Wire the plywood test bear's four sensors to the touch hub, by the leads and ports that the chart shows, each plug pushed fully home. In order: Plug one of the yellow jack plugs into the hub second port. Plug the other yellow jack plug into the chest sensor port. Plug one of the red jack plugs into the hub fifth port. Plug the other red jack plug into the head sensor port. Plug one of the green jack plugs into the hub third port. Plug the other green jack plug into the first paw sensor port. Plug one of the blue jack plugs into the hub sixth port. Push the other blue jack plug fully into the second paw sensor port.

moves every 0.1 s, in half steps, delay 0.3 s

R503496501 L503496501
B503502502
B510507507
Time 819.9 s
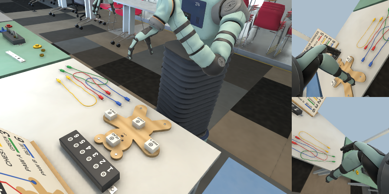C536 R453561513500600500414500449081t513490603i518589604m503590605e474517600 L501581437500600500586500551081t513510603i518411604m503410605e575584432

B520514514
R497502490 B530521521
B538527527
B544532532
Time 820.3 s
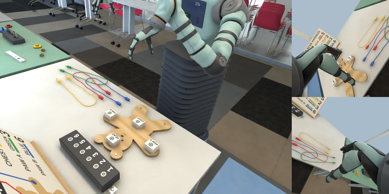C536 R452561509500600499415500448081t513490603i518589604m503590605e472517597 L501580434500600499585500552081t513510603i518411604m503410605e575584430

B548536535
B550537537
B551537537
B549536536
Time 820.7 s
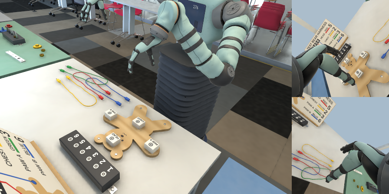C536 R447562476500600500420501440081t513490603i518589604m503590605e461518569 L503581405500600500580500560081t513510603i518411604m503410605e577584411

B545534533
B540529529
B533523523
B524517517
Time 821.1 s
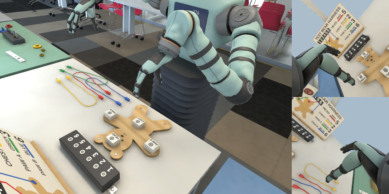C536 R446562435500600500427500432081t513490603i518589604m503590605e449517530 L509581372500600500573500568081t513510603i518411604m503410605e583584386

L500492513 B513510510
hold
hold
hold
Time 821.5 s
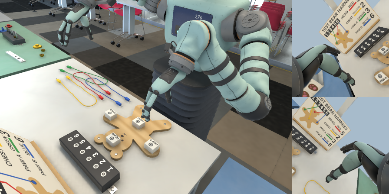C536 R448562411500600501431501427081t513490603i518589604m503590605e444517504 L515581351500600501569500573081t513510603i518411604m503410605e588584369

hold
hold
hold
hold
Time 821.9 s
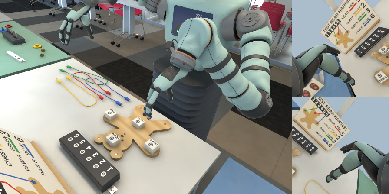C536 R448561413500600500431500427081t513490603i518589604m503590605e444517502 L515580353500600500569500573081t513510603i518411604m503410605e588584368

hold
hold
hold
hold
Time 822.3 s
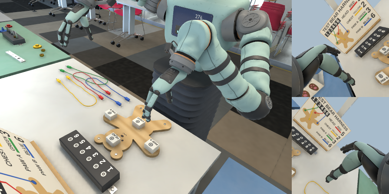C536 R448562411500600500432500427081t513490603i518589604m503590605e444517501 L515581352500600500568500573081t513510603i518411604m503410605e588584368

Ri499500500m500489500
Ri497500500m500467492
Ri496500500m501452473
Ri496500500m502460461
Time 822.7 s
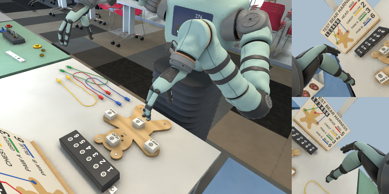C536 R448561412500600500431500427081t513490603i518589604m503589605e444517501 L515581352500600500568500573081t513510603i518411604m503410605e588584368

Rm502479465
Rm501494481
hold
hold
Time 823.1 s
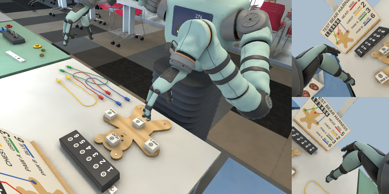C536 R448561412500600500431500427064t513490603i514589604m504543582e444517501 L515581352500600500568500573081t513510603i518411604m503410605e588584368

R499502507t500504501i500495501m500500499
R493510514t500510501i500490501
R483522526t500512501i500488501
R477534535t500513500i500491499
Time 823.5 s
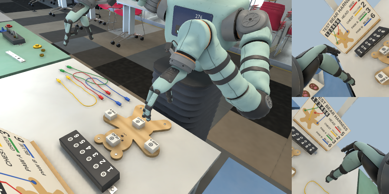C536 R448562412500600500432500427060t513490603i513587604m505537563e444517501 L515581352500600500568500573081t513510603i518411604m503410605e588584368

R469544546t500512500i500492499
R464550550t500512500i500490500
R468546549t500513500i500488500
R473538542t500511500i500488500
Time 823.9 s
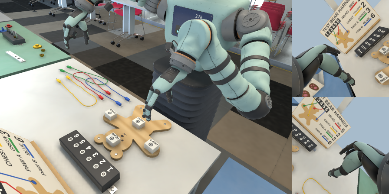C536 R443568418500600500431500427039t513503605i513574605m505537562e443520507 L515581352500600500569500573081t513510603i518411604m503410605e588584368

R482524528t500509500i500495500
R490514516t500502500i500496500
R497506508t500502500
Rt500505498i500491498m500500499
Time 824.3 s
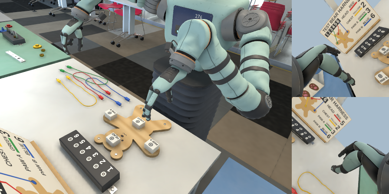C536 R436578427500600500431500427019t513517605i513561605m505537562e441525517 L515581352500600500568500573081t513510603i518411604m503410605e588584368

Rt500501500i500499500m500499500
Rm500500501
Rt500499501m500500501
hold
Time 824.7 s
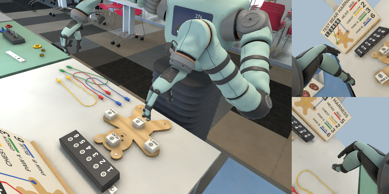C536 R435579428500600500432500427012t513522604i513555605m505537562e441526520 L515581352500600500568500573081t513510603i518411604m503410605e588584368

R503494501
hold
hold
R503496501
hold
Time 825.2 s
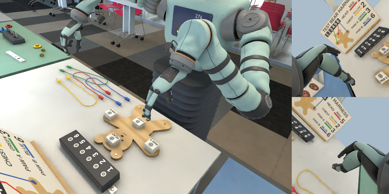C536 R435579428500600500431500427014t513521605i513558606m505537563e441526520 L515581352500600500568500573081t513510603i518411604m503410605e588584368

hold
R503498501499500498500
R510500497497502493500
R521506492491506482500
R533510486485512469500e497512499
R543514479478518455500e498510496
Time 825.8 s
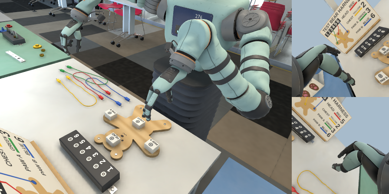C536 R436579428501600500431501427014t513521605i513558606m505537563e441526520 L515581352500600500568500573081t513510603i518411604m503410605e588584368

R553512472472526440500e498514501
R561502466469534426500e496522502
R562492464467542412500e495528504
R555478458464552397500e496530506
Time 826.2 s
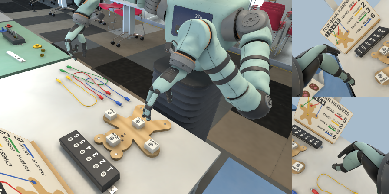C536 R443582425523597488426509433014t513521605i513558606m505537563e441528520 L515581352500600500568500573081t513510603i518411604m503410605e588584368

R541464456466560383500e496534506
R517452456467568371500e497536508
R485446459469578360500e498538510
R448448470471582352500e499540512
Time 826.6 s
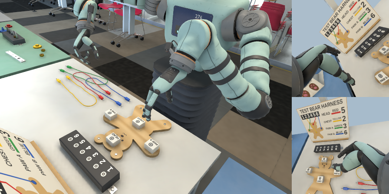C536 R458578413569550448428552454014t513521605i513558606m505537563e440533521 L515581352500600500568500573081t513510603i518411604m503410605e588584368

R413462484471586346500
R383488505469590342500
R363516528467592343500e503542516
R356550555465594348500e504540513
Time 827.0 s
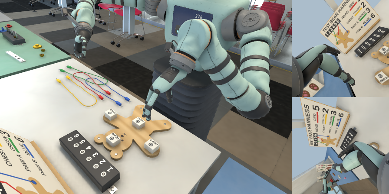C536 R450565404533470410488593465014t513521605i513558606m505537563e440540523 L515581352500600500568500573081t513510603i518411604m503410605e588584368

R363578581461596357500e506538517
R382602601460598370500e506536517
R408612613460600384500e506532513
R435618620463600400500e506530513
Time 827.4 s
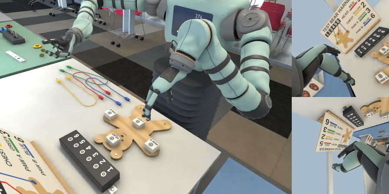C536 R417572413430472434546553429014t513521605i513558606m505537563e441548527 L515581352500600500569500573081t513510603i518411604m503410605e588584368

R461612623469596417500e507528514
R484602619474588432500e508528512
R498586607479580448500e507522510
R509570593485570459500e505518506
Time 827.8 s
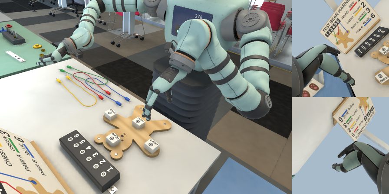C536 R397599439407536499502501400014t513521605i513558606m505537563e442555532 L515581352500600500568500573081t513510603i518411604m503410605e588584368

R515556577490560469500e504516505
R516540561494546478500
R513524540498532486500
R509512523499518494500
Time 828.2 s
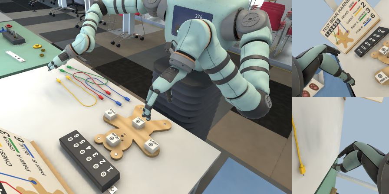C536 R398619463438570536447496415014t513521605i513558606m505537563e444559535 L515581352500600500569500573081t513510603i518411604m503410605e588584368

R506500508499506498500
hold
hold
R500498500
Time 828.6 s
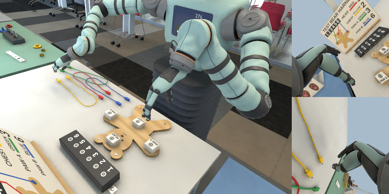C536 R400624470452575545432500427014t513521605i513558606m505537563e445561536 L515581352500600500568500573081t513510603i518411604m503410605e588584368

R497506504
R495518504
R488536508501502502500
R482552513
R482558513500502500500
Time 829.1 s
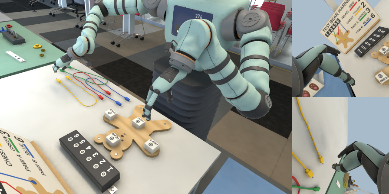C536 R400625471452575545431500427014t513521605i513558606m505537563e445561537 L515581352500600500568500573081t513510603i518411604m503410605e588584368

R487554511
R493540508
R499524503501500502500
R503508501
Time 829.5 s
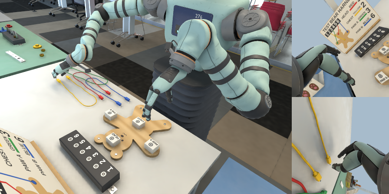C536 R396636473453575546430500428014t513521605i513558606m505537563e446567535 L515581352500600500568500573081t513510603i518411604m503410605e588584368

R503502501
Rt501499500
hold
Rt501504500i500497500
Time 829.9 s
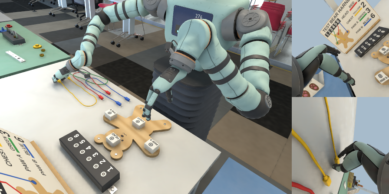C536 R395642474453575547430500429014t512521605i513558605m505537563e447571533 L515581352500600500568500573081t513510603i518411604m503410605e588584368

Rt501506500i500495500
hold
Rt501506500i501493500
Rt501506500i501492500
hold
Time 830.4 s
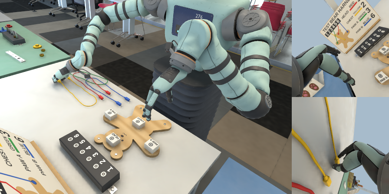C536 R395642474452575547430500429012t512522605i512557606m505537563e447571533 L515581352500600500568500573081t513510603i518411604m503410605e588584368

Rt502516495i503481494m500500498
Rt504528487i507468485m500500497
R503500505
R503494505t502517493i504478491m500500497e495490498
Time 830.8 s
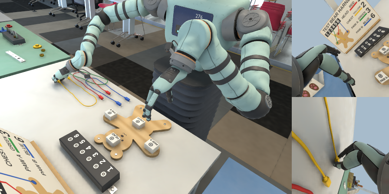C536 R395642473452574546430500429004t512529605i512555607m505537563e447571533 L515581352500600500568500573081t513510603i518411604m503410605e588584368

R502484504t500508497i502486495m500500497
R503464501t500505499i502489497
R503448501t500503499i501493498m500500497
R503444501
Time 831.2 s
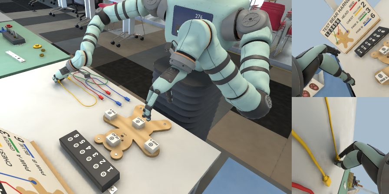C536 R395642474452575547430500429000t513533604i513551606m505537560e446570533 L515581352500600500568500573081t513510603i518411604m503410605e588584368

R503446501
R502458499
R502474499
R502486499
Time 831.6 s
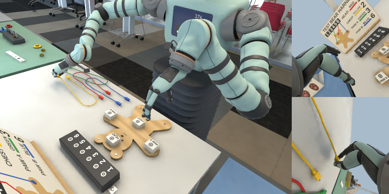C536 R395633474453575547430500429002t512529605i513550606m505537556e445565536 L515581352500600500568500573081t513510603i518411604m503410605e588584368

hold
Rt501507498m500500501
hold
hold
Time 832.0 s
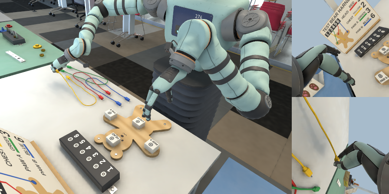C536 R395627474453575547430500429002t512529605i513550606m505537556e445562537 L515581352500600500568500573081t513510603i518411604m503410605e588584368

R507492492496500497500
R515486480493502495500
R527476458487504491500
R539466437481506487500
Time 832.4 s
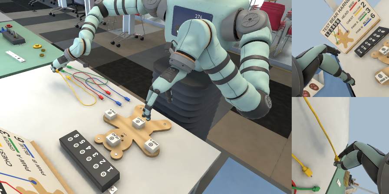C536 R395627474453575546430500429001t513530605i513550606m505537557e445562537 L515581352500600500568500573081t513510603i518411604m503410605e588584368

R545460423476506483500e491498467
R549462417475506481500
R552468413474506479500
R553476412473506480500
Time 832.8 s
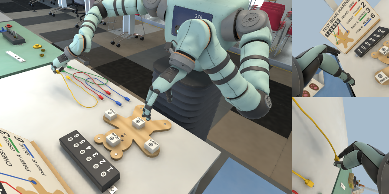C536 R402622463461584538427498431001t513530605i513550606m505537557e444562534 L515581352500600500568500573081t513510603i518411604m503410605e588584368

R553484412474506482500t502508498
R553492411473508480500
R554494410473508480500t502509497i501493498m500500499
R555496412474506482500t501509497i501491497m500500498e507524441
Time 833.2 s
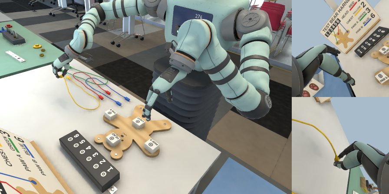C536 R413617443476595522424496435001t513530605i513551606m505537557e442564524 L515581352500600500568500573081t513510603i518411604m503410605e588584368

R555496412474506482500e509522440
R553496412473506480500m500500498
R553496412471506481500t501510497i502490497m500501498
R553496412472506482500t501511497i502489497
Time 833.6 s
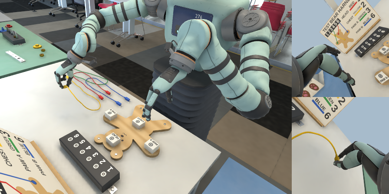C536 R425616422492600504420495441001t514531604i513551606m506537556e443570511 L515581352500600500568500573081t513510603i518411604m503410605e588584368

R553498411474506482500t501512496
R553498411473506480500t500511496m500500499
R555498412471508481500t500508497i501490497
R553498412472508482500t500506498i501492498e536518441
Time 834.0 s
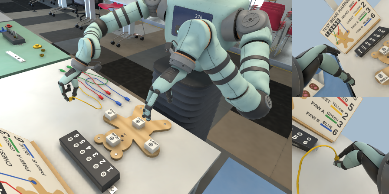C536 R437616401506598484416496446001t514531605i513551606m506538554e447576498 L515581352500600500568500573081t513510603i518411604m503410605e588584368

R553498412472506482500t501505499i501493498m500500501e538514440
R553498412471506481500t501505499i501494498m500499503e542514440
R553500412471508481500t501504499e549514439
R553498412472508482500t500504499i500495499m500499504
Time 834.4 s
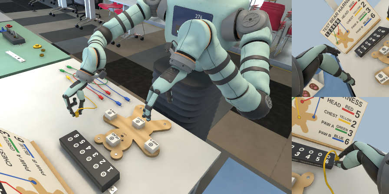C536 R449616380519591464413499451001t513531604i513551606m506538553e454581484 L515581352500600500568500573081t513510603i518411604m503410605e588584368

R553500412472508482500
R553502415474506482500t501506498
R544514426477506484500t501505499
R533528444482506491500t501504499
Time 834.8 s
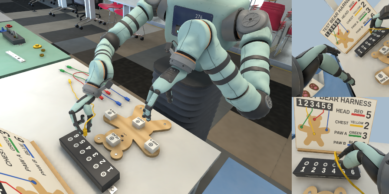C536 R460617362529580447411502455001t513530605i513551606m506537556e465583471 L515581352500600500568500573081t513510603i518411604m503410605e588584368

R519532471t501503499i501495498m500500501
R505526493496500500500i501496499
R498514505m500500502
Ri500496499
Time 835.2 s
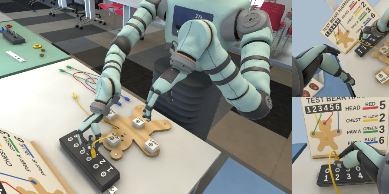C536 R471621344535566434409506458001t513530605i513551606m506536558e479583458 L515581352500600500568500573081t513510603i518411604m503410605e588584368

Rt500505499i500494499
Ri500495499m500500499
hold
Rt501504499
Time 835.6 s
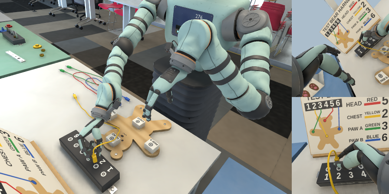C536 R471624343535565433409506458002t513530605i513551606m506536560e482583456 L515581352500600500568500573081t513510603i518411604m503410605e588584368

R500496504t501503499
R498496505i501496498m500500501
Ri501496499
Rt500503499
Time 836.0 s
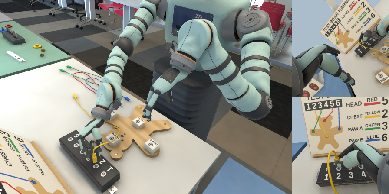C536 R471624343535565433409506458002t513530605i513551607m506536559e482583456 L515581352500600500568500573081t513510603i518411604m503410605e588584368

Rt500505499m500500501
Ri500495499
R503500505i500496499
R503506505499500503500t501503499
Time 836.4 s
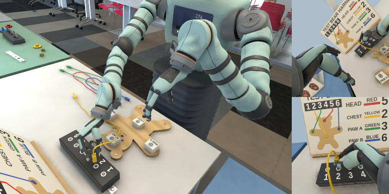C536 R470624344535565433409506458002t513529605i513551606m506536560e481583456 L515581352500600500568500573081t513510603i518411604m503410605e588584368

R504510505500500504500
R504510505
R502510504
R500508504
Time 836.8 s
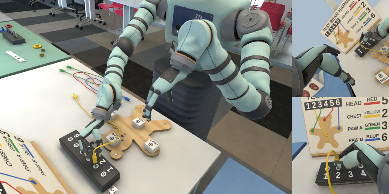C536 R471626344534566433409504458002t513529605i513551606m506536560e482583457 L515581352500600500568500573081t513510603i518411604m503410605e588584368

R500504504
Ri501497499
hold
Rt499503499m500500501
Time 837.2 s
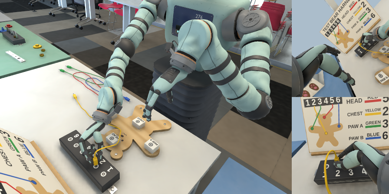C536 R471628344534566433409504458002t513529605i513550606m506536560e483584456 L515581352500600500568500573081t513510603i518411604m503410605e588584368

Ri500496499
R502502504t500513496i501489496m499500500
R503510505t502525489i504477489m500500498
R502516508t504537479i507466479m500500497
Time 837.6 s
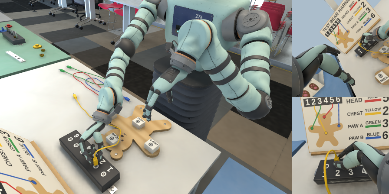C536 R471628344534566433409504458002t513529605i514551606m506536561e484584456 L515581352500600500568500573081t513510603i518411604m503410605e588584368

R502518508t505539476i508463476
R501516506m500500497
R499516503
R496516502i508463475m500500497
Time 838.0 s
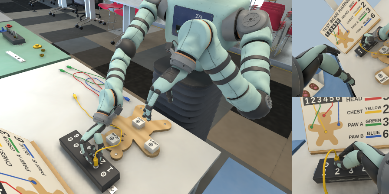C536 R471630344534566433409504458000t513531604i513549606m505537559e484584456 L515581352500600500568500573081t513510603i518411604m503410605e588584368

R497512504
R497512508
R496514511503502501500t504537477m500500498
R498516510
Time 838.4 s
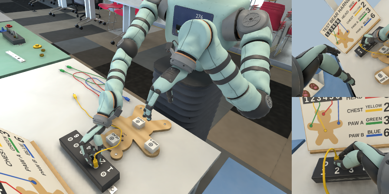C536 R471632344534566433409503458000t515532604i514549606m505537556e486583454 L515581352500600500568500573081t513510603i518411604m503410605e588584368

R499518507
hold
Ri508462474m500501499
R500508504
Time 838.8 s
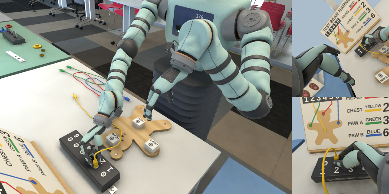C536 R471632344533566432409503458000t516532604i514550606m506537554e486584455 L515581352500600500568500573081t513510603i518411604m503410605e588584368

R501494502
R502488499
hold
hold
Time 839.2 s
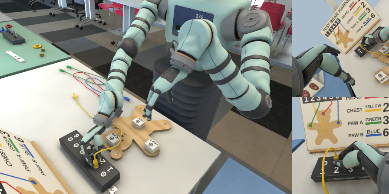C536 R471632344533566433409503458000t517532604i514550606m506538553e486584455 L515581352500600500568500573081t513510603i518411604m503410605e588584368

hold
hold
Rt502521491i504479491
R502496504t501500500i500499500
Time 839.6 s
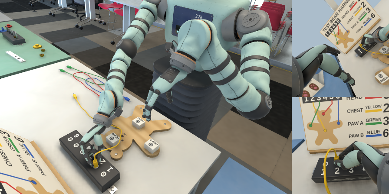C536 R471631344533567433409503459000t515532604i513550606m506538553e486584455 L515581352500600500568500573081t513510603i518411604m503410605e588584368

Rt500499500i500501500
R500496504t500499500i500501500
R496490511t500499499i500501499e482500509
R491478522t500498499i500502499e464508526 L502498504
R484456536503498501500t500491499i500508499m500499503 L512498503
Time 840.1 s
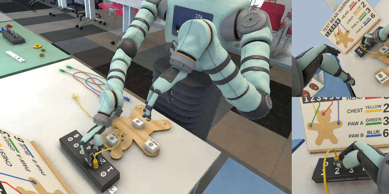C536 R471631344533567433409503459003t515529605i513552606m506538553e486584455 L515581352500600500568500573081t513510603i518411604m503410605e588584368

R479436548506498504500t499490500i500507500m500498504 L525500501
R481422549516496510500t499493500i500504500m500499506 L540506501
R484416545526494517500t499498500m500500505 L554510497
R483432552530494521500m500501505 L561512493
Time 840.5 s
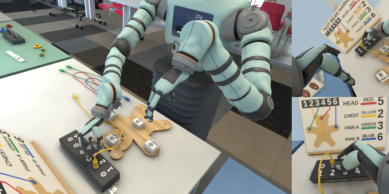C536 R468625349533568434409503458009t514525604i513556605m506537554e478586460 L517581352500600500568500573081t513510603i518411604m503410605e589584368

R477456564532494520500t499501501e458472522 L562512495e552518511
R469476579532492520500 L560512496e549520514
R464488588532492520500 L558510497e550518516
R463494591534494519500m500500501 L558510497
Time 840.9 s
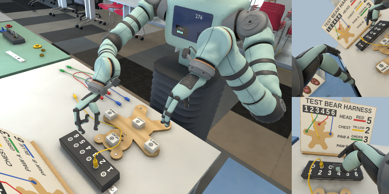C536 R464611360525582449410499456015t513520604i513559605m506537561e468583467 L529584350500600500568500573081t513510603i518411604m503410605e600587368

R465496590534494521500 L558510497
R465496590534494521500 L560512496
R465496590534494521500 L562512495e543518526
R466498592534494519500 L559512494e541520529
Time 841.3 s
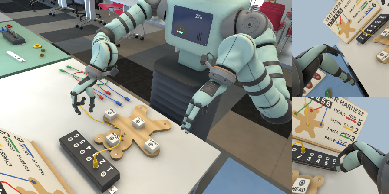C536 R456609380513595471413497451014t513521605i513559605m506537562e458580476 L542587349500600500569500573081t513510603i518411604m503410605e612591372

R466500592532494520500 L557512495e539518530
R465500590533494522500 L558512497e537516531
R465502590534496521500 L556510497e534516530
R464508588534496519500 L545508496e525512526
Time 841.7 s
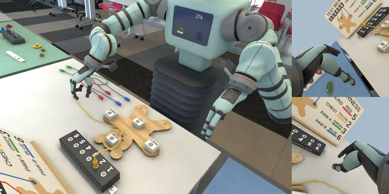C536 R448609400498600494416495446014t513521605i513559605m506537562e452578486 L555590347499600500569500573081t513510603i518411604m503410605e623595378

R465516585534494519500 L532506498e518508518
R468526582532494520500 L518502500e508504507
R471534578532496520500
R472536576531496518500e495498536
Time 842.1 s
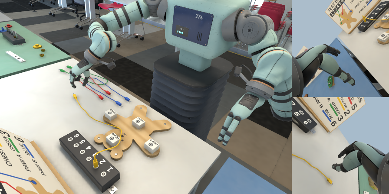C536 R441610417484598515419495442014t513521605i513559605m506537562e447575497 L565593346499600500569500573081t513510603i518411604m503410605e631599385

R473538573529496519500e496496537
R475536569528496518500 L501496502
R477532564525496515500
R483522548517496512500
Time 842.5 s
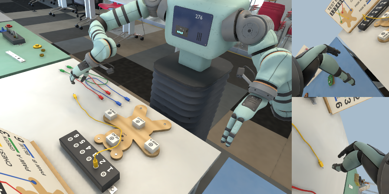C536 R433618437467587538422497437014t513521605i513559605m506537562e446575506 L567593346500600500569500573081t513510603i518411604m503410605e632599386

R490514529511498508500
R495506513506500504500
R500500504
hold
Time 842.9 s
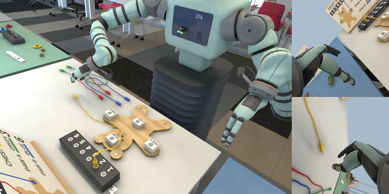C536 R428624449457576549424499435014t513521605i513559605m506537562e445575513 L567593346500600500569500573081t513510603i518411604m503410605e632599386

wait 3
R501498502 L502494504
hold
R500498500
hold
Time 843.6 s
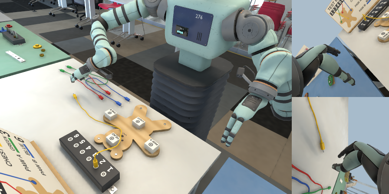C536 R428625450456574551424500435014t513521605i513559605m506537562e446576514 L567593346500600500569500573081t513510603i518411604m503410605e632599386

hold
R500506496500502500500
R498518487500506500500
R497534475500512500500
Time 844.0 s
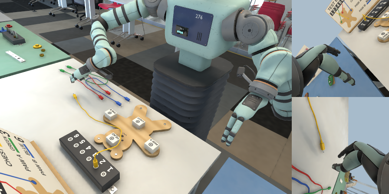C536 R428625450456574551424500435014t513521605i513559605m506537562e446576514 L568593346500600500569500573081t513510603i518411604m503410605e632599386

R493548466500516500500
R493554466500516500500
R493552472500514500500
R496540487498508501500e513512467
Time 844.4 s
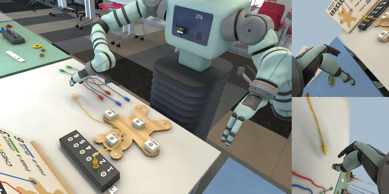C536 R427630447459574553421500439014t513521605i513559605m506537562e447579509 L568593346500600500569500573081t513510603i518411604m503410605e632599386

R499524498
R501510502
hold
Ri500499500
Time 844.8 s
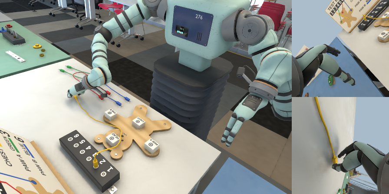C536 R426641441465574558415501447014t513521605i513559605m506537562e452585499 L568593346500600500569500573081t513510603i518411604m503410605e632599386

hold
Rt501503500i500497500
Rt501506500i501492500
Ri501490500
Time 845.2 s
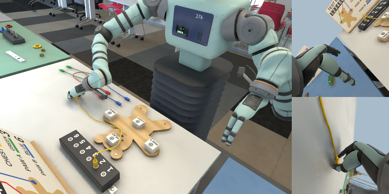C536 R426642441464574557415500447014t512521605i512559605m506537562e452585499 L568593346500600500569500573081t513510603i518411604m503410605e632599386

R500502504t501506500i501494500
Rt501506499i501492499
Rt502515495i503482494m500500499
Rt504528487i506468485m500500497
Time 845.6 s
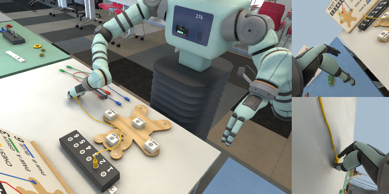C536 R426642440464574557415500447009t512525605i512556606m506537562e452585498 L568593346500600500569500573081t513510603i518411604m503410605e632599386

Rt505532482i508464479
R503502505t504526486i507468483m500500497
R503496505t504526486i507468482m500500497
R502486504t503525487i506469483
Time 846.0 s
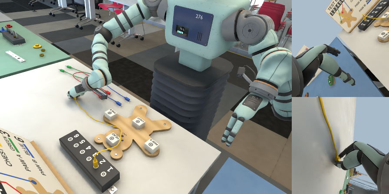C536 R426642441464574557415499447000t513532604i513552606m506537562e452585499 L568593346500600500569500573081t513510603i518411604m503410605e632599386

R499466503t503522489i506473486m500500497
R501450502t502515493i504480491
R502444504t500508497i502487495m500500497
R502446504
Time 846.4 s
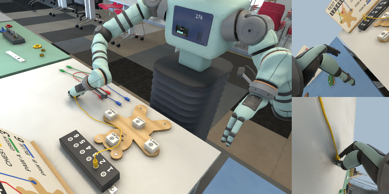C536 R426641441464574557415500447000t513533603i513551605m506537558e452585499 L568593346500600500569500573081t513510603i518411604m503410605e632599386

R501460502t501513495i503485494m500500498
R498476501i502486495m500500498e494488496
R498486501t501512496i502488496m500501498
R501494502t502513496i502487496
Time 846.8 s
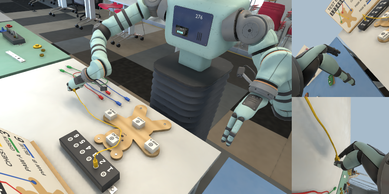C536 R426630441465574557415500447001t513530604i513550605m506537555e450582501 L568593346500600500569500573081t513510603i518411604m503410605e632599386

Ri502486495
hold
R503496501t501511496i502488496
R508492498496500497500
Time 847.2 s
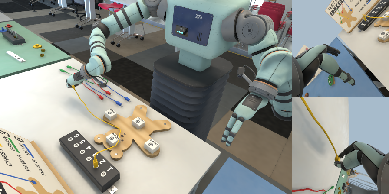C536 R426627441465574557415500447001t513531604i513550605m506538553e449580501 L568593346500600500569500573081t513510603i518411604m503410605e632599386

R515484495491502495500t501510496i502489496
R529472486483504493500
R543462479474504488500i502490497
R552454475471504485500i502489496
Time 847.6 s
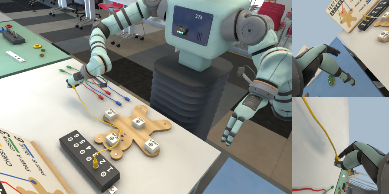C536 R427627440465575556415500447001t513531604i513550605m506538552e449581501 L568593346500600500569500573081t513510603i518411604m503410605e632599386

R556452473468504484500t501515495i502486495
R559454470465506483500t502517493i503482493e503500492
R559456470465506483500t502520491i503479491
R561464471467504482500t503522490i504477489
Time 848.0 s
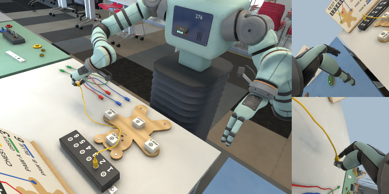C536 R435620435473586543414499449001t513531604i514551605m506538552e449582501 L568593346500600500569500573081t513510603i518411604m503410605e632599386

R563474470467504482500t504523489i502475488
R566480466465506483500t506523489i502474487
R568488465465506483500t506520491i504478490
R569494467465504483500t504513495i502485494
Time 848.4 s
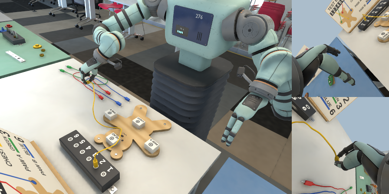C536 R449611428486597520412497453000t511532603i516550606m506538552e450582500 L568593346500600500569500573081t513510603i518411604m503410605e632599386

R570498466465504483500t503508498i502491497
R570498466465504483500t501508497
R570498466465504483500t501510497i502490497
R570500465465506483500t501512496i502488496
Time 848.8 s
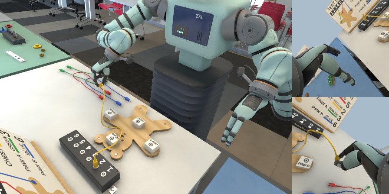C536 R464609419499600494409497458000t513531604i513550605m506538552e455588496 L568593346500600500569500573081t513510603i518411604m503410605e632599386

R570500465465506483500t501515494i502485494e527526487
R570500466465504483500t501517493i502483493e525522488
R569502467465504483500t502518492i503481492e526524490
R565512469465504483500t502521491i504479491e527524496
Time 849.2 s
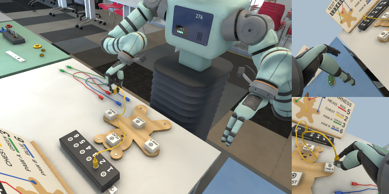C536 R480609410511594468407498462001t514531604i514551606m506538552e462595493 L568593346500600500569500573081t513510603i518411604m503410605e632599386

R558526472465504483500i504478490e536534510
R542548482469504486500i501477489e541542529
R525566492474502488500i503478490e539542544
R511556499486500493500e524526535
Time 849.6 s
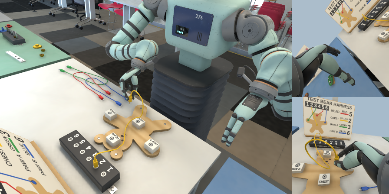C536 R495610401520581445406500466000t514532604i516550606m506538552e468600490 L568593346500600500569500573081t513510603i518411604m503410605e632599386

R502538504495500498500t503519492i503479491e508510516
R499520503t503516494i503483493
Rt502510497i500489496
Rt502507498i498491497
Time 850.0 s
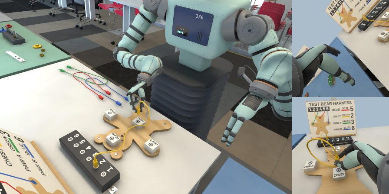C536 R502622397525568431405502467000t513531604i514550605m506538552e476608497 L568593346500600500569500573081t513510603i518411604m503410605e632599386

hold
Rt503509497i500492497
Rt502508497
hold
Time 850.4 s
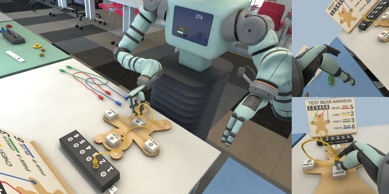C536 R502624397525568431405502468001t513530604i514550605m506538552e476609498 L568593346500600500569500573081t513510603i518411604m503410605e632599386

R499496503t501509497
Rt501511496i502490497
Rt501512495i502488496
hold
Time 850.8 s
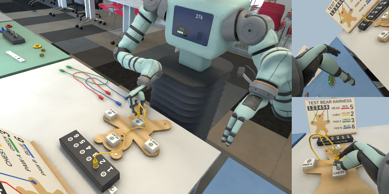C536 R502624397525568431405502468001t514530604i513551605m506538552e476609498 L568593346500600500569500573081t513510603i518411604m503410605e632599386

Ri502487496
Rt500512496
Rt500513496i502486495
hold
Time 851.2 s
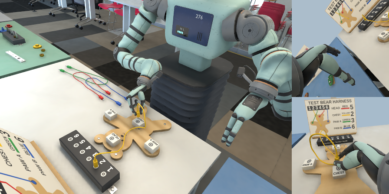C536 R502624397525568431405502468001t514531603i513551605m506538552e476609498 L568593346500600500569500573081t513510603i518411604m503410605e632599386

Rt501512496
Rt501511496i502488496
Rt501510496i502489496
R500498504t500509497
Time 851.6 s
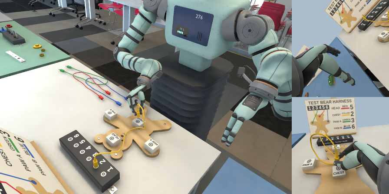C536 R502624397525568431405502468001t514531604i513551606m506538552e476609498 L568593346500600500569500573081t513510603i518411604m503410605e632599386

R500498504498500501500i502490497e510506506
R499496503496500502500t500510497e515510508
R499496503497500504500i501489496e514510507
Ri501489496e509508505
hold
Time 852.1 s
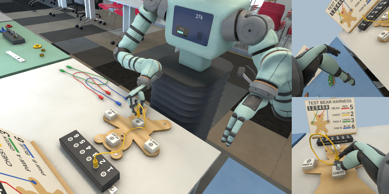C536 R502624397525568431405502468001t514531604i513551605m506538552e476609499 L568593346500600500569500573081t513510603i518411604m503410605e632599386

hold
R502504504497500504500
R503508505496500506500
R502510504497500508500
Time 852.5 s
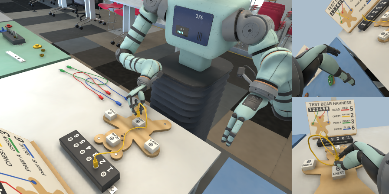C536 R502624397524567430405500467001t513531604i513551605m506538552e479611500 L568593346500600500569500573081t513510603i518411604m503410605e632599386

R502512504497500508500
R501512502
R499510503498500501500
R499506503
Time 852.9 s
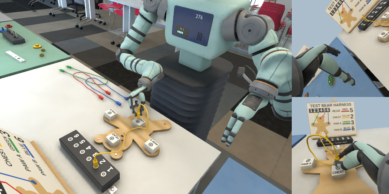C536 R502626398522567429406497467001t513531604i513551605m506538552e479611500 L568593346500600500569500573081t513510603i518411604m503410605e632599386

Rt500511496
Rt500514494i502487495
Rt501516493i503484494
Rt501518492i504481492
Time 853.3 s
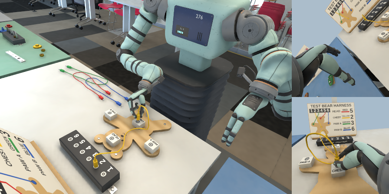C536 R502629398520566428406493468001t514531604i513550605m506538552e479611501 L568593346500600500569500573081t513510603i518411604m503410605e632599386

Rt501522490i504477490
Rt501525487i502472486
Rt502526487i498473485
Rt503524488
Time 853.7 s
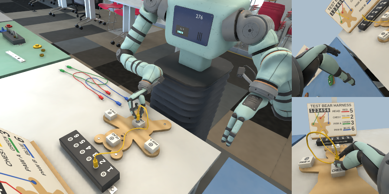C536 R502629398520566428406493468000t514532603i514551605m506538552e479612501 L568593346500600500569500573081t513510603i518411604m503410605e632599386

Rt504523489i504473487
Rt504522490i505475489
Rt503521490i504477489
Rt502519491i504478490
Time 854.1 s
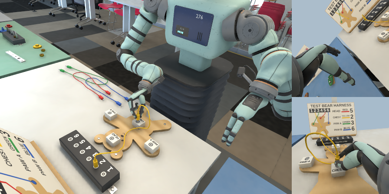C536 R502629398520566428406494468000t513532603i513551605m506538552e479611501 L568593346500600500569500573081t513510603i518411604m503410605e632599386

Rt502518492i504480491
hold
Rt502517493i503480492
Rt502518492
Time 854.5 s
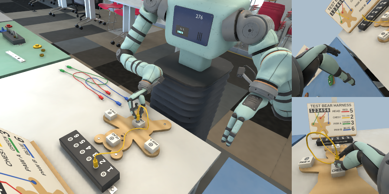C536 R502629398520566428406493468000t513532603i514551606m506538552e479612501 L568593346500600500569500573081t513510603i518411604m503410605e632599386

Rt502519492i503479491
Rt501516493i498481491
Rt502517493i498480491
hold
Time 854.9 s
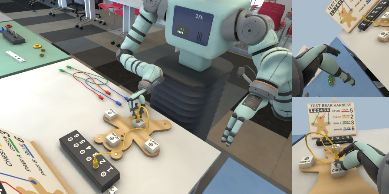C536 R502629398520567428406494468000t514532603i518550606m506538552e479612501 L568593346500600500569500573081t513510603i518411604m503410605e632599386

hold
Rt503519492i504481492
hold
hold
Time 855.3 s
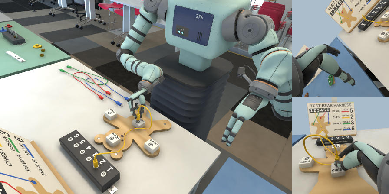C536 R502629398520566428406494468000t514531604i513550605m506538552e479611501 L568593346500600500569500573081t513510603i518411604m503410605e632599386

hold
R504504503t504528485i506472485m500500501
R504510505t505535479i508466479
R504514505t505535478i508465477e500500500
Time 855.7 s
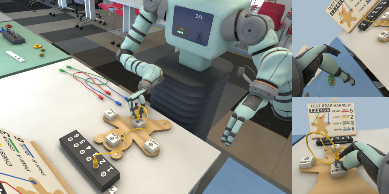C536 R502629398520566428406493468000t514531604i513550605m506538552e479611501 L568593346500600500569500573081t513510603i518411604m503410605e632599386

R504516505t505535478i508464477e499498498
R503514501
R502512499502500499500
R500512500
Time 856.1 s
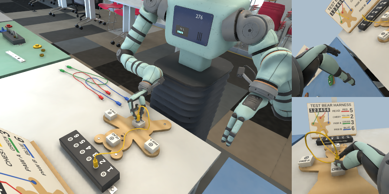C536 R502630398520566428406493468000t514532603i513550605m506538553e479612501 L568593346500600500569500573081t513510603i518411604m503410605e632599386

R499508503
R499508507
R502510508
R503510505
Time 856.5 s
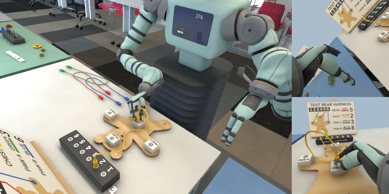C536 R502632398520566428406493468000t515533603i514550605m506538553e479611501 L568593346500600500569500573081t513510603i518411604m503410605e632599386

R504512505e511508504
Rt502533479i508463476m500500499e513508505
R502508504
R503500501
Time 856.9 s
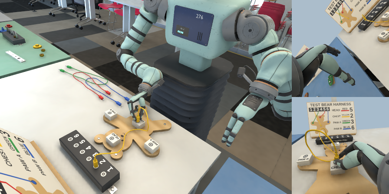C536 R502632398519566427406493468000t516533603i514551606m506538553e479611502 L568593346500600500569500573081t513510603i518411604m503410605e632599386

R502494499e511506499
R500494500e512506501
hold
R501496502
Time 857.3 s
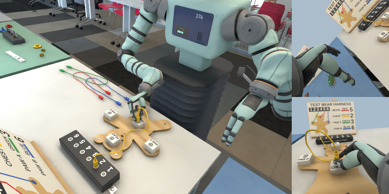C536 R502632398520566428406493468000t516533603i513551606m506538552e481612502 L568593346500600500569500573081t513510603i518411604m503410605e632599386

Rt503528484i507468481
Rt502522490i505474487m500500499
R501496502t501515494i504480492
hold
R503496501t501517493i503481492m500500501
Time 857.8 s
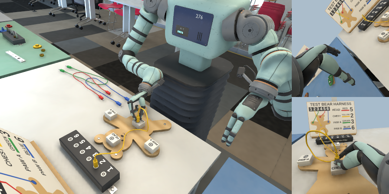C536 R502631398520567428406493468000t515533603i513551606m506538552e482613502 L568593346500600500569500573081t513510603i518411604m503410605e632599386

hold
Rt503521491i505477490
Rt503525488i505474487
Rt504528485i506470484
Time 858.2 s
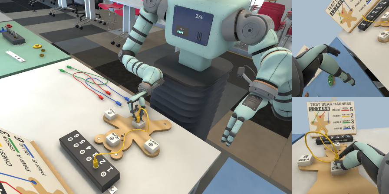C536 R502631397520567428406493468000t514532604i513551606m506538552e482613502 L568593346500600500569500573081t513510603i518411604m503410605e632599386

Rt502515494i503484494
R501498502t500499500i499500500
Ri500501500
Rt500498500i500501500
R500494504t500498500i500501500
R496486515t500497500i500502500
R491468528t500492500i500506499m500498503
R485446543499498498500t499492500i500505499m500499503e480494532
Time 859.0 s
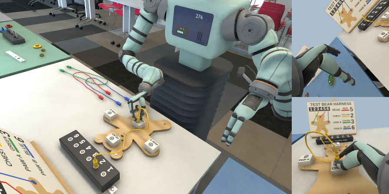C536 R502631397520567428406493468003t514530604i513553606m506538553e482613502 L568593346500600500569500573081t513510603i518411604m503410605e632599386

R478426546499494498500i500503499m499499507e466486532
R472410540499490498500t499497501m499499506e456476523
R457416540498486496500m499500505e439462534
R436440551496482495500m500501503e420442565
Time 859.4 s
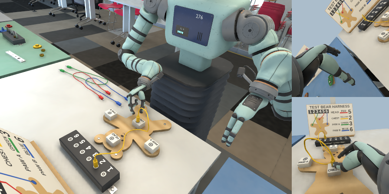C536 R501625403521566428406494467010t514524604i513558605m506537555e480613507 L568593346500600500569500573081t513510603i518411604m503410605e632599386

R422466564496482495500m500500502e415422596
R415484572497484495500m500500502e427404612
R413496573498484496500m500500501e446394614
R416504571498484496500e464392606
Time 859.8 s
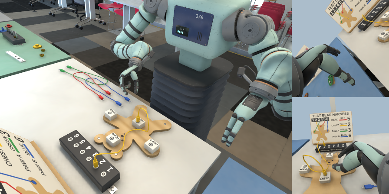C536 R491609412530565430409496458014t513521605i513559605m505536561e467604517 L568593346500600500569500573081t513510603i518411604m503410605e632599386

R421514567496486495500e480402589
R428528559496486495500
R435540553498486496500
R441548548498486496500
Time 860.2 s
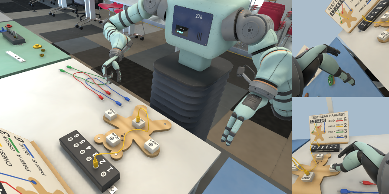C536 R473608428540563433415498447014t513521605i513559605m505536562e455582541 L567593346500600500569500573081t513510603i518411604m503410605e632599386

R446552546498486496500
R449550542498488496500
R457542536498490496500
R470528525499494498500
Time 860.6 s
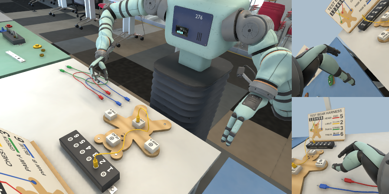C536 R458616440549560437421499438014t513521605i513559605m505536562e454568552 L567593346500600500569500573081t513510603i518411604m503410605e632599386

R485514514
R496504506500498500500
hold
hold
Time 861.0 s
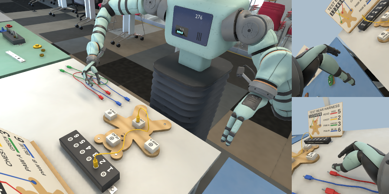C536 R449625447555558440426500433014t513521605i513559605m505536562e452564551 L567593346500600500569500573081t513510603i518411604m503410605e632599386

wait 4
R502498499
hold
hold
hold
R506504499
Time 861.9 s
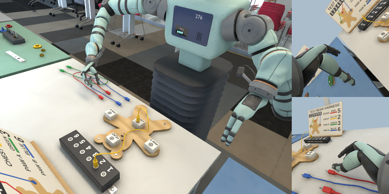C536 R448627448555558440427500432014t513521605i513559605m505536562e452563551 L567593346500600500569500573081t513510603i518411604m503410605e632599386

R512514497
R521530492498500501500
R528544489496500502500
R528550489
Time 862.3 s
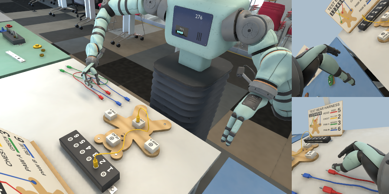C536 R448628448555558440427500432014t513521605i513559605m505536562e452564551 L567593346500600500569500573081t513510603i518411604m503410605e632599386

R524548491498502501500
R514536493
R505522497
R503510501
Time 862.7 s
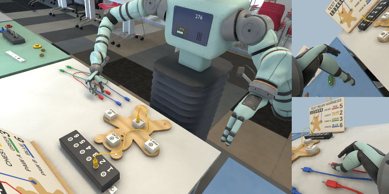C536 R454638445555557439427498432014t513521605i513559605m505536562e455575550 L567593346500600500569500573081t513510603i518411604m503410605e632599386

hold
Rt497499499
Ri500499500
Rt497503500
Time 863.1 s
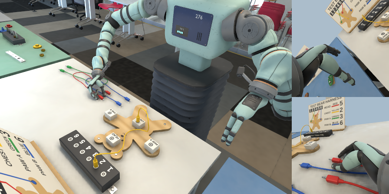C536 R455642444555557439426498432013t515522605i513559605m505536562e457581549 L568593346500600500569500573081t513510603i518411604m503410605e632599386

Rt498508500i500493500
Rt498510500i500490500
Rt498505500i500490500
Rt498504500i500495500
Rt499506498i501493498
Rt500520492i503480491m500500498
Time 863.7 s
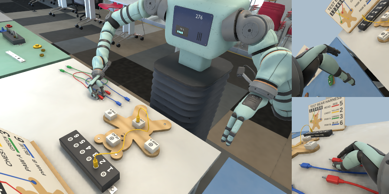C536 R455642444555557439426498432005t515528605i513554606m505536562e457581549 L568593346500600500569500573081t513510603i518411604m503410605e632599386

Rt502530485i505470484m500500497
Rt502529485i505471484
R501492502t502529484i506470483m500500497
R501482502t502528485i505471484m500500497
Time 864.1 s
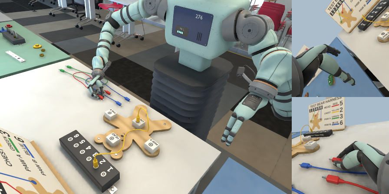C536 R455642444555557439426498432000t515531604i514550605m505536561e457581549 L568593346500600500569500573081t513510603i518411604m503410605e632599386

R503464501t502525488i505474487
R503450501t501518493i504481492m500500497
R503446501t500511496i502487495
R501448502t500512495i503485494m500500498
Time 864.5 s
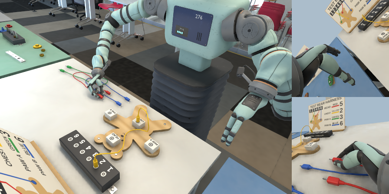C536 R455640444555557439426498433000t515532604i513550605m505537558e457580549 L567593346500600500569500573081t513510603i518411604m503410605e632599386

R501460502t500515495i503484494m500500498
R501474502t500517494i503482493m500500498
R500486500t501516494i503483493
R500494500t500510496i502489496m500501498
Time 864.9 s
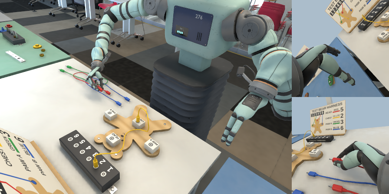C536 R455630444554557439426498433000t514530604i513550605m505537555e455573551 L568593346500600500569500573081t513510603i518411604m503410605e632599386

Rt500509497i502490497
hold
hold
hold
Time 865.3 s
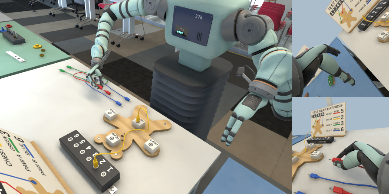C536 R455627444555557439426498432001t514530604i514550605m505537553e454570552 L567593346500600500569500573081t513510603i518411604m503410605e632599386

Ri501491497
R503496501
R502490495500498504500
R500484487503496510500t501509497i501492497
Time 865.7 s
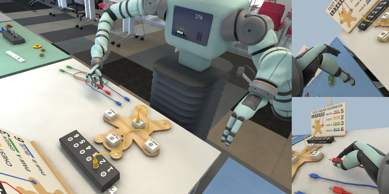C536 R455627444555557439426498432002t514530604i514550605m505538552e454570552 L567593346500600500569500573081t513510603i518411604m503410605e632599386

R500474471508492516500
R501462455511490523500
R501456446512488530500t502511496i502489496
R501452442513486532500t502515494i503485494e461446437
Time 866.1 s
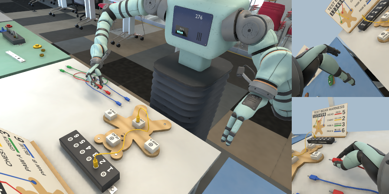C536 R455626442553561441428496431002t514530604i513550605m505538552e453569551 L567593346500600500569500573081t513510603i518411604m503410605e632599386

R501448442514486533500t502518492i503482492e463440427
R501448442514488533500t502521491i503479490
R502454439514488533500t502524489i504475488
R500460436514486533500t503527487i506473486
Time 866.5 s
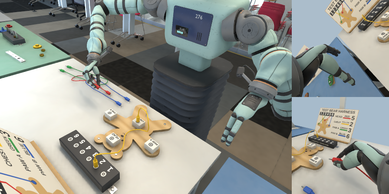C536 R454617430543577452437487423001t515530604i514550605m505538552e445560539 L567593346500600500569500573081t513510603i518411604m503410605e632599386

R501468433513486532500
R502476430513486532500t502526487i505475487
R501484428514486533500t502525488i505476488
R501490428514488533500t502523489i505477489
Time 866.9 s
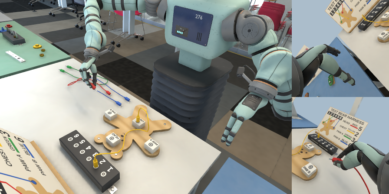C536 R454609416526590464449481416000t515531604i513549605m505538552e440550523 L567593346500600500568500573081t513510603i518411604m503410605e632599386

R501494428514488533500t502522490i505478489e512480405
R503496428514486533500t501521491i504479490
R502494426512486534500t501520491i504479491
R502496426512488534500i504480491
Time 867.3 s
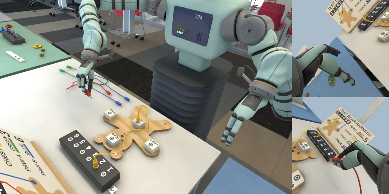C536 R453607401506597476463480409000t515531604i513549605m505538552e439546503 L567593346500600500568500573081t513510603i518411604m503410605e632599386

R500496427513488532500t501520492
R500498427513486532500
R501500428512486534500t501519492i504480491
R503506432512486534500t501518492
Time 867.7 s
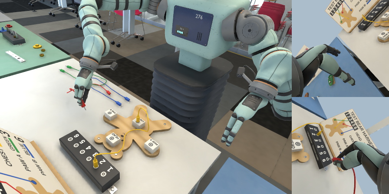C536 R452607384483598486478482404000t515531604i513550605m505538552e445542483 L568593346500600500569500573081t513510603i518411604m503410605e632599386

R504524443511486532500i504481492
R503542454511488532500t501518493e558534437
R501562471509490529500e554546450
R501570484507490523500t501519492i504480491e545554465
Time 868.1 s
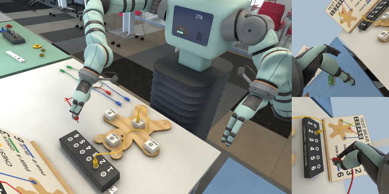C536 R452607370464593492490488401000t515531604i513550605m505538552e455542465 L568593346500600500568500573081t513510603i518411604m503410605e632599386

R502558495504494513500
R502538504501498506500
R501518506t500516494i503483493
Rt500510496i502489496
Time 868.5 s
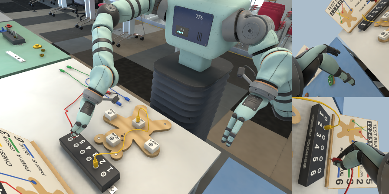C536 R451621362444583496501496400000t515531604i513550605m505538552e467550454 L568593346500600500569500573081t513510603i518411604m503410605e632599386

Rt499508497i501491497
hold
Rt500510497i502490497
Ri502489496
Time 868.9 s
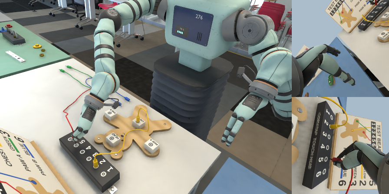C536 R451625362443582496502496400001t515530604i513550605m505538552e469555453 L568593346500600500569500573081t513510603i518411604m503410605e632599386

R500498504t500511496
R499498507
hold
hold
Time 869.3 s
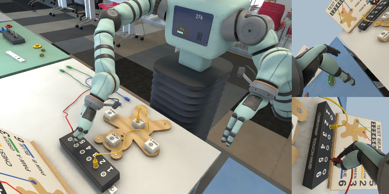C536 R451625362443582496502496400001t514530604i513550605m505538552e469555453 L568593346500600500569500573081t513510603i518411604m503410605e632599386

hold
Rt501512496i502488496
hold
R501498502501500502500
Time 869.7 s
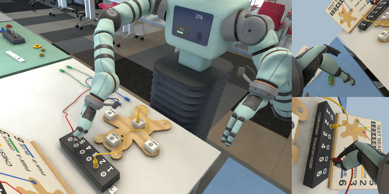C536 R451625362443582496502496400001t514530604i513550605m505538552e468555453 L568593346500600500569500573081t513510603i518411604m503410605e632599386

R501502502504500503500
R501506502504500505500
R503508501503500505500
R502508504502500504500
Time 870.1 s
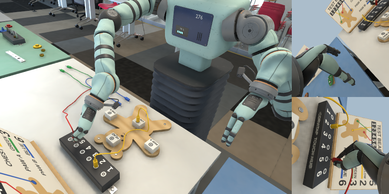C536 R451625362442582496502497400001t515530604i514550605m505538552e469555453 L568593346500600500569500573081t513510603i518411604m503410605e632599386

R502508504
R502506504t500511497i501489496
R500502504
Rt501513496i502487495
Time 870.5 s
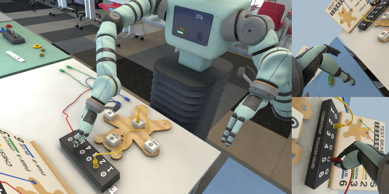C536 R451628362440580498502499400001t515530604i514550605m505538552e471557452 L568593346500600500569500573081t513510603i518411604m503410605e632599386

Rt502516494i503485494
Rt502517493i503483493
R500502504t503526487i505475487m500500501
R499510507t505535478i508466477
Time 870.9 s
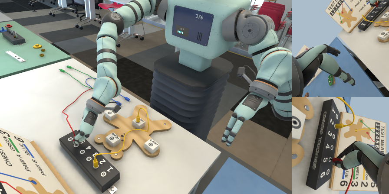C536 R452628362440580498502499400001t514530604i513550605m505538552e471557451 L568593346500600500569500573081t513510603i518411604m503410605e632599386

R500514509t505535478i508465477
R500516509i508464476
R498516510t505534479
R496516506
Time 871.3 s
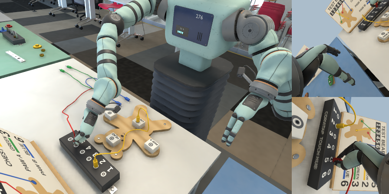C536 R452629363440580498502499400000t514532604i513550605m505538553e471558451 L568593346500600500569500573081t513510603i518411604m503410605e632599386

R495516504
R499514503
R503512505
R503514507
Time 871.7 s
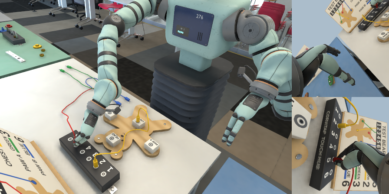C536 R452631363440580497502498400000t513533603i513551605m505538553e472560452 L568593346500600500569500573081t513510603i518411604m503410605e632599386

R504514509
R501516511
hold
hold
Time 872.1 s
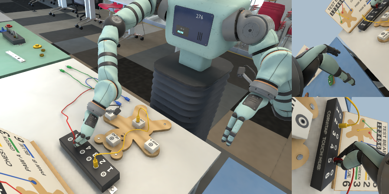C536 R452631363439580497502498400000t512533603i513551605m505538553e472560451 L568593346500600500569500573081t513510603i518411604m503410605e632599386

R498508505
R497496499
R498492496
hold
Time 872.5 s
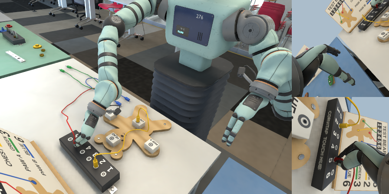C536 R452632363439579497502498400000t511534603i513552606m505538553e472560452 L568593346500600500569500573081t513510603i518411604m503410605e632599386

R500496500
Rt505534479i508464477
hold
Rt502519491i504480491
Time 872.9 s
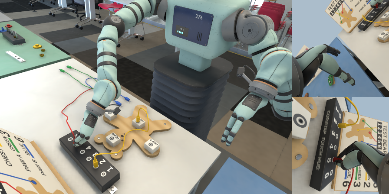C536 R451631362440580498502499400000t513533603i513550605m505538553e472560451 L568593346500600500569500573081t513510603i518411604m503410605e632599386

R498498501t501500500i501500500
Rt500499500i500501500
R499498503t500499500i500502500
R504494503i500502500
R511484504t500499500i500503500
R520466504499500498500t500492500i500507500m500499503
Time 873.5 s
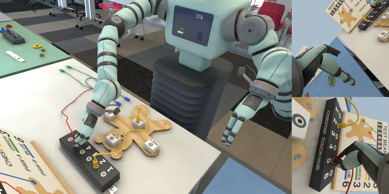C536 R451631362440580498502499400002t513530604i513551605m505538553e472560451 L568593346500600500569500573081t513510603i518411604m503410605e632599386

R530444508498502496500t500490500i500505500m500498504e484456503
R528426513497504488500t500492500m500499506e474440510
R514414520494506478500t500497500m500500505
R503412530492508470500m500501505
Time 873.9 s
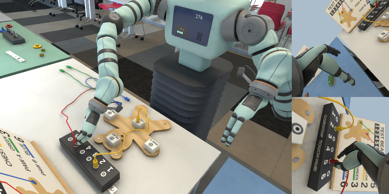C536 R454628362440580498502499400006t513527604i513555605m505537554e471557452 L567593346500600500569500573081t513510603i518411604m503410605e632599386

R497424539491510467500m500500502
R494442552490512465500m500500502
R492462566492510464500
R491480579492510464500
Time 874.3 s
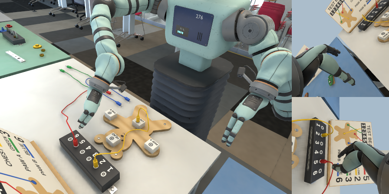C536 R458609367455589496496493400015t513520604i513558605m505537561e462544457 L568593346500600500569500573081t513510603i518411604m503410605e632599386

R493490588490510465500e450490586
R491496593493510466500
R492500595493510466500
R491500593492510464500
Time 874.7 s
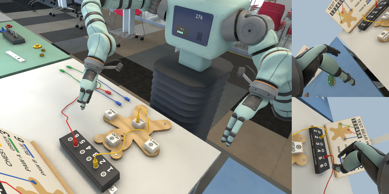C536 R457603381478597491486488402014t513520604i513558605m505536562e450538473 L568593346500600500569500573081t513510603i518411604m503410605e632599386

R491500593492510464500
R494500594492510464500
R494502594492510464500
R493506592492510464500
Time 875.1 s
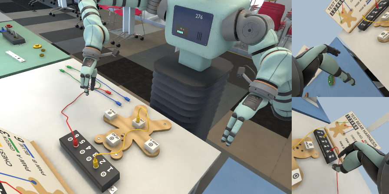C536 R456602401503599485476486404014t513520604i513558605m505536562e441538494 L568593346500600500569500573081t513510603i518411604m503410605e632599386

R493512588490510465500
R494522585490510465500
R495534582493510466500
R495544578493510466500
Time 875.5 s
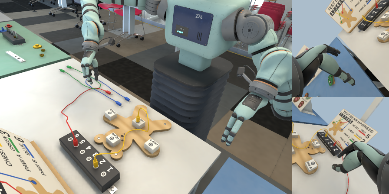C536 R456603420526594477465487407014t513520604i513558605m505536562e439538517 L568593346500600500569500573081t513510603i518411604m503410605e632599386

R497550572491510467500
R496550571491510467500e502476499
R497550572491510467500e500492500
R498548570492508469500
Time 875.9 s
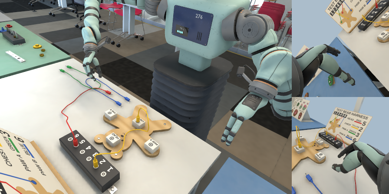C536 R455611437547582468455491411014t513520604i513558605m505536562e442538532 L567593346500600500569500573081t513510603i518411604m503410605e632599386

R499544563493508472500
R500536551494506478500
R500522533495504485500
R501510517498502492500
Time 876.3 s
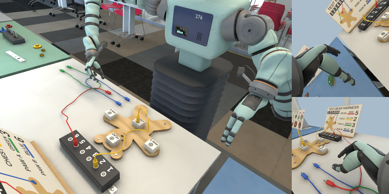C536 R454622452562567458447496415014t513520604i513558605m505536562e442536533 L567593346500600500569500573081t513510603i518411604m503410605e632599386

hold
hold
hold
hold
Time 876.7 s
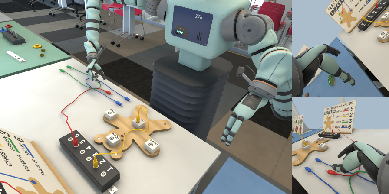C536 R454626458567559455444499417014t513520604i513558605m505536562e442540534 L567593346500600500569500573081t513510603i518411604m503410605e632599386

R501498502
hold
R502498499
hold
R502498499
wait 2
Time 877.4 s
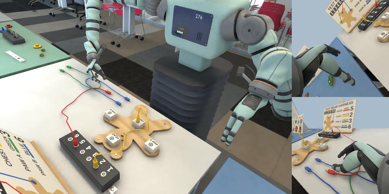C536 R454627458567559455444500417014t513520604i513558605m505536562e442540534 L567593346500600500569500573081t513510603i518411604m503410605e632599386

R507504501
R513516498498500501500
R522530496
R531544494498500501500
R529550495499500503500
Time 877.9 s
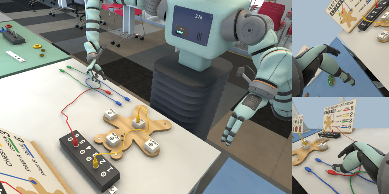C536 R455627458567559455444500417014t513520604i513558605m505536562e442541534 L567593346500600500569500573081t513510603i518411604m503410605e632599386

R524548495499498503500
R514536498
R506522499
R504508500
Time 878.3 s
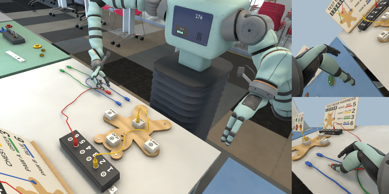C536 R460637456566559455445498417014t513520604i513558605m505536562e442550531 L567593346500600500569500573081t513510603i518411604m503410605e632599386

R503502501
Ri499498499
Rt499504500i500494499
Rt499511498i501487497m500500498
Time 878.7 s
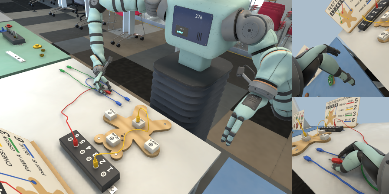C536 R462642456567559455445498416014t514521604i513559605m505536562e442555529 L567593346500600500569500573081t513510603i518411604m503410605e632599386

Rt500524492i503476491m500500497
Rt502534483i505467482
Rt502532482i506471482m500500497
R501496502m500500497
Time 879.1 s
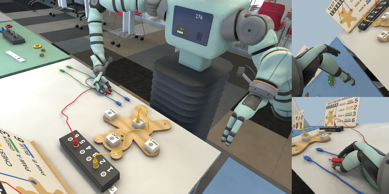C536 R462642455566560455445498416010t515523604i514554605m505536562e442555529 L568593346500600500569500573081t513510603i518411604m503410605e632599386

R501490502t502528485i505473484
R501480502t502525488i505476487m500500497
R501464502t501518493i503482492
R503450501t500511496i502488496m500500498
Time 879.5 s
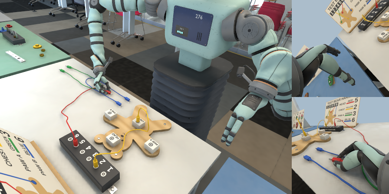C536 R462643455566560455445498416000t515530602i514548603m506536558e442555529 L567593346500600500569500573081t513510603i518411604m503410605e632599386

R503446501t500513495i502486494m500500498
R501448502t501518493i503482492e502458514
R501460502t502521490i505478489m500501498e503470510
R502474499t502525488i505475487e502484504
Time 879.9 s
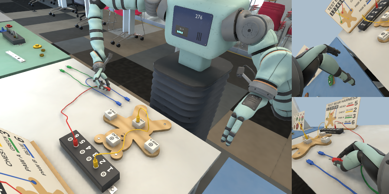C536 R462636456566560455445498416001t515530603i514549604m506537555e442550532 L567593346500600500569500573081t513510603i518411604m503410605e632599386

R502486499t502524488i505477487
Rt501517493i503483492m500501499
R501498502t501512496i502488495
hold
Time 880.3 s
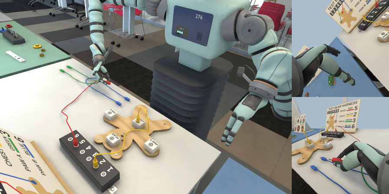C536 R462628456566560455445498416001t514530603i514548604m506537553e442543535 L567593346500600500569500573081t513510603i518411604m503410605e632599386

hold
Rt502516494i502485494
hold
hold
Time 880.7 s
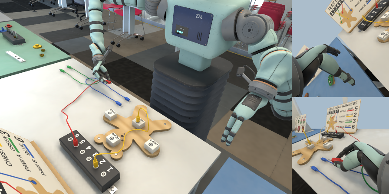C536 R462627456566560455445498416002t514529603i514548604m506538552e443543535 L567593346500600500569500573081t513510603i518411604m503410605e632599386

hold
hold
hold
R503492496499498503500
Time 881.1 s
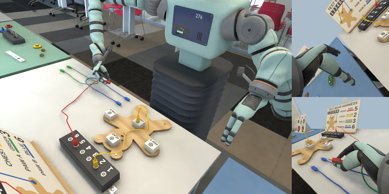C536 R462627456566560455445498416002t514529603i514548604m506538552e443543535 L567593346500600500569500573081t513510603i518411604m503410605e632599386

R505484487499496507500
R508474476499492516500
R510464466497488521500
R512456456497484526500
R513450449497482530500
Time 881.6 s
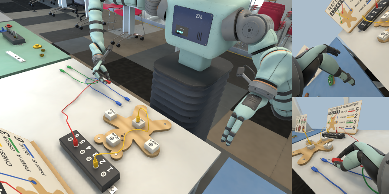C536 R462626454566561456447496416002t514529603i514548604m506538552e442542535 L567593346500600500569500573081t513510603i518411604m503410605e632599386

R515448448497480530500
R515450448497480530500
R515452448497482530500t503516495m500500501
R518456449496482529500e499548507 Le497500499
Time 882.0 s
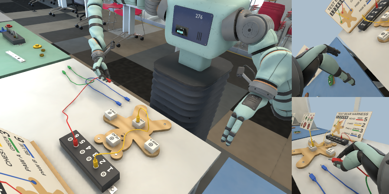C536 R464618445557572461458485410002t514529603i514548604m506538552e442539534 L567593346500600500569500573081t513510603i518411604m503410605e632599386

R516460450496482529500e499564503
R513466447495482531500t502517493i503483493e494544474
R514474440495482531500t501515494i502485494
R516480435495482531500t501517493i502483493
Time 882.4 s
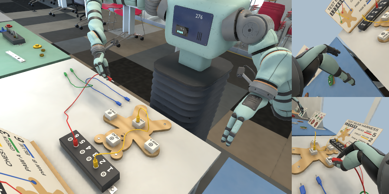C536 R467608433545583468477476406002t515529604i514549604m506538552e442542532 L568593346500600500569500573081t513510603i518411604m503410605e632599386

R519488433495482531500t502521490i501479489
R519492433495482531500t502524488i502475486
R518494436497482530500t504527486i498472483
R518496436497482530500t506530483i504469480
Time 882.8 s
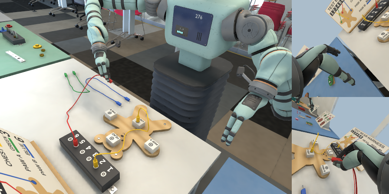C536 R469603420529591470497470405001t516530604i517549605m506538553e440549523 L567593346500600500569500573081t513510603i518411604m503410605e632599386

R520496435495482531500t506533480i507468478
R520496435495482531500t505532481i507469480
R518498436495482531500t502531483i507470481
R518496436495482531500t499529484
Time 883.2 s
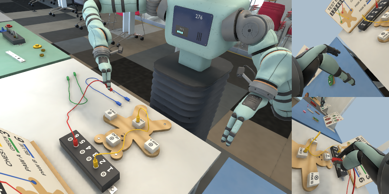C536 R472603405511595471517469406001t515530603i514548604m506538553e440552507 L567593346500600500569500573081t513510603i518411604m503410605e632599386

R518496436497482530500t496526486i507471482
R519498438497482530500t493524487i506472483
R517510443495482531500
R514522451495482531500t492523488
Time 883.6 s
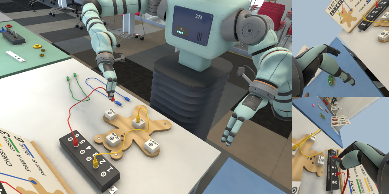C536 R476603390493595468537473411000t524533602i513548604m506538553e442552491 L568593346500600500568500573081t513510603i518411604m503410605e632599386

R510542466495482531500
R508558479497482530500t491523488
R505566487498484528500
R505568493496486524500t491522489i506472484
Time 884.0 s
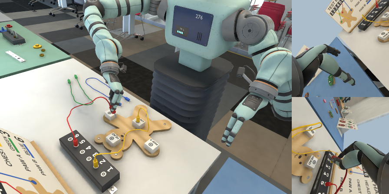C536 R479606377476590464555482418000t524533602i513548604m506538553e448552477 L568593346500600500569500573081t513510603i518411604m503410605e632599386

R504552498
R501532502498498505500t491523488
R500514504t491521490i506474485
R500502504t490514494i504480490m500500499
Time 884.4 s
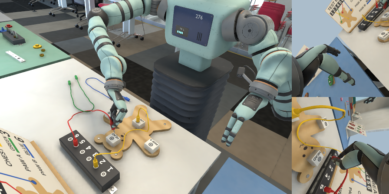C536 R480620372463583458567493427000t522532602i513548604m506538553e453560471 L568593346500600500569500573081t513510603i518411604m503410605e632599386

Rt491507497i502486494
Rt496508497
Rt501511496i502488495
Rt504515496i502487495
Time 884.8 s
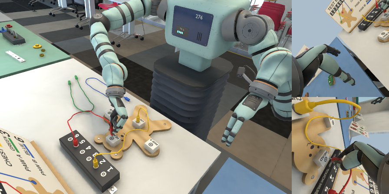C536 R480625372461582457568494427001t514530603i513549604m506538553e454564471 L568593346500600500569500573081t513510603i518411604m503410605e632599386

Rt505517495i503486494m500500501
R500496504t505518494i503485494
hold
R499496503
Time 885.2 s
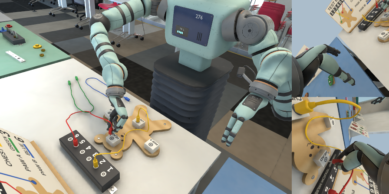C536 R480625372461582457568494427002t509528604i514547604m506538552e454564471 L568593346500600500569500573081t513510603i518411604m503410605e632599386

Rt505515495i498486494
Rt506514495i497487494
Rt507514496
Rt508513496i499488495
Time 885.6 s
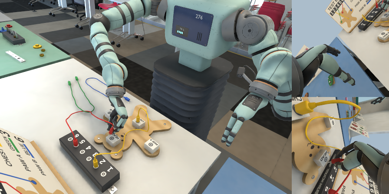C536 R480625372461582457568494427000t509529604i519546604m506538553e454564471 L568593346500600500569500573081t513510603i518411604m503410605e632599386

hold
Rt504514495i501489495
Rt501513495
Ri500489496
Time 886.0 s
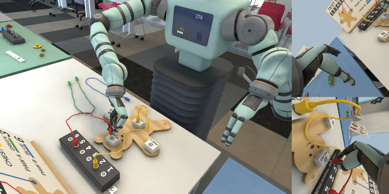C536 R480625372461582457568494427002t513528604i515547605m506538553e454564471 L568593346500600500569500573081t513510603i518411604m503410605e632599386

hold
Rt501514495i502486494
hold
Ri503485494
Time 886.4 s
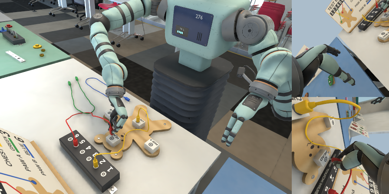C536 R480625372461582457568494427002t516528604i514548605m506538553e454564471 L568593346500600500569500573081t513510603i518411604m503410605e632599386

R502498504501500502500
R502498504502500504500
R501500502505500506500
R501502502507500510500
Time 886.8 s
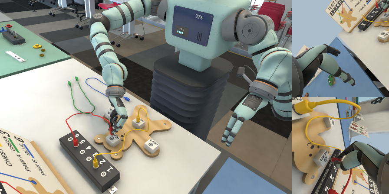C536 R480625372461582457568494427002t516529604i513548605m506538553e454564471 L568593346500600500569500573081t513510603i518411604m503410605e632599386

R503502501507500510500
R501500502504500509500
R501498502
hold
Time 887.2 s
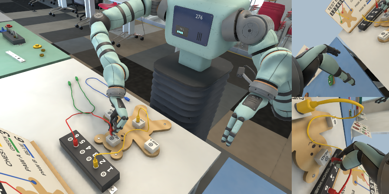C536 R480625372457581460568500427002t516529604i515548605m506538553e455563469 L568593346500600500569500573081t513510603i518411604m503410605e632599386

R502500504
R500504504
R499508503
R501508502
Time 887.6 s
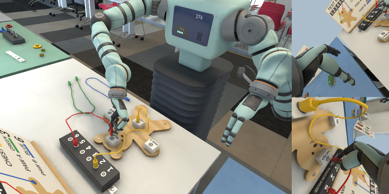C536 R480626372454580462568505427002t516529604i515548605m506538553e456562468 L568593346500600500569500573081t513510603i518411604m503410605e632599386

hold
R500502504t500515495i502483492
Rt501519493i503480490
Rt502522491i504477488
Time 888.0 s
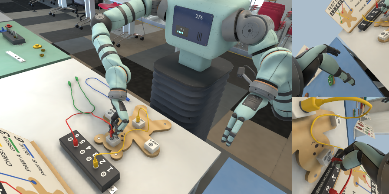C536 R480628372454580462568504427002t516529604i515548605m506538553e457564467 L568593346500600500569500573081t513510603i518411604m503410605e632599386

Rt502527488i505474486
Rt503530485i506471483
R497504504t504535479i508467477
R494510505t504536479
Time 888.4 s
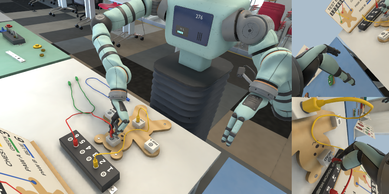C536 R480628372454580462568504427002t515529604i513548604m506538553e457564468 L568593346500600500569500573081t513510603i518411604m503410605e632599386

R493516508i508466476
R493516508
R494516505
R492516502
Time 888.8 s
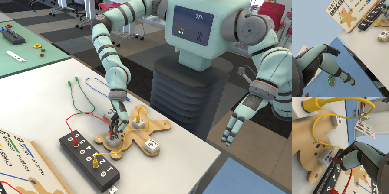C536 R480629372454580462568504427000t516530604i514548605m506538553e457564468 L568593346500600500569500573081t513510603i518411604m503410605e632599386

R493516503
R495512504
R497512508
R496514511
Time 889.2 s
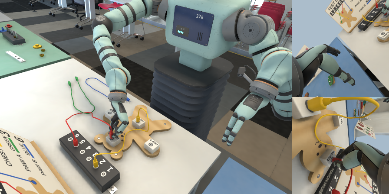C536 R480630372454580461569504427000t515530604i513548605m506538553e457566468 L568593346500600500569500573081t513510603i518411604m503410605e632599386

R494514510
R491516509
hold
hold
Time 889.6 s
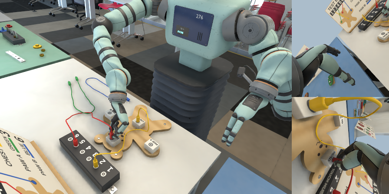C536 R480631373454580461569504427000t514530604i513548605m506538553e457566468 L568593346500600500569500573081t513510603i518411604m503410605e632599386

R495508503
R499498498
R501496497e505486487
Rt504535479i508465477e504488489
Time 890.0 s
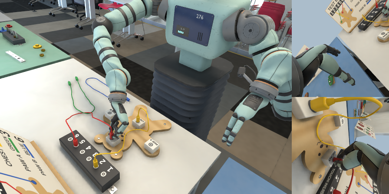C536 R480631373454580461569504427000t513531603i513549605m506538553e457567469 L568593346500600500569500573081t513510603i518411604m503410605e632599386

R500498500
hold
Rt502533482i507468480
Rt501516494i503484494
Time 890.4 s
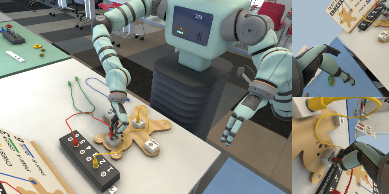C536 R480631372454580462568504427000t515531604i513548605m506538553e457564467 L567593346500600500569500573081t513510603i518411604m503410605e632599386

R500500500t500500499i500501500
R500502500t500499500
Rt500499500i499502500
R503492505t500499500i499502500
R510480511t500498500i499504500
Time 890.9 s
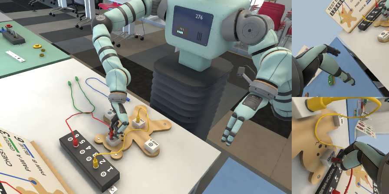C536 R480631372454580462568504427002t515529604i514549605m506538553e457564467 L568593346500600500569500573081t513510603i518411604m503410605e632599386

R518458518500504500500t499493500i499507500m500498503
R522434527500508500500t499493500i500506500m500499503
R516418528500518500500t498495500m500500505
R500410524501528502500t499499500m500500503
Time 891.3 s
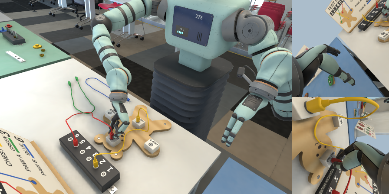C536 R481629373454580462568504427006t515526604i513551605m506538553e457564467 L568593346500600500569500573081t513510603i518411604m503410605e632599386

R483418526499536503500m499500505
R472434533499538503500m499500504
R460454546499538503500m500500502
R450474557500540504500m500500502
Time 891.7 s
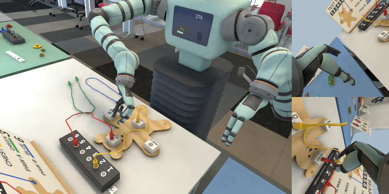C536 R483613378449580468558505419015t513520604i513557605m506537557e453557470 L568593346500600500569500573081t513510603i518411604m503410605e632599386

R444488564500540504500
R442496568499540503500e479494539
R438498570501540502500m500500501
R438500570502540504500
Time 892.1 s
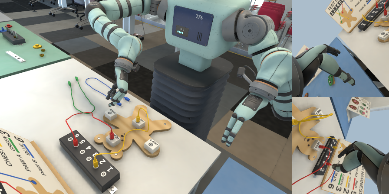C536 R475603388440579483533505406014t513521604i513558605m505537561e449553475 L568593346500600500569500573081t513510603i518411604m503410605e632599386

R438500570500538504500
R438498570499538503500
R438498570501540502500
R436500570502540504500e489490536
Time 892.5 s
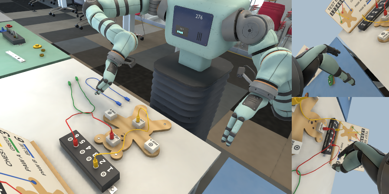C536 R462603403437577501504505400014t513521604i513558605m505537562e445553484 L568593346500600500569500573081t513510603i518411604m503410605e632599386

R437502568500540504500
R439504567499540503500
R441514566501540502500
R442526563502540504500
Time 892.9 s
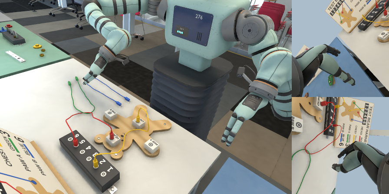C536 R450603416438577516479504402014t513521604i513558605m505537562e442552494 L568593346500600500569500573081t513510603i518411604m503410605e632599386

R444536560500538504500
R448542558499538503500
R449546555499538503500e501516515
R449548555499536503500
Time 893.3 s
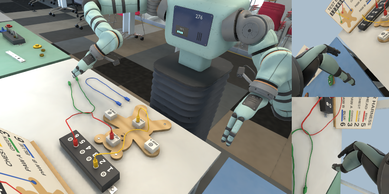C536 R435606432445575536448503415014t513521604i513558605m505537562e440552502 L568593346500600500569500573081t513510603i518411604m503410605e632599386

R452544554499534503500
R457540549499532503500
R467530538501524502500
R479518526501516502500
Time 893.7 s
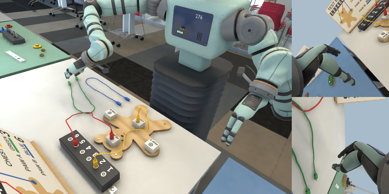C536 R424617445456575549426501433014t513521604i513558605m505537562e440556506 L568593346500600500569500573081t513510603i518411604m503410605e632599386

R491508513
hold
hold
hold
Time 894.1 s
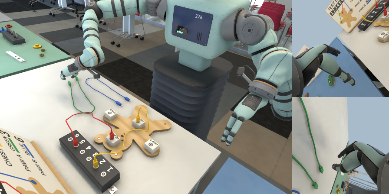C536 R416624454465574557415500448014t513521604i513558605m505537562e441560508 L567593346500600500569500573081t513510603i518411604m503410605e632599386

hold
hold
R502498499
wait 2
R498504510498502501500
R493514523498504501500
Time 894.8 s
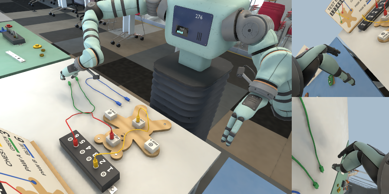C536 R416625454465574557414500448014t513521604i513558605m505537562e441560508 L567593346500600500569500573081t513510603i518411604m503410605e632599386

R487530542498506501500
R480546556498508501500
R479554559498508501500
R482552551498506501500
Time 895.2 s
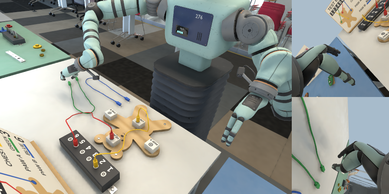C536 R416627456466574557414499450014t513521604i513558605m505537562e441561510 L568593346500600500569500573081t513510603i518411604m503410605e632599386

R489540532498504501500e503512507
R497528512
R501514502
hold
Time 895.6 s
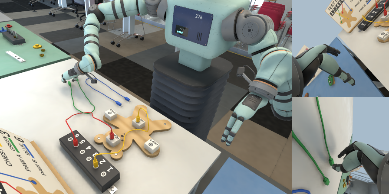C536 R411638467469575558411498455014t513521604i513558605m505537562e442565516 L567593346500600500569500573081t513510603i518411604m503410605e632599386

hold
hold
Rt501502500i499499500
Rt501508500i500493500
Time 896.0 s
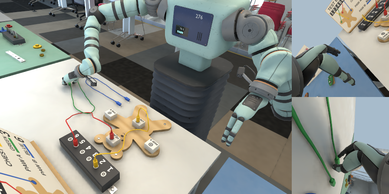C536 R411642468469575558411498455014t512521604i513558605m505537562e442566515 L568593346500600500569500573081t513510603i518411604m503410605e632599386

Rt502508499i501492499
Rt503522493i503480493m500500498
Rt506534484i507468483m500500497
Rt506534481i507468480
R503496501m500500497
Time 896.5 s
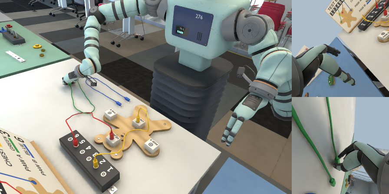C536 R411642469469575558411498455006t512526604i513553605m505537562e442566515 L568593346500600500569500573081t513510603i518411604m503410605e632599386

R503490501
R501480502t505529484i506471483m500500497
R501464502t504523489i505476488
R501450502t503516494i503483493m500500497
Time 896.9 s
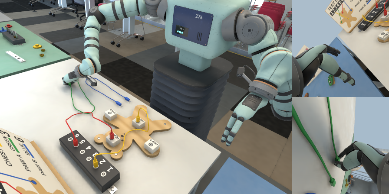C536 R411642469469575558411498455000t512531603i514549604m505537559e442566515 L567593346500600500569500573081t513510603i518411604m503410605e632599386

R501446502t502513495i502486494
R501448502t502515494i502484493m500500498
R501460502t503513495i501486494m500500498
R503474501t503514495i503486495
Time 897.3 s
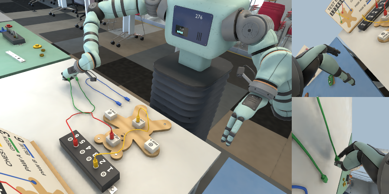C536 R411634469469575558411498455000t512531603i515550604m505537556e441562517 L567593346500600500569500573081t513510603i518411604m503410605e632599386

Rm500501498
hold
hold
R504488494496502500500
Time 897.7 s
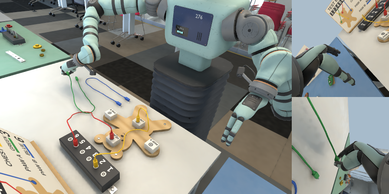C536 R411627469469575558411498455000t512530603i515550604m505537553e441558520 L567593346500600500569500573081t513510603i518411604m503410605e632599386

R509476482492502497500
R517460465487502495500e496480487
R525446450479504492500
R531434439473506491500
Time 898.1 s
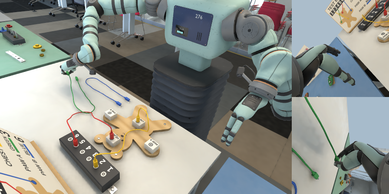C536 R411625467470577557410497456001t512530603i515549604m505538552e440557520 L567593346500600500569500573081t513510603i518411604m503410605e632599386

R532428432471508490500
R534430426468508489500
R536440423468508489500
R540458417468506489500
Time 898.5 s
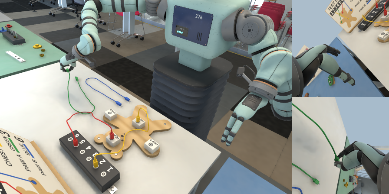C536 R416616457475585546409496459001t512530603i515549605m505538552e440553517 L567593346500600500569500573081t513510603i518411604m503410605e632599386

R544476410468506489500t504516493i501484493
R543488409468506489500t505520491i502481491
R543494409468506489500t505524488i504477488
R545496408468506489500t504527486i505474486
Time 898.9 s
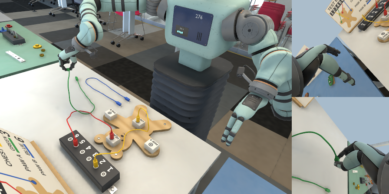C536 R425603436486596523406495466001t512530603i515549605m505538552e439550509 L568593346500600500569500573081t513510603i518411604m503410605e632599386

R545496408468506489500t504529484i506471483
R545498408468506489500t504532481i507468480
R543498409469506490500e523518440
R543500409467508491500
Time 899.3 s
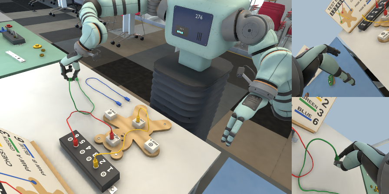C536 R435603414496600500404496472000t514531603i514549604m505538552e441553496 L567593346500600500569500573081t513510603i518411604m503410605e632599386

R543500409466508490500t505530482i507469480
R545498410466506490500t505530483i507470481
R544498410467506491500
R543500409467506491500t504529484i507470482
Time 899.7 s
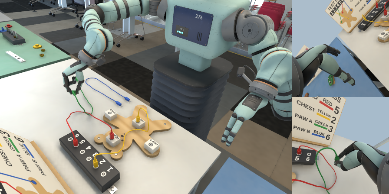C536 R445603393503597477402498478000t513531603i514549604m505538552e446558482 L568593346500600500569500573081t513510603i518411604m503410605e632599386

R543500409466506490500e548516442
R544502410466506490500e552512442
R541512414467506491500e556518446
R533538434469506490500t503528485i506471483e552532460
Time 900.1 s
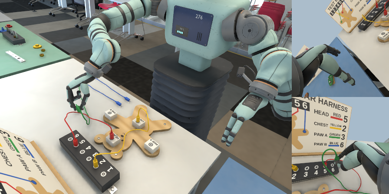C536 R455603371509589455401502483000t514531603i513549604m505538552e455563470 L568593346500600500568500573081t513510603i518411604m503410605e632599386

R521562455472506491500e546542476
R511574477475506494500e540546490
R507576492480504496500e534542497
R502558499488502497500
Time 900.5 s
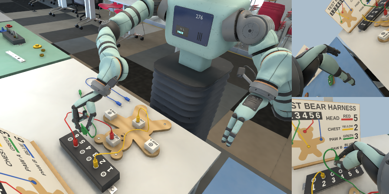C536 R462607354513577438401506487000t514531603i513549604m505538552e467567458 L568593346500600500569500573081t513510603i518411604m503410605e632599386

R499536503
R500516504t503525487i505474485
Rt502518492i504480490
Rt500511496i502487495m500500499
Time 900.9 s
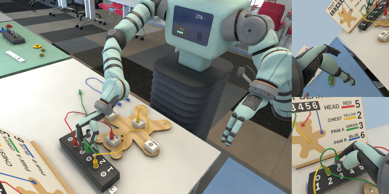C536 R464623350514567427401509489000t513531603i514549604m505538552e474575457 L568593346500600500569500573081t513510603i518411604m503410605e632599386

Rt500511496
Rm500501500
Rm500500501
R498496505t502516495i503484494
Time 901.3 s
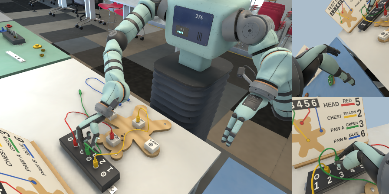C536 R464624350514567427401509489001t513530603i513549604m505538552e475576457 L568593346500600500569500573081t513510603i518411604m503410605e632599386

Rt502516494
hold
Ri501484493
hold
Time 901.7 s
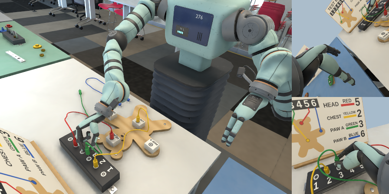C536 R464624350514567427401509489001t512530604i515549605m505538552e474576457 L568593346500600500569500573081t513510603i518411604m503410605e632599386

Rt503514495i501485494
hold
R500500504497500499500
R502506504496500500500t504514495i503486494
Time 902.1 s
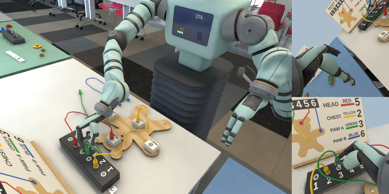C536 R464624350514567427401509489001t511530604i513549605m505538552e474576457 L568593346500600500569500573081t513510603i518411604m503410605e632599386

R502510504496500500500
R502512504496500500500i502487495
R500510504
R500508504
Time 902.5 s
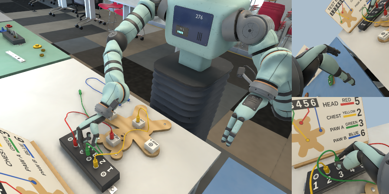C536 R464625350514566426401509489001t512530604i514549605m505538552e475577457 L568593346500600500569500573081t513510603i518411604m503410605e632599386

R501506502
Rt503516494i503485493
Rt503519493i504482492
Rt503522491i504479490
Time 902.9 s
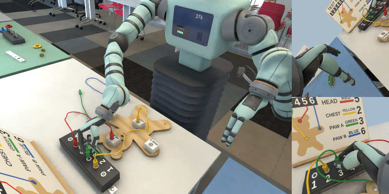C536 R464628350514565425401508488001t512530604i513549605m505538552e476579457 L568593346500600500569500573081t513510603i518411604m503410605e632599386

Rt504527487i505475487
R502502504t505533481i507469481
R503508505t506535479i508467479
R504514505i507467478
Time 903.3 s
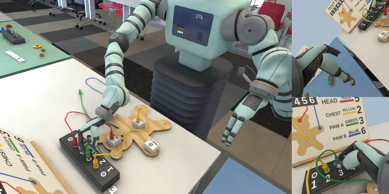C536 R464628350514564425401508488001t513530604i513549604m506538552e476579457 L568593346500600500569500573081t513510603i518411604m503410605e632599386

R504518505499500498500
R502518504
R500516500
R499512498
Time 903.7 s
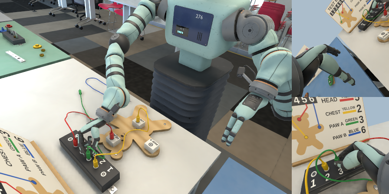C536 R465630350514564425401508488000t513531603i514549604m506538552e477580457 L568593346500600500569500573081t513510603i518411604m503410605e632599386

R499510503
R498512505
R499514507
R501514506
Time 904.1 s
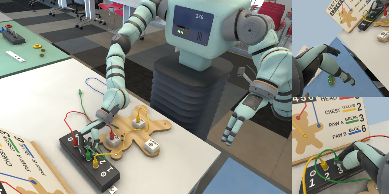C536 R464631350514564424401508488000t513531604i514549604m506538552e478580456 L568593346500600500569500573081t513510603i518411604m503410605e632599386

R502516504
hold
R504514503
R503508501
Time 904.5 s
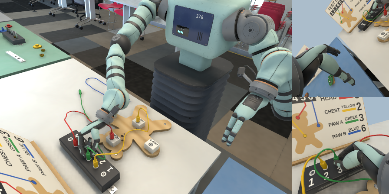C536 R464632351515564424401508488000t515531604i514549604m505538552e478581457 L568593346500600500569500573081t513510603i518411604m503410605e632599386

R500496500
R500492500
R500494500
hold
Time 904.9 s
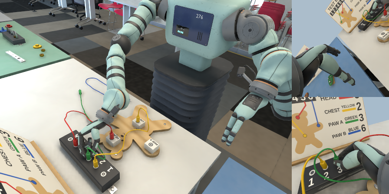C536 R464632351515564424401508488000t515531603i514549604m505538552e478581457 L568593346500600500569500573081t513510603i518411604m503410605e632599386

hold
hold
Rt502519492i503481492
R501498502t501500500i500499500
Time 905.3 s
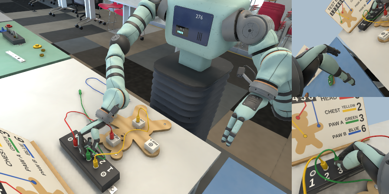C536 R464631350515564425401509488000t514531603i514549604m506538552e478580457 L568593346500600500569500573081t513510603i518411604m503410605e632599386

Rt500499500i500501500
R499498503t500499500i499501500
R498492510t500499499i500501499
R497482521t500498500i500502500
R493462537503500501500t500492500i500507500m500499504
R491442546508498503500t499492501i499508501m500500505
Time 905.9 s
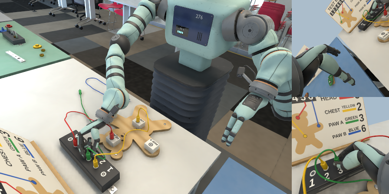C536 R464631350515564425401509488004t514528604i514551605m505538552e478580457 L568593346500600500569500573081t513510603i518411604m503410605e632599386

R491422542516496506500t499494500i499505500m500500505e449468527
R490410534526494508500t499498500i499501500m500500505e458448509
R490414531531492510500m500500504e467444500
R488426535534492510500m500500502e473448500
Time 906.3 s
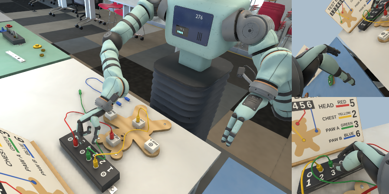C536 R463622358514568428401508488014t513522604i513558605m506537556e469580464 L568593346500600500569500573081t513510603i518411604m503410605e632599386

R481446549535492512500m500500502e472458507
R477462564536492510500e469466519
R472480576536494510500e469474528
R471490583535494512500m500500501e470478534
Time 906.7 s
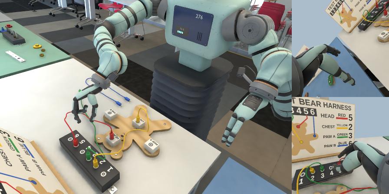C536 R460606366511583446401503484015t512521604i513558605m506537560e460569466 L568593346500600500569500573081t513510603i518411604m503410605e632599386

R470496585536492511500e471480536
R468496586536492510500e472478538
R468496586536494510500
R468496586536494511500
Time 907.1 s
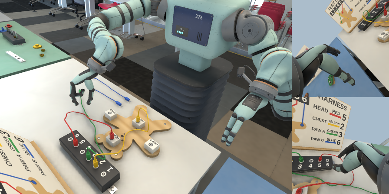C536 R454603383506595469402499480014t512521604i513558605m506537562e453563472 L568593346500600500569500573081t513510603i518411604m503410605e632599386

R468498586536492511500
R470500585536494511500
R471504583536494510500
R470512581536494510500
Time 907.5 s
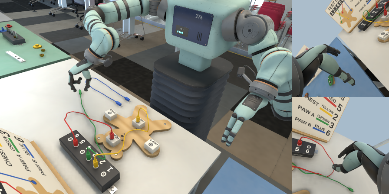C536 R447603402499600494404497474014t512521604i513558605m506537562e447559482 L568593346500600500569500573081t513510603i518411604m503410605e632599386

R471522578536494511500
R474532575536494511500
R476540571534494510500
R476544567531494510500
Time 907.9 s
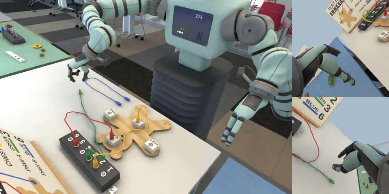C536 R440605420490598519405497468014t512521604i513558605m506537562e443555490 L568593346500600500569500573081t513510603i518411604m503410605e632599386

R477546564531494510500
R479546563531494510500
R480542560529494510500
R482538555526494508500
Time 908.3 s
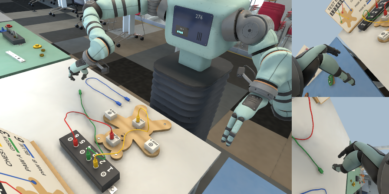C536 R434614436481589542407498463014t512521604i513558605m506537562e442557496 L568593346500600500569500573081t513510603i518411604m503410605e632599386

R488528539518496505500
R493516523511498504500
R497506512
hold
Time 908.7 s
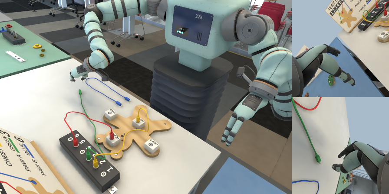C536 R430623449474577558409500458014t512521604i513558605m506537562e442561500 L568593346500600500569500573081t513510603i518411604m503410605e632599386

hold
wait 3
R502498499
hold
hold
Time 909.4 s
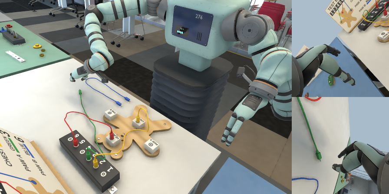C536 R429625451472575560409501458014t512521604i513558605m506537562e442562501 L568593346500600500569500573081t513510603i518411604m503410605e632599386

hold
R503506501501502502500
R503518501499504503500
R503534501499508503500
R502548499497510504500
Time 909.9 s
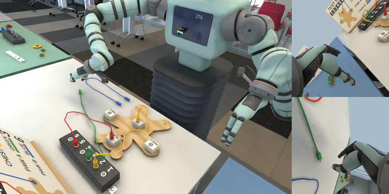C536 R429625450472575560409501458014t512521604i513558605m506537562e442562500 L568593346500600500569500573081t513510603i518411604m503410605e632599386

R502554499497508504500
R502552504496506502500
R502536504496504502500
R502522504
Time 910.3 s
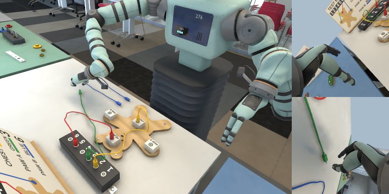C536 R429631450474574561407499462014t512521604i513558605m506537562e444567497 L568593346500600500569500573081t513510603i518411604m503410605e632599386

R499510503
hold
Rt502500501
hold
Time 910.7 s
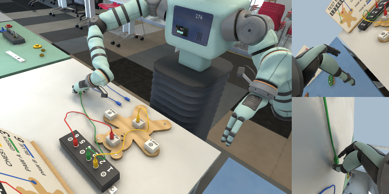C536 R429642450475575561406497466014t512521604i513558605m506537562e447573495 L568593346500600500569500573081t513510603i518411604m503410605e632599386

R500498504t502501501i500498500
Rt502507500i501492500
Rt502505500i501490500
Rt501506500i500495500
Rt501505500i500495500
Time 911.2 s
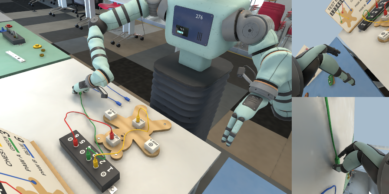C536 R430642450475575561406497466014t511521604i513558605m506537562e447573495 L568593346500600500569500573081t513510603i518411604m503410605e632599386

Rt501505500
Rt502508498i501492498
Rt503519493i503481492m500500498
Rt504525489i505474487m500500497
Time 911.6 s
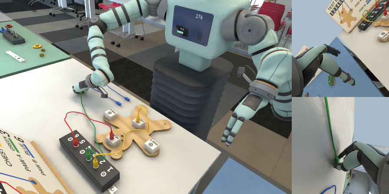C536 R429642450475575561406497466006t511526605i513551606m506537562e447573495 L568593346500600500569500573081t513510603i518411604m503410605e632599386

R502492504t503520491i504478489
R502482504t503519492i504479490m500500497
R501464502t503515495i503482493
R501450502t502510497i501489496m500500497
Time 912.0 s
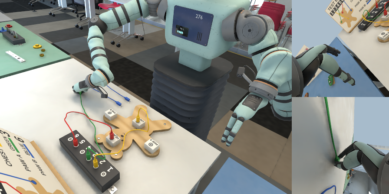C536 R429642450475575561406496466001t512530604i513549605m506537560e447573495 L568593346500600500569500573081t513510603i518411604m503410605e632599386

R501444502t503508498i501491497
R501448502t502510497i501490496m500500497
R500460500t502511496i501489496
R501474502t502509497i501491497m500500498
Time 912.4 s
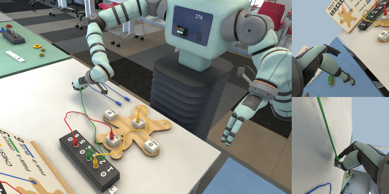C536 R429635450475575561406496466001t511529604i514548605m506537557e445569497 L568593346500600500569500573081t513510603i518411604m503410605e632599386

R501486502t502508498i501493498m500500498
hold
Rt501509498i501491497
hold
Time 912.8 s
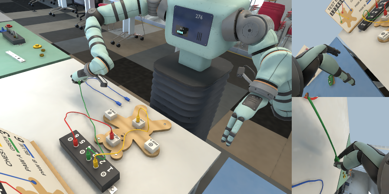C536 R430627450475575561406497466002t512528604i513548605m506537555e443564498 L568593346500600500569500573081t513510603i518411604m503410605e632599386

R501496502t501508498i501492498
R507488497496500497500t501507498i501493498
R516478488491500495500m500500501
R528462475485498492500t501505499i501494498
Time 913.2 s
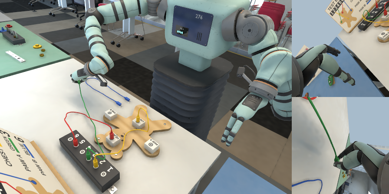C536 R429627450475575561406497466002t512528605i513549606m506537553e443564498 L568593346500600500569500573081t513510603i518411604m503410605e632599386

R541446465477496489500i501495498m500500502
R552434455472496487500m500500502
R556428451469496486500t501506498
R561432447468496484500t501507498i501493498
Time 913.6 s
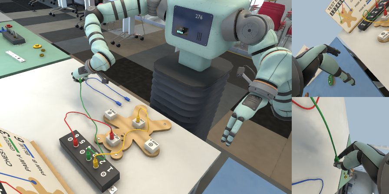C536 R433622447478580556406498466002t512528605i513549606m506537554e442562498 L567593346500600500569500573081t513510603i518411604m503410605e632599386

R564440443467496482500t501510497i501491497m500500499
R568458439467496482500t501513496i502487496
R573474434468496484500t502515495i503485494m500500498
R574488432468496484500i503486494e516526459
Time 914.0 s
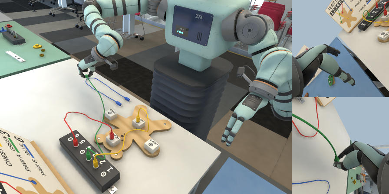C536 R445609435485592535407499462002t512528605i513549605m506537556e442554495 L568593346500600500569500573081t513510603i518411604m503410605e632599386

R576494431467496482500t502513496i502488495e519538462
R576498433465496483500t502512496i500489496m500501499
R576498433466496485500t502513495i500488495
R576500433466496485500t503514495i501487495
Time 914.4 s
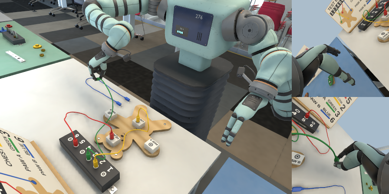C536 R461603420496599512409501460001t511528605i515548605m506537554e444555487 L568593346500600500569500573081t513510603i518411604m503410605e632599386

R574498432465496483500t503513496
R576498431465494483500t503514495
R576500431466494485500t503515495i503486494
R576500433466496485500
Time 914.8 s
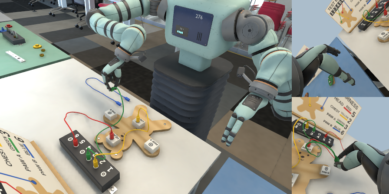C536 R478603403508599487410501457002t511529604i513548605m506538553e450562478 L568593346500600500569500573081t513510603i518411604m503410605e632599386

R575500433465496483500
R575504433465496483500t503516494i501485494
R569512436464496486500t504518494i501484493e544532472
R556536449466496485500t504518493i502483493e538542491
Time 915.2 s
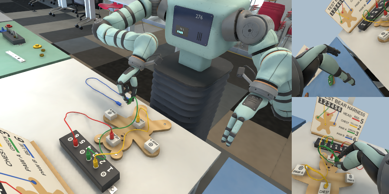C536 R493603388519593467412501453002t511529604i514548605m506538553e458571469 L568593346500600500569500573081t513510603i518411604m503410605e632599386

R539562466469496486500e539572517
R523576483472496489500t503517494i503484493e541586534
R511576495479496492500t503516494e532570535
R503558501488498494500t503515495i503485494
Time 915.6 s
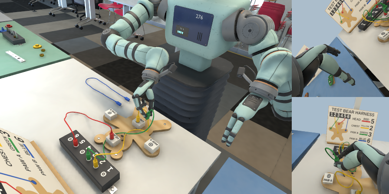C536 R510607372531577445413500450002t512529604i513548605m506538553e468579464 L568593346500600500569500573081t513510603i518411604m503410605e632599386

R499538503495500498500
R500518504t502513496i501487495
Rt502508498i499492497
R499498503t502506499i499493498
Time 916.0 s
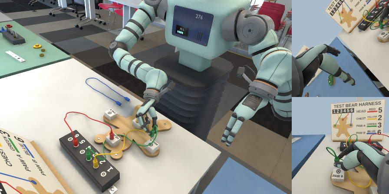C536 R514620368537567436414498448002t512529604i514548605m506538553e475592469 L568593346500600500569500573081t513510603i518411604m503410605e632599386

Rt502507498m500499501
hold
hold
R499502503498500496500t501506498i501494498m500500502
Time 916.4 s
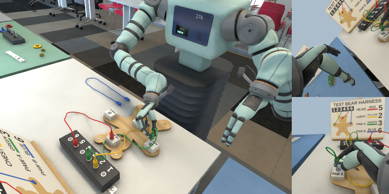C536 R514624368538566435414498449003t512528605i513548605m506538553e476594470 L568593346500600500569500573081t513510603i518411604m503410605e632599386

R499508503497500493500t501506499
R500512504497500493500m499500502
R500514504497500495500
R499512503
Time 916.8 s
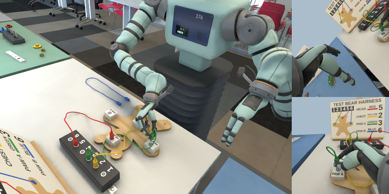C536 R514624368538565434414499449002t512528604i513549606m506537554e476594471 L568593346500600500569500573081t513510603i518411604m503410605e632599386

R501508502
R501504502
hold
hold
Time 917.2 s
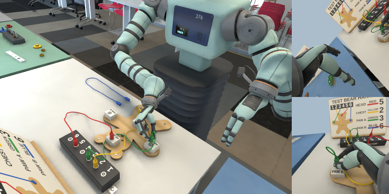C536 R514627368541562433414501449003t512528605i513548606m505537556e476596472 L568593346500600500569500573081t513510603i518411604m503410605e632599386

R500506504t501509497i501492497m500500502
R498512505t502519493i503482493m500500501
R498514505t504531485i506471484e500500500
R500514504t505539477i508464475m500500498e501500497
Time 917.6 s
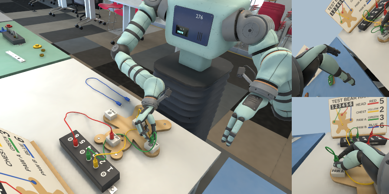C536 R514628368541562433414501449003t512528605i513548606m505537556e477596472 L568593346500600500569500573081t513510603i518411604m503410605e632599386

R501514502i507464474
R500512500m500500498
R498512501m500500498
R496512502t504538476i508463474m500500498
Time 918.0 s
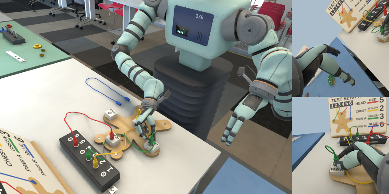C536 R514630369541562433414501449000t514529604i515547605m505537557e476596472 L568593346500600500569500573081t513510603i518411604m503410605e632599386

R497510504
R497508508
R499510507
R500510504
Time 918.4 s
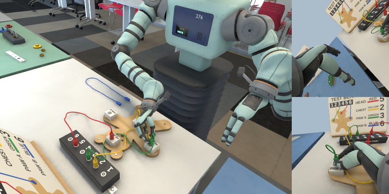C536 R514632368541562433414501449000t515530604i514547605m505537554e477596472 L568593346500600500569500573081t513510603i518411604m503410605e632599386

R502510504
hold
R501500502
R500492500
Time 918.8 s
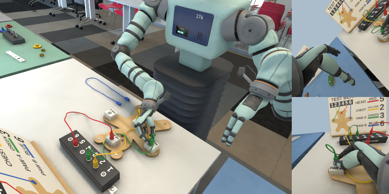C536 R514632369541562433414501449000t515530604i514548606m505537553e477597473 L568593346500600500569500573081t513510603i518411604m503410605e632599386

R500492500
hold
Rt504533482i507467480m500501499
Rt504532483i507467481
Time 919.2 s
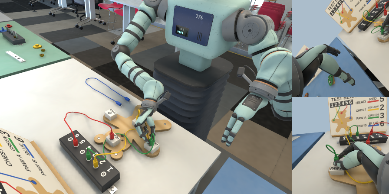C536 R514631368541562433414501449000t514530604i514548606m505537553e477597472 L568593346500600500569500573081t513510603i518411604m503410605e632599386

Rt504533483i507466480
Rt502524489i505475487m500500502
R499498503t500506497i501494496m500499503
Rt500493500i500508499m500499508
Rt500491500i499510500m500499505
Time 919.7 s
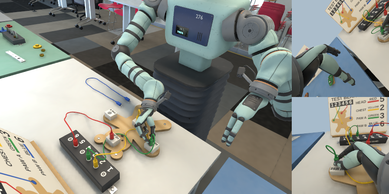C536 R514631368541562433414501449001t513530604i513548606m505538553e477597472 L568593346500600500569500573081t513510603i518411604m503410605e632599386

R494490512t500490500i499511500
R488478521t500494500i499506500m500500502e493512523
R481458534t500498500i500501500
R474436543500498500500t500501500m500500502
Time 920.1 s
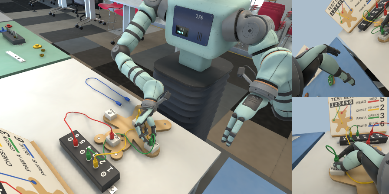C536 R514631368541562433414501449007t513525604i513553605m505537559e477597472 L568593346500600500569500573081t513510603i518411604m503410605e632599386

R478416542497494499500m500500502e450474526
R478404537497492499500e447462519
R470410548499490498500e440460533
R459430564499488498500e435460555
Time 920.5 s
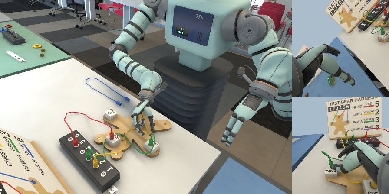C536 R510625374541563433414501449016t513520604i513559605m505537560e472597479 L568593346500600500569500573081t513510603i518411604m503410605e632599386

R449458580497488499500e435462582
R442482592497488499500e440464602
R442494596497488499500e448460614
R441500595497490499500e458454617
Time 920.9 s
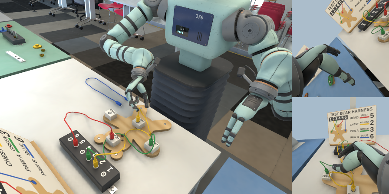C536 R503605385546561436418501442014t513521604i513558605m505537562e459589487 L568593346500600500569500573081t513510603i518411604m503410605e632599386

R443510589499490498500
R447522585499490498500
R452536576499490498500
R457548567499490498500
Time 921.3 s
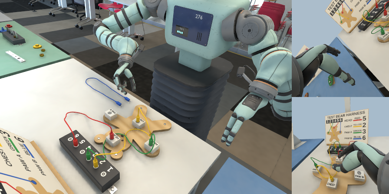C536 R490603406551560438423500436014t513521604i513558605m505537562e448581511 L568593346500600500569500573081t513510603i518411604m503410605e632599386

R461554563497490499500
R462556560497492499500
R465556557499492498500
R470552552499492498500
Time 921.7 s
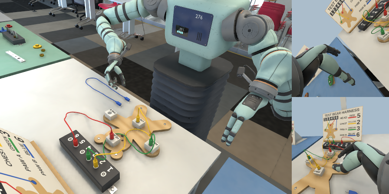C536 R480611422556559442428500431014t513521604i513558605m505537562e447574533 L568593346500600500569500573081t513510603i518411604m503410605e632599386

R477538540
R483522526500498500500
R493510512
hold
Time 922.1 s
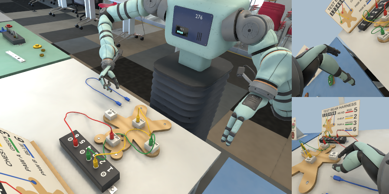C536 R472623435560557445432500426014t513521604i513558605m505537562e451572544 L567593346500600500569500573081t513510603i518411604m503410605e632599386

hold
hold
hold
R506504499
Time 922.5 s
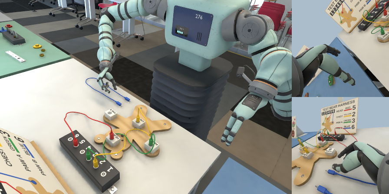C536 R470627438561557445433500426014t513521604i513558605m505537562e452572546 L567593346500600500569500573081t513510603i518411604m503410605e632599386

R512514497
R521530492499500503500
R531544490
R531550490
R524548491498500501500
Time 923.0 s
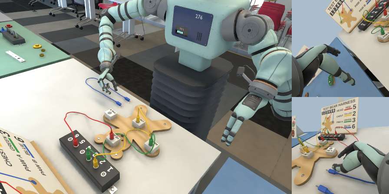C536 R471628438561557445433500426014t513521604i513558605m505537562e452574545 L567593346500600500569500573081t513510603i518411604m503410605e632599386

R513536496
R506522499
R503510501
hold
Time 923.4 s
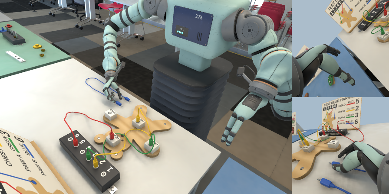C536 R477639435560557445433499425014t513521604i513558605m505537562e458586543 L567593346500600500569500573081t513510603i518411604m503410605e632599386

hold
Rt498504500i499495500
Rt498510500i500490500
Rt500513497i502486496m500500499
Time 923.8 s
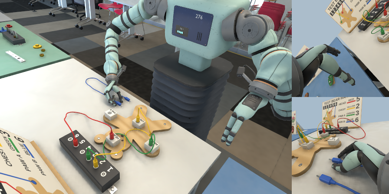C536 R477642435560557445433498426014t514521604i513558605m505537562e459589543 L568593346500600500569500573081t513510603i518411604m503410605e632599386

Rt502528488i505470486m500500497
Rt504536479i508464477
Ri506468480m500500497
R501494502m500500497
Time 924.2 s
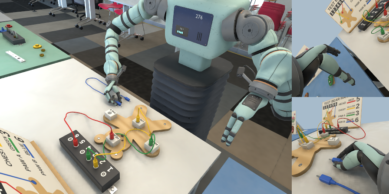C536 R477642435560557445433498426002t515529604i514550604m505537562e460589543 L568593346500600500569500573081t513510603i518411604m503410605e632599386

R501486502
R501472502t503531483i507470482m500500497
R501458502t502525488i505475487
R501448502t500518493i503482492m500500498e475460499
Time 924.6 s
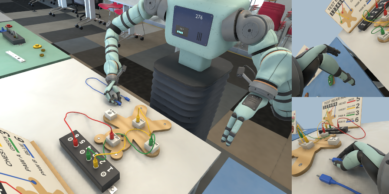C536 R478642435560558445433498426000t515531603i514549604m505537558e459589543 L567593346500600500569500573081t513510603i518411604m503410605e632599386

R500444500t500514495i503485494m500500498e475458499
R500452500t500517493i503482492m500500498
R503468501t502521491i501479490m500500498
R501480502t503519492i502481491m500501498
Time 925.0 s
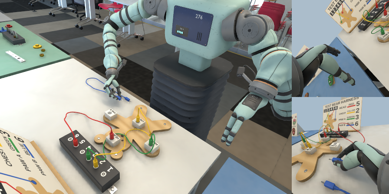C536 R477633435560558445433498426000t514530603i515549605m505537555e456583543 L568593346500600500569500573081t513510603i518411604m503410605e632599386

R501490502t502513495i502487495
hold
Ri501486494
Rt503514495
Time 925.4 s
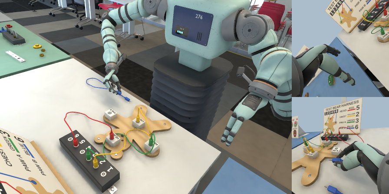C536 R477627435560558445433498426001t513530603i515549605m505537553e453578544 L567593346500600500569500573081t513510603i518411604m503410605e632599386

hold
R499494498501498502500t502515494i502485494
R497490495501496506500
R493480486499492512500t502516494
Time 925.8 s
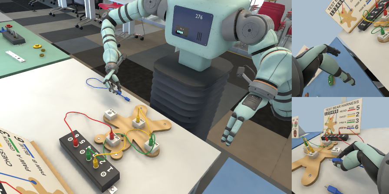C536 R477627435560558445433498426001t514530603i514549605m505538552e453578544 L567593346500600500569500573081t513510603i518411604m503410605e632599386

R489470477498486519500
R484460468497482526500
R484456461499480529500
R483454459498478532500
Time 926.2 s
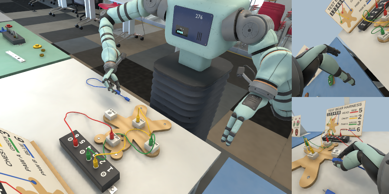C536 R476625432559561447437494423001t514530603i513549605m505538552e451575541 L567593346500600500569500573081t513510603i518411604m503410605e632599386

R481452460497478530500
R482452462497478530500
R484454461498478532500
R483458459499478531500
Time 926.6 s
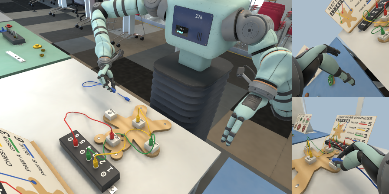C536 R472617425552572454451481415001t514530603i513549605m505538552e444564531 L567593346500600500569500573081t513510603i518411604m503410605e632599386

R480462458499478531500
R478468455498478532500t502519492i504481492
R479474452498478532500t502522490i504478489
R479480450498478532500t503526487i505475486
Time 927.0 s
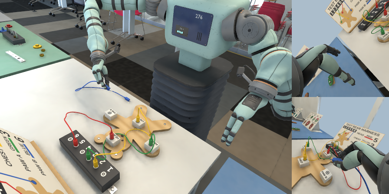C536 R467607415540583461474470408001t514530603i513549605m505538552e439549519 L567593346500600500568500573081t513510603i518411604m503410605e632599386

R478486449498478532500t503529485i506472484
R476492449497478530500t504531482i506469481
R476496449497478530500t504533481i506468480
R477496447498478532500t504532482i507469481
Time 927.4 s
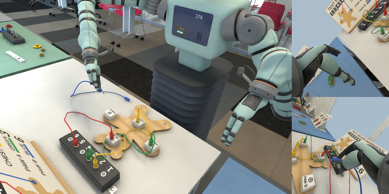C536 R463603405527590465496465407000t514530603i514549605m505538552e439538505 L567593346500600500569500573081t513510603i518411604m503410605e632599386

R477496447498478532500t504530483i507470482
R476496449498480532500t503529484i506471483
R476496449498480532500t503528485i506472484
R476498449498478532500t503527486i506473485
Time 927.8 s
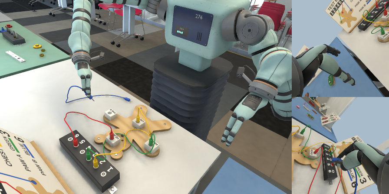C536 R456603391509594466523465409000t514531603i513549604m505538552e442533491 L567593346500600500568500573081t513510603i518411604m503410605e632599386

R476500449498478532500
R480508454495480531500t503526486
R482520462495480531500t502526487i505474486
R486534471498478532500
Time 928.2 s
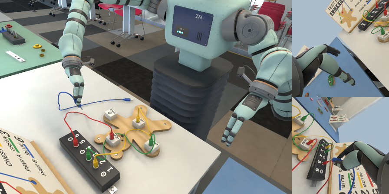C536 R450603380493593465546472416000t515531603i513549604m505538552e448532478 L568593346500600500568500573081t513510603i518411604m503410605e632599386

R491550480498478532500
R494560487497480530500
R497564495495482527500
R499558498497488521500
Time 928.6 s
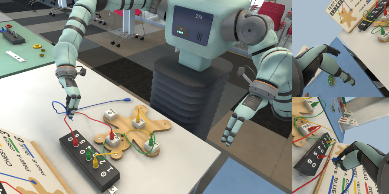C536 R445609371477589461565484426000t515531603i514549605m505538552e453538468 L568593346500600500569500573081t513510603i518411604m503410605e632599386

R498542501499494512500
R499522503
R502508504t501519492i503480491
Rt500512496i502487495
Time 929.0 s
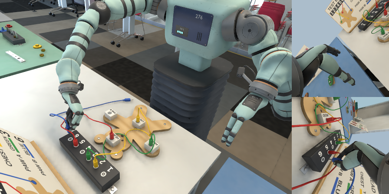C536 R444623369467583456575495434000t515531603i514549605m505538552e456550464 L568593346500600500569500573081t513510603i518411604m503410605e632599386

Rt500510497i501489496
hold
hold
hold
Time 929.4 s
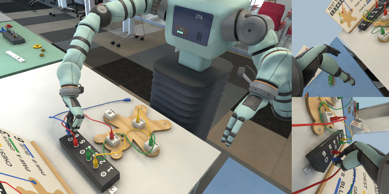C536 R444625369467583456576495435001t514530604i514549605m505538552e457553463 L568593346500600500569500573081t513510603i518411604m503410605e632599386

R500494504t501514495i502487495
Rt501515495i502486495
hold
hold
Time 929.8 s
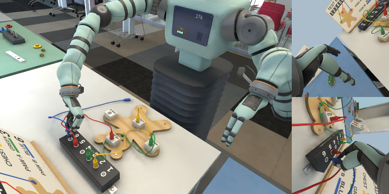C536 R444625369467583456575495435002t514529604i513549605m505538552e457553463 L568593346500600500569500573081t513510603i518411604m503410605e632599386

R502500504499500503500
R503504505501500506500t500513495
R503506505502500508500t500512495i502487495
R502508504503500505500t500512496
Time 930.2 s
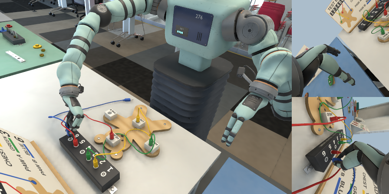C536 R444625369466583456575496435001t514530604i513550605m505538552e457553464 L568593346500600500569500573081t513510603i518411604m503410605e632599386

R500510504502500504500
R500508504
hold
Rt501514495i502486495
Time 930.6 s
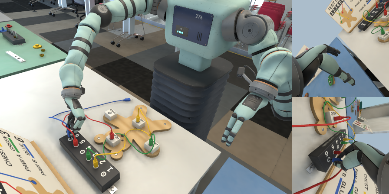C536 R444627369463582457576500435001t514530604i513550605m505538552e458553463 L568593346500600500569500573081t513510603i518411604m503410605e632599386

R499500503t502517493i503484493
Rt502519492i503481492
Rt502521490i504478490
Rt503524489i503475488
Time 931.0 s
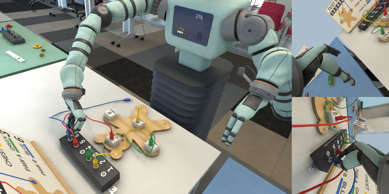C536 R444628369462582457576500434001t514530604i513550605m505538552e458554463 L568593346500600500569500573081t513510603i518411604m503410605e632599386

Rt504526487i500473485
hold
Rt505525487i504474486
Rt505524488i505476488
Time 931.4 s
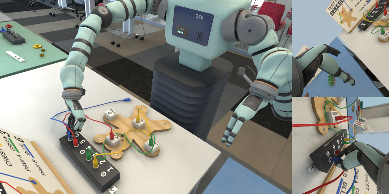C536 R444628369462582457576500435000t513531604i515549605m505538552e458554463 L568593346500600500568500573081t513510603i518411604m503410605e632599386

Rt504523489
Rt503522490i504477489
hold
hold
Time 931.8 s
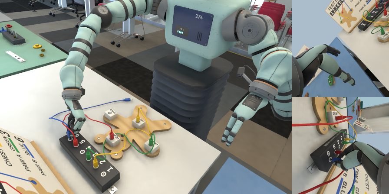C536 R444628369462582457576500434000t514531604i513549605m505538552e458554463 L568593346500600500569500573081t513510603i518411604m503410605e632599386

R500506504t503526487i505474486
R499514507t504533480i507467479
R497518508t505534479i508466477
R496518506t505535479i508465477
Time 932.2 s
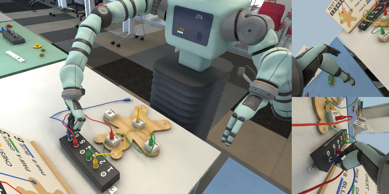C536 R444628369462582457576500434000t515531604i514550605m505538552e458554463 L568593346500600500569500573081t513510603i518411604m503410605e632599386

R495518504t506534479
R496518502
R499518503
R500516504t505534479i508464476
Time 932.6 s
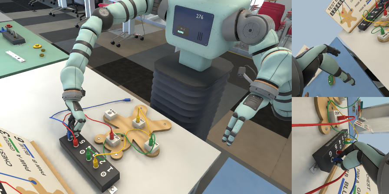C536 R444630370462582456576500435000t513532603i513550605m505538552e458556463 L568593346500600500569500573081t513510603i518411604m503410605e632599386

R501514511
R501516511
R498516510
R495516509
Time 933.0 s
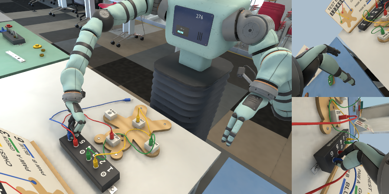C536 R444631370462581456576500434000t512532603i513550605m505538552e459558463 L568593346500600500569500573081t513510603i518411604m503410605e632599386

hold
R496514506
R498504501
R501492497
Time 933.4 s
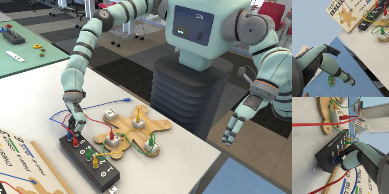C536 R444632370462581456575500434000t510533603i513551605m505538552e459558463 L568593346500600500569500573081t513510603i518411604m503410605e632599386

R501492497
hold
hold
hold
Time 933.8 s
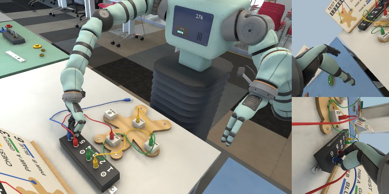C536 R444631369462582457575500434000t512533603i513550605m505538552e459557463 L567593346500600500569500573081t513510603i518411604m503410605e632599386

R501498502t503527486i505471484
Rt501510496i502489496
Rt500499500i500501500
Rt500499500i499501500
R506488508t500499500i499502500
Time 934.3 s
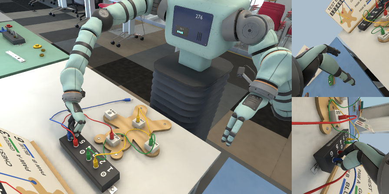C536 R444631369462582457576500435000t512532603i514550605m505538552e459557462 L568593346500600500569500573081t513510603i518411604m503410605e632599386

R511474515t500499500i500502500
R517448523502502495500t500494500i500506500m500500501
R524428531506504488500t501491500i500506500m500500502
R521418530511508481500t500492501i499504500m500499507
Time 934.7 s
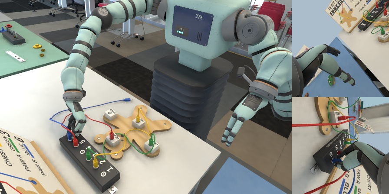C536 R445630370462582457575500434004t512529604i513553606m505538552e458556463 L568593346500600500569500573081t513510603i518411604m503410605e632599386

R514418524516510473500t500496501m500499507
R510426526518510467500m500499506
R512438530519512466500m500500504
R516456539519512466500m500500502e498462514
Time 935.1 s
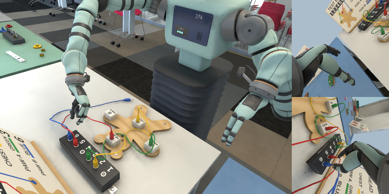C536 R449615375469587463572496431014t512521604i513558605m505537556e454539467 L568593346500600500569500573081t513510603i518411604m503410605e632599386

R521470550519512466500m500500502e491474522
R524482559519512466500
R527490567520512468500
R531496569519512466500
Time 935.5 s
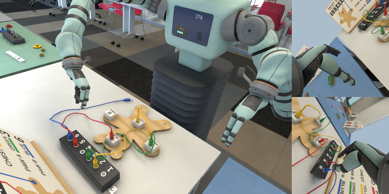C536 R452605382486596475565490425014t512521605i513558605m505536561e453527470 L568593346500600500569500573081t513510603i518411604m503410605e632599386

R530498568519512466500
R530500568519510466500
R530502568519510466500
R529508566519512466500
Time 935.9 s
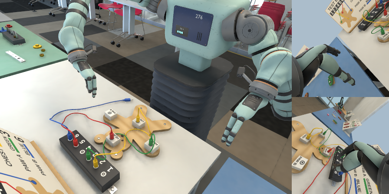C536 R460603397511599491553486416014t512521605i513558605m505536562e450522478 L568593346500600500569500573081t513510603i518411604m503410605e632599386

R527516562519512466500
R526526559519512466500
R525536557518512467500
R523544553518512467500
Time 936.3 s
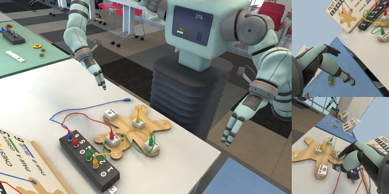C536 R466604410531595501544487411014t512521605i513558605m505536562e447521486 L568593346500600500569500573081t513510603i518411604m503410605e632599386

R521548552518510469500
R522550551518510469500
R522550551518512469500
R521546548517512470500
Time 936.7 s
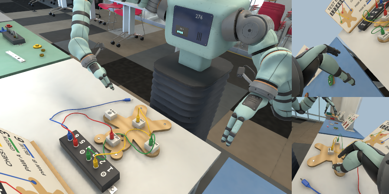C536 R473613424557582510531491405014t512521605i513558605m505536562e443528491 L568593346500600500569500573081t513510603i518411604m503410605e632599386

R518540542514510473500
R515528531511506481500
R509516520506504490500
R505506511
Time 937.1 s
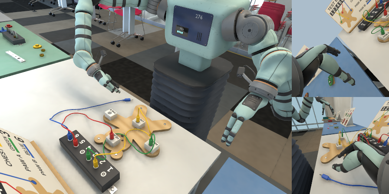C536 R477622433573567514522497403014t512521605i513558605m505536562e441539495 L568593346500600500569500573081t513510603i518411604m503410605e632599386

hold
R501498502500500500500
hold
R501500502
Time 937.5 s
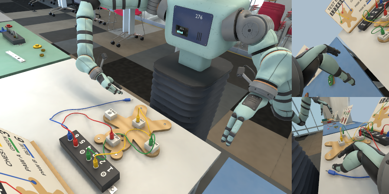C536 R480627438580559515518500402014t512521605i513558605m505536562e441544496 L568593346500600500569500573081t513510603i518411604m503410605e632599386

R504506505
R510514506
R519530511501500497500
R526544517
R526550517499500498500
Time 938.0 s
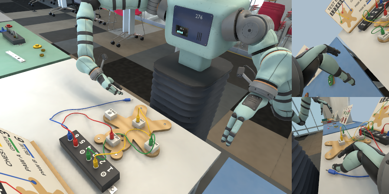C536 R480628438580559515518500402014t512521605i513558605m505536562e441545496 L568593346500600500569500573081t513510603i518411604m503410605e632599386

R521548512
R512538507
R506524504
hold
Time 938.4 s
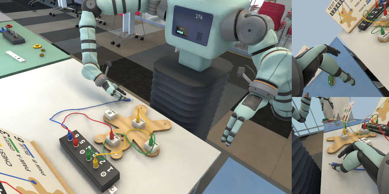C536 R485638441581557515519500402014t512521605i513558605m505536562e441553496 L568593346500600500569500573081t513510603i518411604m503410605e632599386

R502504504t499500500
hold
hold
Rt498505500i499495500
Ri500490500
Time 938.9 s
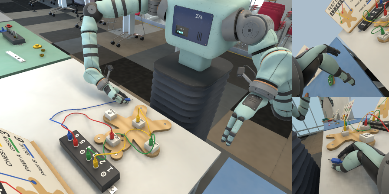C536 R486642441581557515518500402014t514521605i513558605m505536562e442558495 L568593346500600500569500573081t513510603i518411604m503410605e632599386

Rt498506500i499495500
Rt499506499i500492499
Rt499506500i500493499
Rt499507498i500490497
Rt501521492i504476490m500500498
Rt502525488i505471486m500500497
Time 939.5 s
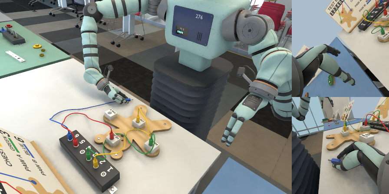C536 R486642441581557515518499402008t514525605i513555606m505536562e442558495 L568593346500600500569500573081t513510603i518411604m503410605e632599386

R500498504
R500492504t503527486i506470484m500500497
R500476504m500500497
R500456504t501520491i504477489
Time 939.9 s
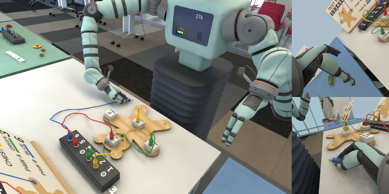C536 R487642441581557515518499402000t514531604i513550605m505537561e442558495 L568593346500600500569500573081t513510603i518411604m503410605e632599386

R501446502500498500500t501513495i503484494m500500497
R501444502t501514495i503483494
R501454502t501515494i502482493m500500497
R501468502t502517493
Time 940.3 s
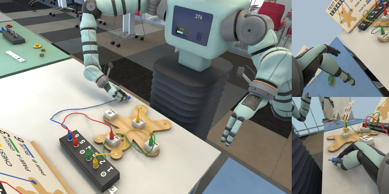C536 R486638441581557515518500402000t514531604i514549605m506537557e441554497 L567593346500600500569500573081t513510603i518411604m503410605e632599386

R500480500t503516494m500500498
Rt502510497i496488495m500501498
Rt502505499i495493497
Rm500501500
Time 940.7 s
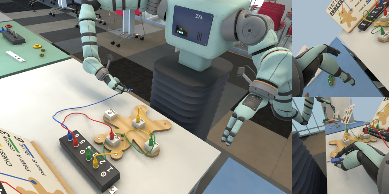C536 R487628441580557515519500402000t511531604i519548606m506537554e440546499 L568593346500600500569500573081t513510603i518411604m503410605e632599386

hold
Rt502507498i501493498m500500502
hold
R501500502
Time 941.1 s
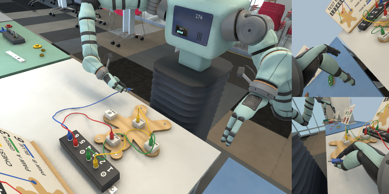C536 R486627441581557516519500402002t511528604i514549605m506538553e440545498 L567593346500600500569500573081t513510603i518411604m503410605e632599386

hold
hold
hold
R502490499497500504500
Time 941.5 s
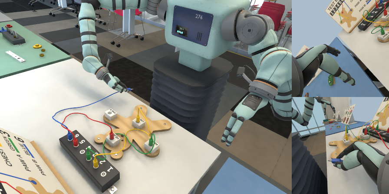C536 R486628441581557516519500402002t512528604i514549606m506538554e440545498 L568593346500600500569500573081t513510603i518411604m503410605e632599386

R500482496495500509500
R497472490493498517500
R496462487488498526500
R497454484485496529500
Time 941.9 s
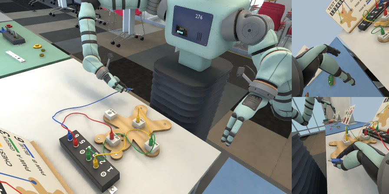C536 R487627441580558515519499402002t512528604i514549606m506538554e440545499 L567593346500600500569500573081t513510603i518411604m503410605e632599386

R496448482484496532500i501492497
R495448480485496534500t501508498i501490497
R495450480485496534500t501510497i501489496m500500499
R494452478483496535500t501509497i501490497
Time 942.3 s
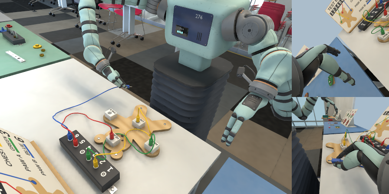C536 R485619437566574510522494403002t512528604i514549606m506538554e440536501 L568593346500600500569500573081t513510603i518411604m503410605e632599386

R493454477482496533500t501508498i501492498
R494462474484496532500t501507498i501493498
R492468470485496534500m500500501
R491474467483496535500t501506499i501494498
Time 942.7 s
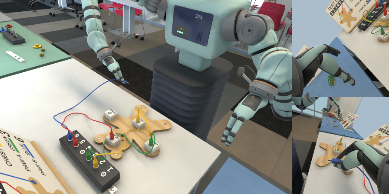C536 R483609432544590502527489404002t512528604i513548606m506538554e442524503 L568593346500600500569500573081t513510603i518411604m503410605e632599386

R489482463483496535500t501505499i501495498m500499502
R486488460483496535500m500499502
R487494460483496535500
R488502461482498533500t500507498
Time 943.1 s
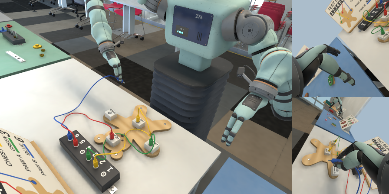C536 R480604424520598491533485407003t512528605i513548606m506538554e445516501 L568593346500600500569500573081t513510603i518411604m503410605e632599386

R489510463482498533500t500509497i501492497
R490520469483496535500t500511497i501490497m500501499
R492530475483496535500t501512496i502488496m500501498
R494544483483498535500t502515495i503485494
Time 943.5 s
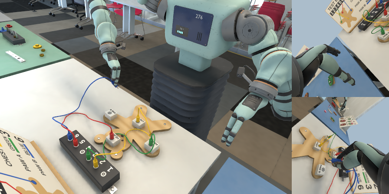C536 R476604414496598479540483410002t512528605i513549605m506537556e446515495 L568593346500600500569500573081t513510603i518411604m503410605e632599386

R497554490483498535500t502514495i503486494m500500498
R500560496483496530500t502512496i502487495
R501558497486496527500i501488496
R501548502491498518500t502514496i501487495
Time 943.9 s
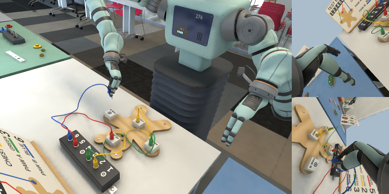C536 R474612408471590468546483413002t512529604i514548605m506538554e446523488 L568593346500600500569500573081t513510603i518411604m503410605e632599386

R502534504t502514495e500536491
R502516504t502511497i501489496m500501499
Rt501506498i500494498
Rt501505499i500495498m500500501
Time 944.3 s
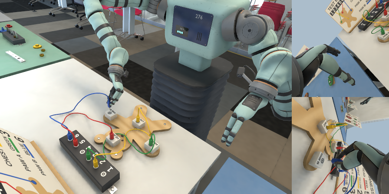C536 R473623407458581459551484416001t512529605i515548606m506537553e444537484 L568593346500600500569500573081t513510603i518411604m503410605e632599386

Rt501505499m500499503
hold
Rm500499503
Rt501507498
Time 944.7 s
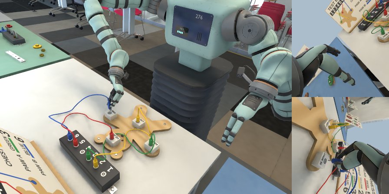C536 R473624407458581459551484416003t512528605i514549606m506538553e445539483 L568593346500600500569500573081t513510603i518411604m503410605e632599386

Rm500500501
R501498502
R501500502502502504500i501493498m500500499
R501500502503502505500t501507498
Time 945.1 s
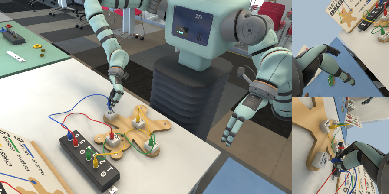C536 R473624407458581459551484416002t512528605i514548605m506537556e445539483 L568593346500600500569500573081t513510603i518411604m503410605e632599386

R502502504504500509500
R502506504503500512500m500501499
R502508504503500510500
R502508504503500505500
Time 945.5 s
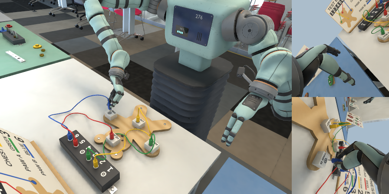C536 R473625407456581461551487415002t512528605i514549606m506537556e445539482 L568593346500600500569500573081t513510603i518411604m503410605e632599386

R502508504
R501506502
Rt501506498
R499500503
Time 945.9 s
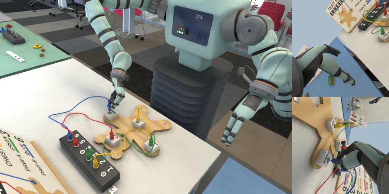C536 R473627407451579463552492415002t512528605i514549606m506538555e446539479 L568593346500600500569500573081t513510603i518411604m503410605e632599386

R499500503t501508498i501492497
Rt501510497i501490496m500500499
R499500503t502515495i502484494
R498506505t504526488i505475487
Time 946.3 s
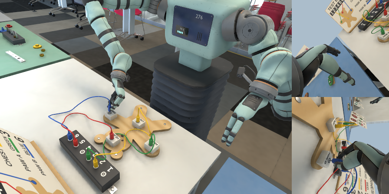C536 R473628407451579463552492415002t512528604i514549606m506538555e447540479 L568593346500600500569500573081t513510603i518411604m503410605e632599386

R497510508t507537478i508465476
R494514512t507538478i508464475
R494514512m500500499
R493514508t508535479
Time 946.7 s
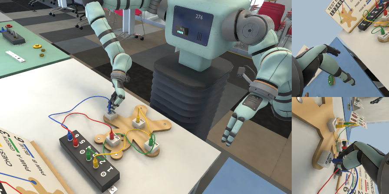C536 R474629408451579462552492415001t511529604i513548605m506538554e446541479 L568593346500600500569500573081t513510603i518411604m503410605e632599386

R494514505
R495514504
R496512506e505504491
R498512510
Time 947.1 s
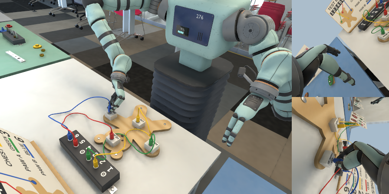C536 R473630408451578462552491415000t509532603i513549605m506538553e446543480 L568593346500600500568500573081t513510603i518411604m503410605e632599386

R499514512
R494514512
R492512511
R492512511
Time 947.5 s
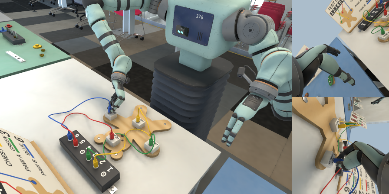C536 R473631408451578462552491415000t508532603i513550606m506538553e446543479 L568593346500600500569500573081t513510603i518411604m503410605e632599386

R493510508
R496502502
R498496496
R500496496
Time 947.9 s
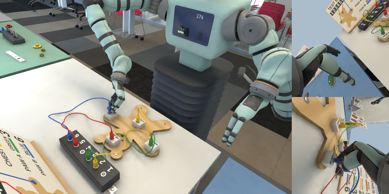C536 R473631409451578461552491415000t506534602i513551606m506538553e446544480 L568593346500600500569500573081t513510603i518411604m503410605e632599386

hold
Rt510534479
hold
Rt507527486i505470483
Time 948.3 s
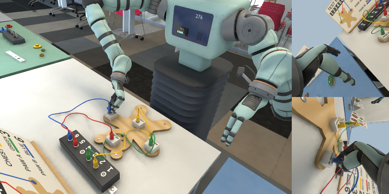C536 R473631408451579462552491415000t508533603i514550606m506538553e446543479 L567593346500600500569500573081t513510603i518411604m503410605e632599386

Rt503510496i502489496
R498500501t501500500i500501500
R498500501502500499500t501499500i500502500
R498498501505500497500t501499500i499502500
R497494499512500492500t501499500i500502500
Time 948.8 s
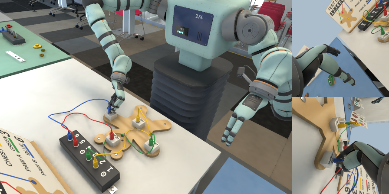C536 R473631408451579462552491415000t507532603i514549606m506538553e447543479 L568593346500600500569500573081t513510603i518411604m503410605e632599386

R497490499516498488500t501494500i499505500m500500501
R499488498516498488500t504493501i499505500m500499505
R499486498516500488500t504494501i499503500m500499506
R499490498513500489500t504497501m500499506
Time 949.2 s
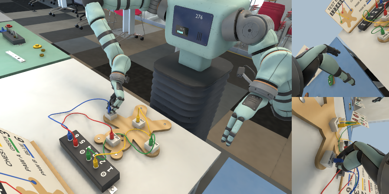C536 R473631408454582466551494414003t507529603i514552606m506538553e447540478 L568593346500600500569500573081t513510603i518411604m503410605e632599386

R498494501508500494500m499500505
R499496503m499500502
Ri500499499m500500502
hold
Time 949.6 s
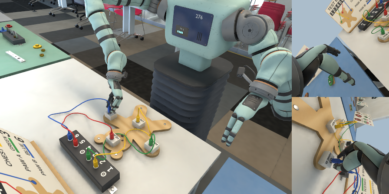C536 R473629407461589476552499415011t511523604i513557606m506536559e449533475 L568593346500600500569500573081t513510603i518411604m503410605e632599386

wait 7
Rm499501501
Rt500502500i499499500
Rt501505500i500497500
hold
Rt500504500i500497500
Rt500504500i500497500
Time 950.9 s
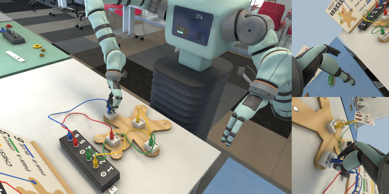C536 R473629407462590477552500414010t512523604i513555605m505537562e449532475 L568593346500600500569500573081t513510603i518411604m503410605e632599386

Rt500504500i500497500
Rt500499500i500496500
Ri500496500
Rt501515495i502487496m500500498
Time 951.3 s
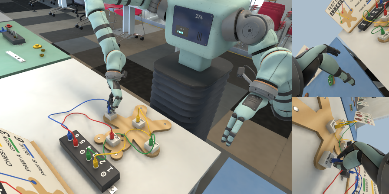C536 R473629407462590477552500414004t513528605i513552605m505537563e449532475 L568593346500600500569500573081t513510603i518411604m503410605e632599386

Rt503530486i505475486m501500497
Rt506540477i508467477
R500502504i508467477m500500497
R499508507m500500497
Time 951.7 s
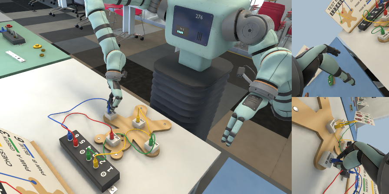C536 R473629407462590477552500415002t513528604i513549605m505537562e449532475 L568593346500600500569500573081t513510603i518411604m503410605e632599386

R499512507e499510498
R497514508m500500497e499510498
R495514509e498510501
R494512510
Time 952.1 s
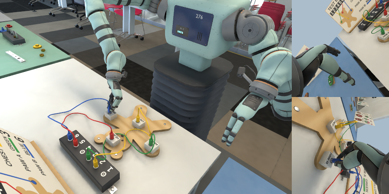C536 R473629407462590477552500415000t511530604i513548604m505537559e449533475 L568593346500600500569500573081t513510603i518411604m503410605e632599386

R492510506m500500498
R493508503
R495508503
R498508501i508467478m500500498
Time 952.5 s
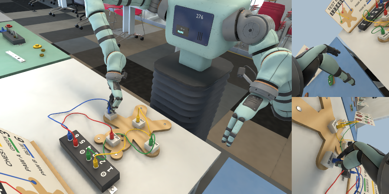C536 R473630408462590476552499415000t510531604i513549604m505537556e449534475 L568593346500600500569500573081t513510603i518411604m503410605e632599386

R500510504
R501510506
R500510509
R499510512
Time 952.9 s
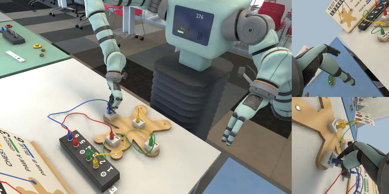C536 R473631407462589476552499415000t510531604i513548604m505537554e449534475 L568593346500600500569500573081t513510603i518411604m503410605e632599386

R498510510
R495510507
hold
R495508504
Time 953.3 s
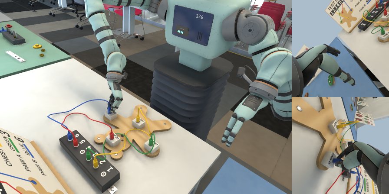C536 R473631408462589476552499415000t508532603i513549604m505537553e449534475 L568593346500600500569500573081t513510603i518411604m503410605e632599386

R498502501
R498496496
R499496498
hold
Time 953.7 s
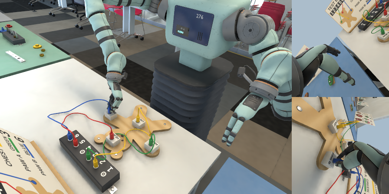C536 R473631408462589476552499415000t508532603i513549604m505537553e449534475 L568593346500600500569500573081t513510603i518411604m503410605e632599386

R500498500
hold
Rt507529485i505473485
Rt502511497i501490497
R500500500t500499500i500501500
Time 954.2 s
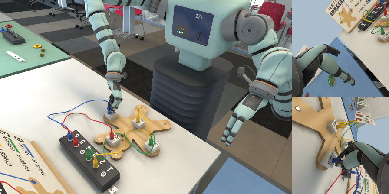C536 R473630407462590477552500414000t510531604i513549604m505537553e449533475 L568593346500600500569500573081t513510603i518411604m503410605e632599386

Rt500499500
Rt500499500i500502500
R502488504t501499500i500502500
R509472509t501494499i500506500m500500501
R518446514t502487499i499512500m500498503
R520422515t503486500m500499506e513428505
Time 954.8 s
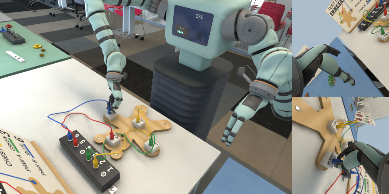C536 R473631407462590477552500414004t509528604i514550605m505537553e449534474 L568593346500600500569500573081t513510603i518411604m503410605e632599386

R515404513t502492501i499506501e521408512
R502394513t501498501m500500505e523398529
R477400526m500501504
R456414543
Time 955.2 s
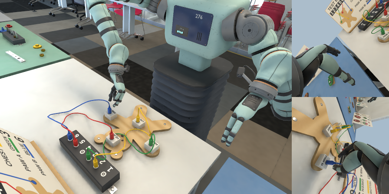C536 R476622409462590477552500415015t511520604i513559605m505536555e451523476 L567593346500600500569500573081t513510603i518411604m503410605e632599386

R445430553t500501500m500500502
R445444553m500500501
R457462540
R474478525
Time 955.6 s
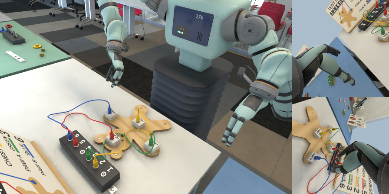C536 R472599414462590477552500415021t512515605i512562606m505537561e454504488 L568593346500600500569500573081t513510603i518411604m503410605e632599386

R488488512
hold
hold
hold
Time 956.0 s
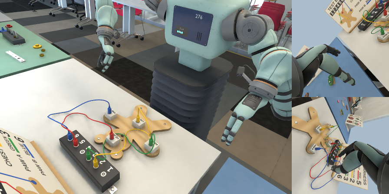C536 R463591423462590476552499415021t512516605i512562606m506536562e454498501 L568593346500600500569500573081t513510603i518411604m503410605e632599386

hold
hold
hold
hold
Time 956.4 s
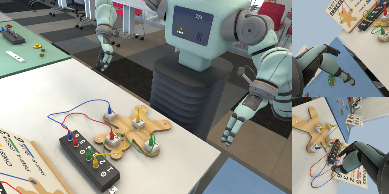C536 R462590423462590477552500415021t512516605i512562606m506536562e454497502 L568593346500600500569500573081t513510603i518411604m503410605e632599386

hold
hold
hold
hold
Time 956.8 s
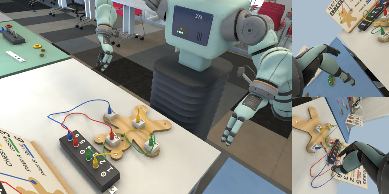C536 R462590423462590477552500414021t512516605i512562606m506536562e454497502 L568593346500600500569500573081t513510603i518411604m503410605e632599386

hold
hold
hold
hold
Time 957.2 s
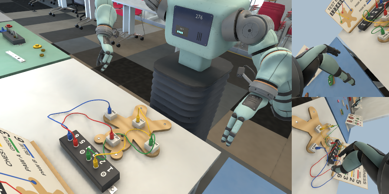C536 R462590423462590477552500414021t512516605i512562606m506536562e454497502 L568593346500600500569500573081t513510603i518411604m503410605e632599386

done
